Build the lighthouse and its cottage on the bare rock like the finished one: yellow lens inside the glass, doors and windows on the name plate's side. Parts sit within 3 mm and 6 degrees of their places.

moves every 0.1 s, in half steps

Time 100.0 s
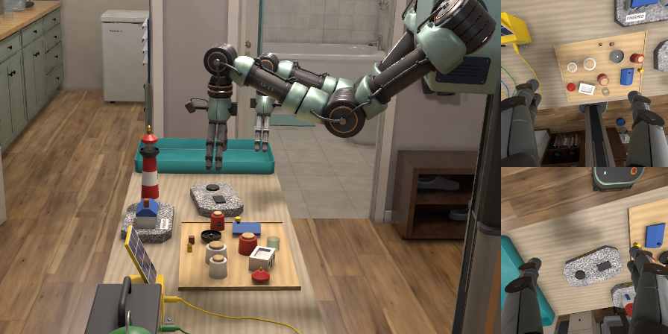C519 R515655767500600500488500401126t500425646i512574647m488574647e593613755 L485631655500600500512500599126t500575645i512426647m488426647e559598639

R502498499t500501500i500499500m500499500 L502498499
R506506493500516500500t500509500i500491500m500491500 L497494497501500504500
R510518486500542500500t500512500i500488500m500488500 L488488497502500509500
R515530477500568500500t500511500i500489500m500489500 L479482494504498516500
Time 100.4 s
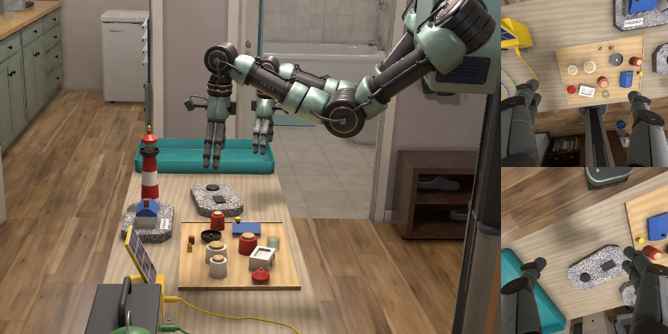C519 R516658766500600500467500406111t500435646i512563647m488563647e594613754 L483630655496600501512500599126t500575645i512426647m488426647e559598639

R518538474500584500500t500508499i500490499m500490499 L467474490506496523500
R521542471500592500500t500506500i500489500m500489500 L460464488507496527500
R519542470499594502500t500506500i500489500m500489500 L453456488507498533500
R519542470499596502500t500506500i500488500m500488500 L454452486507498533500
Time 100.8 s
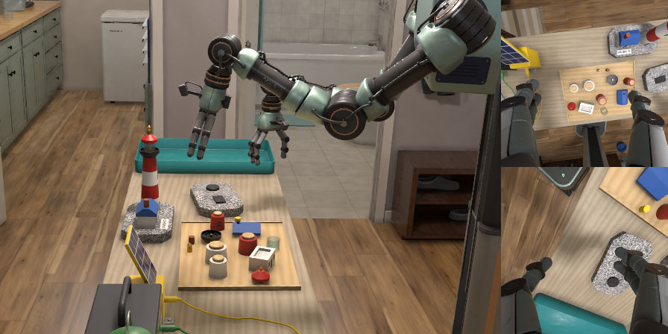C519 R520666761500600500420500440093t500442646i512553647m488553647e599617749 L474623653477597504510498599126t500575645i512426647m488426647e559599637

R521544471500596500500t500507500i500489500m500489500 L460454486505496531500
R521544471500598500500t500508500i500489500m500489500 L468460488505496526500
R521542473500596500500t500508500i500495500m500495500 L479470492503498518500
R519544470499596502500t500509500i500495500m500495500 L489480495503500511500
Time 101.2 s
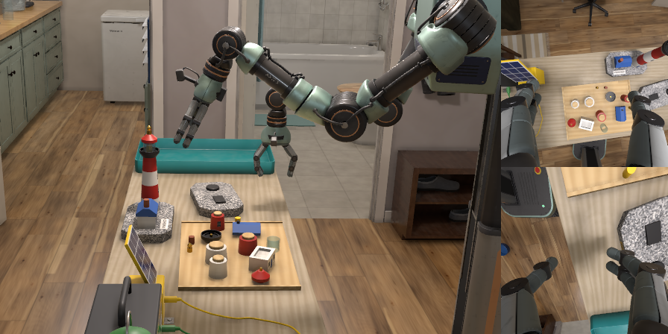C519 R524676755500600500400500507073t500451646i512541647m488541647e603619744 L466615650460591506508497600126t500575645i512426647m488426647e559599636

R519544472499594502500t500509500
R518538474499588502500t500498500i500499500m500499500
R516530480500574500500t500507499i500491499m500491499
R511520484500550500500t500504500i500499500m500499500
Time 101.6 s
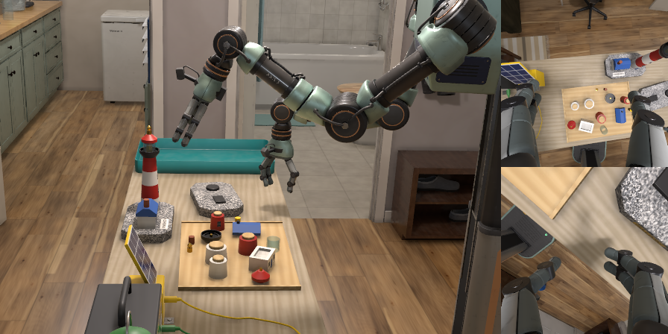C519 R528685749499600500426499567060t500458646i512535646m488535646e607621739 L466614650458590507509497600126t500575645i512426647m488426647e560600635

R507512492500528500500 L502498501
R503504497500512500500t500502500
hold
hold
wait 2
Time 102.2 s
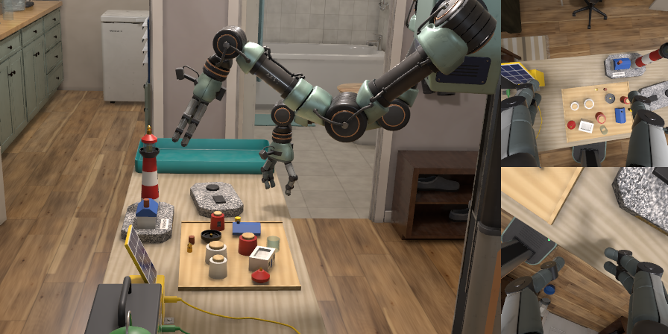C519 R528686749499600500432499573059t500461645i512537647m488537647e608621738 L466614650458590507509497600126t500575645i512426647m488426647e559600635

hold
R504496499 L505498497
hold
R504496499
hold
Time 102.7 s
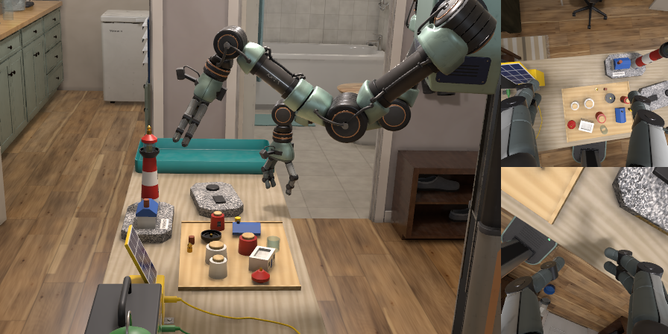C519 R528686749499600500431499573059t500461645i512537647m488537647e608621738 L466614650458590507509497600126t500575645i512426647m488426647e560600635

hold
B500500501
B499501508
B499503519
B498506533
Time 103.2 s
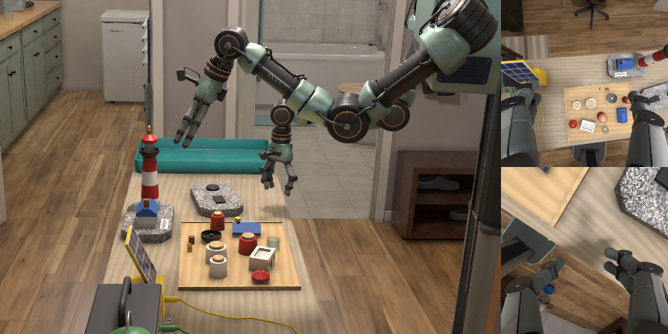C519 R527686746499600500430500571059t500461645i512537647m488537647e607621737 L467614646458590506506497600126t500575645i512426647m488426647e561600633

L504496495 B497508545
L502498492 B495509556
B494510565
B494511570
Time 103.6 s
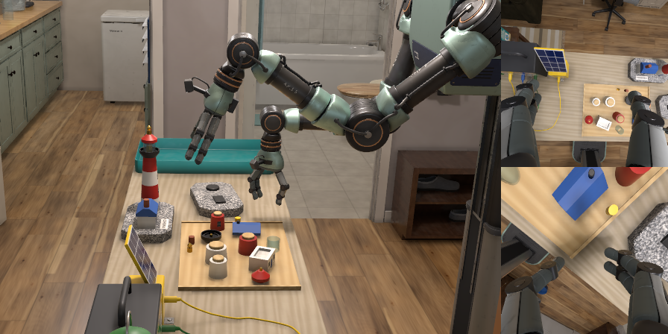C519 R518686722499600500419500559059t500461645i512537647m488537647e598621727 L475614614457591499490497599126t500575645i512426647m488426647e570600617

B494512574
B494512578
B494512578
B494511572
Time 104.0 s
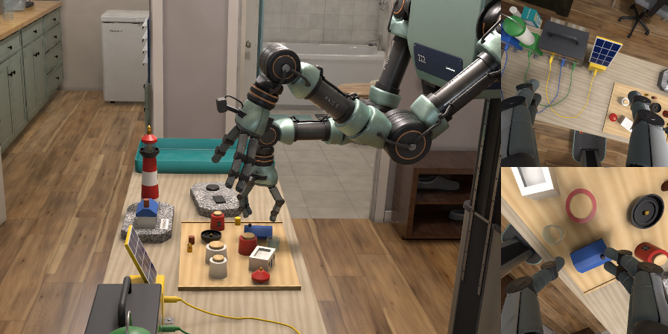C519 R512686689499600500408499540059t500461645i512537647m488537647e590621712 L494614574459590490468496595126t500575645i512426647m488426647e586600598

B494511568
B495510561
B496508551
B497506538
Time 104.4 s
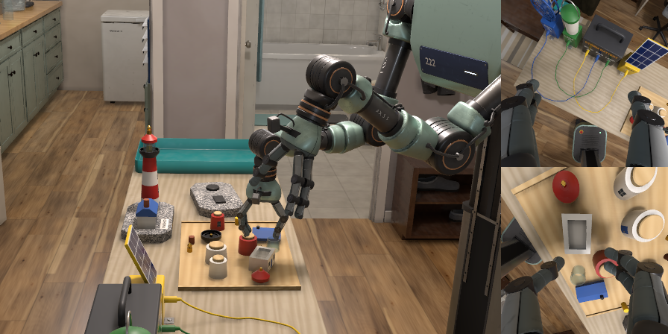C519 R514685661499600500402499522059t500461645i512537647m488537647e585621697 L517614544461590482452496587126t500575645i512426647m488426647e603600585

B498504526
B500502513
hold
hold
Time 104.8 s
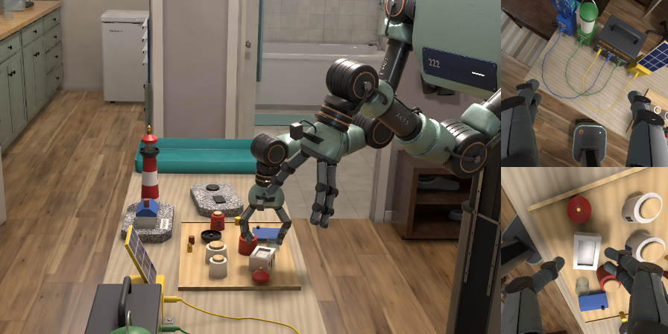C519 R515686654499600500401499517059t500461645i512537647m488537647e584621693 L524614538462590481447496585126t500575645i512426647m488426647e607600582

hold
hold
hold
hold
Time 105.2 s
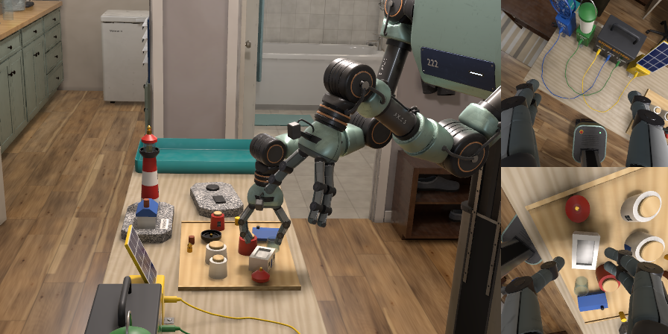C519 R514686654499600499402500517059t500461645i512537647m488537647e584621694 L523614538462590480447497585126t500575645i512426647m488426647e607600582

hold
hold
R499506504500512500500
R498512508501524498500
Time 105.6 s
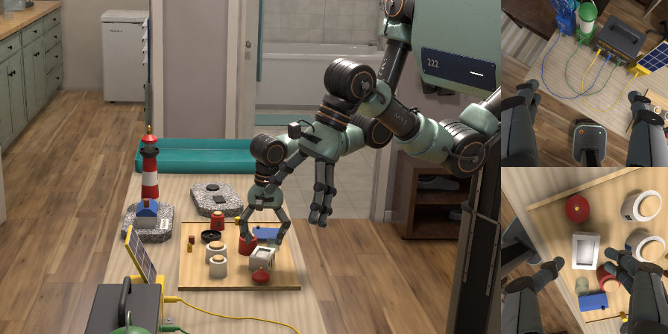C519 R514686654499600500402500521059t500461645i512537647m488537647e584621694 L523614538462590480447497585126t500575645i512426647m488426647e607600582

R498512508500520500500
R501508504500508500500
R504502501500502500500
hold
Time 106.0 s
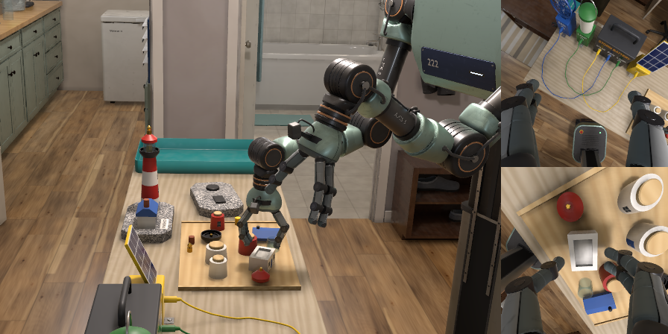C519 R514688655500600500404500529059t500461645i512537647m488537647e583621694 L523614538462590480447497585126t500575645i512426647m488426647e607600582

hold
hold
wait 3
R504518501500502500500
R503536503
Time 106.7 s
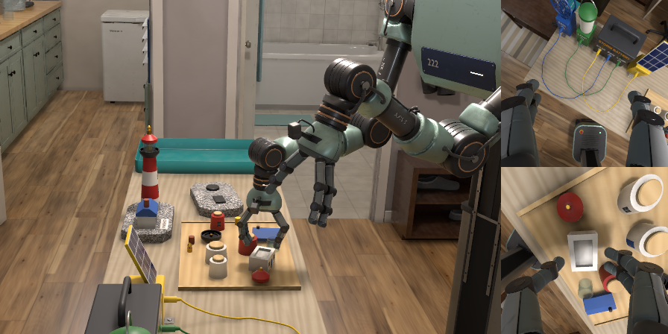C519 R514689655500600500404500530059t500461645i512537647m488537647e583621694 L523614538462590480447497585126t500575645i512426647m488426647e607600582

R503542503
R501536502t500504500i500496500m500496500
R502526501t500505500i500495500m500495500
R502516501t500505500i500495500m500495500
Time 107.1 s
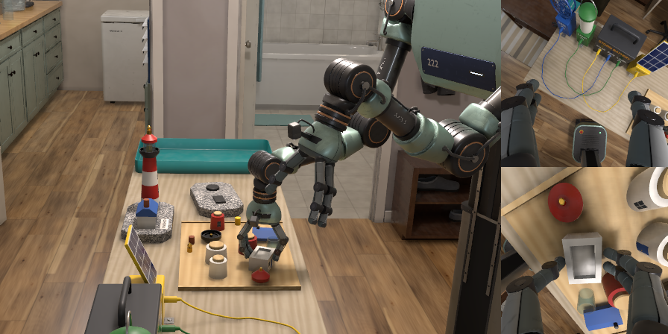C519 R514698656500600500405500530053t500464646i512535647m488535647e582621693 L523614538462590480447497585126t500575645i512426647m488426647e607600582

R502506501t500505500i500495500m500495500
Rt500505500i500495500m500495500
R502498501t500501500i500494500m500494500
Rt500503499i500498499m500498499
Rt500508498i500495498m500495498
Rt500513497i500493498m500493498
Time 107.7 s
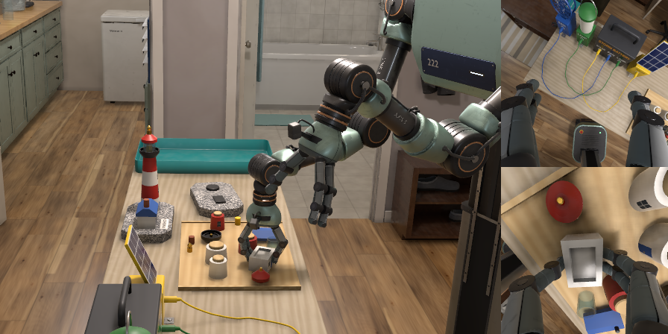C519 R514699656500600500405500530047t500466646i512531647m488531647e582621693 L523614538462590480447497585126t500575645i512426647m488426647e607600582

Rm500492498
Ri500492499
R502492501m500491499
R505472504
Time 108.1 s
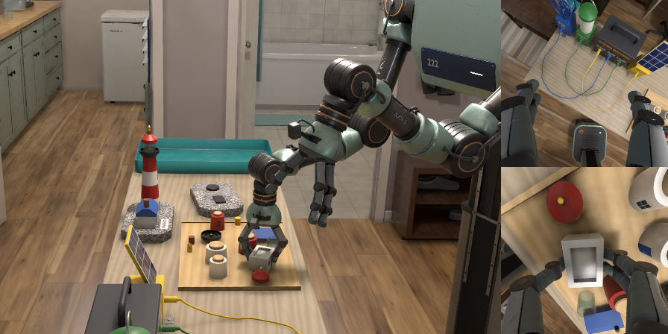C519 R514698656500600500405500530045t500468645i512531647m488531647e582621693 L523614538462590480447497585126t500575645i512426647m488426647e607600582

R508448509
R513426527500502500500
R514412550
R504414578501496498500
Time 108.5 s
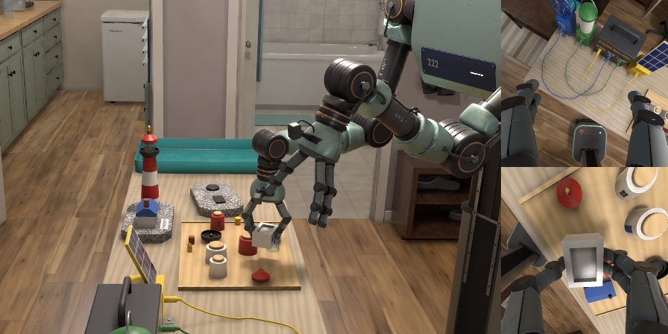C519 R516683663500600500405500531045t500468645i512530647m488530647e586622700 L523614538462590480448496585126t500575645i512426647m488426647e607600582

R489426599501490498500
R475436613501484498500
R467444618501482498500
R463450618500482500500
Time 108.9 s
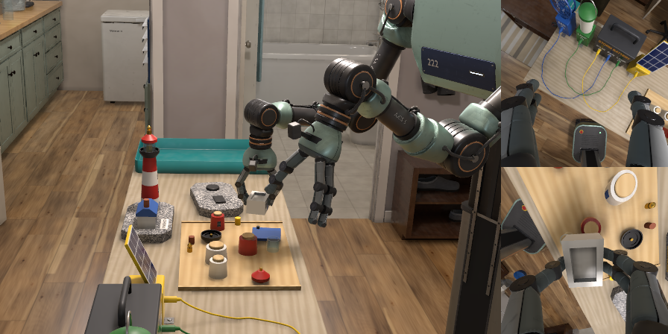C519 R510670687501600500402501520045t500468645i512530647m488530647e580618724 L523614538462590480448497585126t500575645i512426647m488426647e607600582

R462454620502480501500
R463458618502480501500
R460458620500480500500
R461462618500480500500
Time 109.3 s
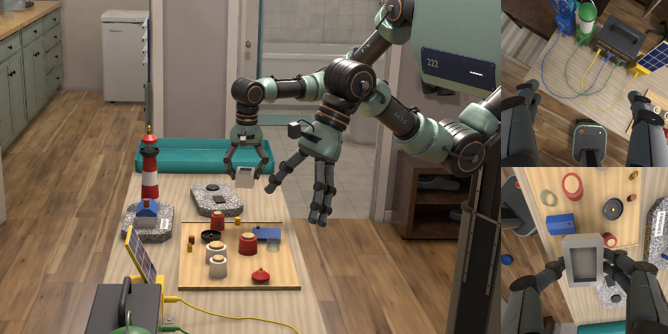C519 R500661712500600500400500505045t500468645i512530647m488530647e571602748 L523614538462590480448497585126t500575645i512426647m488426647e607600582

R458464621500480500500
R458464621500478500500
R457466619499478502500
R458470613501480502500
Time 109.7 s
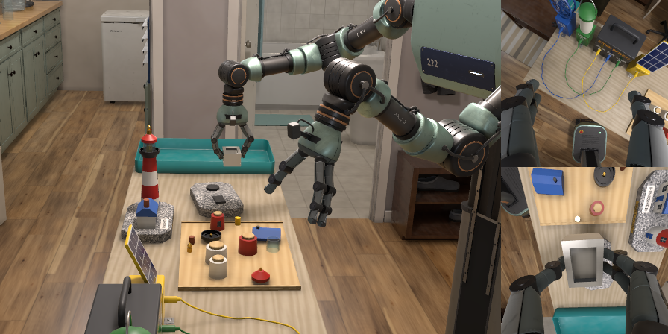C519 R490655737500600500401500489045t500468645i512530647m488530647e565583762 L523614538462590480448497585126t500575645i512426647m488426647e607600582

R462472606502482501500
R471476583502484501500
R480482561502488501500
R490490533501492502500
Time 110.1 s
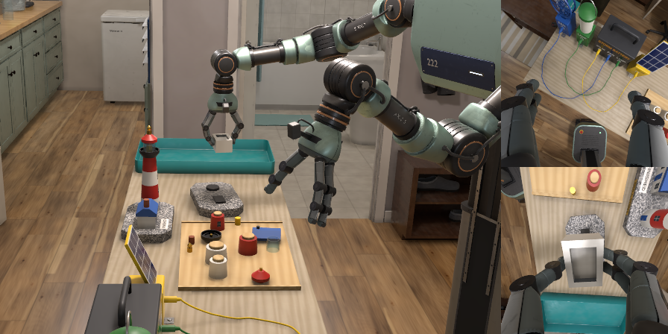C519 R483651753500600501402500479045t500468645i512530647m488530647e561577763 L523614538462590480447497585126t500575645i512426647m488426647e607600582

R497494516
hold
R504494501500500500500
hold
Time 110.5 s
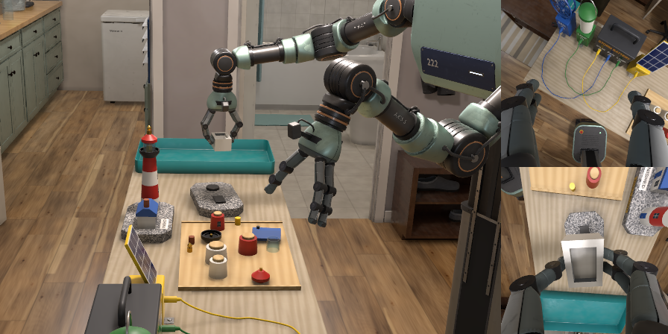C519 R482651755499600500403499478045t500468645i512530647m488530647e561577763 L523614538462590480447497585126t500575645i512426647m488426647e607600582

hold
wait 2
R505496497
hold
R507496498
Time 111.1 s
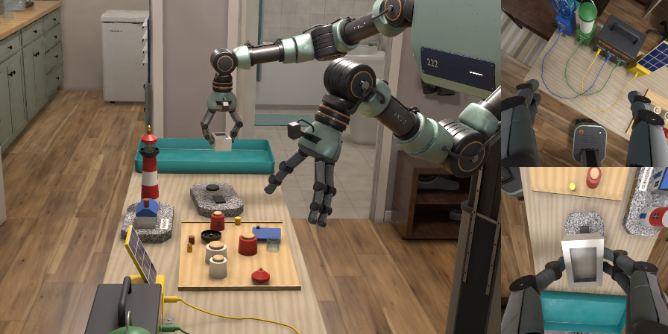C519 R483651755499600501403499478045t500468645i512530647m488530647e561577763 L523614538462590480447497585126t500575645i512426647m488426647e607600582

hold
R504496499
hold
R504500499 L504502499
R504508499e497518495 L504510499e498510499
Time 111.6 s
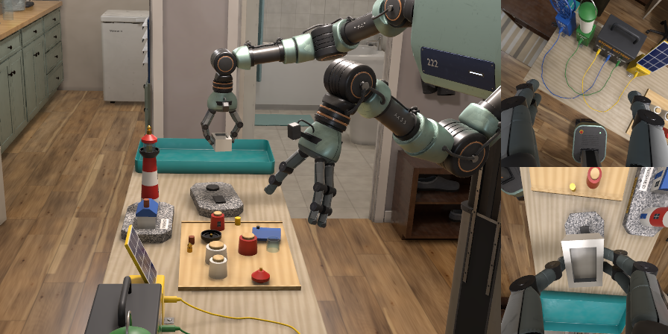C519 R483651755499600501403500478045t500468645i512530647m488530647e561577763 L523615538462590480447497585126t500575645i512426647m488426647e607600582

R504522499e497532495 L504524499e498524499
R504536499e497544495 L502536499e498536499
R502546499e498552493 L502546499e500542500
R502548499e498556491 L502550499e500544500
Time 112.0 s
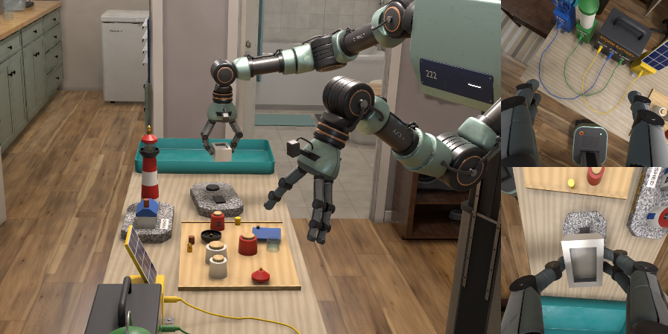C519 R483660755499600500402499478045t500468645i512530647m488530647e561585763 L523624538462591480447497585126t500575645i512426647m488426647e608607582

R502540499e497550495 L502544499e500542500
R504540499e497548495 L504542499e498542499
R506540500e499548496 L504540499e498542499
R506538500e499546496 L504540499e498540499
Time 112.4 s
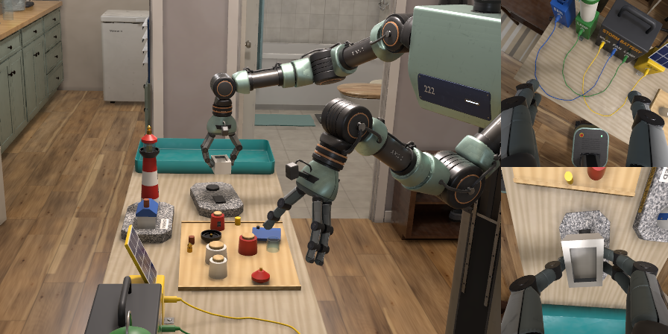C519 R483670755499600501403500478045t500468645i512530647m488530647e561595763 L523633538462590480447497585126t500575645i512426647m488426647e608617582

R504532501e497542497 L502534499e496536499
R502536499e497544495 L502538499e498538499
R502538499e497546495 L504540499e498540499
R504536499e497544497 L504538499e498538499
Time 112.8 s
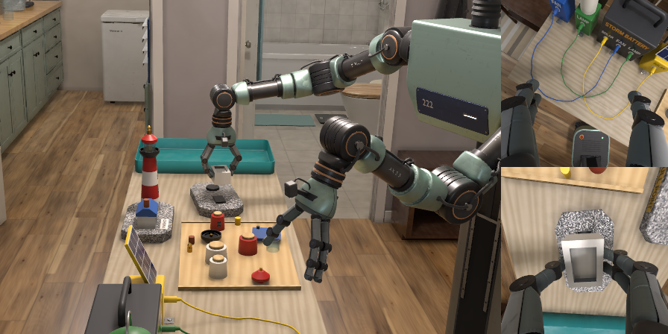C519 R483678755499600501403499478045t500468645i512530647m488530647e561603762 L523642538462590480447497585126t500575645i512426647m488426647e608625582

R504536499e499544498 L504538499e498540499
R504536499e499544498 L502538499e498540499
R504532499e498540499 L502532499e496538499
R504520499e498530501 L502522499e492530498
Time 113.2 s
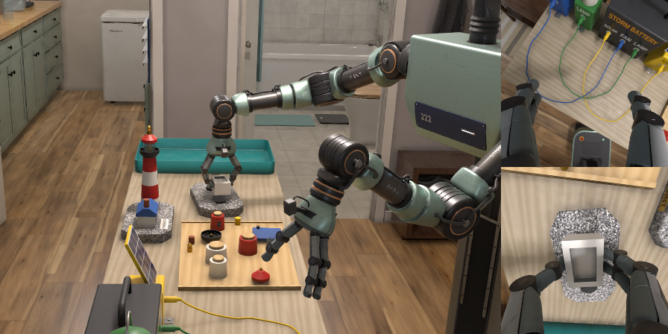C519 R483686755499600501402500478045t500468645i512530647m488530647e561612763 L523650538462590480447497585126t500575645i512426647m488426647e608634582

hold
hold
hold
hold
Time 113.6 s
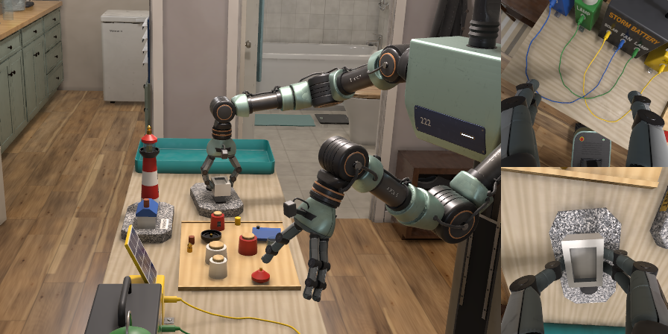C519 R483687755499600501403500478045t500468645i512530647m488530647e561613764 L523650538462590480447497585126t500575645i512426647m488426647e607636582

hold
R497492510498498499500
R492486519498496499500
R495490517
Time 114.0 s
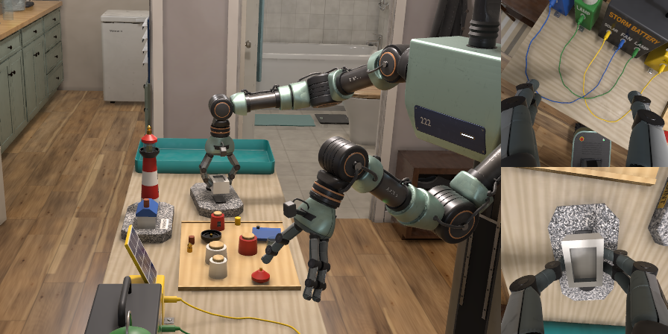C519 R481685757500600500403500476045t500468645i512530647m488530647e560613763 L523650538462590480447497585126t500575645i512426647m488426647e607636582

R500498508
hold
hold
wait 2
R504496501
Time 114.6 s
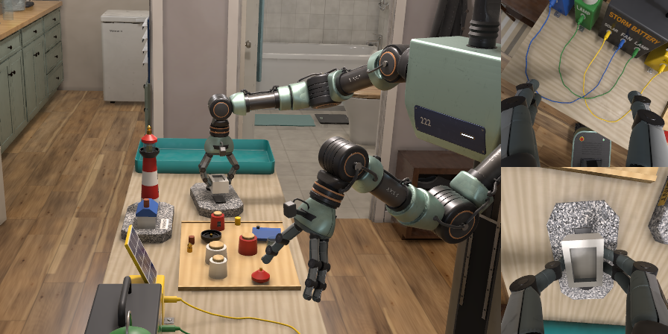C519 R481686758500600500403500476045t500468645i512530647m488530647e560613762 L523650538462590480447497585126t500575645i512426647m488426647e607636582

hold
hold
hold
R507506483
R510516472
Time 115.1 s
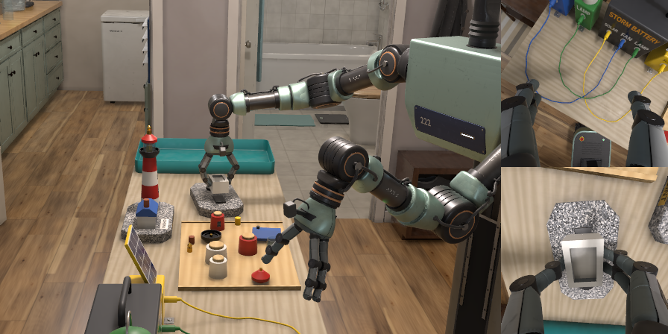C519 R481686757500600500403500476045t500468645i512530647m488530647e560614762 L523650538462590480447497585126t500575645i512426647m488426647e607636582

R509522478502498501500
R505522489
R503520497500500500500
R504516499
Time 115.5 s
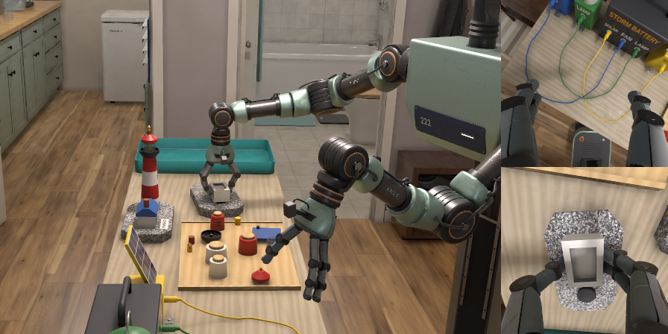C519 R482691754500600500403500475045t500468645i512530647m488530647e561618760 L523650538462590480447497585126t500575645i512426647m488426647e607636582

R504510501
R502506499
hold
hold
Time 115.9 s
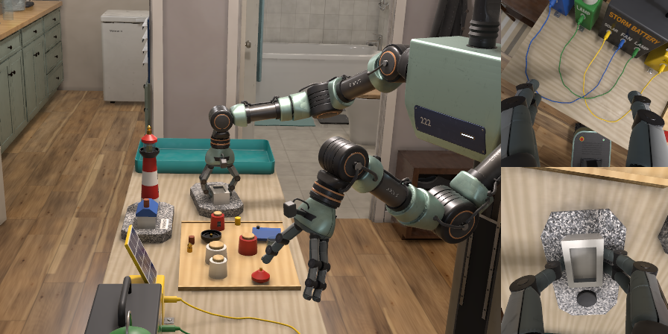C519 R482694754500600500403500476045t500468645i512530647m488530647e560619759 L523650538462590480447497585126t500575645i512426647m488426647e607636582

R504498501
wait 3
Rt500506499i500496499m500495499
Rt500500499i500499500m500499500
Rt500498500i500502500m500502500
Rt500497500i500503500m500503500
Rt500497500i500504500m500504500
Rt500496500i500505500m500505500
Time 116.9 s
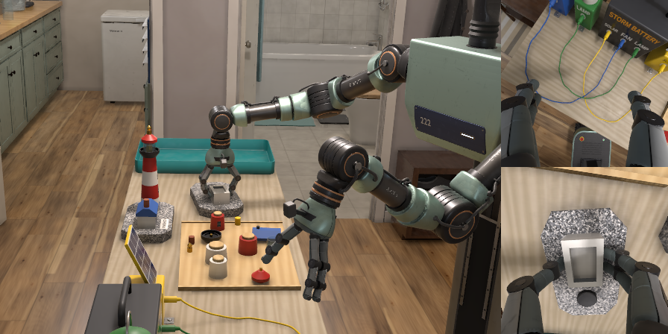C519 R482694754500600500403500476051t500465645i512533647m488533647e560619759 L523650538462590480447497585126t500575645i512426647m488426647e607636582

Rt500497500
hold
R502484499t500493500i500508500m500508500
R503464497t500485500i500515500m500515500
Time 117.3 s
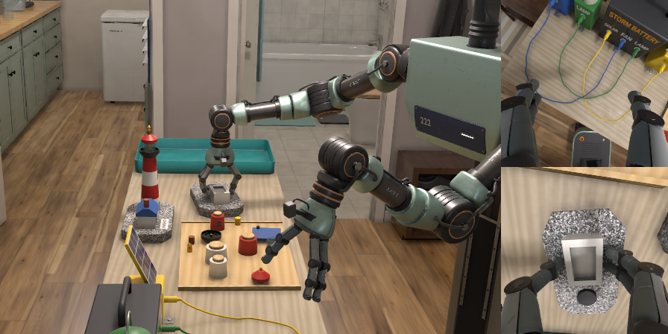C519 R482692754500600500403500476064t500459645i512540647m488540647e560619759 L523650538462590480448497585126t500575645i512426647m488426647e607636582

R506448493i500514500m500514500
R511446484500502500500t500490500
R523454463501506498500
R536464434501508496500
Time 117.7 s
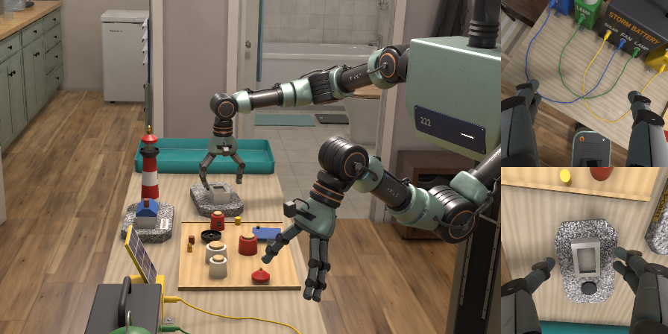C519 R485682748501600501402501478088t500447645i512551647m488551647e561611765 L523650538462590480447497585126t500575645i512426647m488426647e607636582

R547474412501510496500i500501500
R553482397501514498500
R560488395501514498500
R566494397498514499500
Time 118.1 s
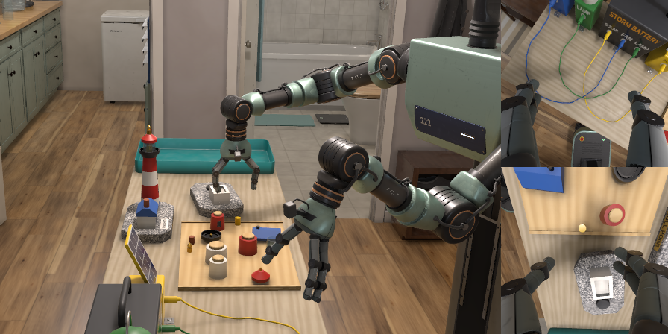C519 R497679727502600502401502487088t500446645i512552647m488552647e563610766 L523650538462590480447497585126t500575645i512426647m488426647e607636582

R570500398498516501500
R571506400498516501500
R568514403498514501500
R562522410499512502500
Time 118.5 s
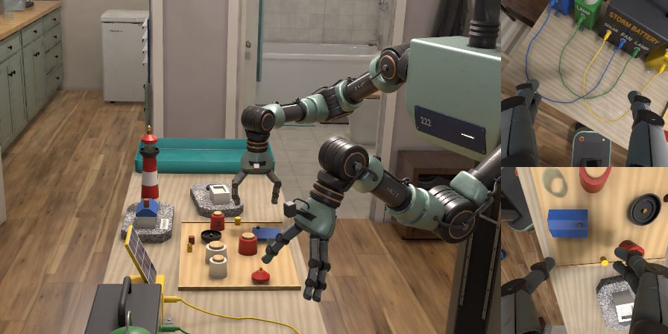C519 R511682706501600500400501498088t500446645i512552647m488552647e568622762 L523650538462590480447497585126t500575645i512426647m488426647e607636582

R551526427499510502500
R535528452499506502500
R520524475
R511518491500502500500
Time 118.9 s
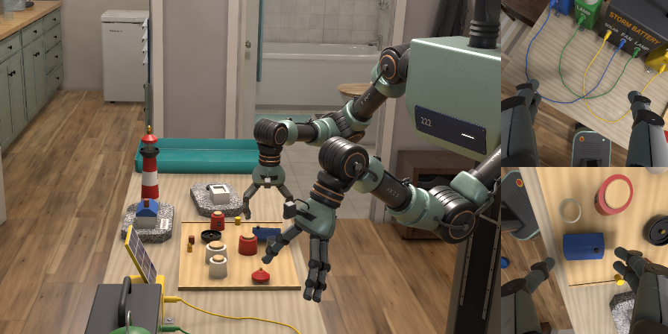C519 R518688697500600500400500502088t500446645i512552647m488552647e576638751 L523650538462590480447497585126t500575645i512426647m488426647e607636582

R504508499
hold
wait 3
R502498501
R500500500
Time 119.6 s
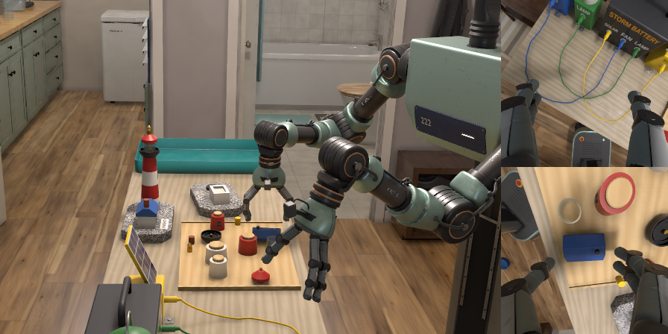C519 R518688697500600500400500503088t500446645i512552647m488552647e577639751 L523650538462590480447497585126t500575645i512426647m488426647e607636582

hold
R502498501
hold
hold
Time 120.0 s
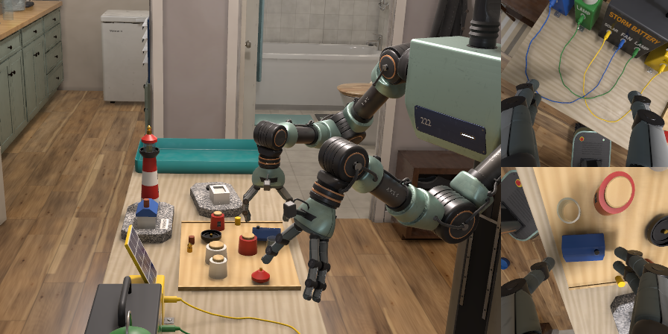C519 R518689697500600500400500503088t500446645i512552647m488552647e577639750 L523650538462590480447497585126t500575645i512426647m488426647e607636582

R504518499
R505538497500498500500
R503544497
R502540499t500505500i500497500m500497500
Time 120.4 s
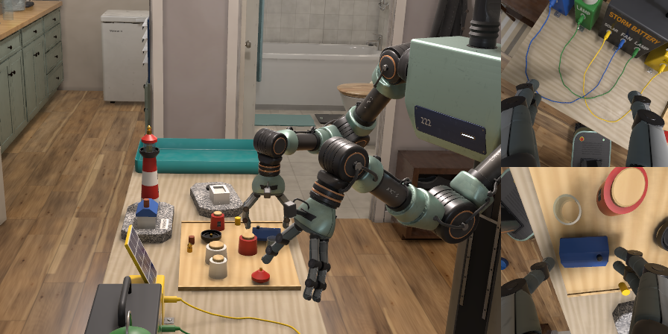C519 R518695697500600500400500502088t500446645i512552647m488552647e579643747 L523650538462590480447497585126t500575645i512426647m488426647e607636582

R502530501t500506500i500496500m500496500
R502518501i500496500
R502508501i500496500m500496500
Ri500496500m500496500
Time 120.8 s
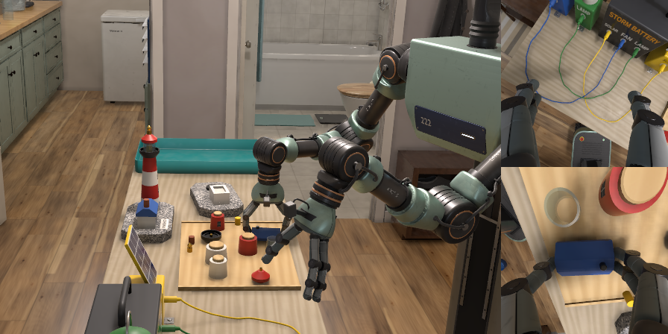C519 R518700697500600500400500502079t500452645i512548647m488548647e581645745 L523650538462590480447497585126t500575645i512426647m488426647e607636582

Rt500502500i500495500m500496500
Rt500498500i500500499m500501500
Rt500503500i500498500m500498500
Rt500508500i500495500m500495500
Rt500512500i500492500m500491500
hold
R502494501t500512499i500490499m500490499
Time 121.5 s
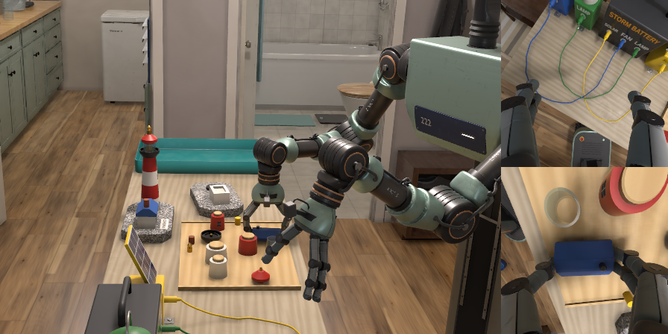C519 R518700697500600500400500502076t500453646i512546647m488546647e582645745 L523650538462590480447497585126t500575645i512426647m488426647e607636582

R499476502500496500500
R495456511500490500500i500490500
R480442534500470500500i500491500
R464440558499448498500
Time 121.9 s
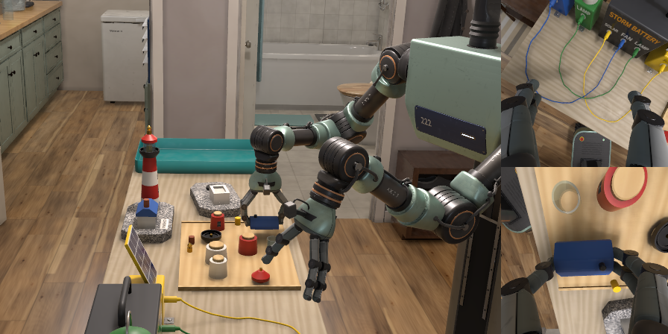C519 R515691702500600500401500486075t500453645i512545646m488545647e577639751 L523650538462590480448497585126t500575645i512426647m488426647e607636582

R449444579499428498500
R442450591499418498500
R444458590499416498500
R446464584499418498500
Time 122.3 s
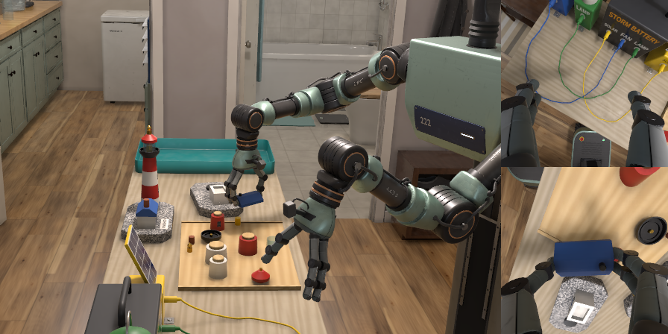C519 R502682720503600500426502433075t500453645i512545646m488545647e566617765 L523650538462590480448497585126t500575645i512426647m488426647e607636582

R449470581499422498500
R452474578498426499500
R455478581500424500500
R460484578499426502500
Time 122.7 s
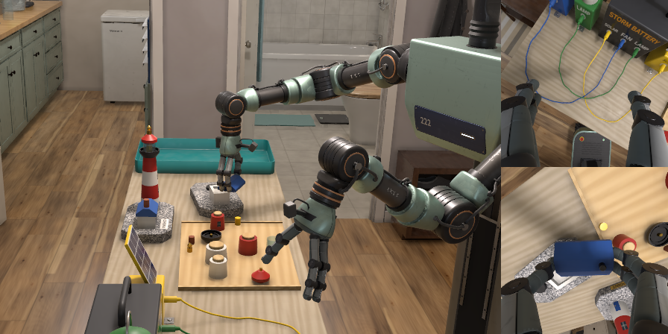C519 R490678737504600500472501404075t500453645i512545646m488545647e562608766 L523650538462590480447497585126t500575645i512426647m488426647e607636582

R462488580499424502500
R469494576499428504500
R479504563498440506500
R488510547500458506500
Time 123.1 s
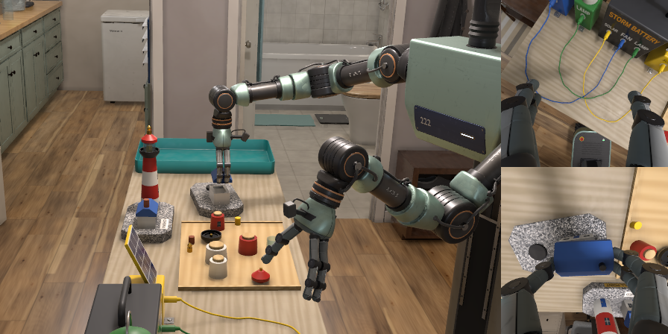C519 R483678752501600499518499402075t500453645i512545646m488545647e561606766 L523650538462590480448497585126t500575645i512426647m488426647e607636582

R496512526501476502500
R500510508
R502504499
R504498499501500502500
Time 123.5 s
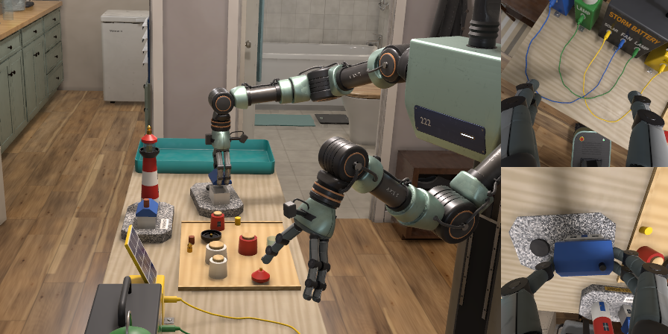C519 R482680754500600500525500403075t500453645i512545646m488545647e560609765 L523650538462590480447497585126t500575645i512426647m488426647e607636582

hold
hold
R504496499500500500500
hold
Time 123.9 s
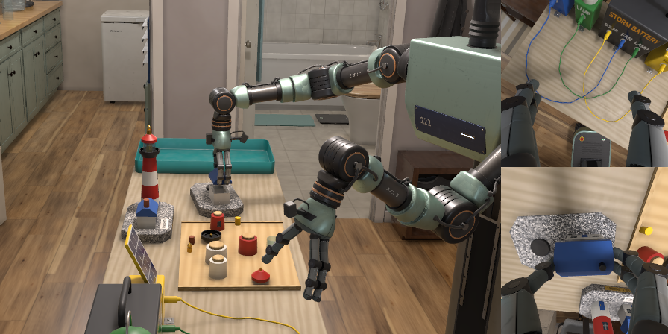C519 R483680754500600500525500403075t500453645i512545646m488545647e561608766 L523650538462590480447497585126t500575645i512426647m488426647e607636582

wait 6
R504496499
hold
hold
R504510499501500498500
R503522497
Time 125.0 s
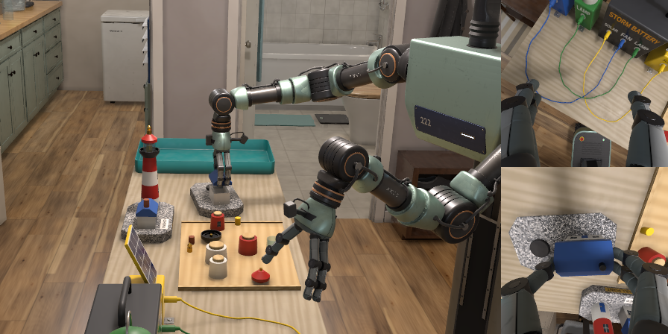C519 R483682754501600500525500403075t500453645i512545646m488545647e561609765 L523650538462590480447497585126t500575645i512426647m488426647e607636582

R504524495499500498500
R503516497
R502512499
R502510499
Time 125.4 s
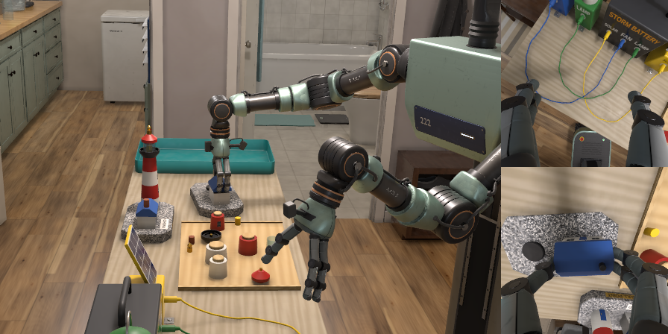C519 R482686753502600500525499403075t500453645i512545646m488545647e560614762 L523650538462590480447497585126t500575645i512426647m488426647e607636582

R504508499
R504504499
hold
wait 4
R504498499t500506500i500495500m500495500
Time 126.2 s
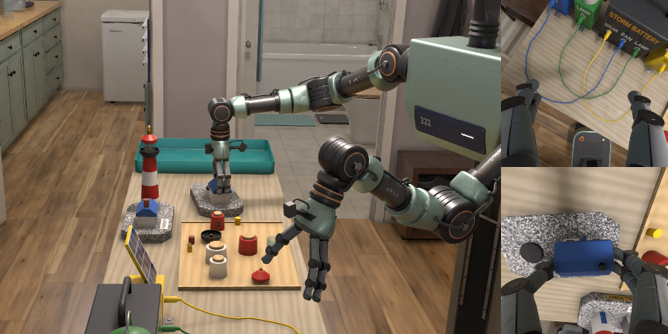C519 R482687753501600500525500403076t500452645i512545647m488545647e560615761 L523650538462590480447497585126t500575645i512426647m488426647e607636582

Rt500501500i500500501m500500501
Rt500499500i500502500m500502500
Rt500497500i500503500m500503500
Rt500496500i500504500m500504500
Rt500495500i500505500m500505500
Rt500497500
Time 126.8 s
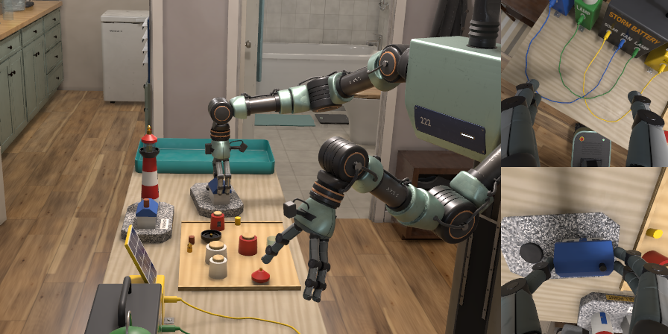C519 R483687753502600500525499403086t500447645i512551647m488551647e560615761 L523650538462590480447497585126t500575645i512426647m488426647e607636582

hold
hold
hold
R502484499
R502460499
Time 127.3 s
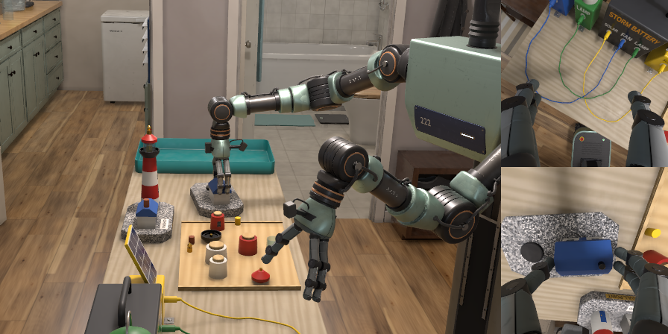C519 R482686753501600500525499403088t500447645i512552647m488552647e560615762 L523650538462590480447497585126t500575645i512426647m488426647e607636582

R503442497
R501440488500502500500
R494452463500504500500t500511500i500492500m500492500
R484464433499508502500t500515500i500489500m500489500
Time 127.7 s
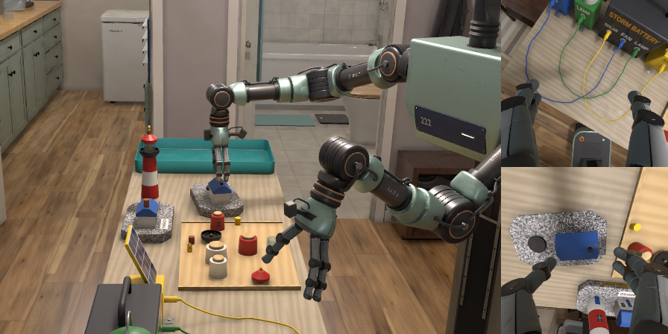C519 R481675748501600500523500403079t500452645i512549647m488548647e559609764 L524650538462590480447497585126t500575645i512426647m488426647e607636582

R477478403499512502500t500512500i500489500m500489500
R472490383500514500500i500488500m500489500
R470500374500514500500t500502500i500488500m500488500
R469508374499514502500t500504500i500488500m500488500
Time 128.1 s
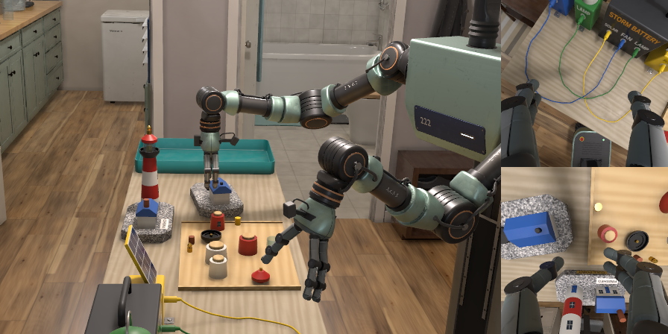C519 R475674724501600499513499401057t500461645i512534647m488535647e552624747 L523650538462590480447497585126t500575645i512426647m488426647e607636582

R470516376501514502500t500511500i500488500m500488500
R472522377502514501500t500512500i500488500m500487500
R473528381500512500500t500512500i500488500m500488500
R472536390499512502500t500512500i500494500m500494500
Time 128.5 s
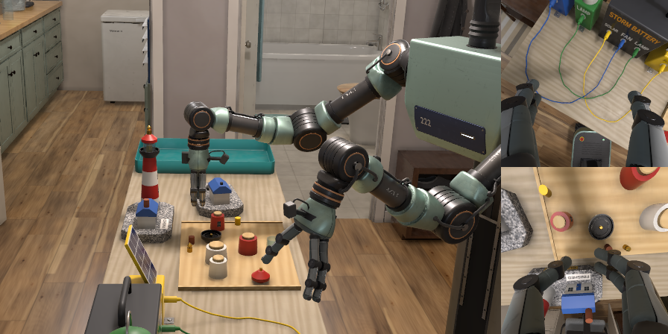C519 R469679698501600499504499400030t500474646i512521647m488521647e545632722 L523650538462590480447497585126t500575645i512426647m488426647e607636582

R479540408499510502500t500505500i500496500m500496500
R487538440501506502500t500505500
R495530467t500502499i500496499m500496499
R500520487499502502500t500506498i500494498m500494498
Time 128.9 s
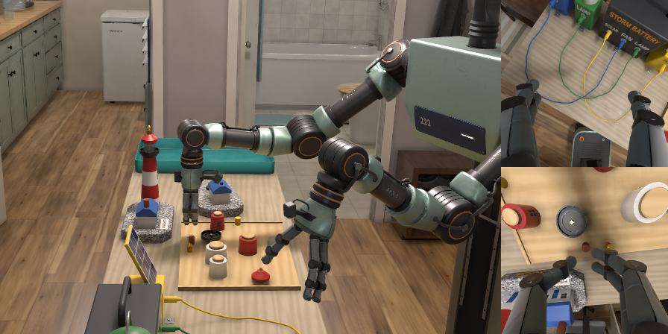C519 R466687686500600500500500400021t500480645i512518647m488518647e543633708 L523650538462590480447497585126t500575645i512426647m488426647e607636582

Rt500502500i500499500m500500499
R502502501
Rt500499501i500503501m500503501
hold
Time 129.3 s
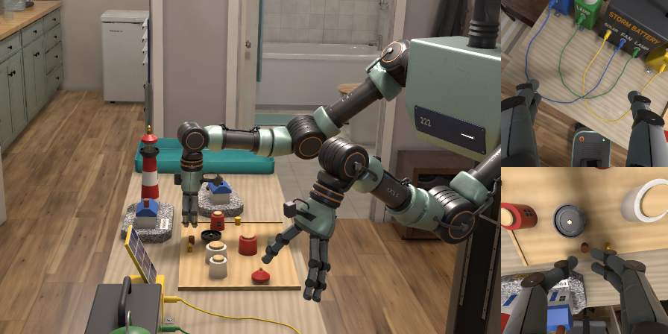C519 R466689686500600500499500400019t500481645i512517647m488518646e543633707 L523650538462590480447497585126t500575645i512426647m488426647e607636582

R504496501i500501500
hold
hold
hold
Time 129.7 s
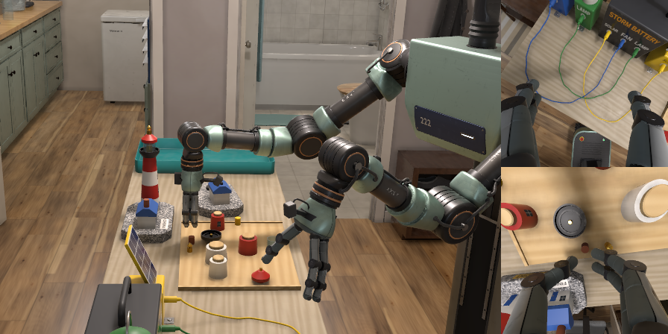C519 R466688686500600500499500400019t500481645i512518647m488518647e543633707 L523650538462590480447497585126t500575645i512426647m488426647e607636582

R504518499
R504542499
R504550499
R504544501t500504500i500496500m500496500
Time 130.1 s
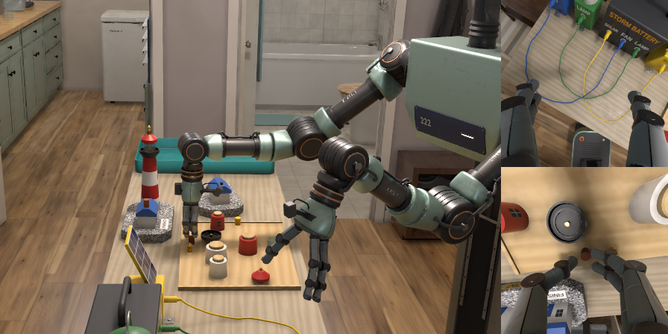C519 R466697686500600500499500400019t500482645i512518647m488518647e544634706 L523650538462590480447497585126t500575645i512426647m488426647e607636582

R504532499t500505500i500495500m500495500
R504520499i500495500m500495500
R502508499t500505500i500495500m500495500
Rt500505500i500495500m500495500
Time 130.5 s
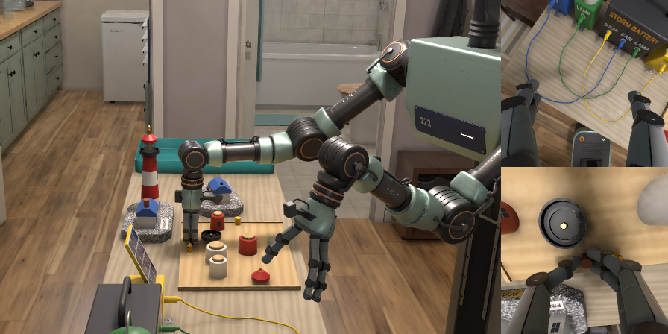C519 R466701686500600500499500400008t500487646i512512647m488513647e544634705 L523650538462590480447497585126t500575645i512426647m488426647e607636582

Rt500500501i500495500m500495500
Rt500502499i500498499m500498499
Rt500505497i500497498m500497498
Ri500498498
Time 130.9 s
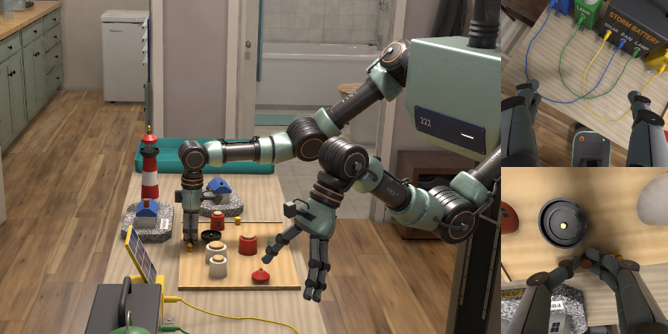C519 R466701686500600500499500400007t500487646i512511647m488512647e544634705 L523650538462590480447497585126t500575645i512426647m488426647e607636582

Rt500507498i500496499m500495499
hold
R503484503i500495499
R504462507m500494498
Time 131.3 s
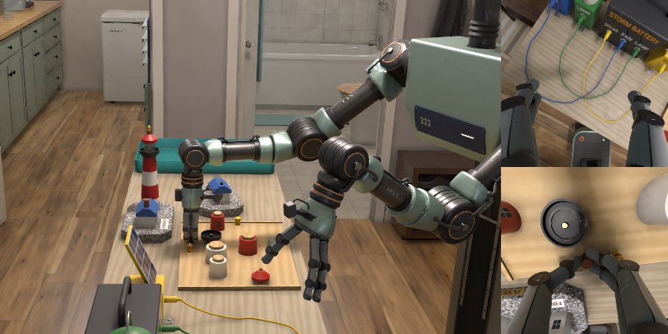C519 R466699686500600500499500400006t500488646i512510647m488512648e544634705 L523650538462590480447497585126t500575645i512426647m488426647e607636582

R509442526
R515430555501500498500
R523428584
R530432603
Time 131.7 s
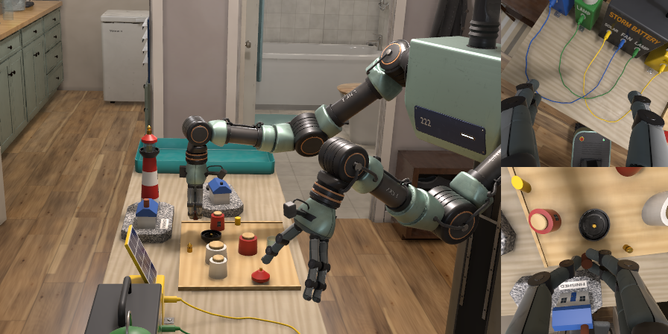C519 R469686699500600500499500400006t500488646i512510647m488512647e546634717 L523650538462590480448497585126t500575645i512426647m488426647e607636582

R535442613501500498500
R536446617
R537456615
R538462618501500498500
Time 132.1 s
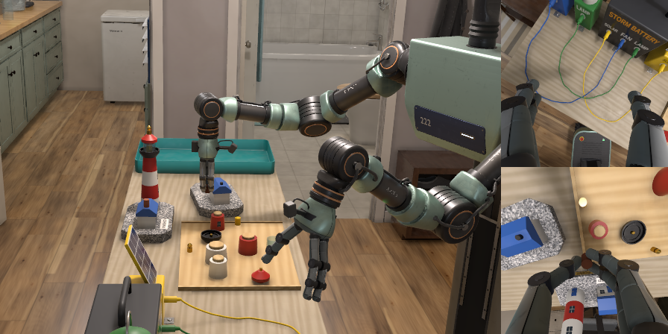C519 R476676724501600501499501400006t500488646i512510647m488512647e551628742 L523650538462590480448497585126t500575645i512426647m488426647e607636582

R541470614
R540480604
R536492584
R530504561498500501500
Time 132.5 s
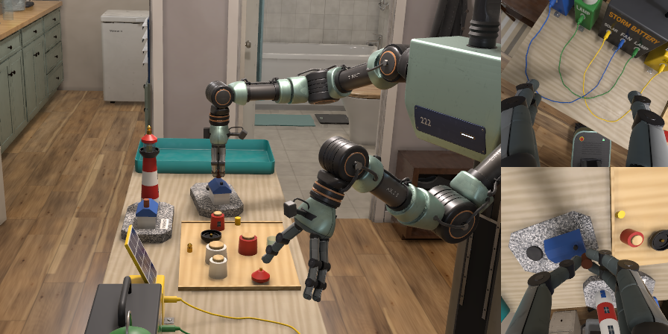C519 R482673745501600501499501400005t500488646i512510647m488512647e559610763 L524650538462590480448497585126t500575645i512426647m488426647e607636582

R521512535499500504500
R512510516
R507506504
hold
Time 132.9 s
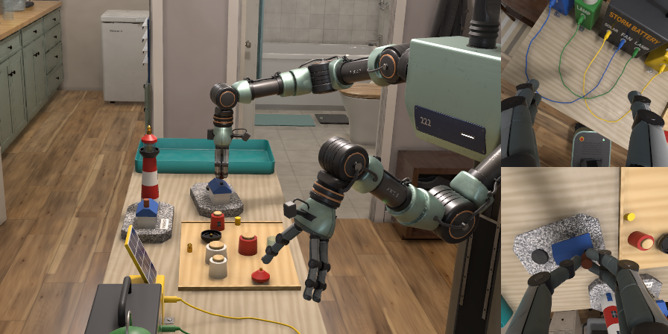C519 R484675748500600500499500400005t500488646i512510647m488512647e561603767 L523650538462590480447497585126t500575645i512426647m488426647e607636582

hold
hold
hold
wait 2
R504506501495500503500
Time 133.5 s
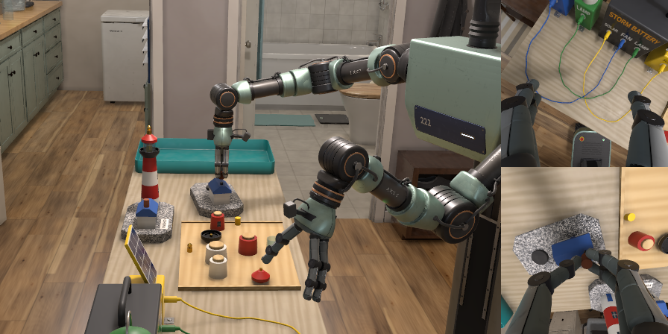C519 R484676748500600500499500400005t500488646i512510647m488512647e561603767 L523650538462590480447497585126t500575645i512426647m488426647e607636582

R506514502491500503500
R506516502493500504500
R504514499
R502510499
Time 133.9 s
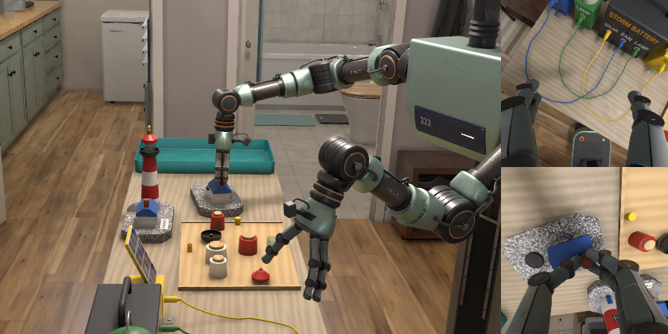C519 R484680749498600495499495400005t500488646i512510647m488512647e562603768 L523650538462590480447497585126t500575645i512426647m488426647e607636582

R502508499
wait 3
R504500501
hold
hold
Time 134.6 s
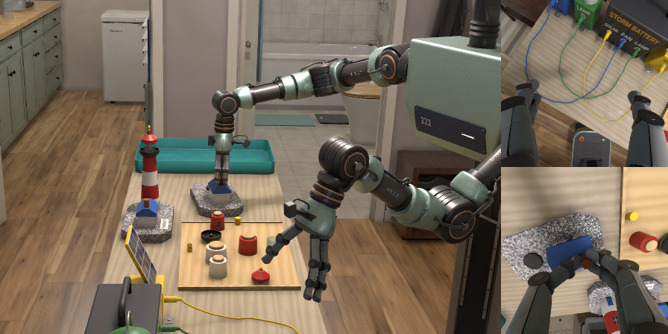C519 R484681749498600496499496400005t500488646i512510647m488511647e562605767 L523650538462590480447497585126t500575645i512426647m488426647e607636582

Rt500504498i500498499m500495498
Rt500501500i500499500m500498500
Rt500499500i500501500m500501500
Rt500498500i500502500m500502500
Rt500497500i500504500m500504500
Rt500496500i500505500m500504500
R504496499t500495500i500506500m500505500
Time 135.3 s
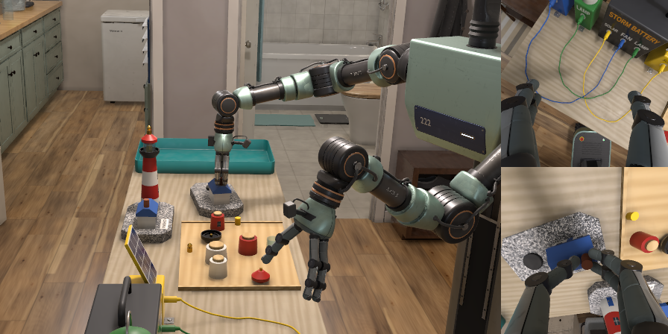C519 R484681749498600496499496400014t500484646i512515647m488516648e562605767 L523650538462590480448497585126t500575645i512426647m488426647e607636582

Rm500503499
Ri500502499m500501499
hold
R504492499t500497500i500503500m500503500
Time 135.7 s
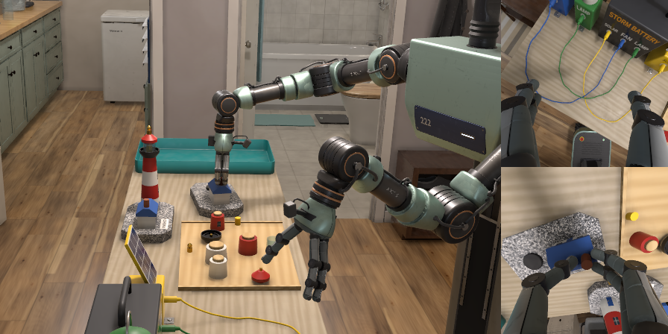C519 R484681749498600496499496400019t500481646i512517646m488517647e562605767 L523650538462590480448497585126t500575645i512426647m488426647e607636582

R504474499t500489499i500512500m500512500
R503456497t500481500i500520501m500520500
R498454479501506498500t500482500i500518500m500518500
R494464457501512496500
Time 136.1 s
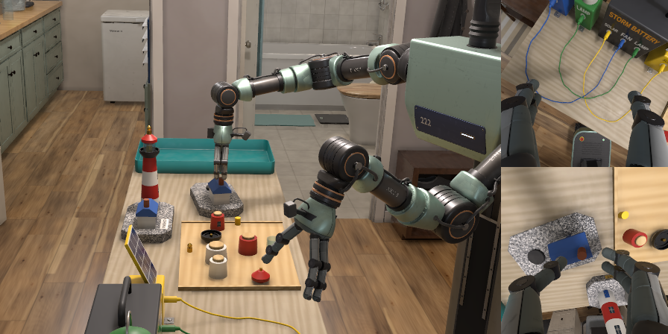C519 R484674747498600496498496400051t500465646i512534647m488534647e561600769 L523650538462590480447497585126t500575645i512426647m488426647e607636582

R488478428503518497500
R487488402503524497500
R491496383502528499500
R496504372502532501500
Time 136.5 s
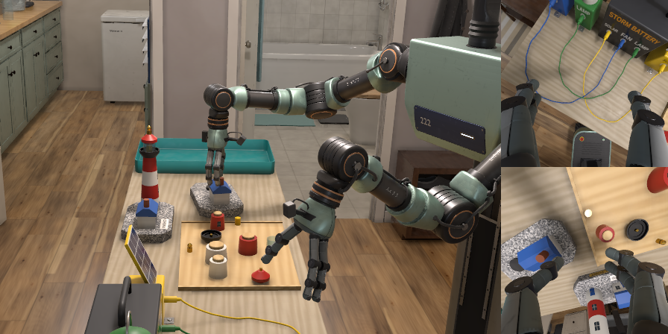C519 R481672724500600498478498402061t500460646i512539647m488538647e556619756 L523650538462590480447497585126t500575645i512426647m488426647e607636582

R499510368501534502500
R500514373501532502500
R503518371501532502500
R505522372501534504500
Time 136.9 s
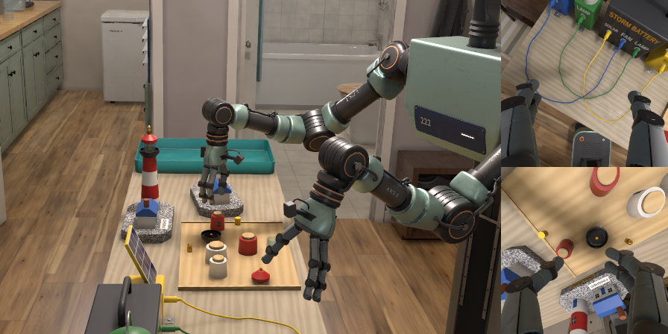C519 R481676697498600499455498411061t500460646i512539647m488538647e553636732 L523650538462590480447497585126t500575645i512426647m488426647e607636582

R506524375501534502500
R509528371501532502500
R509530378504530501500
R512532391504528501500
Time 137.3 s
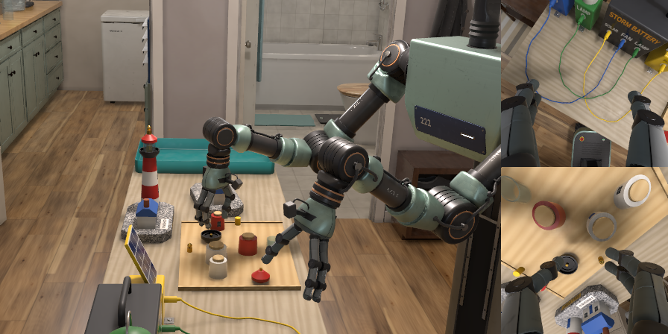C519 R483682670497600502435499424061t500460646i512539647m488539647e554643706 L523650538462590480447497585126t500575645i512426647m488426647e607636582

R510532417504520501500
R507528448502514501500
R505522475
R502512492500502500500
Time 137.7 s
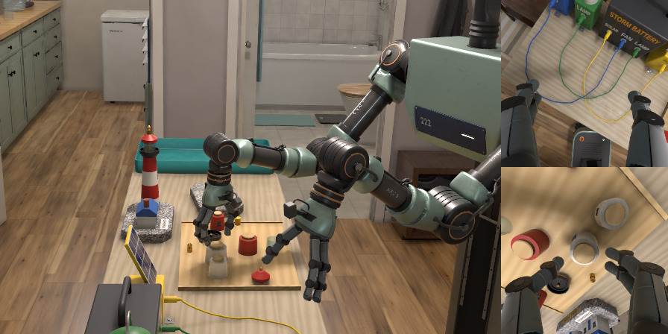C519 R484688660497600503429500430061t500460646i512539647m488539647e556644693 L523650538462590480447497585126t500575645i512426647m488426647e607636582

R502506499
R502500501
hold
hold
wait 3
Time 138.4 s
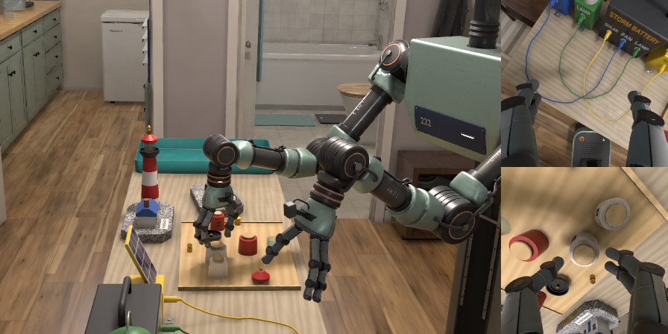C519 R484689660497600503429501430061t500460646i512539647m488539647e556644693 L523650538462590480447497585126t500575645i512426647m488426647e607636582

R501498502
hold
hold
hold
R502514499
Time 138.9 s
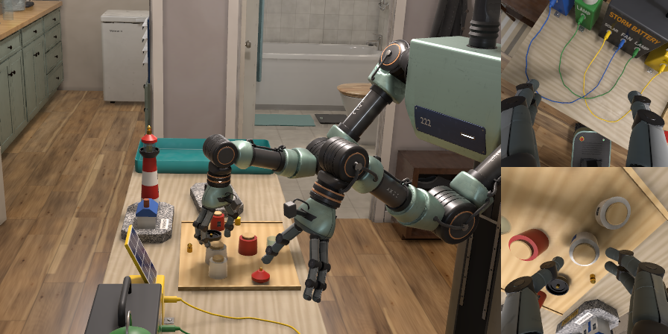C519 R484689661497600503429501430061t500460646i512539647m488539647e556644693 L523650538462590480447497585126t500575645i512426647m488426647e607636582

R505532497
R505536497
R502530501t500504500i500496500m500496500
R502524501t500505500i500495500m500495500
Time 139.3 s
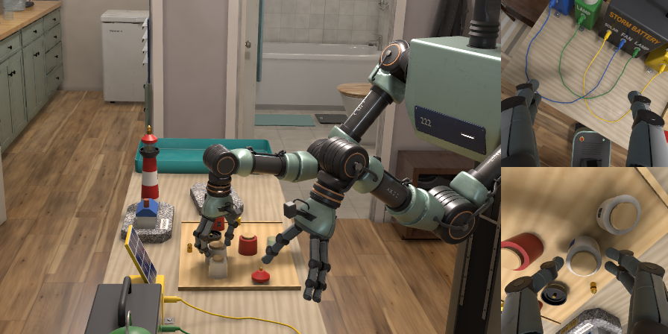C519 R484696660498600503429501430060t500461646i512538647m488538647e557645693 L523650538462590480447497585126t500575645i512426647m488426647e607636582

R502516501t500505500i500495500m500495500
Rt500505500i500495500m500495500
Rt500505500i500495500m500495500
Rt500501500i500495500m500495500
Rt500503499i500498499m500498499
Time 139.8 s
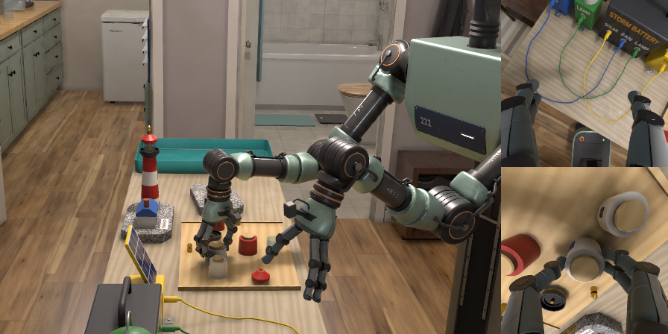C519 R484698660498600503429501430050t500465646i512532647m488532647e558645693 L523650538462590480447497585126t500575645i512426647m488426647e607636582

Rt500508498i500496499m500495499
Rt500513497i500493498m500493498
R504494501t500513497m500492498
R502478507i500491498m500491498
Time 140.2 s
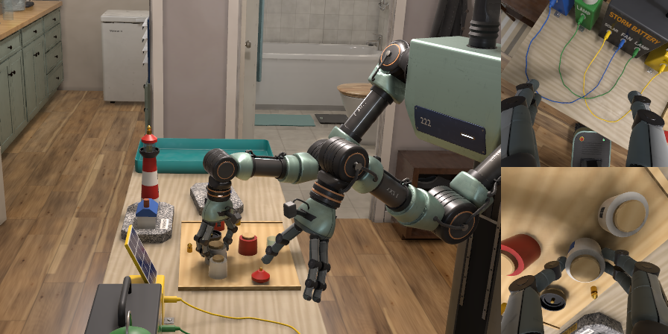C519 R484698660498600503429501430048t500467645i512532646m488532646e558645693 L523650538462590480447497585126t500575645i512426647m488426647e607636582

R499458516
R495448544i500491499
R490444574500498500500
R486444602500496500500
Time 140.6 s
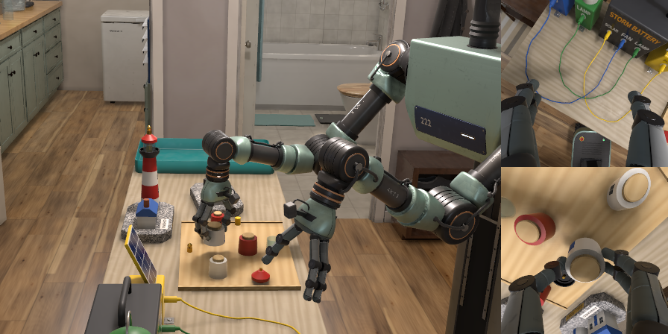C519 R482687672497600503429500429048t500467645i512532647m488532646e556644700 L523650538462590480448496585126t500575645i512426647m488426647e607636582

R485446614498494499500
R486450623498494499500
R487454621500494500500
R486458623500494500500
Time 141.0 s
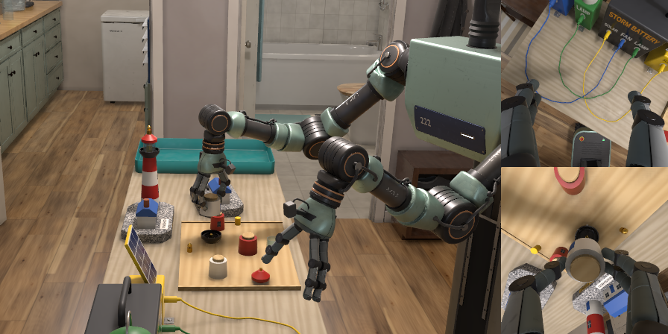C519 R478677698497600502433500426048t500467645i512532647m488532646e552638723 L523650538462590480448497585126t500575645i512426647m488426647e607636582

R488462624500494500500
R491466629500492500500
R490470631500492500500
R493476629500494500500
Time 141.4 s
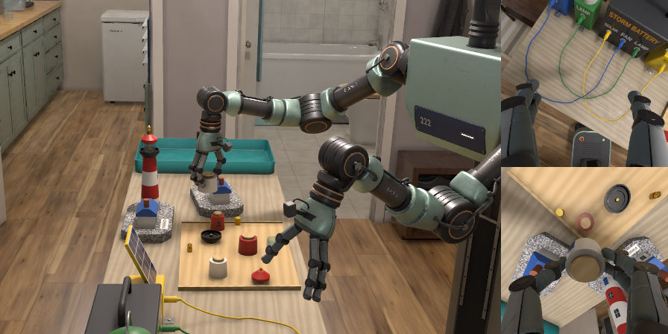C519 R474671725497600502437500422048t500467645i512532647m488532646e552626744 L523650538462590480448497585126t500575645i512426647m488426647e607636582

R494478632502494501500
R498486627502492501500
R500494627502492501500
R504506628502492501500
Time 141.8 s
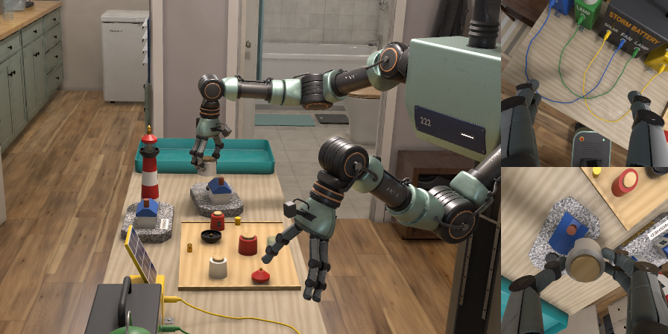C519 R473669753497600502441500419048t500467645i512532647m488532646e554613758 L523650538462590480448497585126t500575645i512426647m488426647e607636582

R507518625501492502500
R511536618501492502500
R514550602502492501500
R512552570502494501500
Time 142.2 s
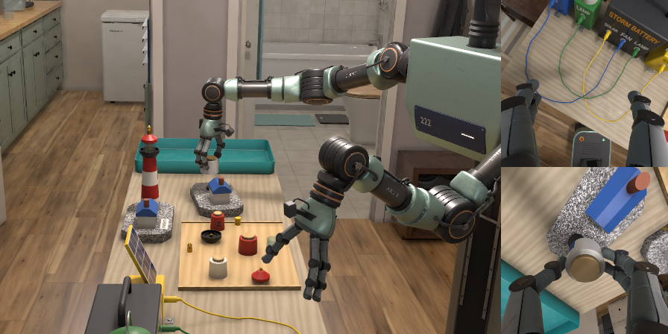C519 R474678777496600502446500416048t500467645i512532647m488532646e554609760 L523650538462590480448497585126t500575645i512426647m488426647e607636582

R511546541502496501500
R508532517
R505518504
hold
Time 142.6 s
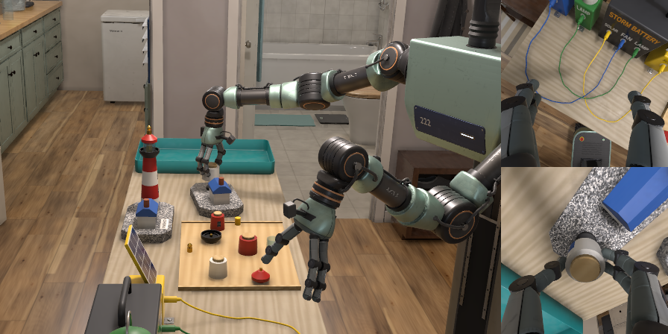C519 R474685781496600503447500415048t500467645i512532647m488532646e552612756 L523650538462590480447497585126t500575645i512426647m488426647e607636582

hold
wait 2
R505496497
R506496495
hold
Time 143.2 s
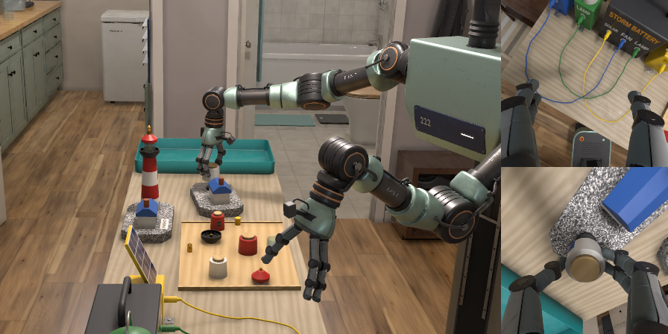C519 R474685781496600503447501415048t500467645i512532647m488532646e552612756 L523650538462590480447497585126t500575645i512426647m488426647e607636582

R505494497
hold
hold
hold
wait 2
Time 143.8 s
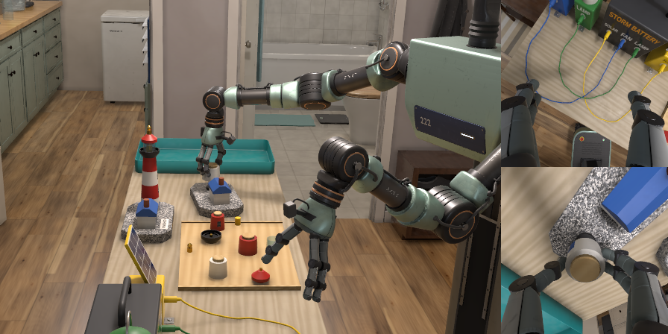C519 R474684780496600503447501415048t500467645i512532647m488532646e553612757 L523650538462590480447497585126t500575645i512426647m488426647e607636582

R511512493498498499500
R516524488495498496500
R515528492
R507522496
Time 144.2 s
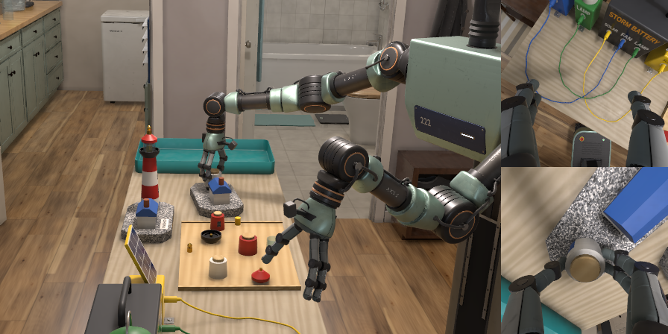C519 R476690779498600501448500415048t500467645i512532647m488532646e552614755 L523650538462590480447497585126t500575645i512426647m488426647e607636582

R505516497
R502512499
R504508499
R505506497
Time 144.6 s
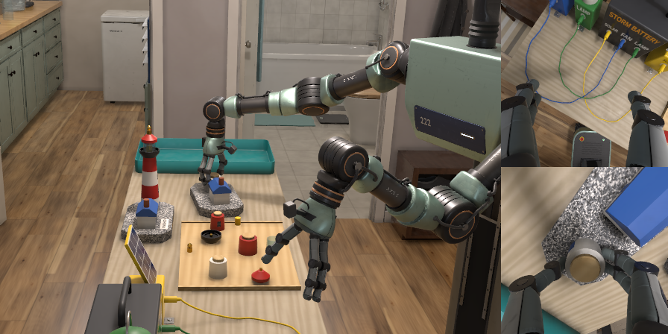C519 R476693779498600501448499415048t500467645i512532647m488532646e551615753 L523650538462590480447497585126t500575645i512426647m488426647e607636582

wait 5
Rt500506499i500495499m500495499
Rt500501500i500499500m500499500
Rt500498500i500502500m500501500
Rt500497500i500503500m500503500
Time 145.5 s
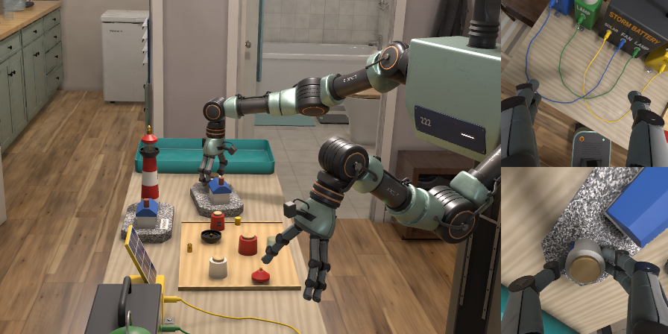C519 R476693779498600501448499415051t500465645i512533647m488534646e551616753 L523650538462590480447497585126t500575645i512426647m488426647e607636582

R504500499t500496500i500504500m500504500
Rt500496500i500505500m500505500
Rm500503500
Ri500502500
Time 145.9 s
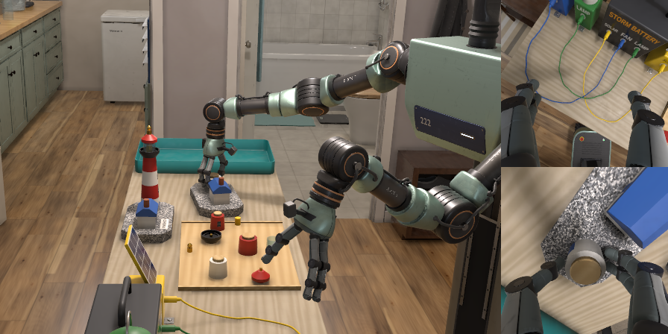C519 R476694779498600501448500415059t500462645i512537647m488538646e551616753 L523650538462590480448497585126t500575645i512426647m488426647e607636582

R504482499
R504458499
R504438495
R504430487
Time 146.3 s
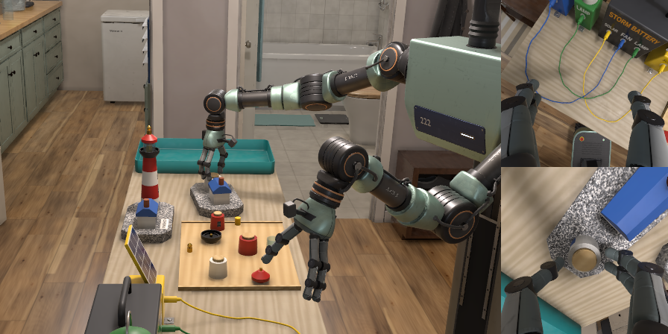C519 R476685778498600501448500415060t500461645i512538647m488538646e553613757 L523650538462590480448497585126t500575645i512426647m488426647e607636582

R507434462499498498500t500502500i500498500m500498500
R512442433499496496500t500506500i500495500m500495500
R515452406499492496500t500503500i500498500m500498500
R522466390499488496500t500499500
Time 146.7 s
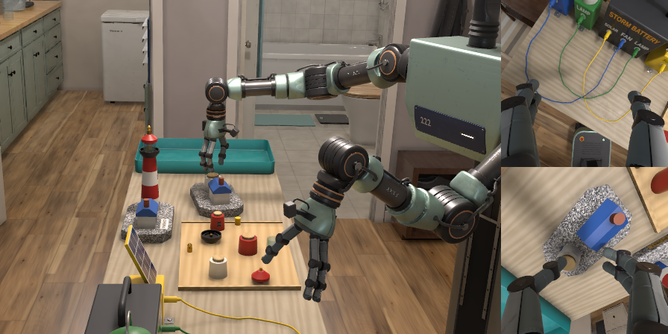C519 R478675766500600501451501413053t500465645i512535647m488535646e557607764 L523650538462590480447497585126t500575645i512426647m488426647e607636582

R527478381497484497500t500498500i500501500m500501500
R532490378496482499500
R535498375496478501500
R537504375496474501500
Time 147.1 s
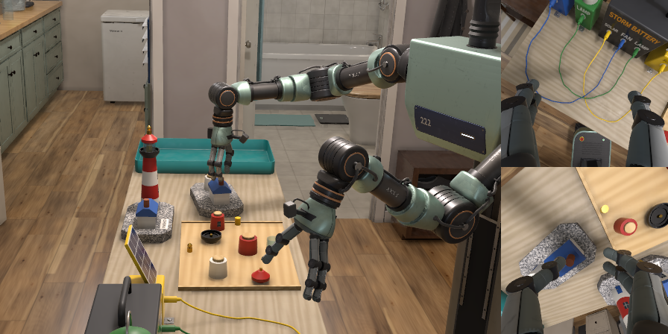C519 R485673737501600500465500406055t500463645i512536647m488536646e560608765 L523650538462590480447497585126t500575645i512426647m488426647e607636582

R536508379495472503500
R536514377494472505500
R538518380494470505500
R540522380494466505500
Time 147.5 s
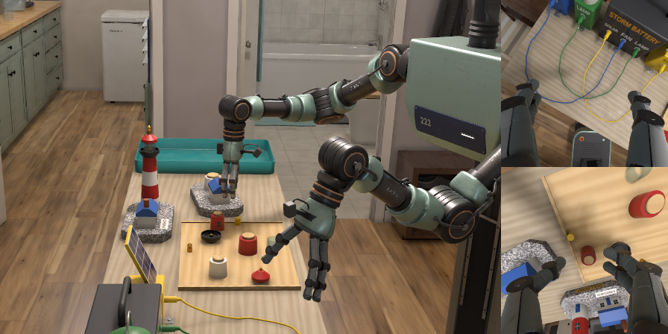C519 R493677711499600496486496401055t500463645i512536647m488536646e561623757 L523650538462590480447497585126t500575645i512426647m488426647e607636582

R539526382496466505500
R537528384499466504500
R535528389501466502500
R533526401504470499500
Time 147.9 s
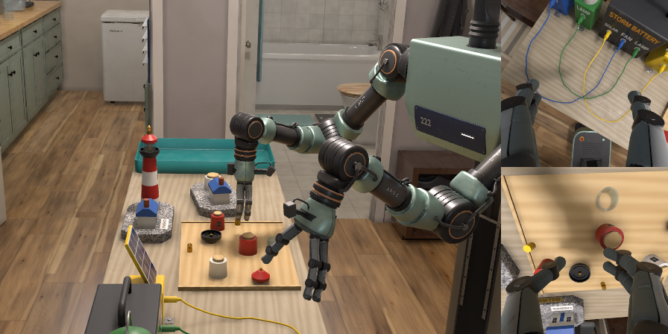C519 R500682690497600495509495400055t500463645i512536647m488536646e566643736 L523650538462590480447497585126t500575645i512426647m488426647e607636582

R531524417507476496500
R522522440507482496500
R513520462505488497500
R509516484
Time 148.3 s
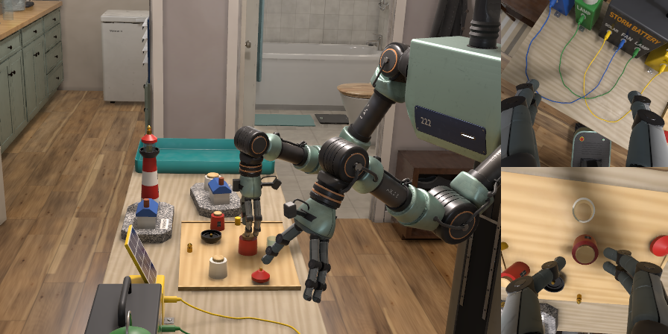C519 R505688676500600500523500403055t500463645i512536647m488536646e570652717 L523650538462590480447497585126t500575645i512426647m488426647e607636582

R503508497
R502502501
hold
hold
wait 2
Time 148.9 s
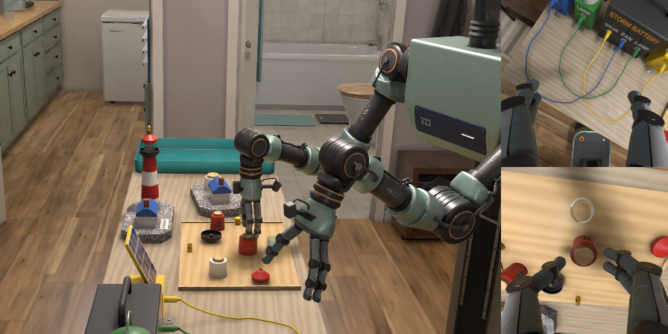C519 R505689676500600500523500403055t500463645i512536647m488536646e571652716 L523650538462590480447497585126t500575645i512426647m488426647e607636582

R501498502
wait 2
R502498501
hold
R502498501
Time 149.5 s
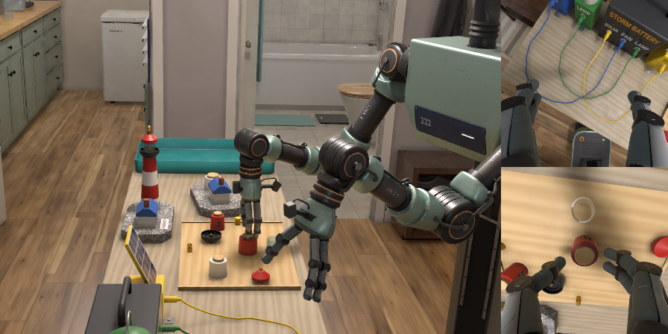C519 R505689676500600500523500403055t500463645i512536647m488536646e570652716 L523650538462590480447497585126t500575645i512426647m488426647e607636582

R502508501
R502524501
R502534499
R502534499
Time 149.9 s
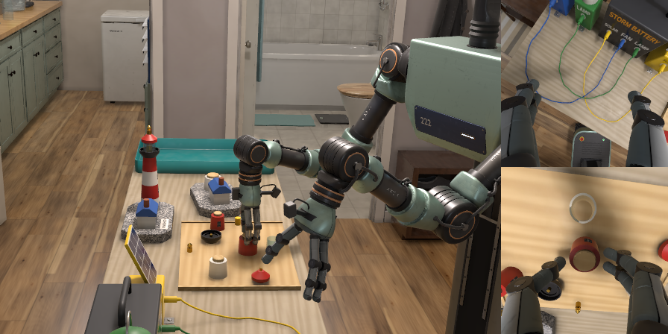C519 R505694676500600500523500403055t500463645i512536647m488536646e572653716 L523650538462590480447497585126t500575645i512426647m488426647e607636582

R502528499t500505500i500495500m500495500
R502518501
R502510501t500505500i500495500m500495500
Rt500505500i500495500m500495500
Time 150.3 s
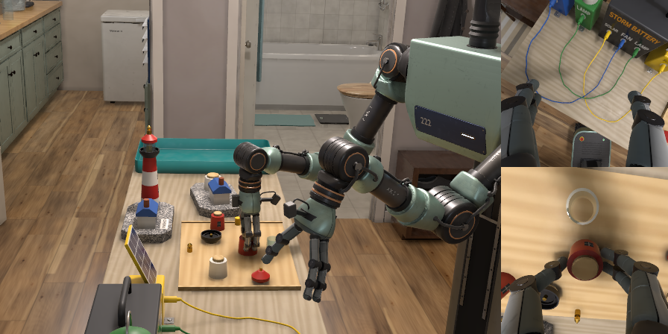C519 R505698676500600500523500403046t500468645i512531647m488531647e573653715 L523650538462590480447497585126t500575645i512426647m488426647e607636582

Rt500505500i500495500m500495500
Rt500499500i500499500m500499500
Rt500504499i500497499m500498499
Rt500509498i500494499m500495499
Rt500513497i500492498m500492498
Rt500511497i500492498
Rt500511497i500490498m500491498
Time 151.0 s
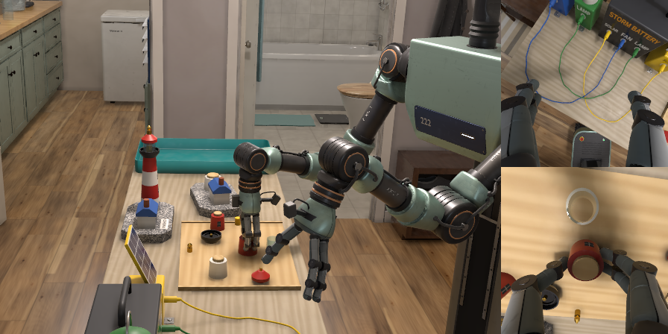C519 R505698676500600500523500403042t500470645i512530647m488529646e573653715 L523650538462590480447497585126t500575645i512426647m488426647e607636582

R501486502
R500466508
R494450527500498500500
R485442556500496500500
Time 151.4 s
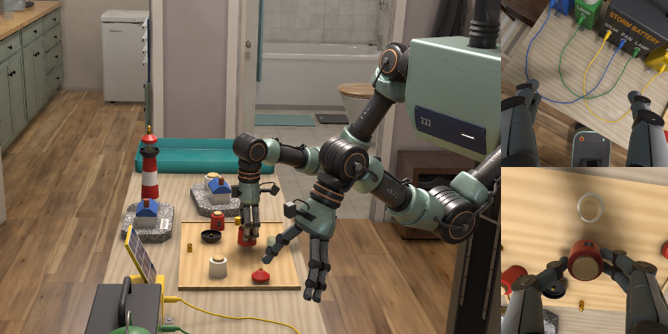C519 R504691680500600500524500403042t500470645i512530647m488529646e571652718 L523650538462590480448496585126t500575645i512426647m488426647e607636582

R477440585498494499500
R471438606499492498500
R468442614501492496500
R468444616501490496500
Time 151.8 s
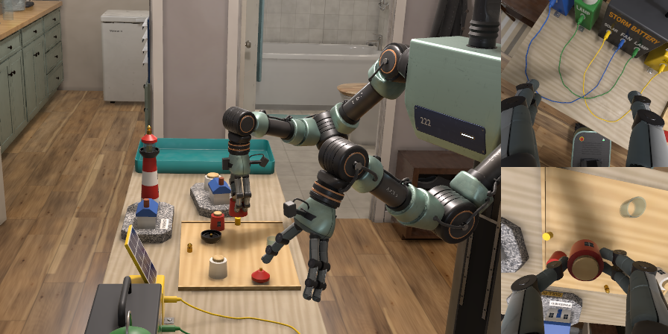C519 R496679702502600500529499404042t500470645i512530647m488529646e563638741 L523650538462590480448497585126t500575645i512426647m488426647e607636582

R468450616501490496500
R467452619501490498500
R469458620501490498500
R468464622501490498500
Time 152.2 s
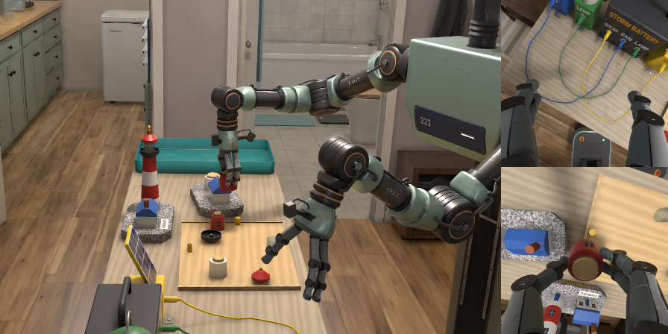C519 R488670727504600500537499407042t500470645i512530647m488529646e559617759 L523650538462590480448497585126t500575645i512426647m488426647e607636582

R468472622501490498500
R469480624502490501500
R474490624501490502500
R475500628501488502500
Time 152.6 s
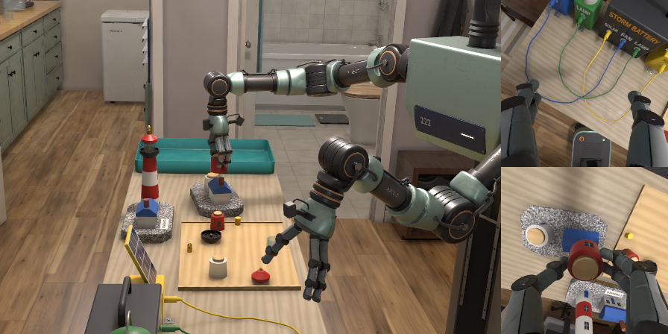C519 R480667754504600501544499410042t500470645i512530647m488529646e558605764 L523650538462590480448497585126t500575645i512426647m488426647e607636582

R480514617501488504500
R484524610500490506500
R490530591500492506500
R494534563501494504500
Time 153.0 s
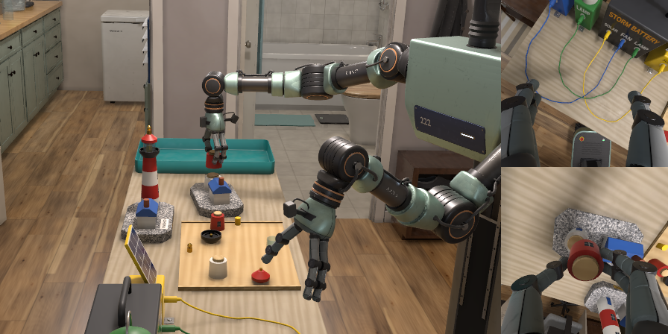C519 R476673776501600500550499413042t500470645i512530647m488529646e554607761 L523650538462590480448497585126t500575645i512426647m488426647e607636582

R498530535501496502500
R502518513
R504508501
hold
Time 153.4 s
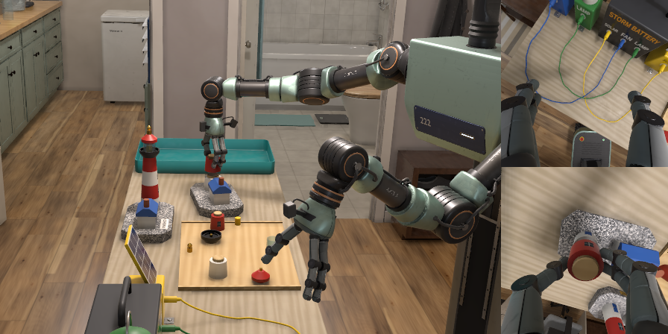C519 R475677779500600500551500414042t500470645i512530647m488529646e552609758 L523650538462590480447497585126t500575645i512426647m488426647e607636582

hold
hold
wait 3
R506496495
hold
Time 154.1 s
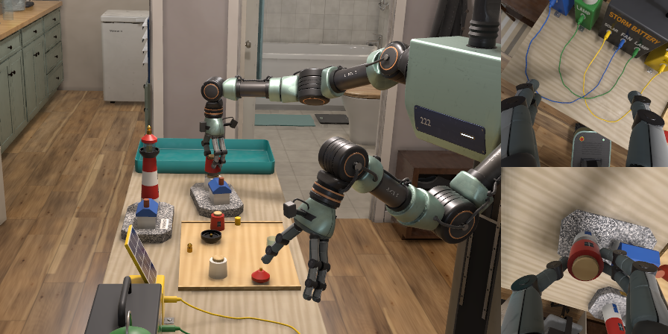C519 R475677779500600500551500414042t500470645i512530647m488529646e552609758 L523650538462590480447497585126t500575645i512426647m488426647e607636582

hold
hold
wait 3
R504506499
R504516499498500499500
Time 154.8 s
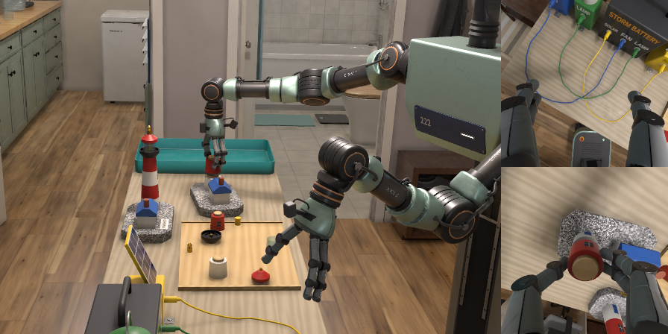C519 R475678779500600500551500414042t500470645i512530647m488529646e552609758 L523650538462590480447497585126t500575645i512426647m488426647e607636582

R504520499
R504516499
R504510499
R504506499
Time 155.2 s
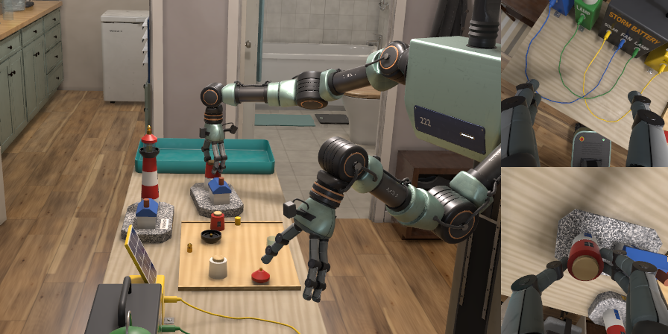C519 R476682779501600499551499414042t500470645i512530647m488529646e551611755 L523650538462590480447497585126t500575645i512426647m488426647e607636582

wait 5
Rt500505499i500495499m500496499
Rt500499500i500499500m500499500
Rt500499500i500502500m500502500
R504498499t500498500i500503500m500503500
Rt500497500i500504500m500504500
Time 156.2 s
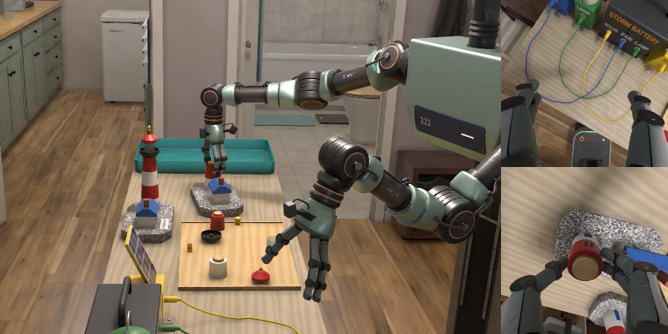C519 R476682779500600499551499414046t500468645i512531647m488531646e550611755 L523650538462590480447497585126t500575645i512426647m488426647e607636582

Rt500495500i500505500m500505500
Rm500503500
Ri500502500m500502500
hold
hold
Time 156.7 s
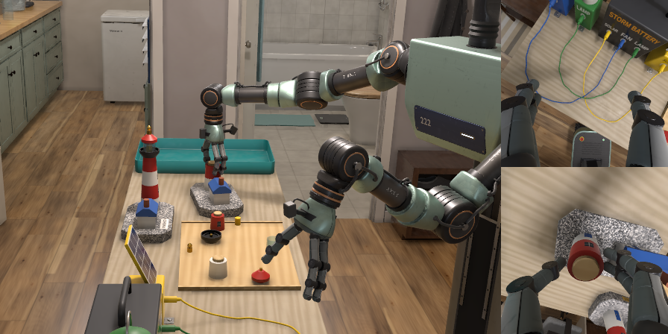C519 R475683779500600499551499414055t500464645i512536647m488535646e550611755 L523650538462590480447497585126t500575645i512426647m488426647e607636582

R505482497
R505458497
R504442495
R506442487
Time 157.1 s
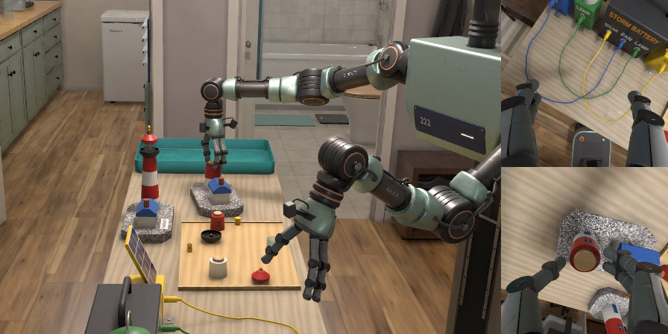C519 R475676779500600499551499414055t500463645i512536647m488535646e552609758 L523650538462590480448497585126t500575645i512426647m488426647e607636582

R504452464500496500500t500502500i500498500m500499500
R503464432499492502500t500506499i500495499m500496499
R504476403499488502500t500502500i500498500m500499500
R507486383499488502500t500506499i500495499m500495499
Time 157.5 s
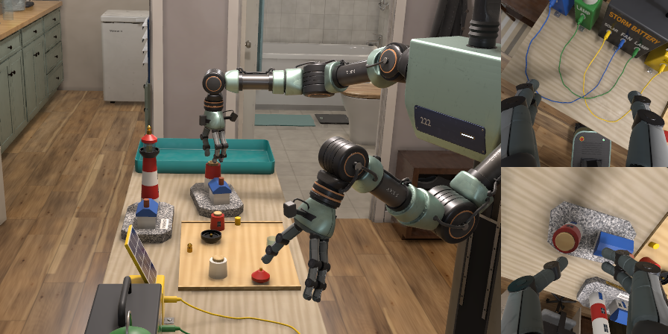C519 R476669766500600500555500416049t500467645i512533646m488533646e556605763 L523650538462590480447497585126t500575645i512426647m488426647e607636582

R507494371497486503500t500498501i500501501m500501501
R506500373497486503500
R507506371497486503500m500502501
R507510371497486503500i500501500
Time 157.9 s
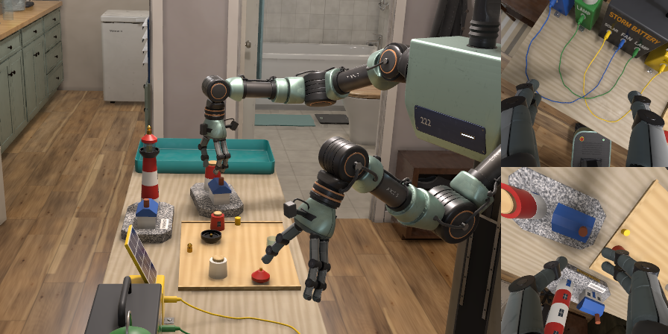C519 R477669742498600499562500422050t500466646i512533647m488533647e556613759 L523650538462590480447497585126t500575645i512426647m488426647e607636582

R508510373498486501500
R508512373499486502500
R507514371499486502500
R508516373499486502500
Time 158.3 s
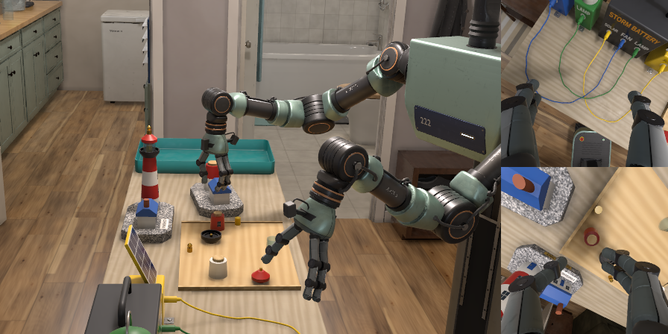C519 R479672712496600497571501430051t500465646i512534647m488534647e553629743 L523650538462590480447497585126t500575645i512426647m488426647e607636582

R509518371499486502500
R510518374500486500500
R510518374500488500500
R512518374500486500500
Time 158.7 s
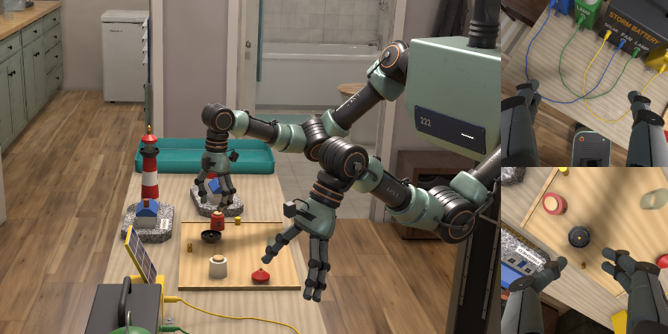C519 R481676688497600497577501436051t500465646i512534647m488534647e553640718 L523650538462590480447497585126t500575645i512426647m488426647e607636582

R512520374502486501500
R513522370502486499500
R514524375503486497500
R515524386503488497500
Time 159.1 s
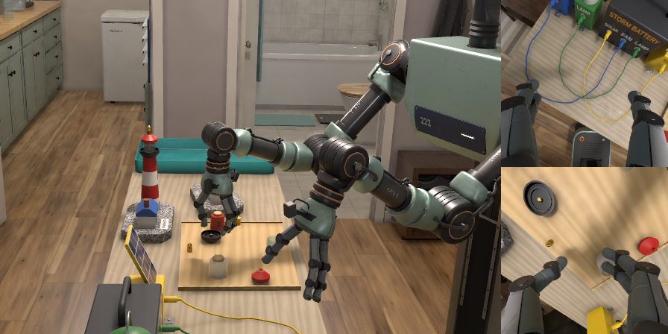C519 R484682657498600498584500445051t500465646i512534647m488534647e554643693 L523650538462590480447497585126t500575645i512426647m488426647e607636582

R514526404502490499500
R511526428502492499500
R508522461
R503514482500498500500
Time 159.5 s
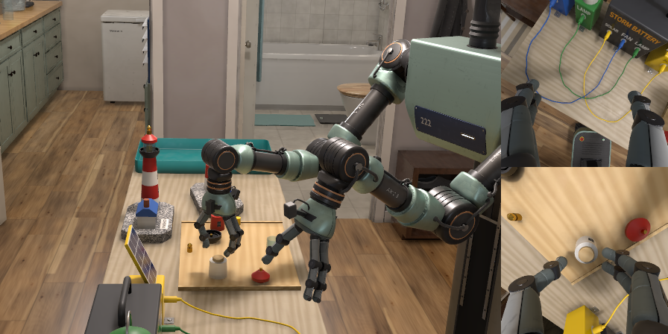C519 R486687642500600500587500450051t500465646i512534647m488534647e556640679 L524650538462590480447497585126t500575645i512426647m488426647e607636582

R503508497
R502502501
hold
hold
hold
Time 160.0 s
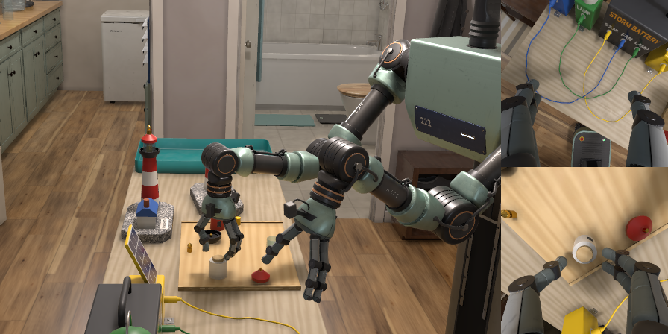C519 R486689641500600500587500451051t500465646i512534647m488534647e556640679 L523650538462590480447497585126t500575645i512426647m488426647e607636582

hold
R501498502
R501498504
hold
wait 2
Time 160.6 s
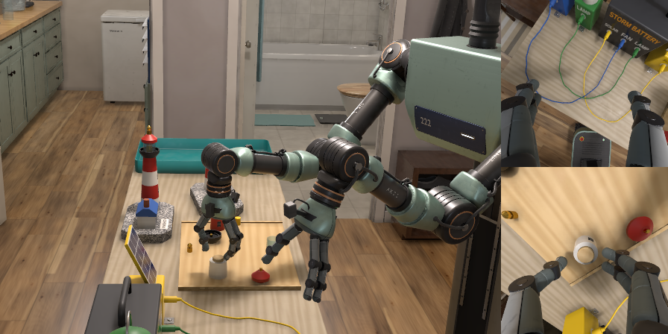C519 R486689641500600500587500451051t500465646i512534647m488534647e556640679 L523650538462590480447497585126t500575645i512426647m488426647e607636582

R504516501
R504532499
R506538500
R504530501t500505500i500495500m500496500
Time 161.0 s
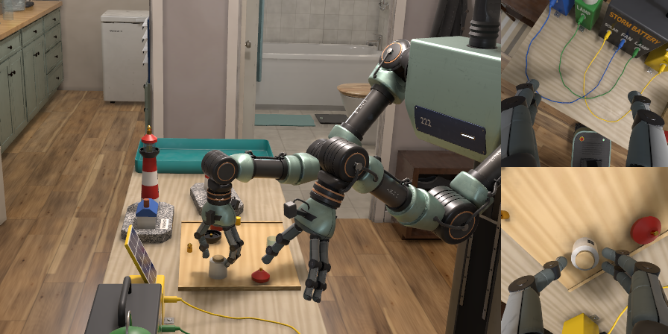C519 R486694641500600500587500451051t500465646i512534647m488534647e556640679 L523650538462590480447497585126t500575645i512426647m488426647e607636582

R502522501i500494500m500495500
R502514501t500506500m500495500
R502506501t500506500i500494500m500495500
Rt500506500i500494500m500495500
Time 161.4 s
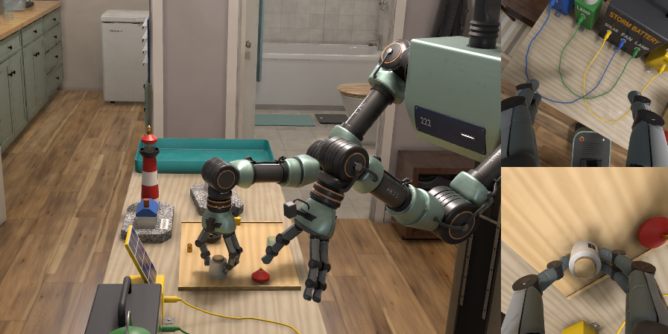C519 R486698641500600500587500451040t500471646i512528647m488529647e557641679 L523650538462590480447497585126t500575645i512426647m488426647e607636582

Rt500501500i500499500m500495500
Rt500503499i500497499m500498500
Rt500508498i500494498m500496499
Rt500512497i500491498m500493498
R501494502t500513496i500490497m500492497
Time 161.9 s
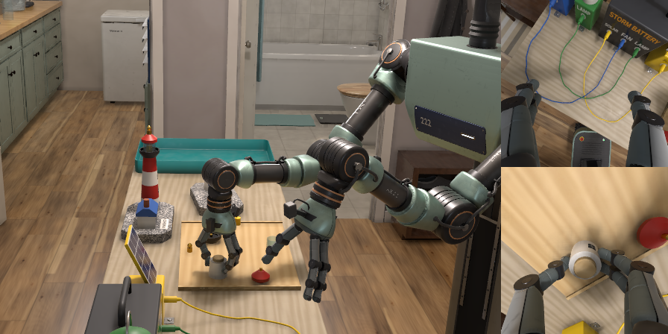C519 R486698641500600500587500451038t500472646i512527647m488527647e557641680 L523650538462590480447497585126t500575645i512426647m488426647e607636582

R502478507t500513496m500491497
R501462517500502500500
R498454543i500489498m500491498
R496454576498504499500
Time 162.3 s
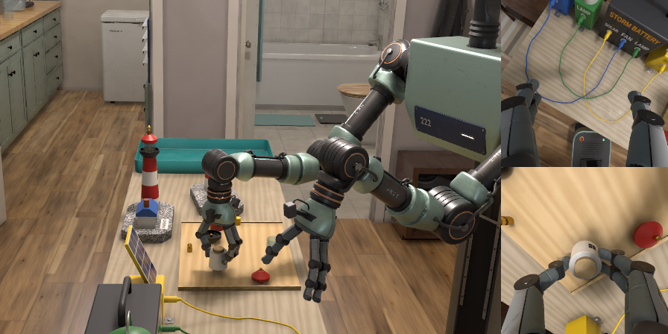C519 R486692645500600500587500450037t500473646i512527647m488526646e556642683 L523650538462590480447496585126t500575645i512426647m488426647e607636582

R494454605498506501500
R493456621499508502500
R493460623500508500500
R492462625498508499500
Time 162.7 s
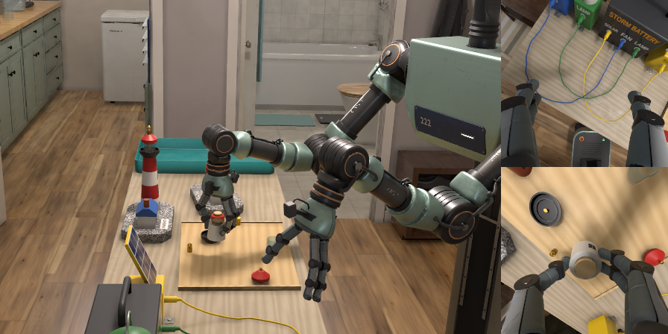C519 R484684666499600499584501446037t500473646i512527647m488527646e554644703 L523650538462590480448497585126t500575645i512426647m488426647e607636582

R494464625498508499500
R495466628501508498500
R496466626501508498500
R494466627500508500500
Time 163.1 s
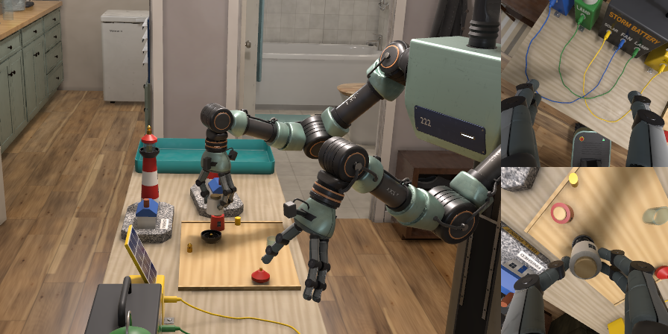C519 R481676696500600499580499441037t500473646i512527647m488527646e552637728 L523650538462590480448497585126t500575645i512426647m488426647e607636582

R496468626500508500500
R495470628501508498500
R495470628501508498500
R497472624502508501500
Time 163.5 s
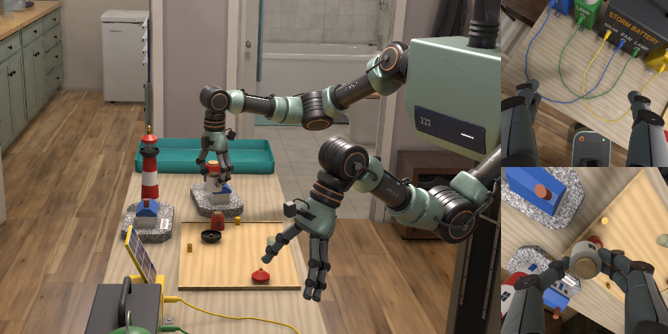C519 R479670724501600499577499436037t500473646i512527647m488527646e554623750 L523650538462590480448497585126t500575645i512426647m488426647e607636582

R498474627502508501500
R498474627502508499500
R498476627502506501500
R500480627502508501500
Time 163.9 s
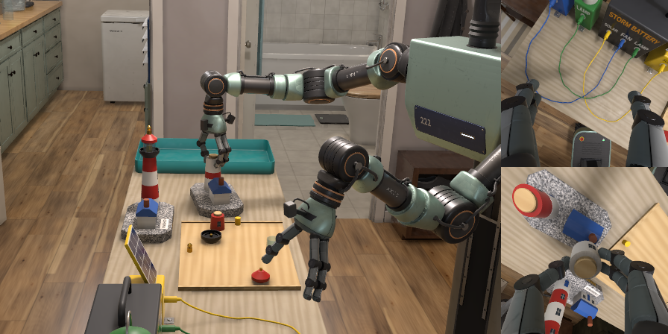C519 R477666751501600500573499432037t500473646i512527647m488527646e556608762 L523650538462590480448497585126t500575645i512426647m488426647e607636582

R501486623502508501500
R503492616502508501500
R504500593
R504508564502504501500
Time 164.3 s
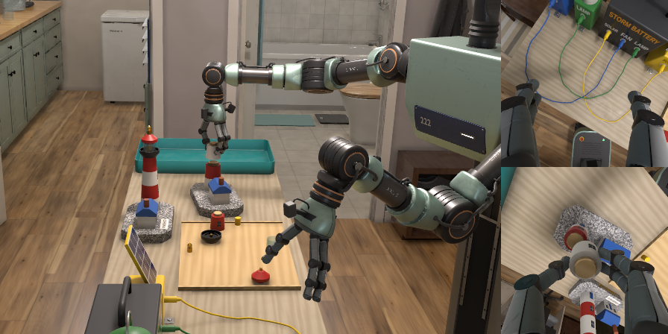C519 R476664773501600500570500428037t500473646i512527647m488527646e555603763 L523650538462590480448497585126t500575645i512426647m488426647e607636582

R505510531
R505508510
hold
hold
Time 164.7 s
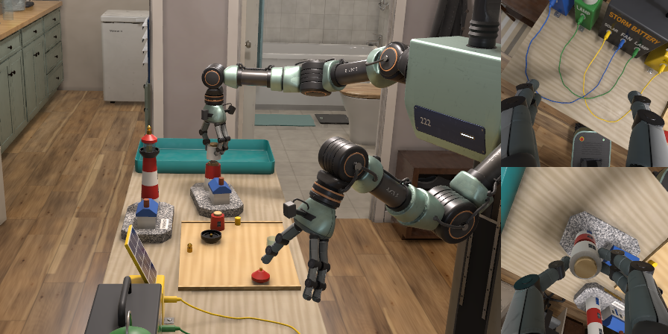C519 R476667779501600500569500427037t500473646i512527647m488527646e554604762 L523650538462590480447497585126t500575645i512426647m488426647e607636582

R504496499
hold
hold
hold
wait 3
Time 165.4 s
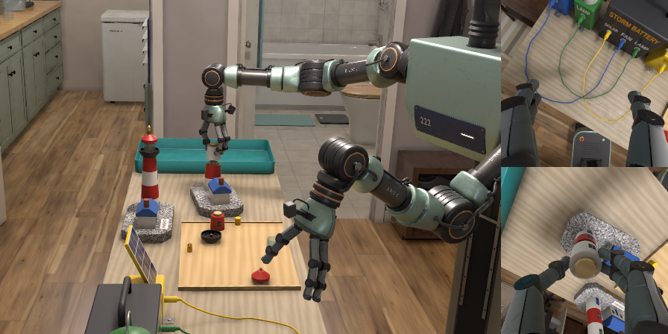C519 R476667780501600501569500427037t500473646i512527647m488527646e554604762 L523650538462590480447497585126t500575645i512426647m488426647e607636582

hold
R507496496
hold
hold
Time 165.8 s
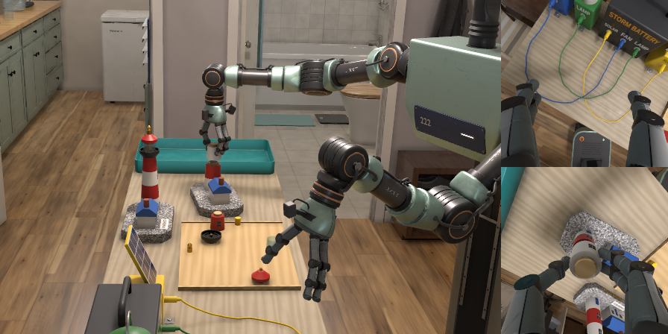C519 R476667779501600501569500427037t500473646i512527647m488527646e554603762 L523650538462590480447497585126t500575645i512426647m488426647e607636582

hold
R502508499
R501518496499500498500
R502520494
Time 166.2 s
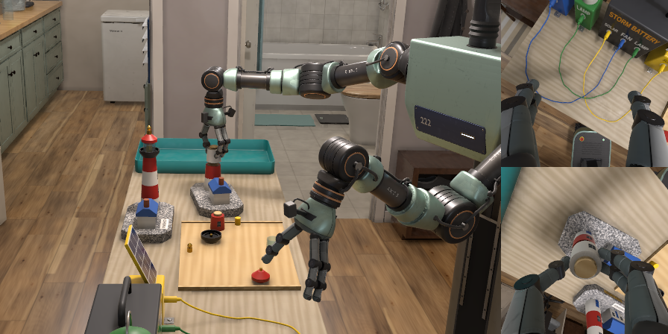C519 R476669779502600500569499427037t500473646i512527647m488527646e553605761 L523650538462590480447497585126t500575645i512426647m488426647e607636582

R504514495
R505510497502500501500
R504508499
R504502499
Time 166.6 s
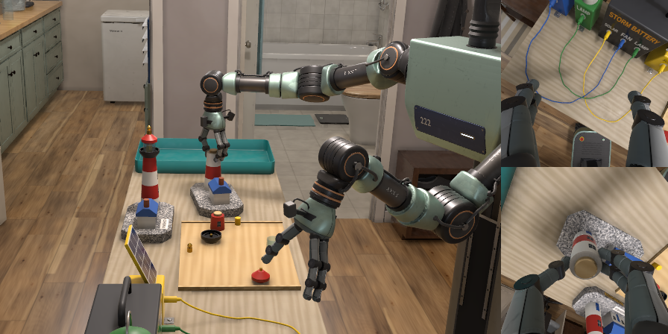C519 R476672779502600501569499427037t500473645i512527647m488527647e552607759 L523650538462590480447497585126t500575645i512426647m488426647e607636582

hold
hold
R504500499
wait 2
Rt500509498i500491498m500493499
Rt500503499i500497499m500498499
Rt500499500i500501500m500501500
Rt500498500i500502500m500502500
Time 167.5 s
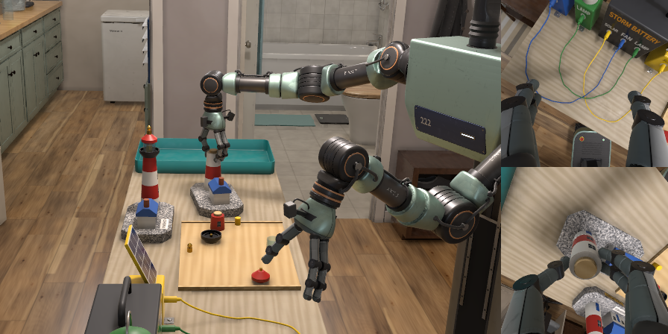C519 R476672779502600501569499427039t500472646i512528647m488527646e552607759 L523650538462590480447497585126t500575645i512426647m488426647e607636582

Rt500497500i500504500m500503500
Rt500496500i500505500m500505500
Rt500495500i500505500m500505500
Rt500497500i500503500m500503500
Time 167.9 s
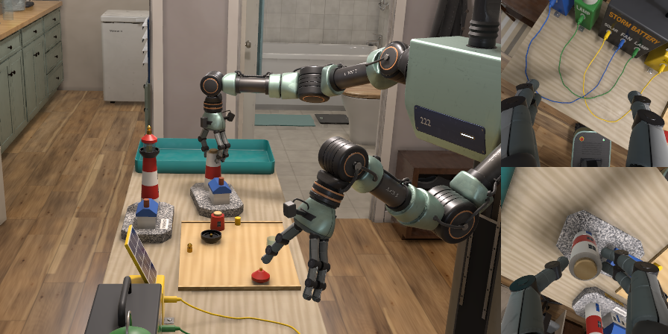C519 R476672779502600501569499427049t500466646i512533647m488533647e552607759 L523650538462590480448497585126t500575645i512426647m488426647e607636582

hold
hold
R504492499i500500499
R504472499
R505452497
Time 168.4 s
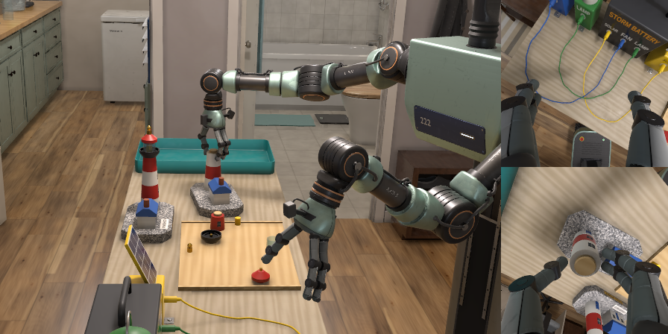C519 R476670779502600501569499427050t500466646i512533646m488533647e552606760 L523650538462590480447497585126t500575645i512426647m488426647e607636582

R504442493500502500500
R505444483500508500500t500502500i500498500m500498500
R504458459500524500500t500504499
R503476434501540498500t500501500
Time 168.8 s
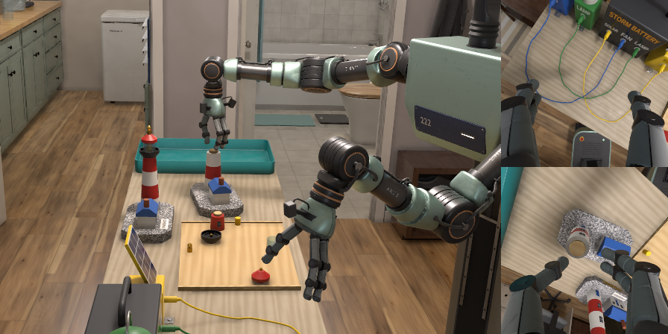C519 R476660773502600501560499420046t500469645i512532646m488531647e554602763 L523650538462590480447497585126t500575645i512426647m488426647e607636582

R505494414501552498500t500504500i500498500m500497500
R508508402500560500500t500499500i500499500m500499500
R514520398501564502500t500499500
R516528396501566502500m500501500
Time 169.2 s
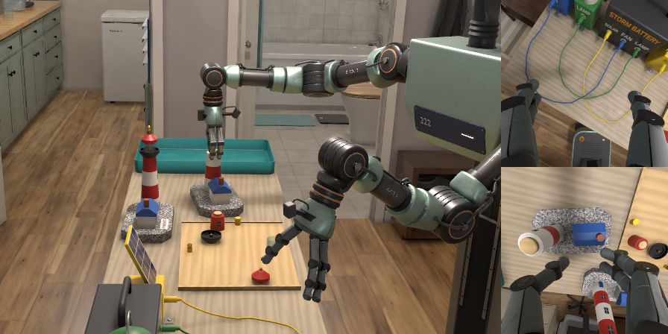C519 R477662752502600501520501402045t500468645i512531646m488530647e555605763 L523650538462590480447497585126t500575645i512426647m488426647e607636582

R517538392499570502500
R516544390499570502500
R515552392499570502500
R517558394499568502500
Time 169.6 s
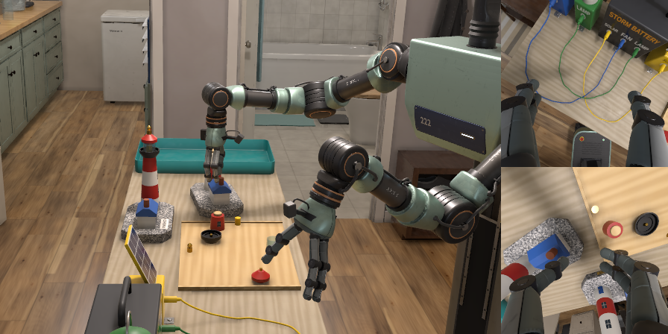C519 R481673729501600501470501405046t500468645i512531646m488531647e556618755 L523650538462590480447497585126t500575645i512426647m488426647e607636582

R516560403499562502500
R513558420499552502500
R511552443499538502500
R508540465499524502500
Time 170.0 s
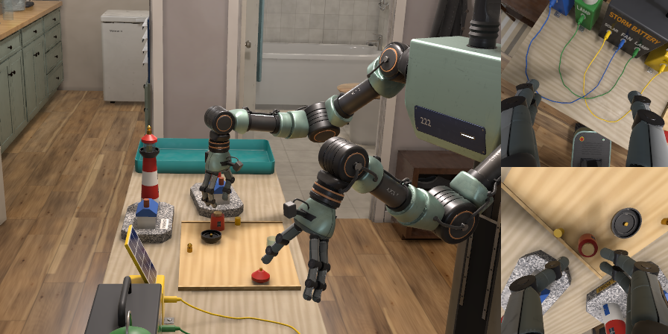C519 R483685714500600500440500420046t500468645i512531646m488531647e557632743 L523650538462590480447497585126t500575645i512426647m488426647e607636582

R505526485
R504514495500504500500
R504504499
hold
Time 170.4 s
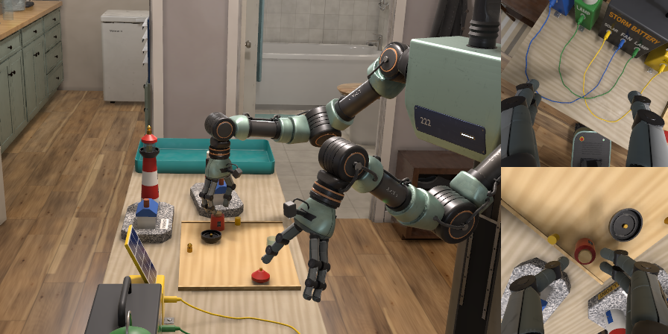C519 R483689713500600500437500422046t500468645i512531646m488531647e558635741 L523650538462590480447497585126t500575645i512426647m488426647e607636582

hold
R502496501
R502500501
R500514500
R500530500499500502500
R500534500
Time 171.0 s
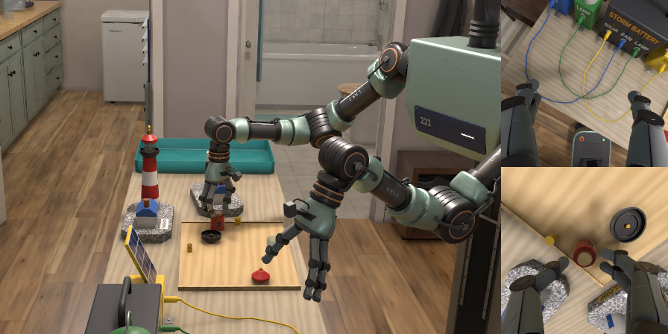C519 R483692713500600500437500422046t500468645i512531646m488531647e558636739 L523650538462590480447497585126t500575645i512426647m488426647e607636582

R502530501t500504500i500496500m500496500
R502522499m500495500
R502516499t500505500i500496500m500495500
Rt500505500i500496500m500495500
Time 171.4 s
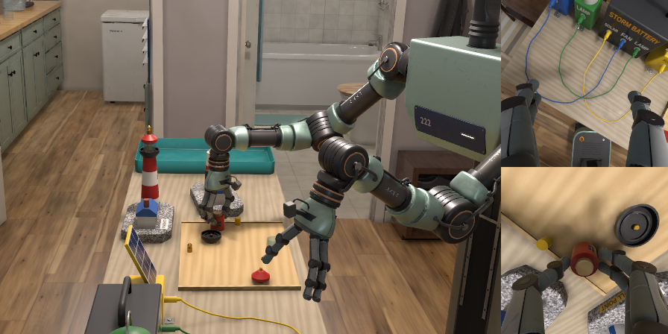C519 R483697713500600500437500422039t500471645i512528646m488527647e559638737 L523650538462590480447497585126t500575645i512426647m488426647e607636582

Ri500496500m500495500
Rt500501500i500496500m500495500
Ri500501500m500499500
Rt500505499i500498500m500497499
Rt500510497i500495499m500495498
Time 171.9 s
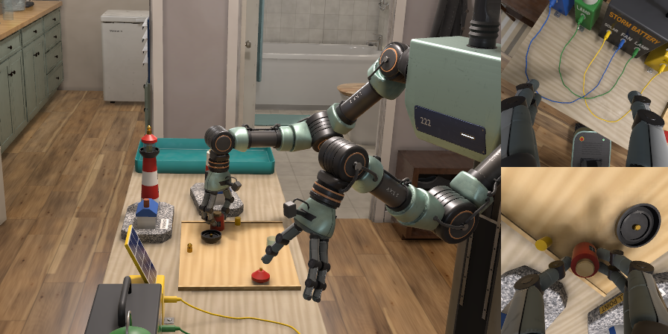C519 R483698713500600500437500422034t500473646i512525646m488524647e559638737 L523650538462590480447497585126t500575645i512426647m488426647e607636582

Rt500511497i500493498m500493498
Rt500509497
R502498501t500509498i500493498m500492498
hold
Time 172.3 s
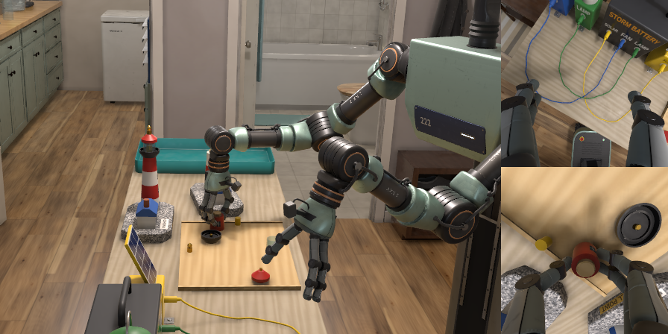C519 R483698713500600500437500422032t500475645i512524646m488524647e559638737 L523650538462590480447497585126t500575645i512426647m488426647e607636582

Rm500491498
hold
Rt500510497i500493498
hold
R501484502500498500500t500511497
R501464504500496500500
R498440522500484500500
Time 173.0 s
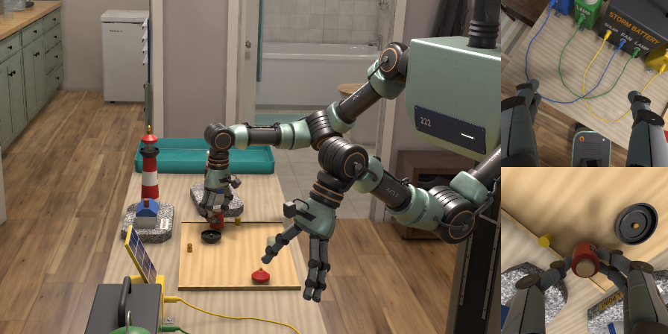C519 R482695714500600500438500421032t500475645i512524646m488524647e559636739 L523650538462590480447497585126t500575645i512426647m488426647e607636582

R495424546499468498500
R492416571499452498500
R486414588499440498500
R487418594499436498500
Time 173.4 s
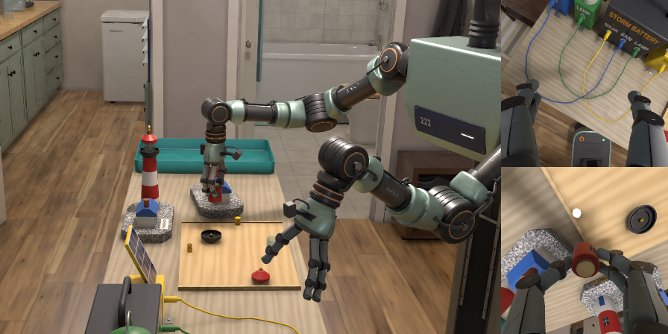C519 R480681725501600499461500408032t500475645i512524646m488524647e555625750 L523650538462590480448497585126t500575645i512426647m488426647e607636582

R487420600499432498500
R488424603499428498500
R492432604499428498500
R493442600498432499500
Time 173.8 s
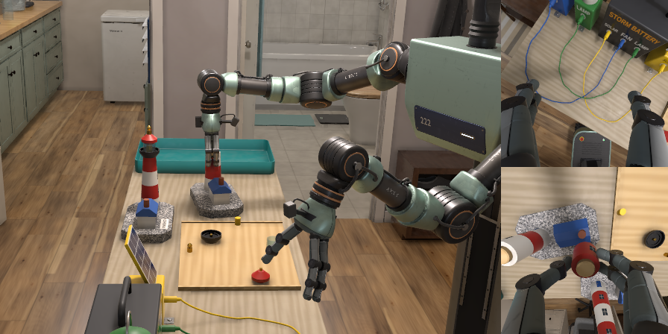C519 R476665746503600499511499401032t500475645i512524646m488524647e553610758 L523650538462590480447497585126t500575645i512426647m488426647e607636582

R493448600498432499500
R499456596498434501500
R506466593499436504500
R512480581501444504500
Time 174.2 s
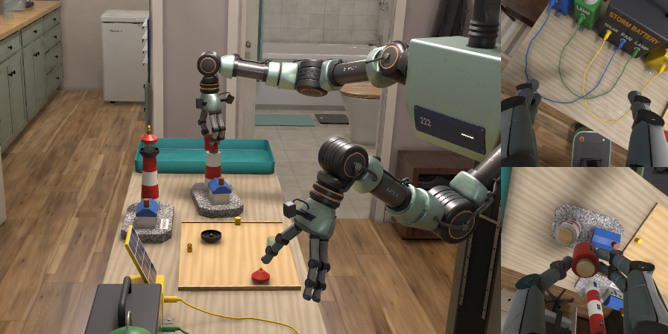C519 R474655768504600498556497417032t500475645i512524646m488524647e551602761 L523650538462590480448497585126t500575645i512426647m488426647e607636582

R514496558502458507500
R513506535500474506500
R509508513501488502500
R506506502
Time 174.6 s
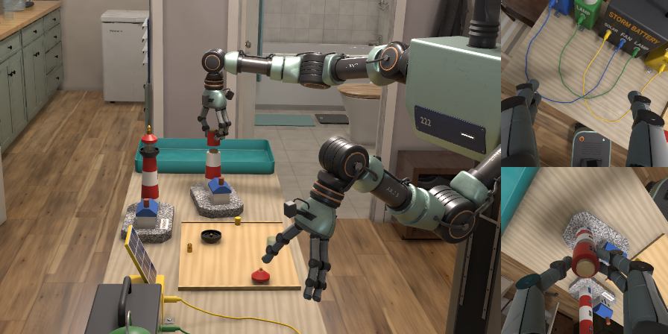C519 R475655779500600499576499436032t500475645i512524646m488524647e553599764 L524650538462590480448497585126t500575645i512426647m488426647e607636582

hold
hold
hold
hold
hold
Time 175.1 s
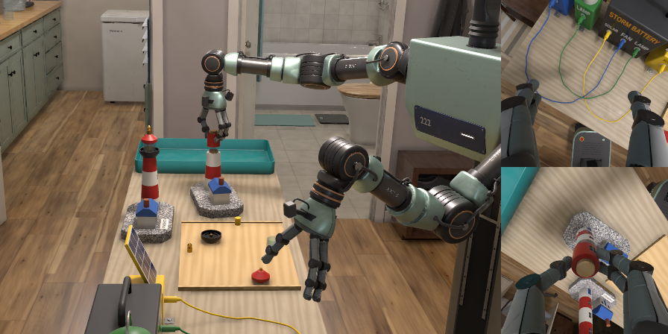C519 R475656779501600500576499436032t500475645i512524646m488524647e554599764 L523650538462590480447497585126t500575645i512426647m488426647e607636582

hold
R507496498
R507496496
hold
hold
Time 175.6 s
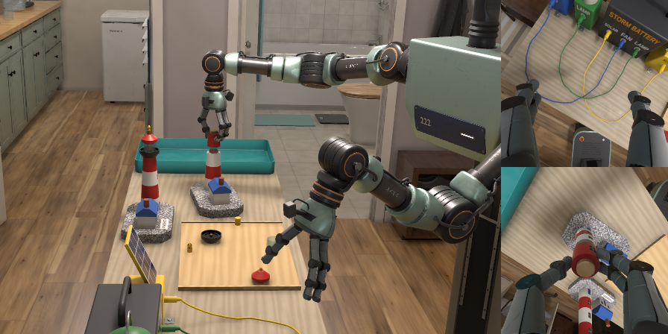C519 R476656779501600500576499436032t500475645i512524646m488524647e554598764 L523650538462590480447497585126t500575645i512426647m488426647e607636582

hold
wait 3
R504508499499500502500
R504518499497500503500
R506520500
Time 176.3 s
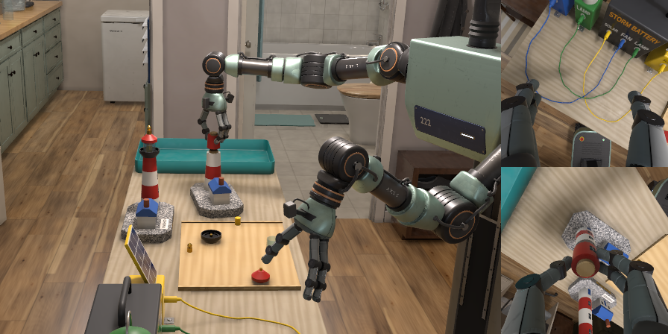C519 R475658779500600499576499436032t500475645i512524646m488524647e554599764 L523650538462590480447497585126t500575645i512426647m488426647e607636582

R504516499
R504510499
R504506499
R504502499
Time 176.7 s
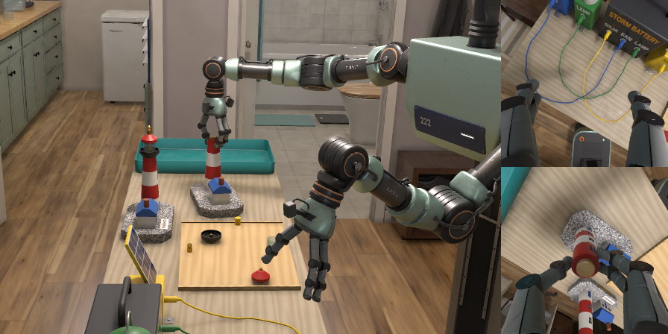C519 R475661779499600498576499436032t500475645i512524646m488524647e554600764 L523650538462590480447497585126t500575645i512426647m488426647e607636582

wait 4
Rt500505499i500496500m500495499
Rt500499500i500499500m500499500
Rt500498500i500501500m500502500
Rt500498500i500503500m500503500
Rt500497500i500504500m500504500
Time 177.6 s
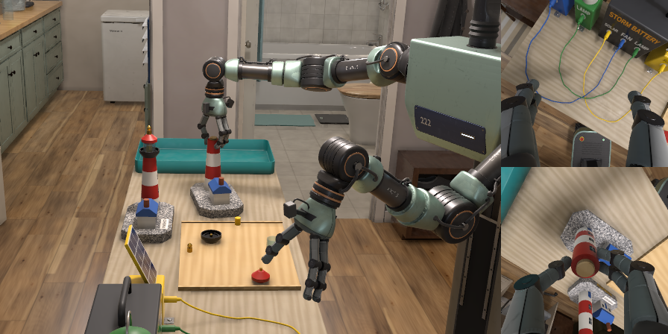C519 R475661779499600498576499436037t500473646i512527646m488526647e554601763 L523650538462590480447497585126t500575645i512426647m488426647e607636582

Rt500496500i500505500m500505500
Ri500503500
hold
Rt500499500
hold
R504484499t500492500i500508500m500508500
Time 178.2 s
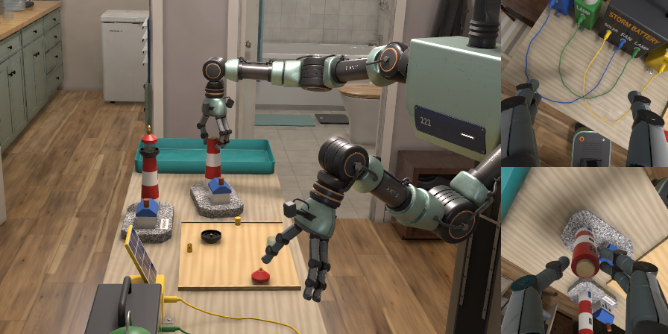C519 R475661779499600498576499436044t500469646i512530647m488531647e554601764 L523650538462590480447497585126t500575645i512426647m488426647e607636582

R504460499t500490500i500510500m500510500
R506444495t500491500i500509500
R503444488501498498500
R498462470501494496500
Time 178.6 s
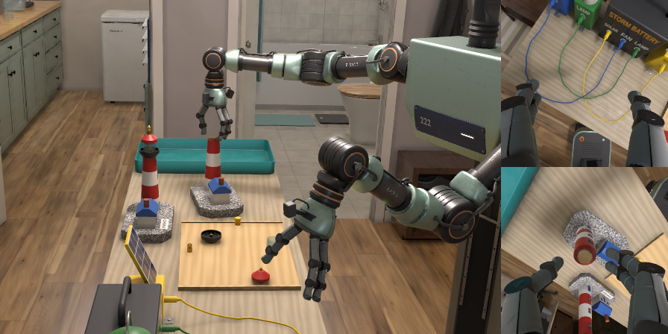C519 R475652778500600499577499436063t500459646i512539647m488540647e554597765 L523650538462590480447497585126t500575645i512426647m488426647e607636582

R490484441500490494500
R490506414500486494500
R495518390499482498500
R502528380500480500500
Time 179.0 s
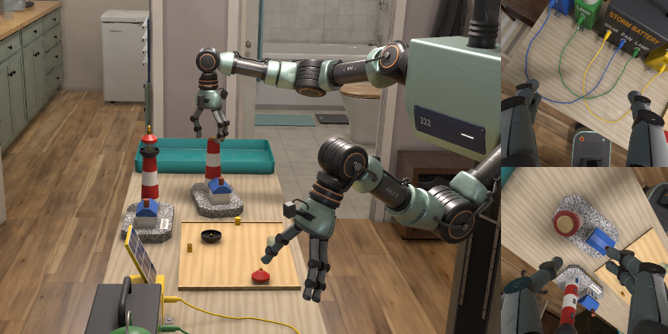C519 R473652761503600499583497444064t500459646i512540647m488540647e551604759 L523651538462591480447497585126t500575645i512426647m488426647e607636582

R510534376500478500500
R511540378500478500500
R511544378499480502500
R509548379499480502500
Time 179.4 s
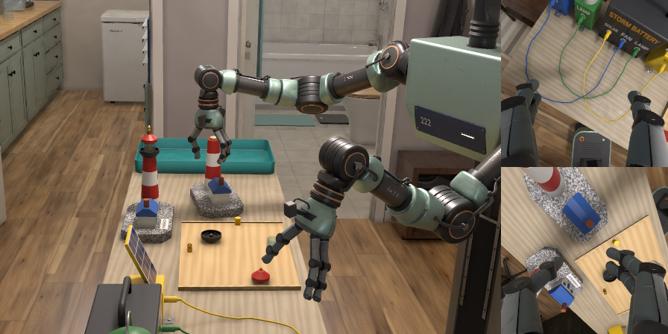C519 R475661735503600500590497458064t500459646i512540647m488540647e550616752 L524650538462590480447497585126t500575645i512426647m488426647e607636582

R509548384499480502500
R511552384499480502500
R513554387499480504500
R512558391499482504500
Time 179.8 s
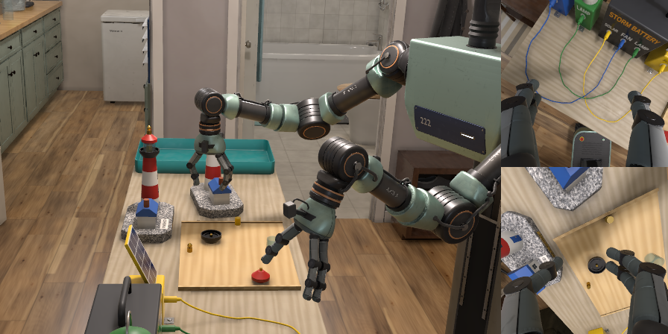C519 R477673711502600500596499471064t500459646i512540647m488540647e550630736 L523650538462590480447497585126t500575645i512426647m488426647e607636582

R512562397499484502500
R510558417499486502500
R509550442501490502500
R507534469501494502500
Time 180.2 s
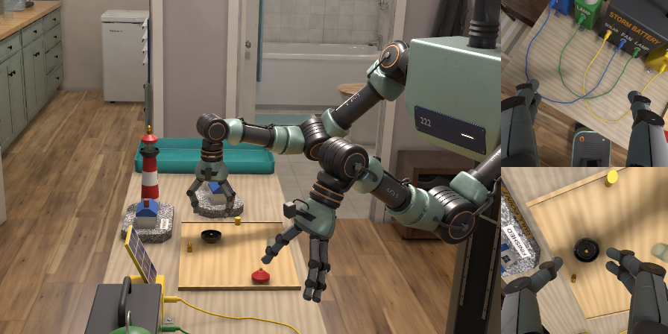C519 R479685693500600500598500481064t500459646i512540647m488540647e553640721 L523650538462590480447497585126t500575645i512426647m488426647e607636582

R506520487
R503508497
hold
hold
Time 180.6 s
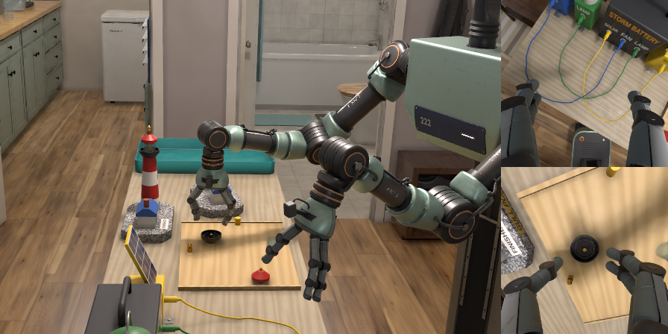C519 R479689691500600500598500482064t500459646i512540647m488540647e553641719 L523650538462590480447497585126t500575645i512426647m488426647e607636582

hold
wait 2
R501498502
hold
hold
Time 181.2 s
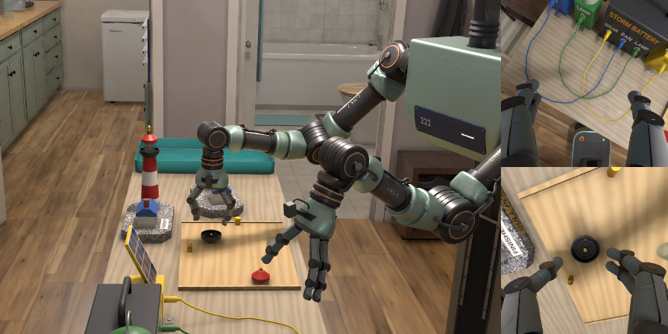C519 R479689692500600500598500482064t500459646i512540647m488540647e553641719 L523650538462590480447497585126t500575645i512426647m488426647e607636582

hold
R502518499
R503538497498500499500
R505548497
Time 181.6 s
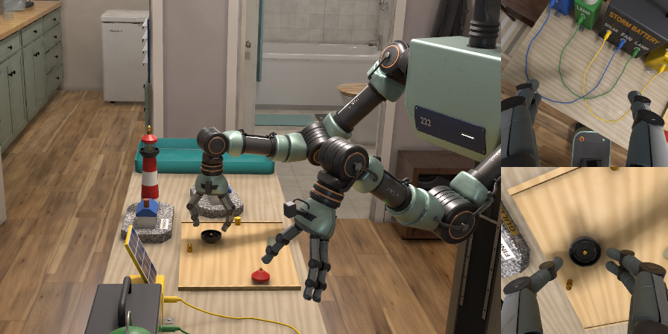C519 R479694691500600499598500482064t500459646i512540647m488540647e554641719 L523650538462590480447497585126t500575645i512426647m488426647e607636582

R504540501t500504500i500496500m500496500
R504532501t500505500i500495500m500495500
R502520499t500505500i500495500
Rt500505500i500495500m500495500
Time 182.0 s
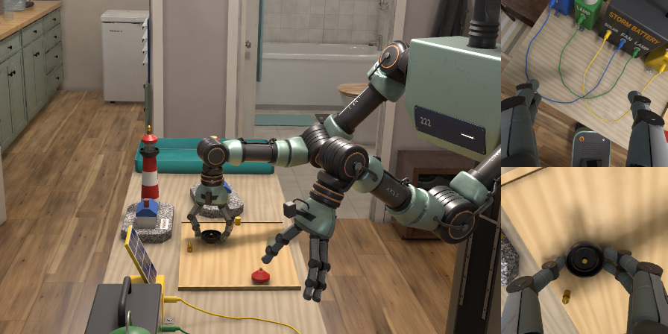C519 R479701691500600500598500482056t500463646i512536647m488536647e555642717 L523650538462590480447497585126t500575645i512426647m488426647e607636582

Rt500505500i500495500m500495500
Rt500501500i500499500m500495500
Rt500501500m500499500
Rt500506499i500496499m500497499
Rt500511498i500493499m500494499
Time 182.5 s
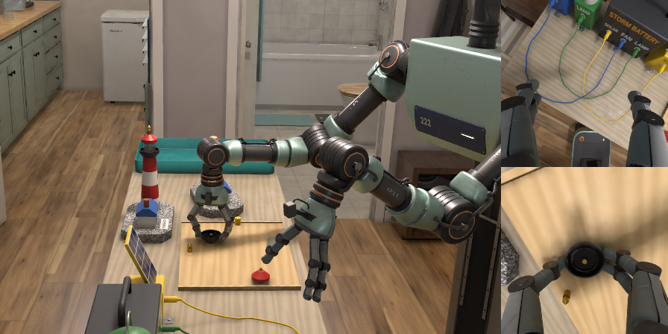C519 R479701691500600500598500482053t500464646i512535647m488533647e555643717 L523650538462590480447497585126t500575645i512426647m488426647e607636582

R504494501t500513497i500491498m500491498
R503474505
R502452515500502500500i500490499m500490498
R498432541501506498500
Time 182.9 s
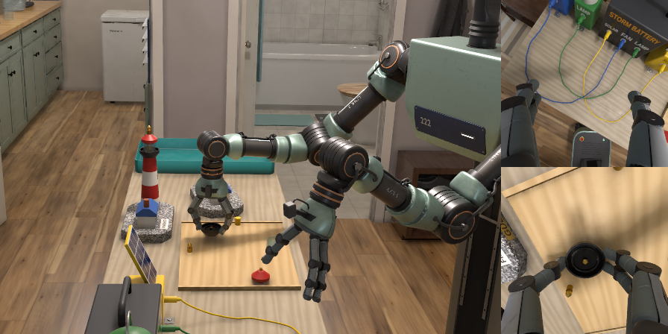C519 R479694693500600500598500481050t500466645i512534646m488533647e555642719 L523650538462590480447497585126t500575645i512426647m488426647e607636582

R496420570501510498500
R494414590501512498500
R495416601499512498500
R493418607499514498500
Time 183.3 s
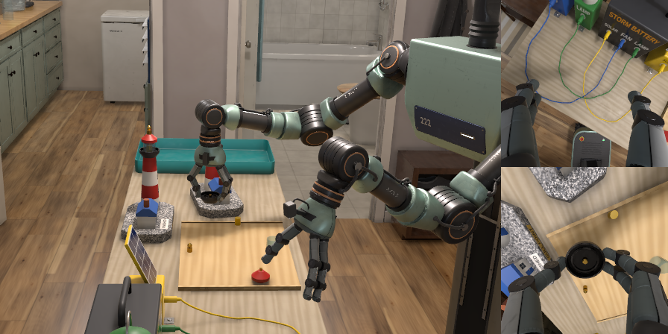C519 R477677713502600499596498473050t500466645i512534647m488533647e551632735 L523650538462590480448497585126t500575645i512426647m488426647e607636582

R495424607501514496500
R497426610501514496500
R497428608501514498500
R496430612501514498500
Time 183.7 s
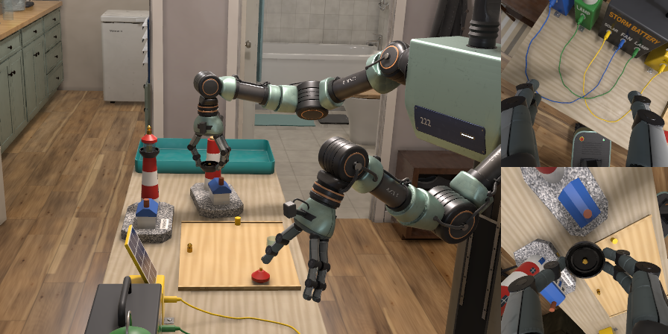C519 R475664733504600500593496464050t500466645i512534647m488533647e550618750 L523650538462590480447497585126t500575645i512426647m488426647e607636582

R497430616501514498500
R499436615501514498500
R501440615502516501500
R508448613501516502500
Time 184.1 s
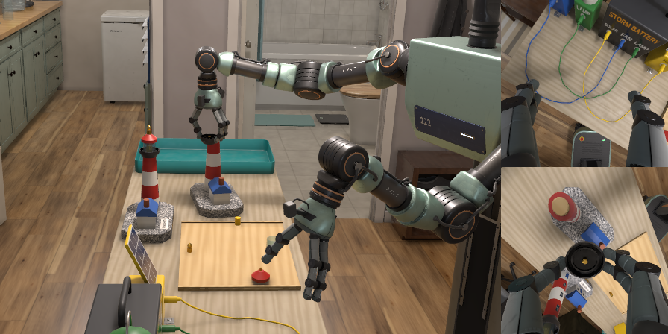C519 R473649762504600499588496453050t500466645i512534647m488533647e550604758 L523650538462590480447497585126t500575645i512426647m488426647e607636582

R514456606501514504500
R517474584503510505500
R518492560503508505500
R514504531503504505500
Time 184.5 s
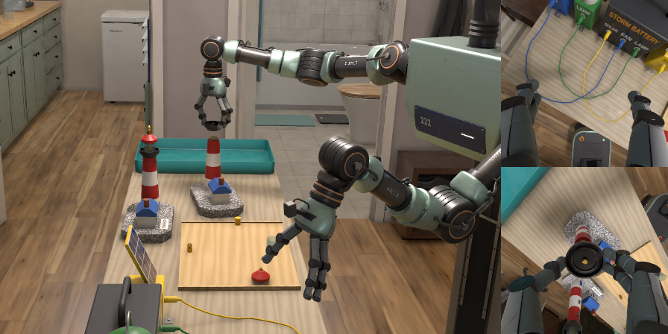C519 R475645778501600500584499446050t500466645i512534647m488533647e552596763 L523650538462590480448497585126t500575645i512426647m488426647e607636582

R507506511
hold
hold
hold
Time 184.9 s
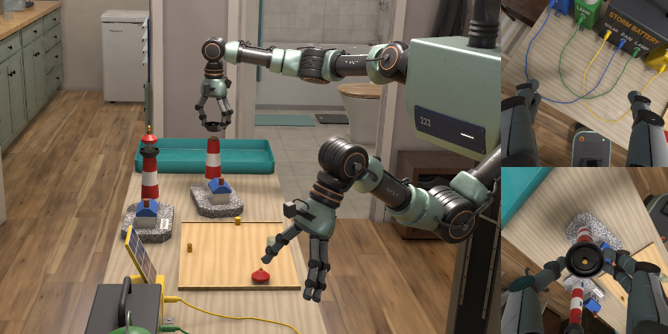C519 R475646779500600500584500446050t500466645i512534647m488533647e553595765 L523650538462590480447497585126t500575645i512426647m488426647e607636582

hold
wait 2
R507498498
R509498498
hold
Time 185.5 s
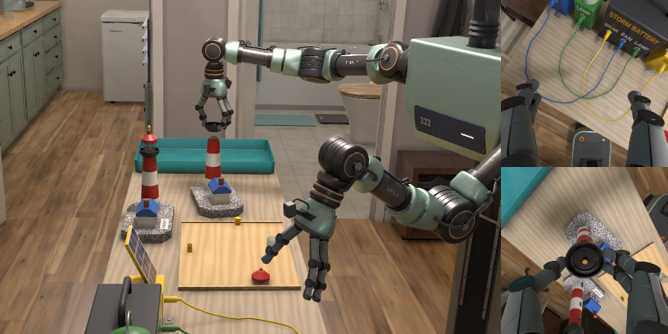C519 R475646779500600500584500446050t500466645i512534647m488533647e554594765 L523650538462590480447497585126t500575645i512426647m488426647e607636582

hold
hold
hold
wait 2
R505510497
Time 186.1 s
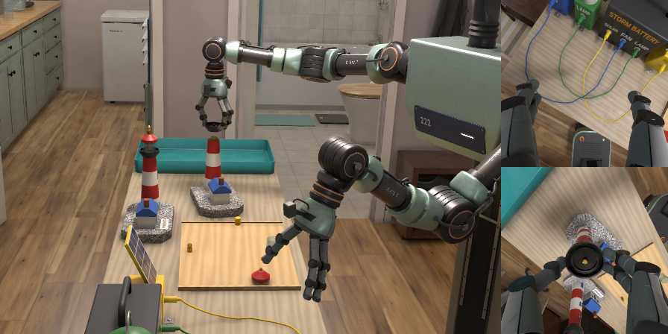C519 R476646779500600500584500446050t500466645i512534647m488533647e554594765 L523650538462590480447497585126t500575645i512426647m488426647e607636582

R503522497501500498500
R505524497
R503518497501500498500
R504512499
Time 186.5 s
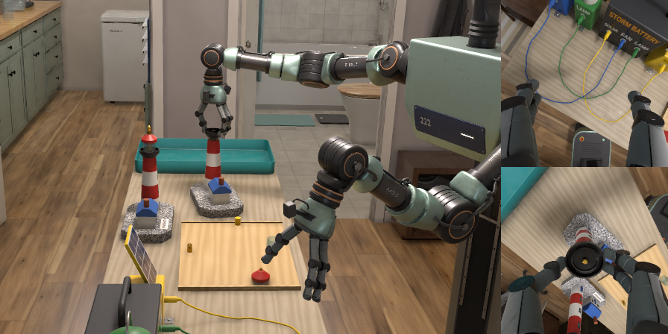C519 R475652779502600500584498446050t500466645i512534647m488533647e553598764 L523650538462590480447497585126t500575645i512426647m488426647e607636582

R506510500
R506508500
R507506498
hold
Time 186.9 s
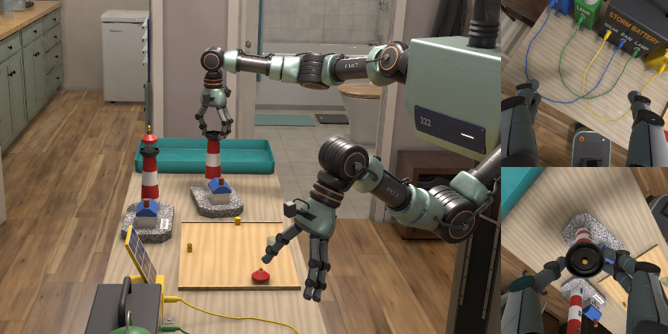C519 R476653779502600500584499446050t500466645i512534647m488533647e553599763 L523650538462590480447497585126t500575645i512426647m488426647e607636582

R504498499
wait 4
Rt500509499i500493499m500493499
Rt500503500i500497500m500498500
Rt500499500i500501500m500501500
Rt500498500i500502500m500502500
Rt500497500i500503500m500503500
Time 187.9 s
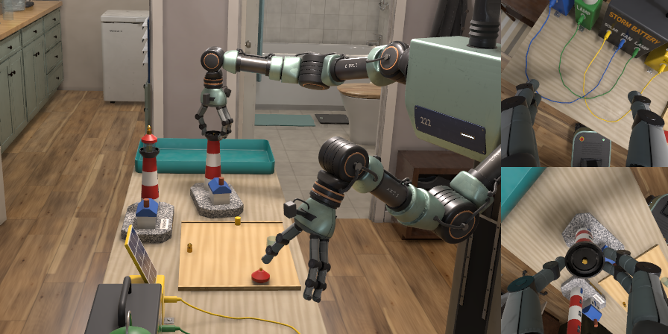C519 R476653779502600501584499446054t500464646i512535647m488534647e553599763 L523650538462590480447497585126t500575645i512426647m488426647e607636582

Rt500496500i500504500m500504500
Rt500495500i500504500m500505500
Rt500497500
hold
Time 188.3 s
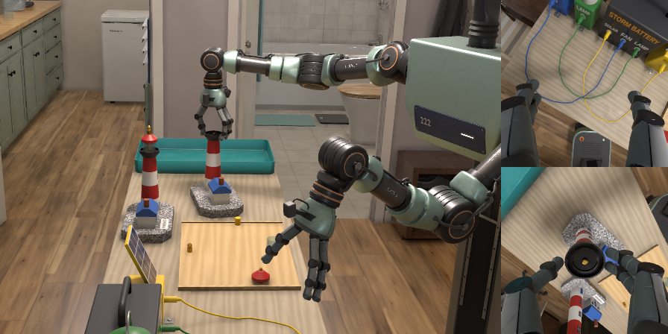C519 R475654779502600500584499446063t500459646i512539647m488539647e553599763 L523650538462590480448497585126t500575645i512426647m488426647e607636582

hold
R505494497
R505476497
R504456495t500504500i500496500m500496500
R501456477499496498500t500512500i500488500m500488500
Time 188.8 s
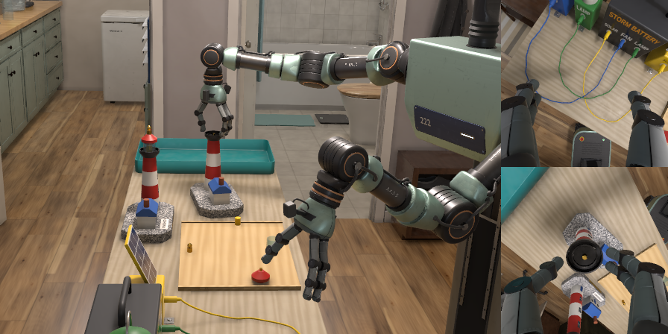C519 R475649778502600500584499446062t500460646i512539647m488539647e553597763 L523650538462590480447497585126t500575645i512426647m488426647e607636582

R499472454500490494500t500512500i500488500m500488500
R504498424502482492500t500512500i500488500m500488500
R514522404502478494500t500512500i500487500m500487500
R527544393499476496500t500503499i500497499m500497499
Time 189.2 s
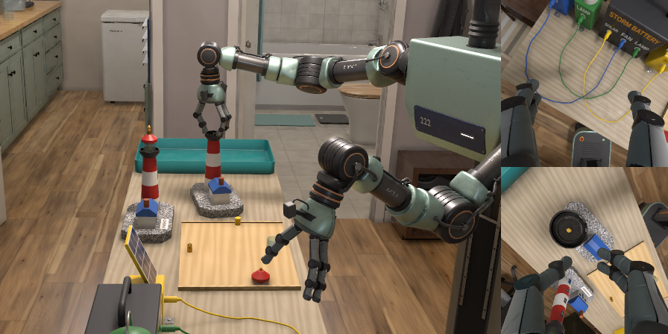C519 R476649764506600502590495456033t500475646i512525647m488525647e552601761 L523651538462591480447497585126t500575645i512426647m488426647e607636582

R537556396498476499500t500507498i500494498m500494498
R543566398498474501500t500501500i500499500m500499500
R546572401498476501500t500505499i500495499m500496499
R549578404495476503500t500507498i500494499m500494499
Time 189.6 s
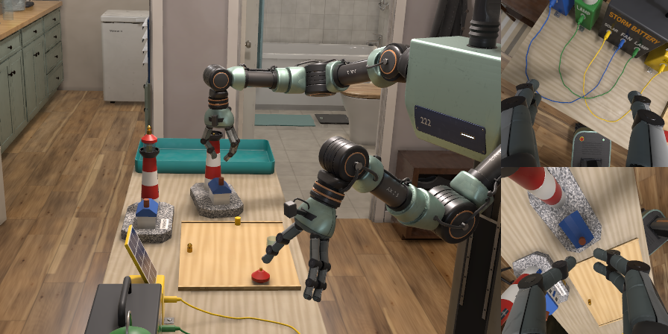C519 R483660745506600503596495472025t500479645i512521646m488521646e557606764 L524650538462590480447497585126t500575645i512426647m488426647e607636582

R550578410494476507500t500500501i500500501m500500501
R549578419496476507500t500502500i500498500m500498500
R546578428496478507500t500497502i500501501m500501501
R535566446496484505500t500499501
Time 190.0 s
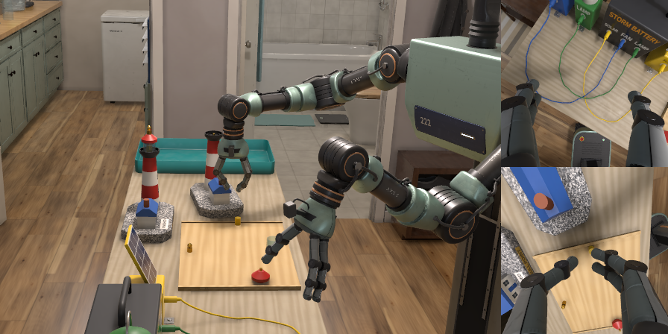C519 R493678726502600501599498489019t500482645i512518646m488518646e563616763 L523650538462590480447497585126t500575645i512426647m488426647e607636582

R522548467499490504500
R513530483
R506516495
hold
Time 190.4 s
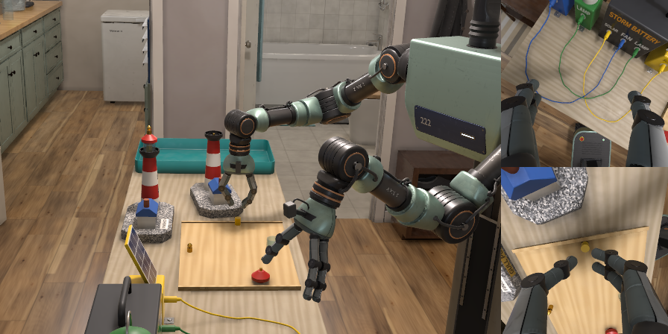C519 R497688720500600500600500495021t500481646i512518647m488519646e566624760 L523650538462590480447497585126t500575645i512426647m488426647e607636582

hold
hold
hold
hold
R500498500
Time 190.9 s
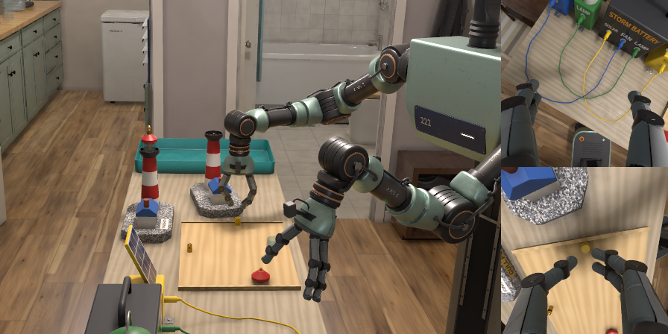C519 R497688720500600500600500495021t500481646i512518647m488519646e566624760 L523650538462590480447497585126t500575645i512426647m488426647e607636582

hold
hold
hold
R506516502500514500500
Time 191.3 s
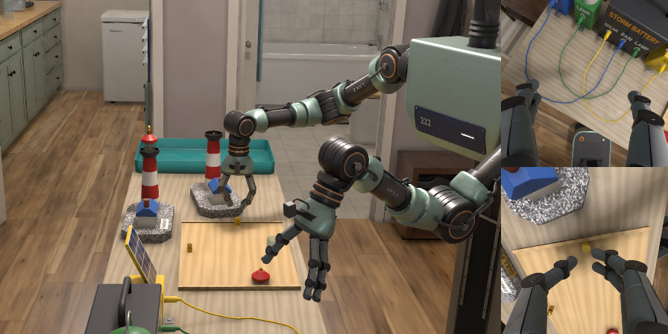C519 R496689720500600500600500494021t500481646i512518647m488519646e566624759 L523650538462590480447497585126t500575645i512426647m488426647e607636582

R507536504500526500500
R506546502500520500500
R504542499500508500500t500505500i500496500m500496500
R502534499i500495500m500495500
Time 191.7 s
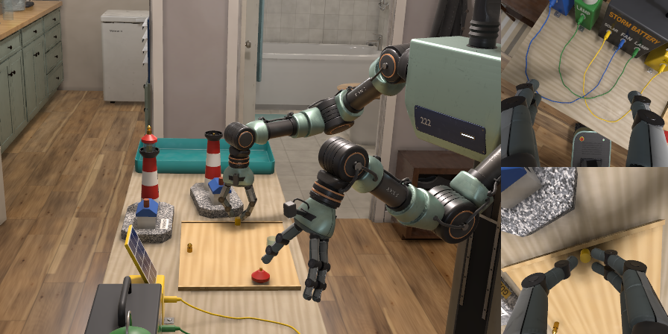C519 R497698721501600500598499482017t500483646i512517647m488517647e568630756 L523650538462590480447497585126t500575645i512426647m488426647e607636582

R502522499t500506500i500495500
R502508499t500506500i500495500m500495500
Rt500505500i500495500m500495500
Rt500501500i500499500m500498500
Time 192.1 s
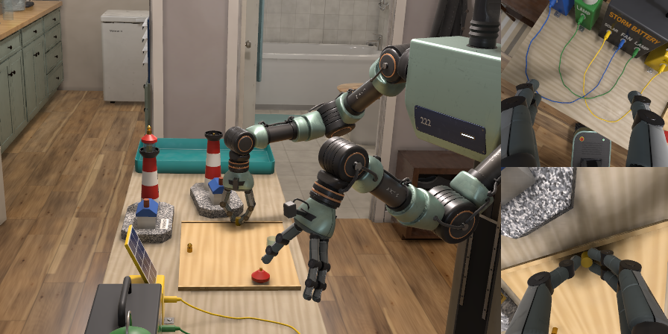C519 R497700721500600500598500482009t500487646i512513647m488513647e569632754 L523650538462590480447497585126t500575645i512426647m488426647e607636582

Rt500504498i500497499m500498499
R502498501t500506497i500496498m500497498
hold
R502494501t500506497i500495498m500495498
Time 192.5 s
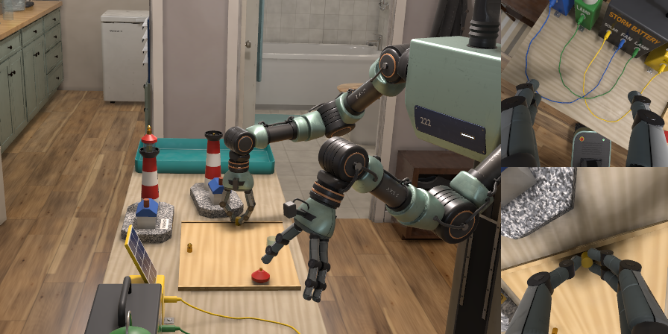C519 R497701721500600500598500482008t500488645i512513647m488513646e569632754 L523650538462590480447497585126t500575645i512426647m488426647e607636582

R501474502t500506498
R497448510500504500500
R485426529501510498500
R474410551499514496500
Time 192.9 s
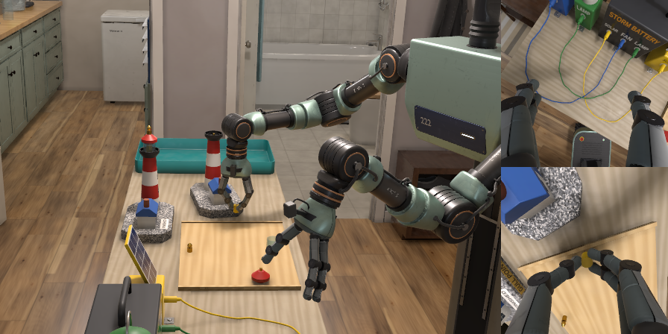C519 R494689725501600500597499478007t500488646i512512647m488513646e566625759 L523650538462590480447497585126t500575645i512426647m488426647e607636582

R466402567500520494500
R462402572502522494500
R463404577502522494500
R463404583502522494500
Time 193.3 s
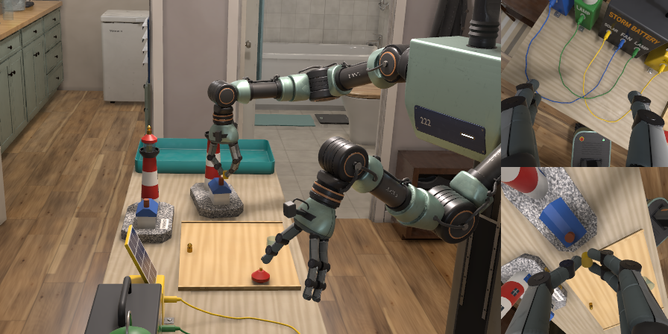C519 R486671739505600500593495464007t500488646i512512647m488513646e559609764 L523650538462590480448497585126t500575645i512426647m488426647e607636582

R467410584501522496500
R468410587502524499500
R473414590502524501500
R476418595501522502500
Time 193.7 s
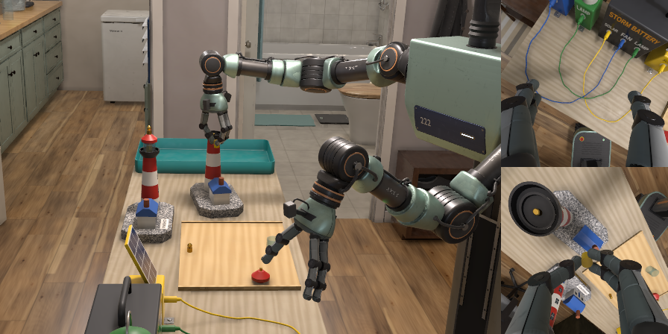C519 R477650760507600499585494447007t500488646i512512647m488513646e554602763 L523650538462590480447497585126t500575645i512426647m488426647e607636582

R486432598503522505500
R494454590502520507500
R501478573502514509500
R508498550502510509500
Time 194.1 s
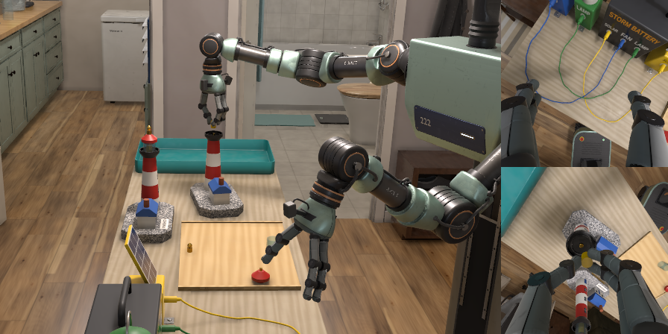C519 R475642776502600498578497437007t500488646i512512647m488513646e551596762 L523650538462590480448497585126t500575645i512426647m488426647e607636582

R509508526
R506508508503502503500
hold
R505500497
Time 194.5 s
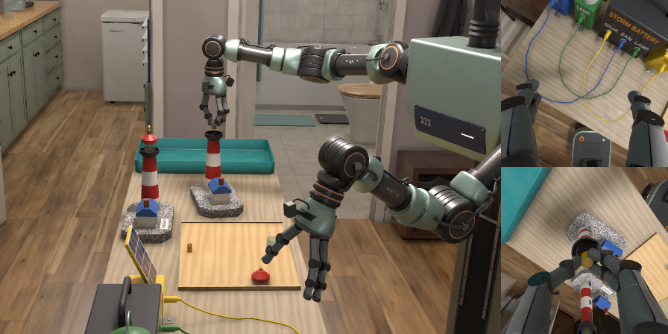C519 R475644780500600500576500435007t500488646i512512647m488513646e553594765 L523650538462590480447497585126t500575645i512426647m488426647e607636582

hold
hold
hold
hold
hold
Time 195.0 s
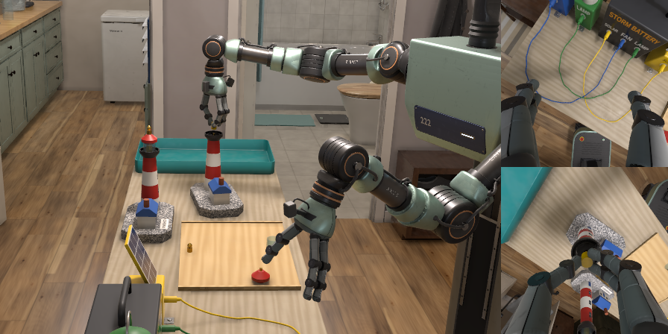C519 R475645780500600500576500435007t500488646i512512647m488513646e554594765 L523650538462590480447497585126t500575645i512426647m488426647e607636582

R507498496
hold
hold
hold
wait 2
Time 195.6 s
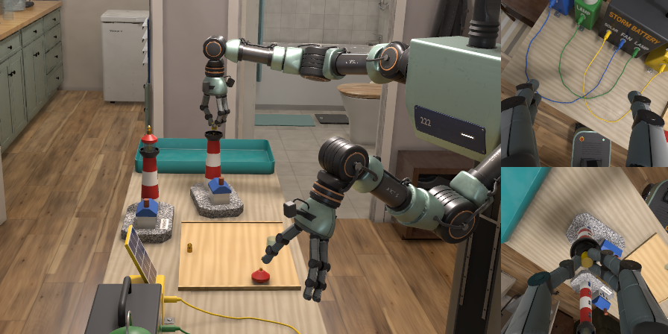C519 R476645779500600500576500436007t500488646i512512647m488513646e554593766 L523650538462590480447497585126t500575645i512426647m488426647e607636582

hold
R504504501499500498500
R502512501499500496500
R501516496499500496500
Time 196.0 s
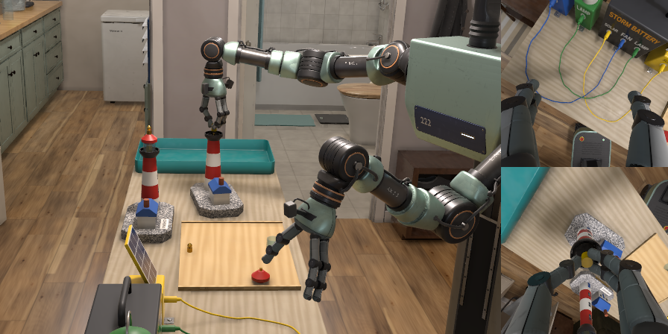C519 R475647780502600499576498435007t500488646i512512647m488513646e552596763 L523650538462590480447497585126t500575645i512426647m488426647e607636582

R503514497
R505512497
R506510500
R506506500
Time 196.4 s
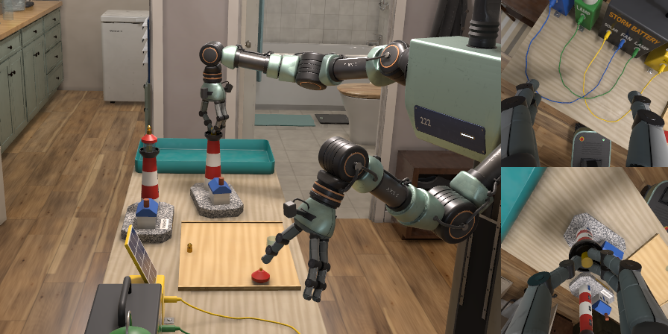C519 R475650780503600499576498435007t500488646i512512647m488513646e551598762 L523650538462590480447497585126t500575645i512426647m488426647e607636582

R506504500
hold
R504498499
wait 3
Rt500503499i500497499m500498499
Rt500501500i500499500m500499500
Rt500498500i500502500m500502500
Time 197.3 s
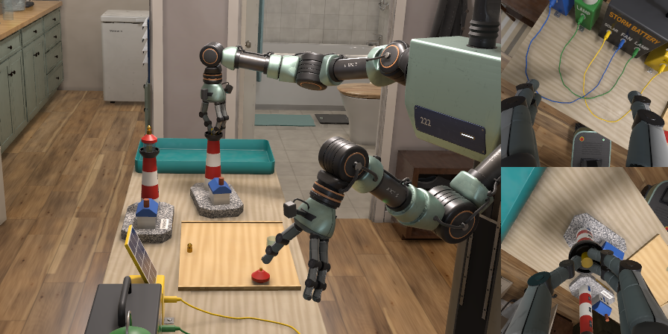C519 R475650780503600499576498435008t500488646i512513647m488513646e551598762 L523650538462590480447497585126t500575645i512426647m488426647e607636582

Rt500497500i500503500m500503500
Rt500496500i500504500m500504500
Rt500494500i500505500m500505500
Rt500496500i500503500m500503500
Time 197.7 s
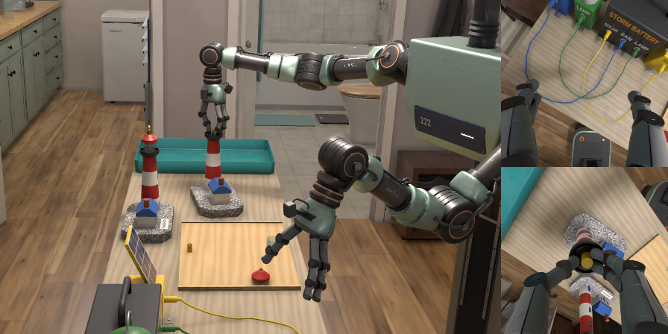C519 R475650780503600499576498435018t500483646i512517647m488518647e551598762 L523650538462590480447497585126t500575645i512426647m488426647e607636582

Rm500501500
hold
Rm500499500
R504486499t500492500i500508500m500507500
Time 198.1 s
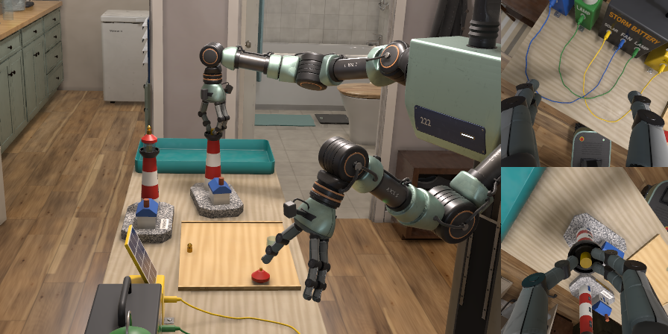C519 R475650780503600499576498435019t500482646i512518647m488518646e551598762 L523650538462590480447497585126t500575645i512426647m488426647e607636582

R504468499t500488500i500511500m500511500
R506460487501498498500m500510500
R506466466499494496500
R507484440500488494500
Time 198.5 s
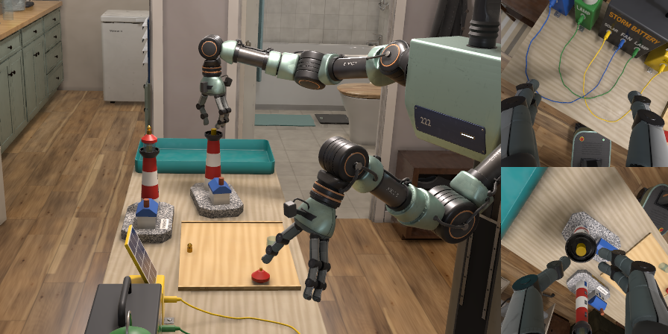C519 R475644777504600499577496437041t500470646i512528647m488528647e550597761 L523650538462590480447497585126t500575645i512426647m488426647e607636582

R513502414500484492500
R522518396499480489500
R531526388498480491500
R539532389497480495500
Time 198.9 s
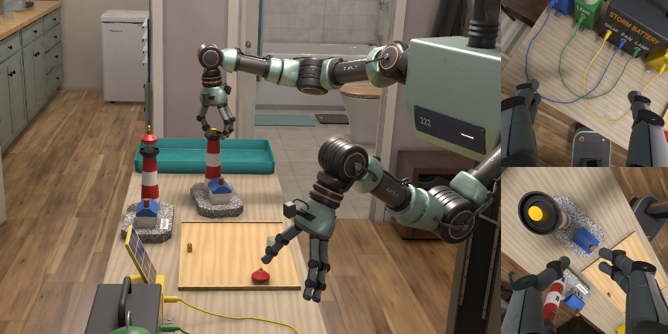C519 R480648753511599501586491449042t500470646i512529647m488529647e552602761 L523650538462590480447497585126t500575645i512426647m488426647e607636582

R546536388497480497500
R548538393494480498500
R550542394494480500500
R552544396493482502500
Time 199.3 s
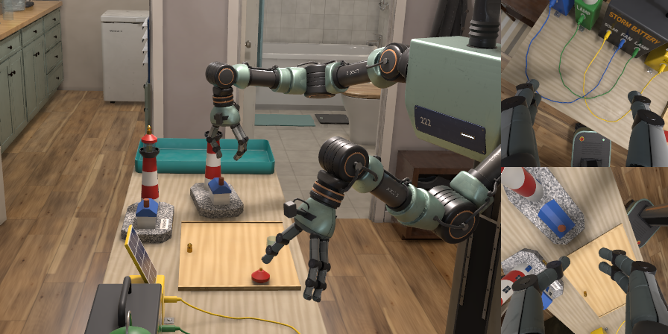C519 R490657731511599500592489463042t500470646i512529647m488529647e556606763 L523650538462590480447497585126t500575645i512426647m488426647e607636582

R553544397491482503500
R557546400491482503500
R560548403492482506500
R559550405491482508500
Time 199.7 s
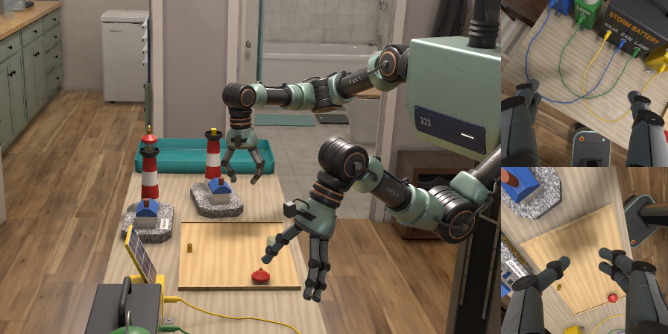C519 R502668710508600496597491476042t500470646i512529647m488529647e560616761 L523650538462590480447497585126t500575645i512426647m488426647e607636582

R561552407491482508500
R561552407493482508500
R557548415498484508500
R552544422501486504500
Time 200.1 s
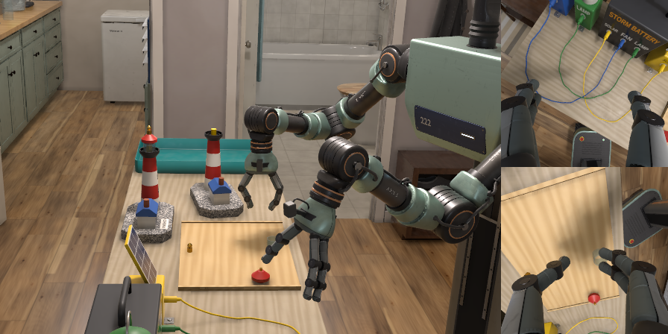C519 R513678693504600493599496488042t500470646i512529647m488529647e569636750 L523650538462590480447497585126t500575645i512426647m488426647e607636582

R545538432503488503500
R536534442504490501500
R528530456504494501500
R519524472504496501500
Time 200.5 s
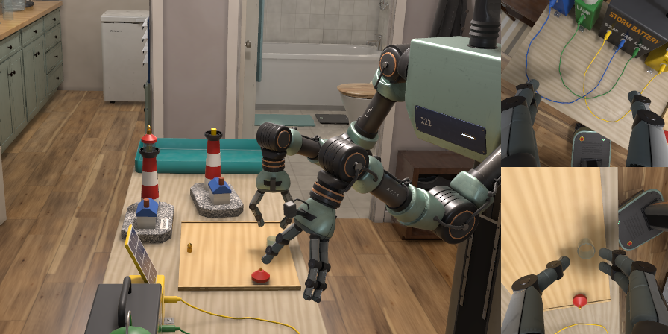C519 R522687680503600496600497495042t500470646i512529647m488529647e579651731 L523650538462590480447497585126t500575645i512426647m488426647e607636582

R512516489
R505508497
R502502501
hold
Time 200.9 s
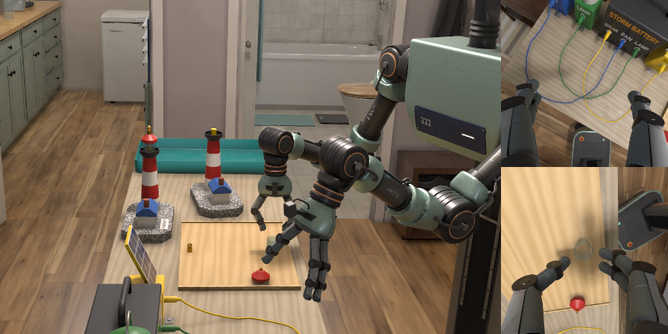C519 R522688679502600497600497495042t500470646i512529647m488529647e581653728 L523650538462590480447497585126t500575645i512426647m488426647e607636582

hold
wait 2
R499498502
hold
R499498502
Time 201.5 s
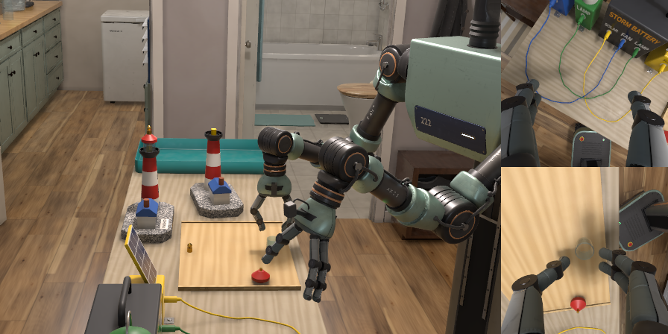C519 R522688680502600496600497495042t500470646i512529647m488529647e581653728 L523650538462590480447497585126t500575645i512426647m488426647e607636582

hold
hold
hold
R504518499
R504536499
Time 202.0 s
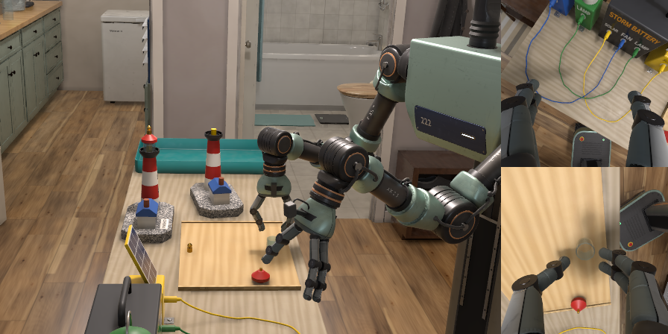C519 R522690680502600496600498495042t500470646i512529647m488529647e581653728 L523650538462590480447497585126t500575645i512426647m488426647e607636582

R504542499
R502536499t500505500i500495500m500496500
R504526501t500506500i500494500m500495500
R504516501t500506500m500495500
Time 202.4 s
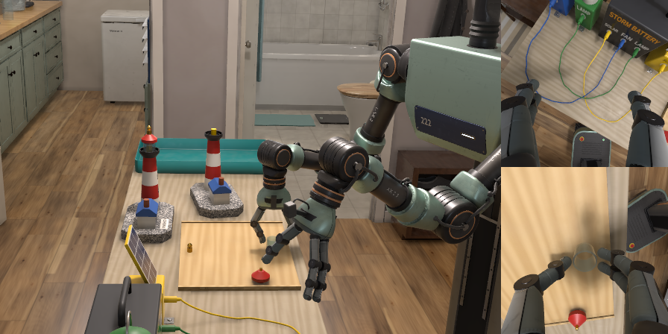C519 R522698680503600497600497495036t500473646i512526647m488526647e585655726 L523650538462590480447497585126t500575645i512426647m488426647e607636582

R502508501t500506500i500494500m500495500
Rt500506500i500494500m500495500
Rt500501500i500499500m500498500
Rt500505498i500496498m500497499
Rt500509496i500493497m500494498
Rt500513496i500490497m500492498
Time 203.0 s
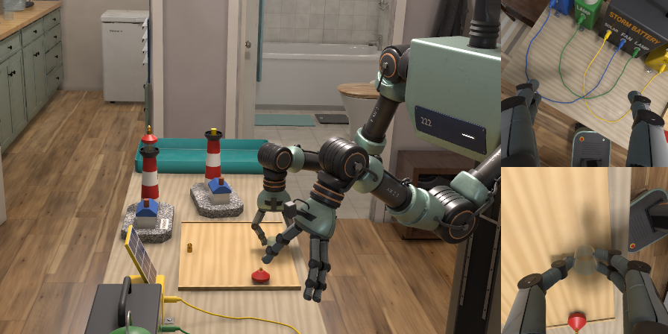C519 R522699680502600497600497495029t500477646i512523647m488523647e585655726 L523650538462590480447497585126t500575645i512426647m488426647e607636582

R502494501t500512496m500492498
R499476504
R493456510500502500500
R478440531501506498500
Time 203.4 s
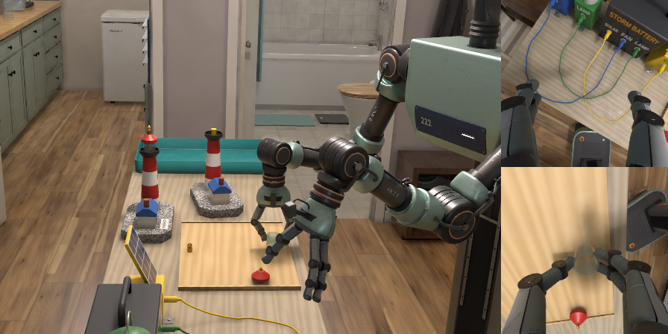C519 R521695680502600496600498495028t500478645i512523647m488523647e583654728 L523650538462590480447497585126t500575645i512426647m488426647e607636582

R465432556503508497500
R451428575503510497500
R446428584501514496500
R444428590501514496500
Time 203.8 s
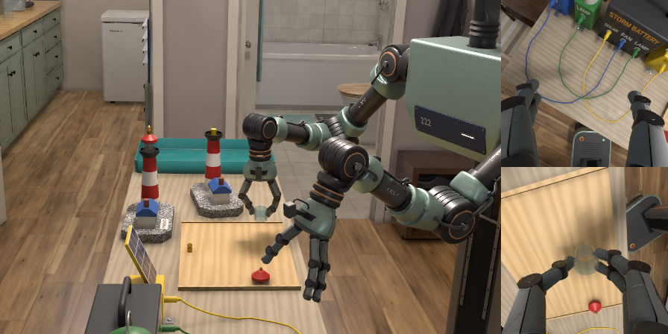C519 R511681695505600498599495487028t500478645i512523647m488523647e569639745 L523650538462590480448497585126t500575645i512426647m488426647e607636582

R444428592503514497500
R445430594503514497500
R446434592503514497500
R445436594505516497500
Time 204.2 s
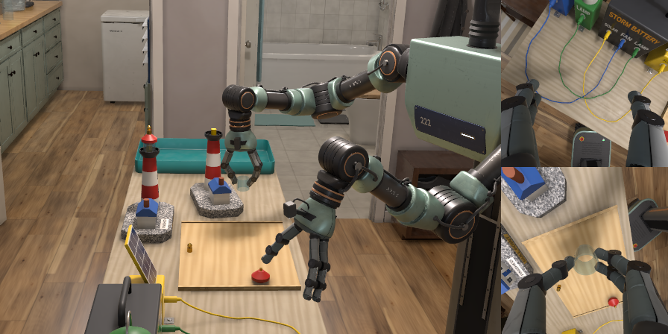C519 R498666714507600500597493477028t500478645i512523647m488523647e559618759 L523650538462590480448497585126t500575645i512426647m488426647e607636582

R446438597504516499500
R450440600504516499500
R453440601504514499500
R457440604504514501500
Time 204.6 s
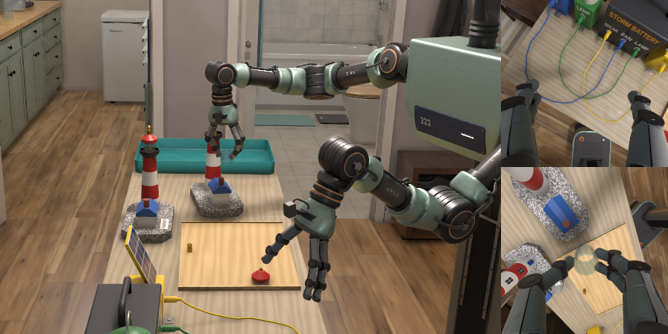C519 R486653736509600501593492465028t500478645i512523647m488523647e555606762 L523650538462590480447497585126t500575645i512426647m488426647e607636582

R460442605505516504500
R467446611505518504500
R475452612505516504500
R484466612505516504500
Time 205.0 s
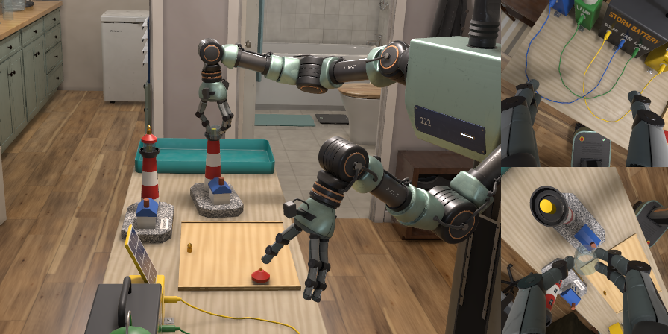C519 R477642759507600502589495454028t500478645i512523647m488523647e551600761 L523650538462590480447497585126t500575645i512426647m488426647e607636582

R490480610505514504500
R500500585504510501500
R504512556504508499500
R505514526
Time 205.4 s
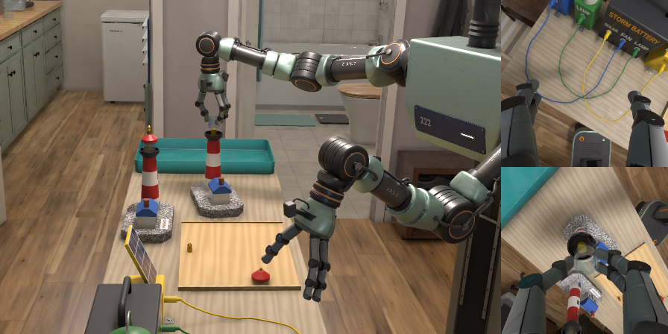C519 R475642778507600503584496446028t500478645i512523647m488523647e548598758 L523650538462590480448497585126t500575645i512426647m488426647e607636582

R504510507
R504504499
R504500499
hold
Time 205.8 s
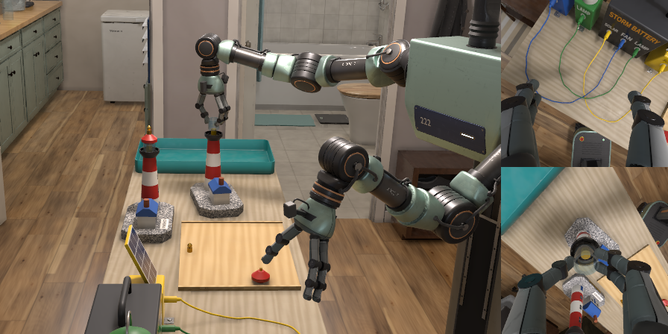C519 R475643779507600504584497446028t500478645i512523647m488523647e547598758 L523650538462590480447497585126t500575645i512426647m488426647e607636582

hold
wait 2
R506496495
R507496496
hold
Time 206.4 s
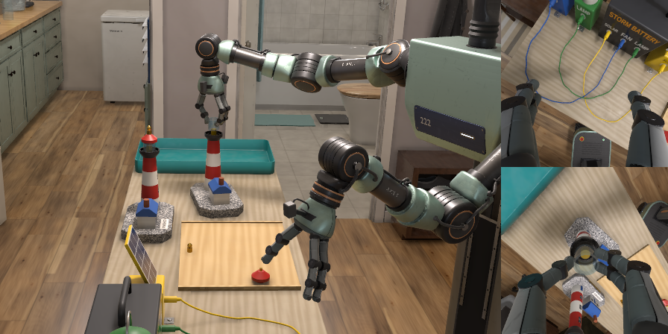C519 R475643779507600504584497446028t500478645i512523647m488523647e548598758 L523650538462590480447497585126t500575645i512426647m488426647e607636582

hold
hold
hold
R505498497
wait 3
R504506499498500499500
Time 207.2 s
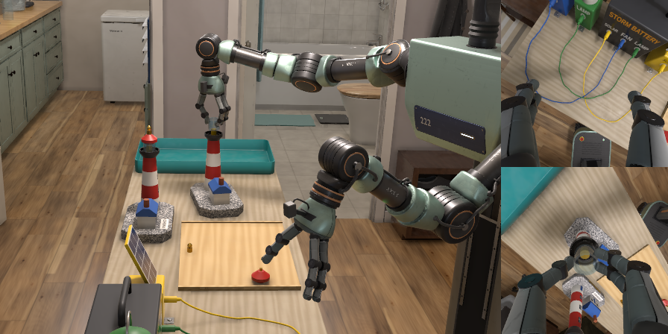C519 R475643779507600504584497446028t500478645i512523647m488523647e548598759 L523650538462590480447497585126t500575645i512426647m488426647e607636582

R504514499
R505516497498500501500
R504512499
R504506499500500500500
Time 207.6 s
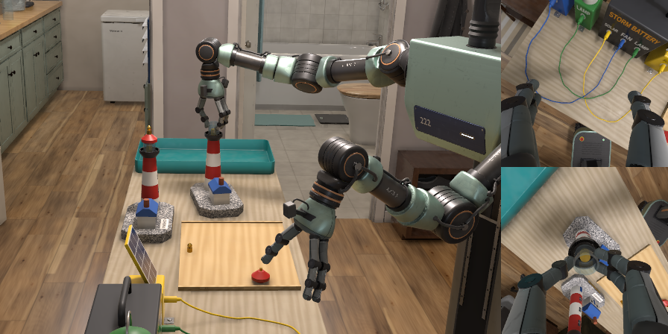C519 R475647779507600503584496446028t500478645i512523647m488523647e548599759 L523650538462590480447497585126t500575645i512426647m488426647e607636582

R505504497
R504502495m500491497
R503500497499500502500
R504498499494500505500
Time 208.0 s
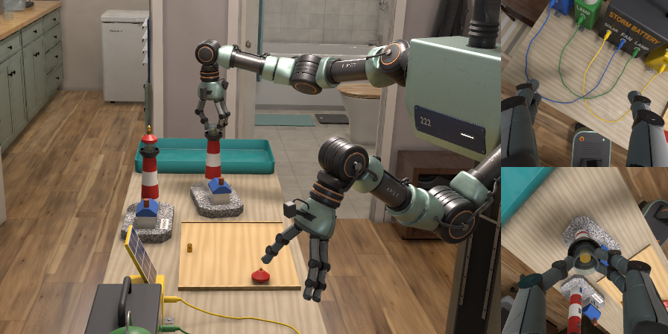C519 R475648778507600503584496446028t500478645i512523647m488522646e548600758 L523650538462590480447497585126t500575645i512426647m488426647e607636582

R506498502492500506500
R510498503491500508500
R508498502491500508500
R508498502494500507500
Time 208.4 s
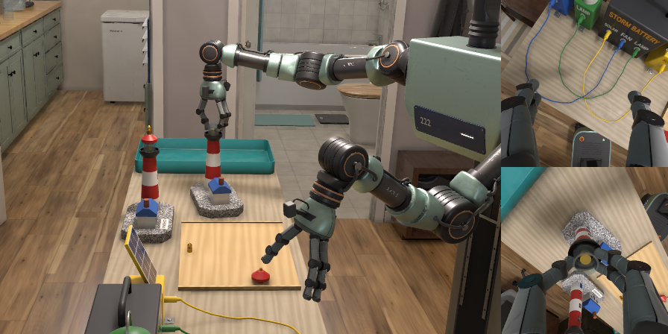C519 R475648779502600497584496446028t500478645i512522647m488522646e551597762 L523650538462590480448497585126t500575645i512426647m488426647e607636582

R506500500495500503500
R507502498498500501500
R505500497
hold
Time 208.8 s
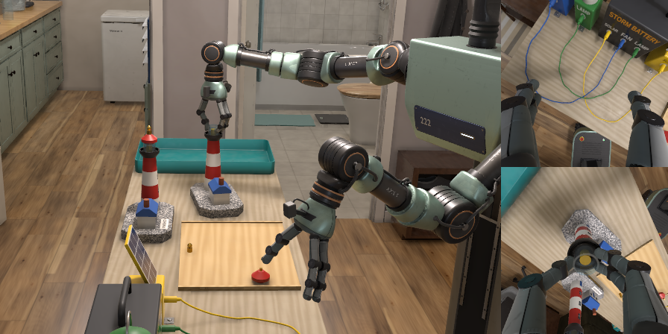C519 R475649779501600494584496446028t500478645i512522647m488522646e552596763 L523650538462590480447497585126t500575645i512426647m488426647e607636582

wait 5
Rt500505499i500495499m500496499
Rt500501500i500499500m500499500
Rt500498500i500502500m500501500
Rt500497500i500503500m500503500
Rt500497500i500504500m500504500
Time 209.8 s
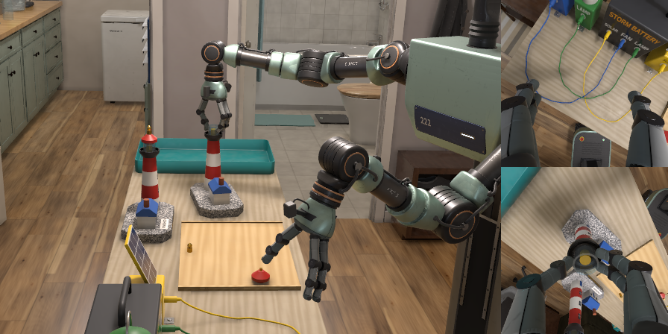C519 R475649779501600494584496446033t500475646i512525647m488525647e552597763 L523650538462590480447497585126t500575645i512426647m488426647e607636582

Rt500495500i500505500m500505500
Ri500503500m500503500
hold
hold
hold
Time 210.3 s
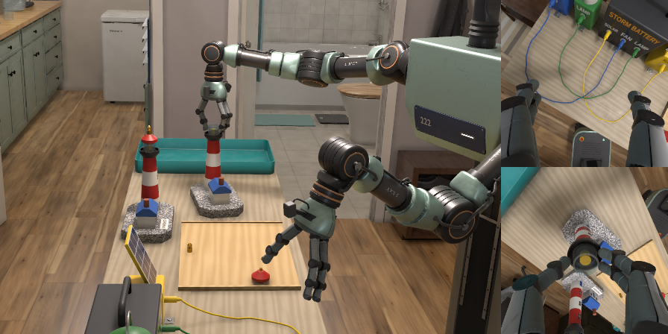C519 R475649779501600494584496446041t500470646i512528647m488528647e552597763 L523650538462590480448497585126t500575645i512426647m488426647e607636582

R506486500t500494500i500506500m500506500
R506464500
R503454488500498500500
R499462468499496498500
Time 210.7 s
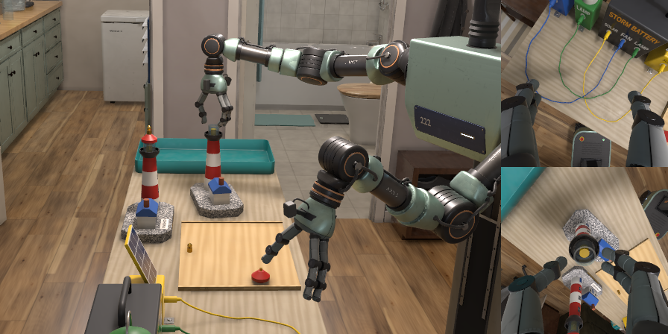C519 R475643779501600494585496447051t500465646i512533647m488533647e552595763 L523650538462590480447497585126t500575645i512426647m488426647e607636582

R497480439497492495500
R498498410495490494500
R501514390497488497500
R510526382496486501500
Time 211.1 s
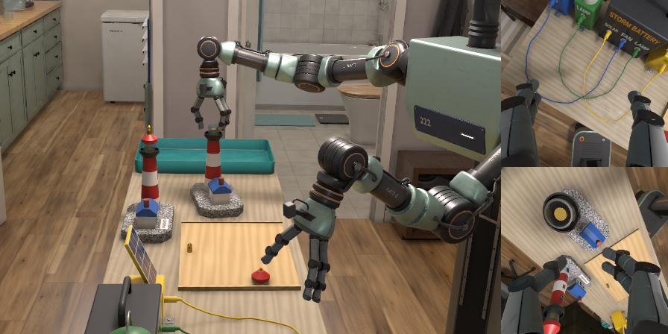C519 R474643758505600493588492454052t500465646i512534647m488534647e550599760 L523650538462591480447497585126t500575645i512426647m488426647e607636582

R521532379495486503500
R528536377494488505500
R530540377496488507500
R530542377496488507500
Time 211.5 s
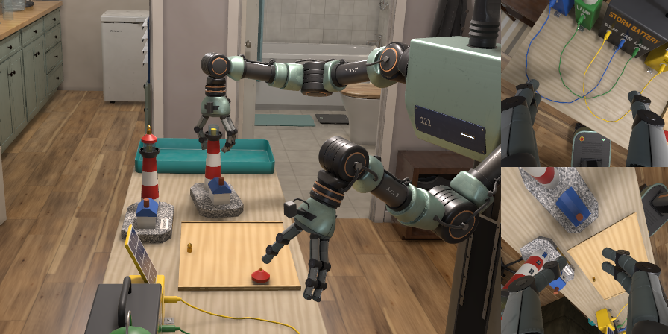C519 R480652733502600491593495463052t500465646i512534647m488534647e554604762 L524650538462590480447497585126t500575645i512426647m488426647e607636582

R529542379496488507500
R529544379496488507500
R531546380496488507500
R532544384498490508500
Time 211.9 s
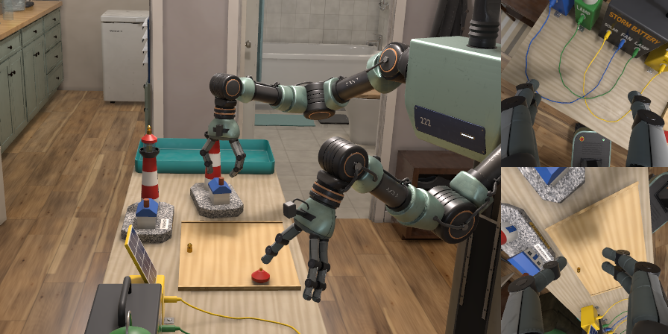C519 R486662707498599488596499471052t500465646i512534647m488534647e555619754 L523650538462590480447497585126t500575645i512426647m488426647e607636582

R533544381498490508500
R533544381498488506500
R532544384500488506500
R534546385500490506500
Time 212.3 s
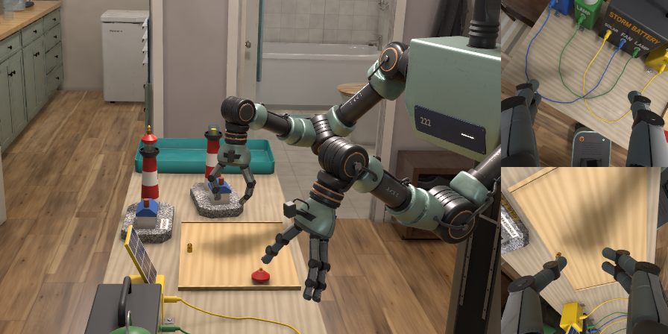C519 R493672682494599487598503479052t500465646i512534647m488534647e559639734 L523650538462590480447497585126t500575645i512426647m488426647e607636582

R536544386500490506500
R535542389501490504500
R540540387501490502500
R541536389504490501500
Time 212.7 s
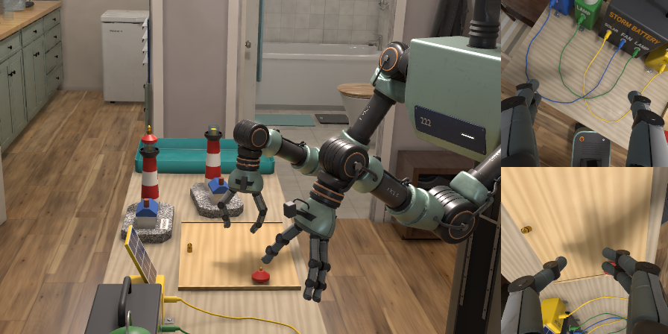C519 R500680662492599487599506485052t500465646i512534647m488534647e568652707 L523650538462590480447497585126t500575645i512426647m488426647e607636582

R545532390507488496500
R550522396511488491500
R547516412512490489500
R538514436509494490500
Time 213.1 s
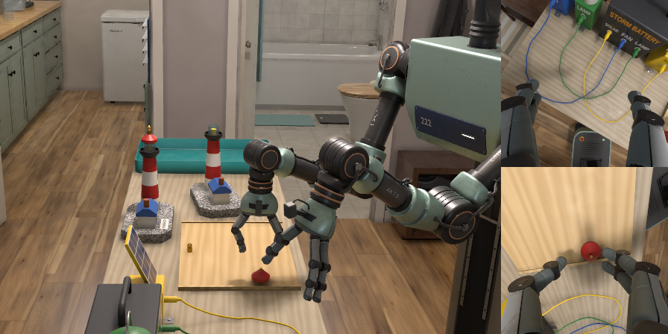C519 R510686640499600494600501494052t500465646i512534647m488534647e577652681 L523650538462590480447497585126t500575645i512426647m488426647e607636582

R523510465506496493500
R510510486502498494500
R503506497
R501502502500500500500
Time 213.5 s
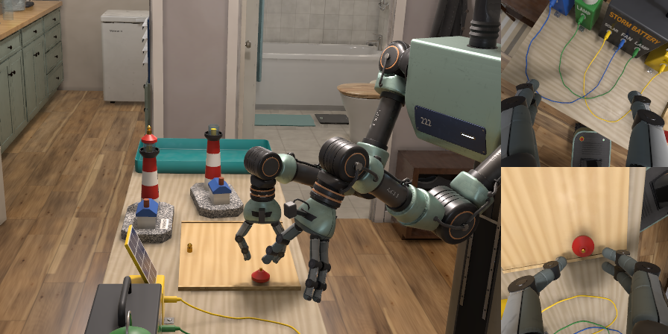C519 R513688635503600497600497496052t500465646i512534647m488534647e578651676 L523650538462590480447497585126t500575645i512426647m488426647e607636582

hold
R502498501
hold
R499510502
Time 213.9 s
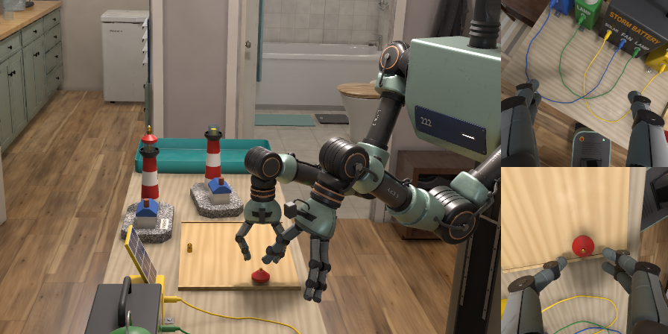C519 R513689635503600497600497496052t500465646i512534647m488534647e578651676 L524650538462590480447496585126t500575645i512426647m488426647e607636582

R499532502
R499548502
R499552502
R501544502t500506500i500494500m500495500
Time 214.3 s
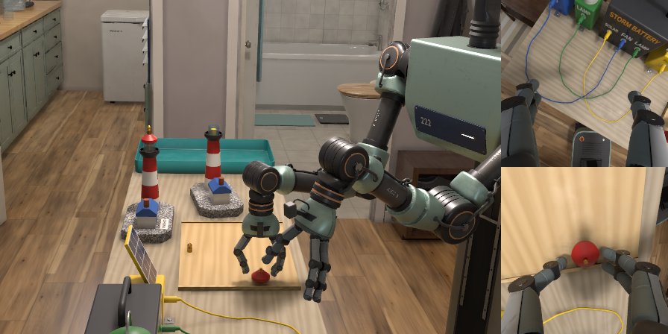C519 R513699635503600497600497496052t500465646i512534647m488534647e579652677 L523650538462590480447497585126t500575645i512426647m488426647e607636582

R504530501
R504516501m500495500
R502504501t500506500i500494500m500495500
Rt500503500i500498500m500495500
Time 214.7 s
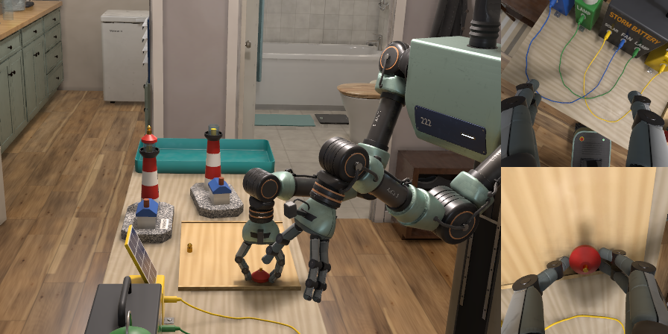C519 R513702635503600497600497496041t500471646i512529647m488528647e579652678 L524650538462590480447497585126t500575645i512426647m488426647e607636582

Rt500501500i500499500m500495500
Rt500504499i500496499m500498500
Rt500509498i500493498m500496499
Rt500513496i500490497m500493498
Rt500513496m500492497
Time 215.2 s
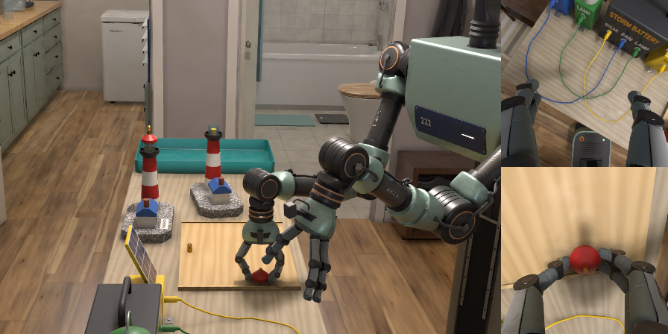C519 R513702635503600497600497496039t500472646i512528647m488527647e579652678 L523650538462590480447497585126t500575645i512426647m488426647e607636582

Ri500490498m500491498
R499498502
R499498504
Rm500491498
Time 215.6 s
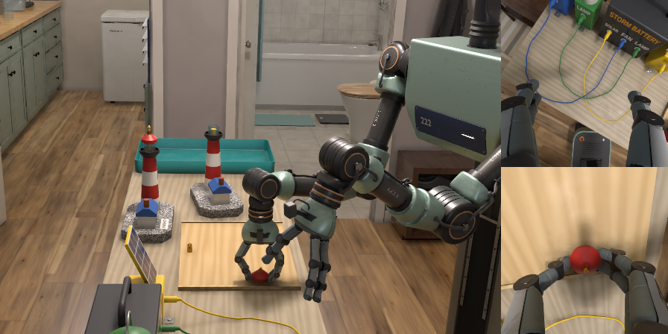C519 R512702635503600497600497496038t500472645i512528647m488527647e579652678 L524650538462590480447497585126t500575645i512426647m488426647e607636582

hold
hold
R501480504
R498462514498502501500
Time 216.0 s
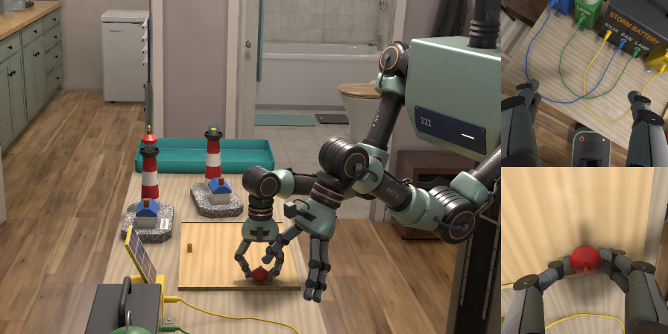C519 R512700636502600496600497496038t500472645i512528647m488527647e579652679 L523650538462590480447497585126t500575645i512426647m488426647e607636582

R486454540495506503500
R478456567493508504500
R469454591491510503500
R464452606491512502500
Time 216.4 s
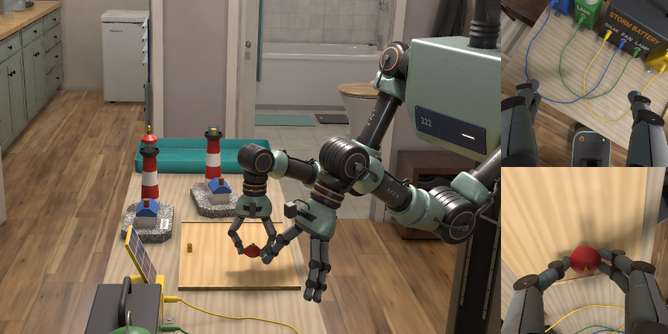C519 R506690651500600491599499489038t500472645i512528647m488527647e575654691 L524650538462590480448496585126t500575645i512426647m488426647e607636582

R464452608493514502500
R465450611496514501500
R469452605496514499500
R469450605497514497500
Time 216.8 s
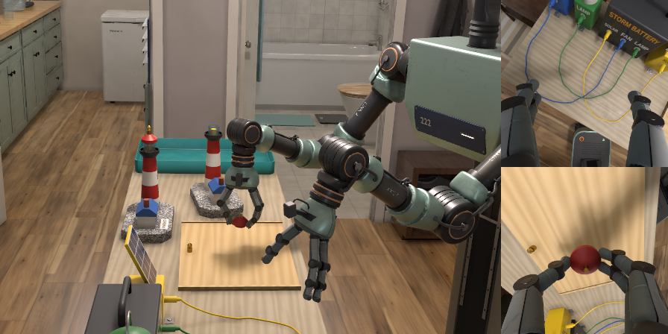C519 R498680674498599487598499479038t500472645i512528647m488527647e565649717 L523650538462590480448497585126t500575645i512426647m488426647e607636582

R470448608497514497500
R472450609499514496500
R473448611501514496500
R471446610501514496500
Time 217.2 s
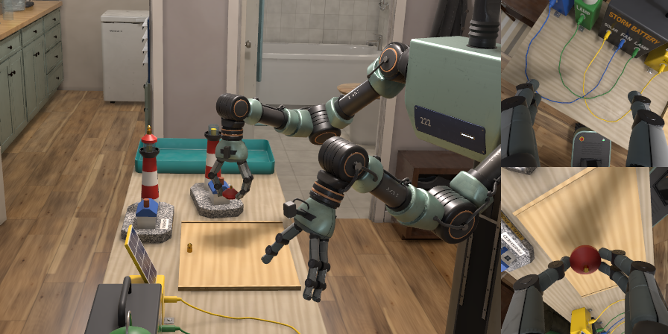C519 R491670697500599487595496469038t500472645i512528647m488527647e558634742 L523650538462590480448497585126t500575645i512426647m488426647e607636582

R473446611502514494500
R475444612502514494500
R476446610502514494500
R476448610504514495500
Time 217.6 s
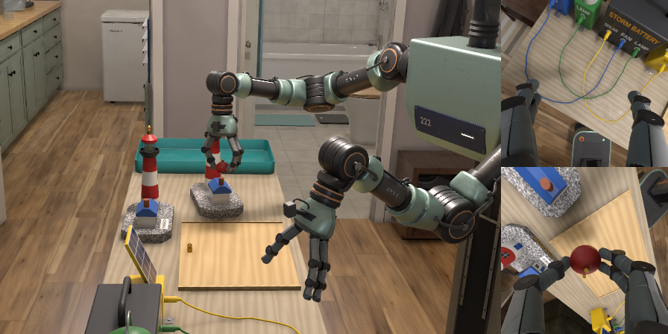C519 R485660718503599488591493460038t500472645i512528647m488527647e555614758 L523650538462590480448497585126t500575645i512426647m488426647e607636582

R475446612504514495500
R478448610504514495500
R480450611506514495500
R482450611505514497500
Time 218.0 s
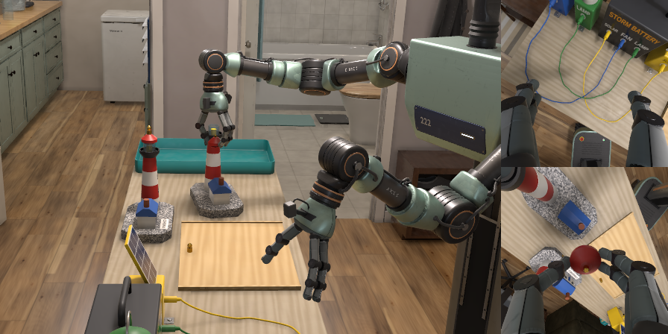C519 R478648745506599490586490449038t500472645i512528647m488527647e553603762 L523650538462590480447497585126t500575645i512426647m488426647e607636582

R486452611505514497500
R491454616506516500500
R497462610506514502500
R505468604507514506500
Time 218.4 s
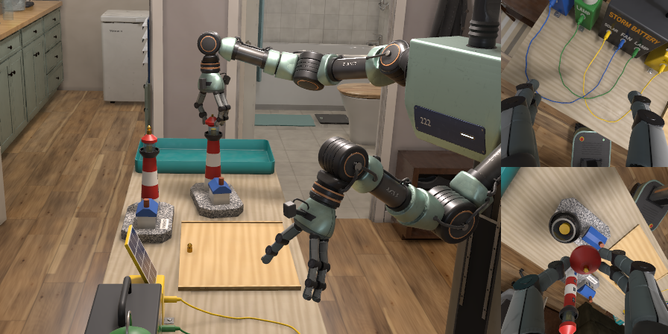C519 R475639769505600492579491440038t500472645i512528647m488527647e550598760 L523650538462590480448497585126t500575645i512426647m488426647e607636582

R508482578507510506500
R511494555507508506500
R507504525
R505504510501502502500
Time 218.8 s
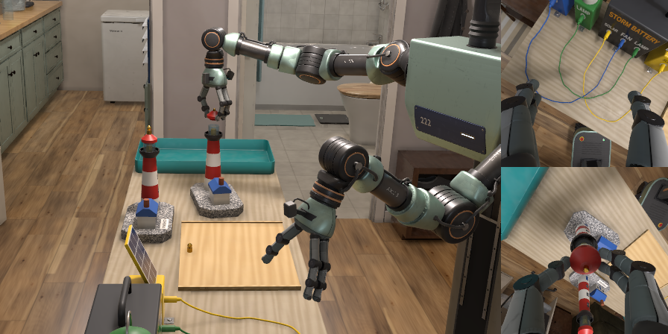C519 R475639779501600495577496436038t500472645i512528647m488527647e551594763 L523650538462590480448497585126t500575645i512426647m488426647e607636582

R504504499
hold
hold
hold
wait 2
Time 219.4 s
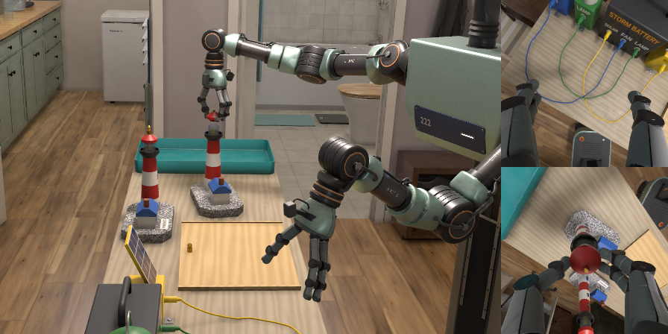C519 R475639779501600495576496436038t500472645i512528647m488527647e552594763 L523650538462590480447497585126t500575645i512426647m488426647e607636582

R507496496
hold
R509496498
hold
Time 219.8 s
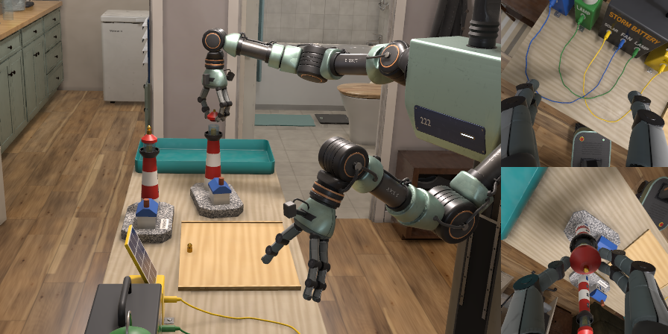C519 R476639779500600495576496436038t500472645i512528647m488527647e552593764 L523650538462590480447497585126t500575645i512426647m488426647e607636582

hold
hold
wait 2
R503510497
R501520496
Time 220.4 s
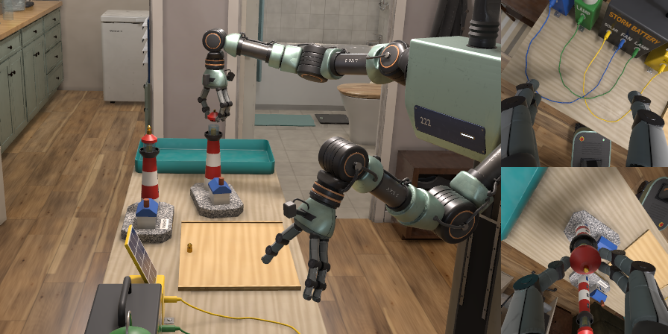C519 R476640779501600495576496436038t500472645i512528647m488527647e552593764 L523650538462590480447497585126t500575645i512426647m488426647e607636582

R503522497
R504516499
R504510499
R507506498
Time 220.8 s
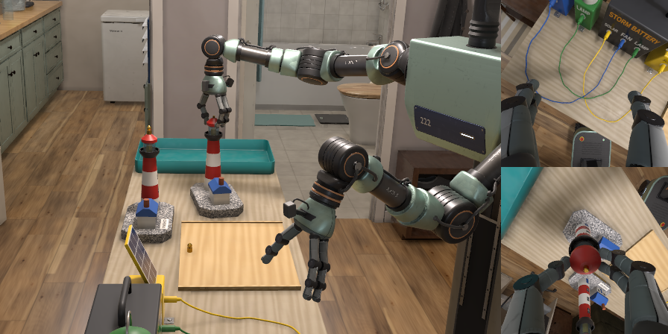C519 R475645779501600495576496436038t500472645i512528647m488527647e552595764 L523650538462590480447497585126t500575645i512426647m488426647e607636582

R507502498
hold
hold
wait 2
R504500499t500508498i500492498m500492498
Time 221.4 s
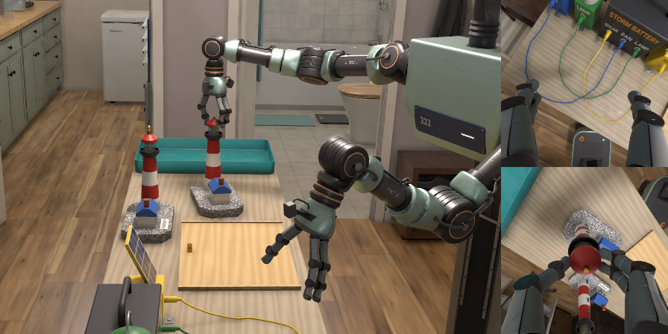C519 R475645779501600495576496436038t500472645i512528647m488527647e553595764 L523650538462590480447497585126t500575645i512426647m488426647e607636582

Rt500503499i500497499m500497499
Rt500499500i500501500m500501500
Rt500498500i500502500m500502500
Rt500497500i500503500m500504500
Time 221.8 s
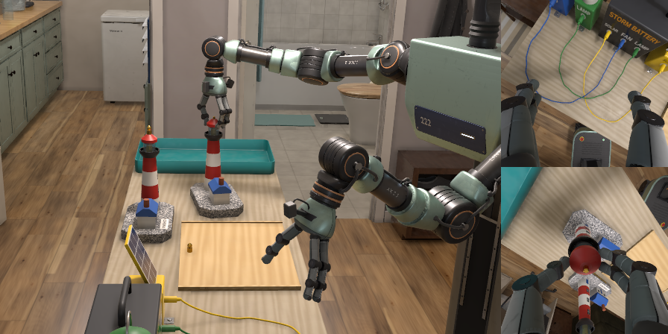C519 R475645779501600495576496436041t500470645i512529647m488528647e552595764 L523650538462590480447497585126t500575645i512426647m488426647e607636582

Rt500496500i500504500m500505500
R505496497t500495500i500504500
Rt500497500m500503500
Rt500498500
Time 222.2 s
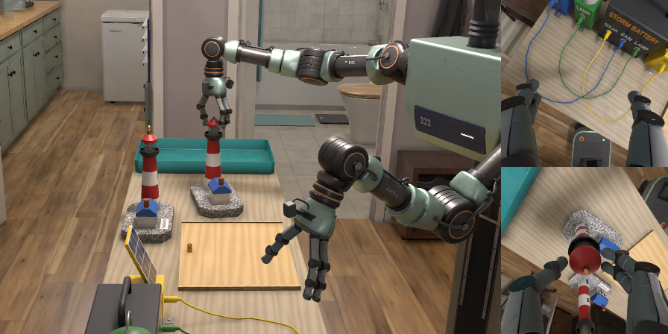C519 R475645779501600495576496436050t500466645i512533647m488533647e552595764 L523650538462590480448497585126t500575645i512426647m488426647e607636582

hold
R504494499
R504472499
R505452497
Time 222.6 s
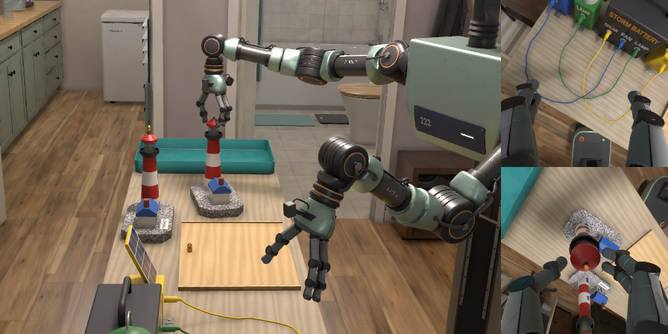C519 R475642779501600495576496436051t500465645i512534647m488533647e552595764 L523650538462590480447497585126t500575645i512426647m488426647e607636582

R504444493
R500448485500498500500t500504500i500496500m500496500
R490468462499494502500t500512500i500488500m500488500
R480490434499488502500t500512500i500488500m500488500
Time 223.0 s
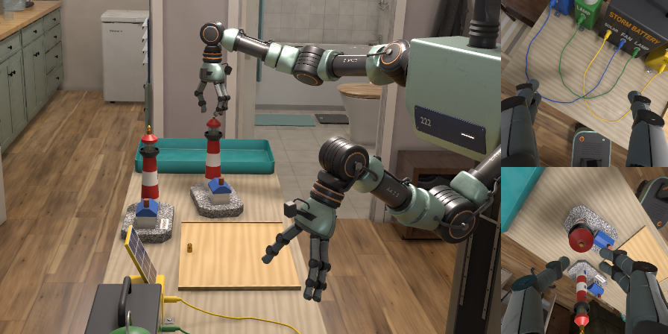C519 R474634775500600494578497437043t500469645i512530647m488530647e549594761 L524650538462590480447497585126t500575645i512426647m488426647e607636582

R477512410499486504500t500512500i500488500m500488500
R478528391499484504500t500502499i500498499m500498499
R486540385501484504500t500506499i500495499m500495499
R491546383499482504500t500501500i500499500m500499500
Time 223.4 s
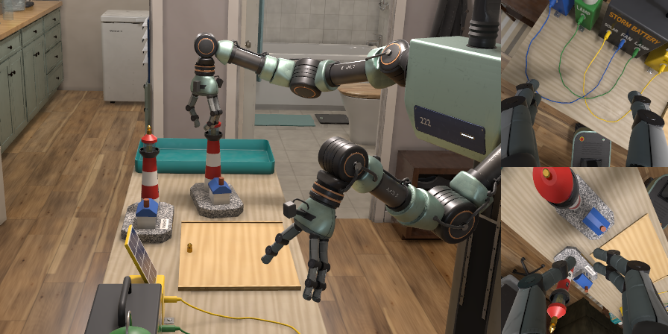C519 R468641751498600495585499448023t500480645i512520646m488520646e547602756 L523650538462590480447497585126t500575645i512426647m488426647e607636582

R494548388499484502500t500505499i500496499m500496499
R494552386501484502500t500501501i500498501m500498501
R495554384501484502500t500501500i500499500m500499500
R496554388502484501500t500505498i500496499m500496499
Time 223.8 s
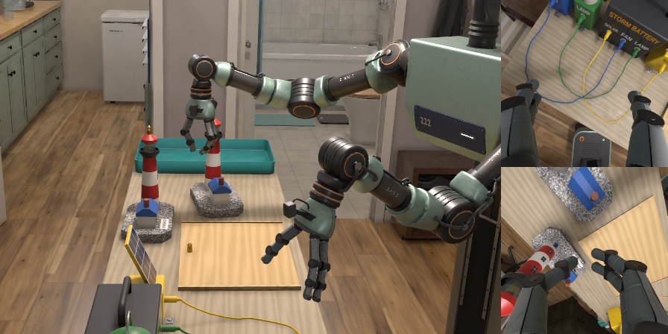C519 R467651729497600495590500457019t500482645i512518647m488518646e545615745 L523650538462590480447497585126t500575645i512426647m488426647e607636582

R495554390502486501500t500501500i500499500m500499500
R495556390502486501500t500504499i500496499m500497499
R495558390502484499500t500499501i500500501m500501501
R498560389502484499500t500503499i500497499m500497499
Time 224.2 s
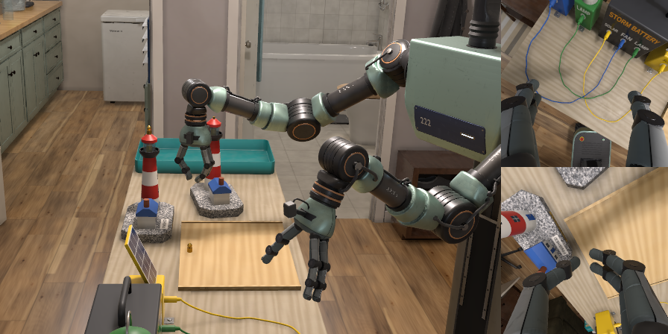C519 R466664705498600496595500468013t500485644i512515646m488515646e542626726 L523650538462590480447497585126t500575645i512426647m488426647e607636582

R498560393502486501500t500497501i500501501m500501501
R498566393502486501500
R497564403504488499500
R500564410504488499500i500501500
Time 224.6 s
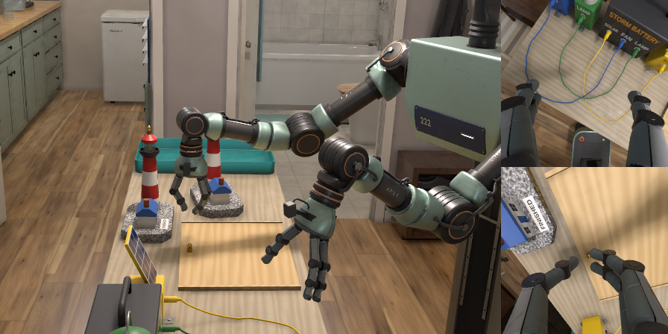C519 R466678683500600498597500478016t500483645i512516647m488516646e542631707 L523650538462590480447497585126t500575645i512426647m488426647e607636582

R501552434502490501500
R502542457502494501500
R501524482
R504514493
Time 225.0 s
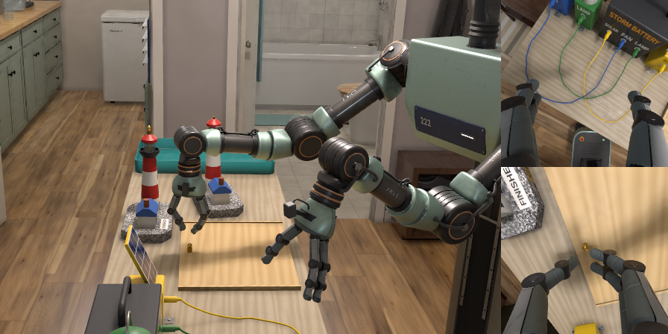C519 R465688673500600500598500482017t500482645i512516646m488516647e542631697 L523650538462590480447497585126t500575645i512426647m488426647e607636582

hold
R504500501
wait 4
R502496501
R501496502
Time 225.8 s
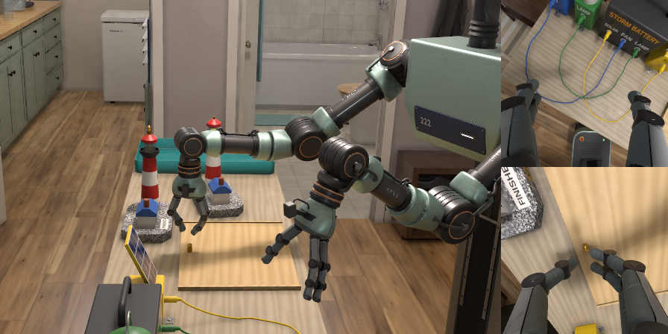C519 R465688673500600500598500482017t500482645i512516646m488516647e542631697 L523650538462590480447497585126t500575645i512426647m488426647e607636582

hold
hold
hold
R504520499
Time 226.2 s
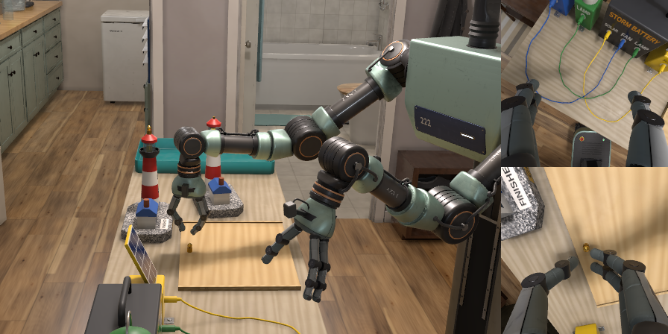C519 R465689673500600500598500482017t500482645i512516646m488516647e542631697 L523650538462590480447497585126t500575645i512426647m488426647e607636582

R504544499
R504554499
R502550499t500503500i500496500m500496500
R502536501t500504500i500495500m500495500
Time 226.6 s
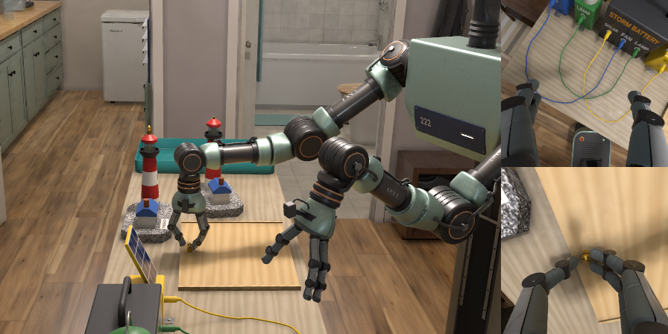C519 R465700673500600500598500482014t500484645i512515647m488515647e542631695 L523650538462590480447497585126t500575645i512426647m488426647e607636582

R504522501t500504500m500495500
R504510501t500504500i500495500m500495500
Rt500504500i500495500m500495500
Rt500504500i500495500m500495500
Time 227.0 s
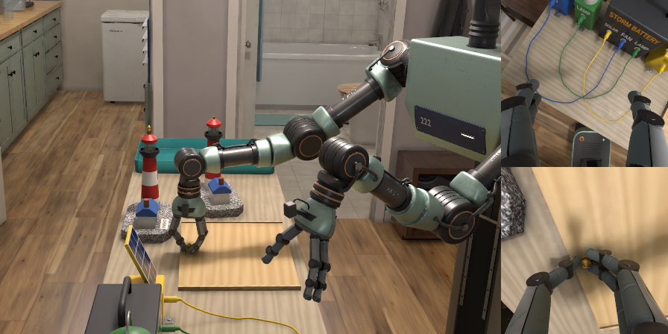C519 R465702673500600500598500482006t500487645i512511647m488510647e541630695 L523650538462590480447497585126t500575645i512426647m488426647e607636582

Rt500501500i500499500m500499500
Rt500504498i500497498m500497498
Rt500505498
R504494501t500506497i500495498m500496498
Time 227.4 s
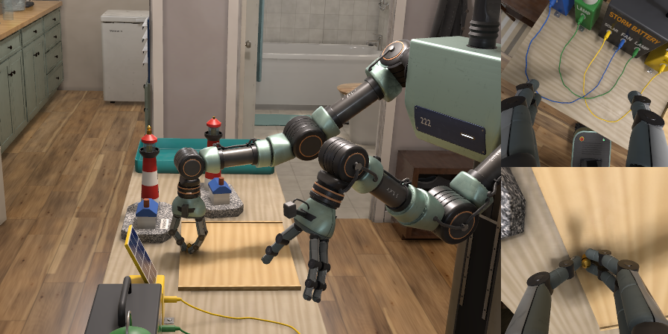C519 R465702673500600500598500482004t500488645i512510646m488509646e541630695 L523650538462590480447497585126t500575645i512426647m488426647e607636582

R505474506t500506498
R504452514t500505498
R505434539498504499500m500496499
R507422567498508501500
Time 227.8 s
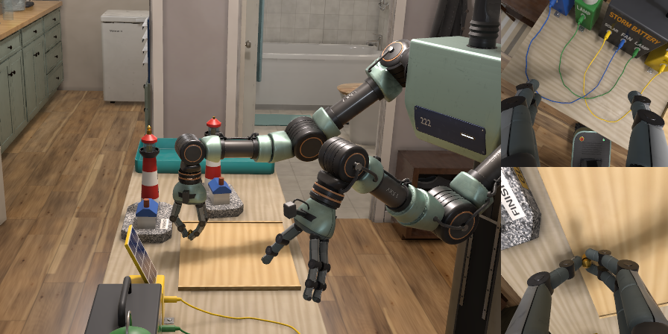C519 R465692679500600500598500480003t500489645i512510647m488508646e542632699 L523650538462590480448496585126t500575645i512426647m488426647e607636582

R507416588498510501500
R509416597498510499500
R510416601500512500500
R509420603500512500500
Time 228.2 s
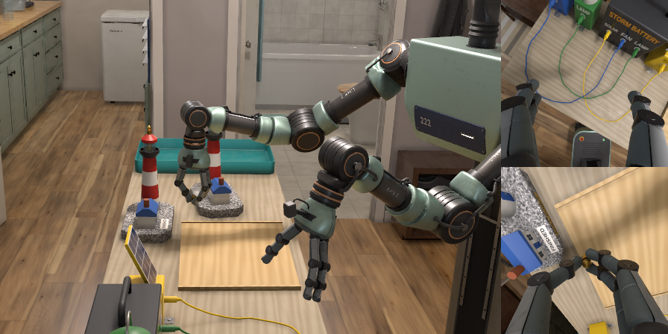C519 R466675699498600499596501473003t500489645i512510647m488508647e543631718 L523650538462590480448497585126t500575645i512426647m488426647e607636582

R510424601498510499500
R510422605498512499500
R512426606500512500500
R512426608500512500500
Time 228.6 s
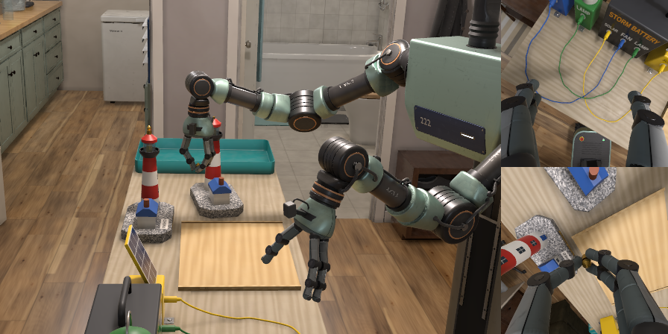C519 R467659722499600498593501464003t500489645i512510647m488508647e544622737 L523650538462590480448497585126t500575645i512426647m488426647e607636582

R512428606498510501500
R512430608498512499500
R513430610501512498500
R514434608501512498500
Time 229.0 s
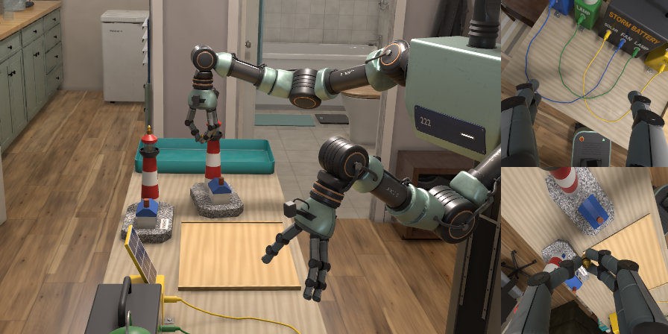C519 R469645745499600497590500457003t500489645i512510647m488508647e546609751 L523650538462590480448497585126t500575645i512426647m488426647e607636582

R515436613501512498500
R517440611501512498500
R524448607502510499500
R530458603504510499500
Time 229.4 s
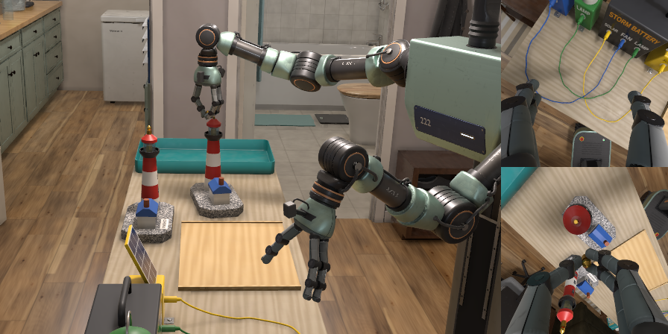C519 R471633769500600498586499449003t500489645i512510647m488508647e547598758 L523650538462590480448497585126t500575645i512426647m488426647e607636582

R528478581504508499500
R525494557504506501500
R517504528
R510506509
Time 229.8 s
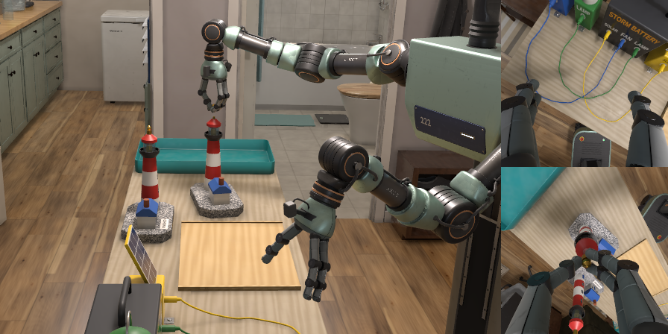C519 R475633780500600500584500446003t500489645i512510647m488508647e551592763 L523650538462590480448497585126t500575645i512426647m488426647e607636582

R506504500
hold
hold
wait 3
R507500496
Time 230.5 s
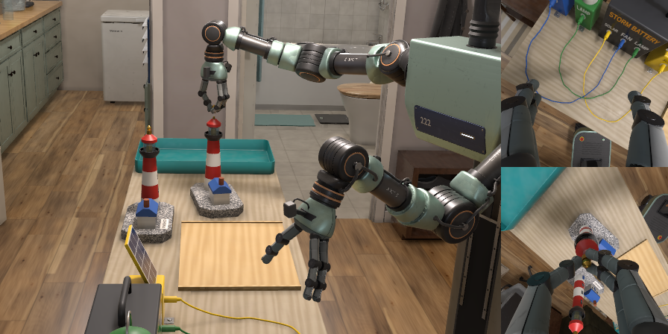C519 R475633780500600500584500446003t500489645i512510647m488508647e551592764 L523650538462590480447497585126t500575645i512426647m488426647e607636582

hold
hold
hold
hold
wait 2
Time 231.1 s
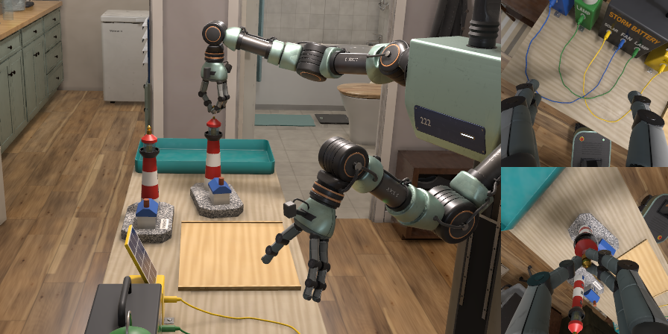C519 R475634780500600500584500446003t500489645i512510647m488508647e552592764 L523650538462590480447497585126t500575645i512426647m488426647e607636582

R506504502497502495500
R505510497494500492500
R504514493493500494500
R506514495499500498500
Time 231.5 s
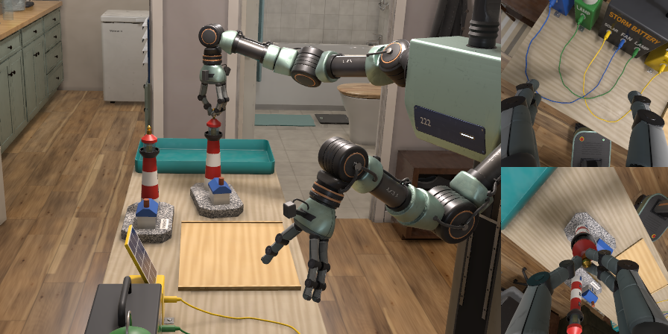C519 R475636779504600496584495446003t500489645i512510647m488508647e548595760 L523650538462591480447497585126t500575645i512426647m488426647e607636582

R506512500
R506508500
hold
hold
R505498497
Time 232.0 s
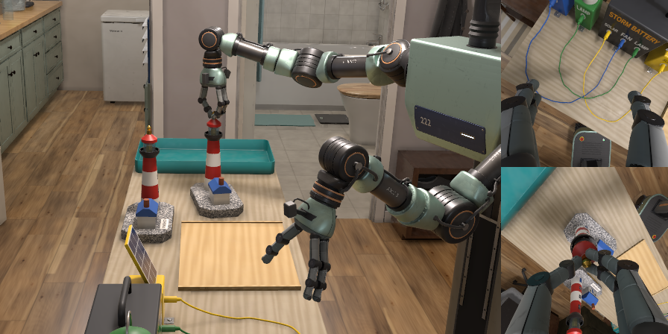C519 R475638779504600497584495446003t500489645i512510647m488508647e548595760 L523650538462590480447497585126t500575645i512426647m488426647e607636582

hold
hold
hold
Rt500502499i500498499m500499499
Rt500498500i500503500m500504500
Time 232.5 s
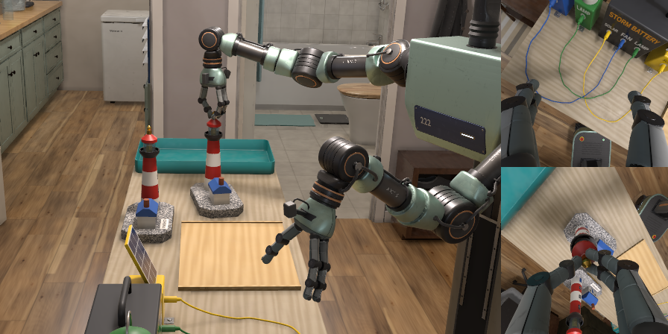C519 R475638779504600497584495446004t500488645i512510647m488509646e549595760 L523650538462590480447497585126t500575645i512426647m488426647e607636582

Rt500495500i500506500m500507500
Rt500495500i500506500m500507500
Rt500496500i500505500m500506500
Ri500502500m500503500
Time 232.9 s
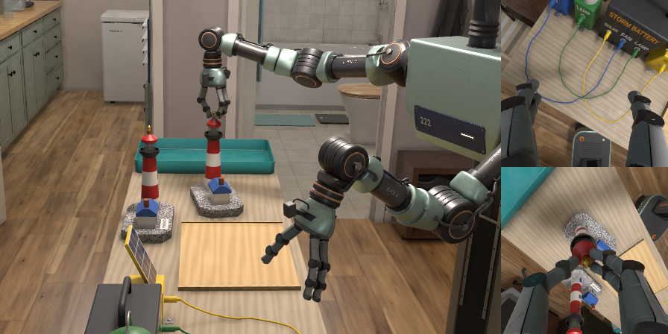C519 R475638779504600497584495446016t500483645i512516647m488516646e549595760 L523650538462590480447497585126t500575645i512426647m488426647e607636582

Rm500501500
R504494499t500495500i500504500m500504500
R504474499t500487500i500513500m500513500
R505454497t500480500i500521500m500520500
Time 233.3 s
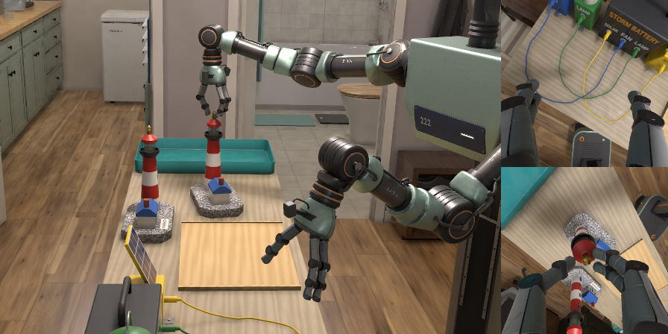C519 R475636779504600497584495446025t500478645i512520647m488520646e548595760 L523650538462590480447497585126t500575645i512426647m488426647e607636582

R500450494501500504500t500483500i500518500m500518500
R489458486502500509500
R472476469502500513500
R453492448503500518500
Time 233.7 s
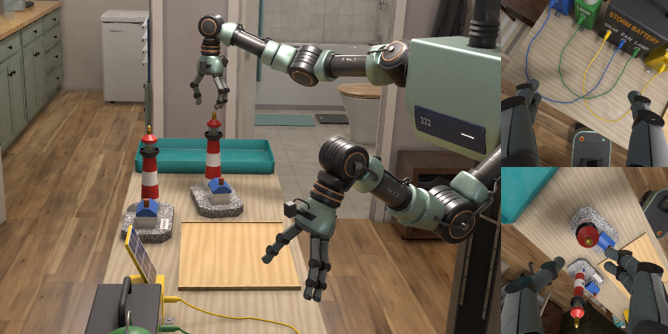C519 R470628775497600498584502446059t500462645i512537647m488537646e546594758 L524650538462590480447497585126t500575645i512426647m488426647e607636582

R437500425506500516500
R429500408507500512500
R433500401508500507500
R446498409507500504500
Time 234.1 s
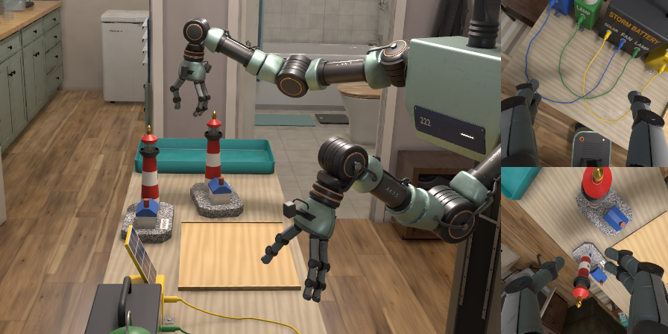C519 R455629756489599503584511446059t500461645i512538647m488538646e537599745 L523650538462590480447497585126t500575645i512426647m488426647e607636582

R465496429506500502500
R481496453
R491496472504502501500
R498496487
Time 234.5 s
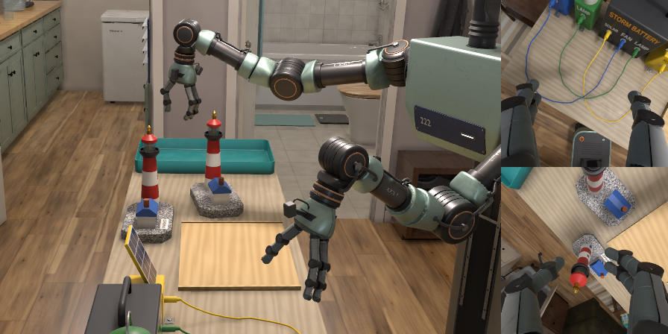C519 R451629747489599505583512446059t500461645i512538647m488538646e532599734 L523650538462590480447497585126t500575645i512426647m488426647e607636582

hold
hold
hold
R504498499
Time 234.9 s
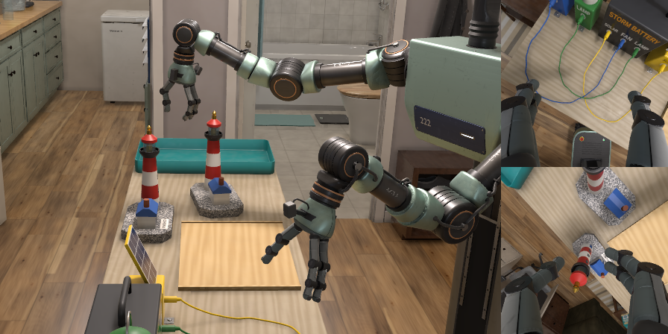C519 R450629746489599506583513446059t500461645i512538647m488538646e531599734 L523650538462590480447497585126t500575645i512426647m488426647e607636582

hold
hold
hold
hold
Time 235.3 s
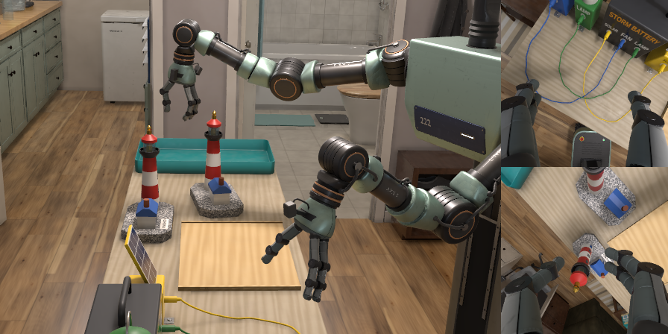C519 R450629746489599506583513446059t500461645i512538647m488538646e531599734 L523650538462590480447497585126t500575645i512426647m488426647e607636582

done
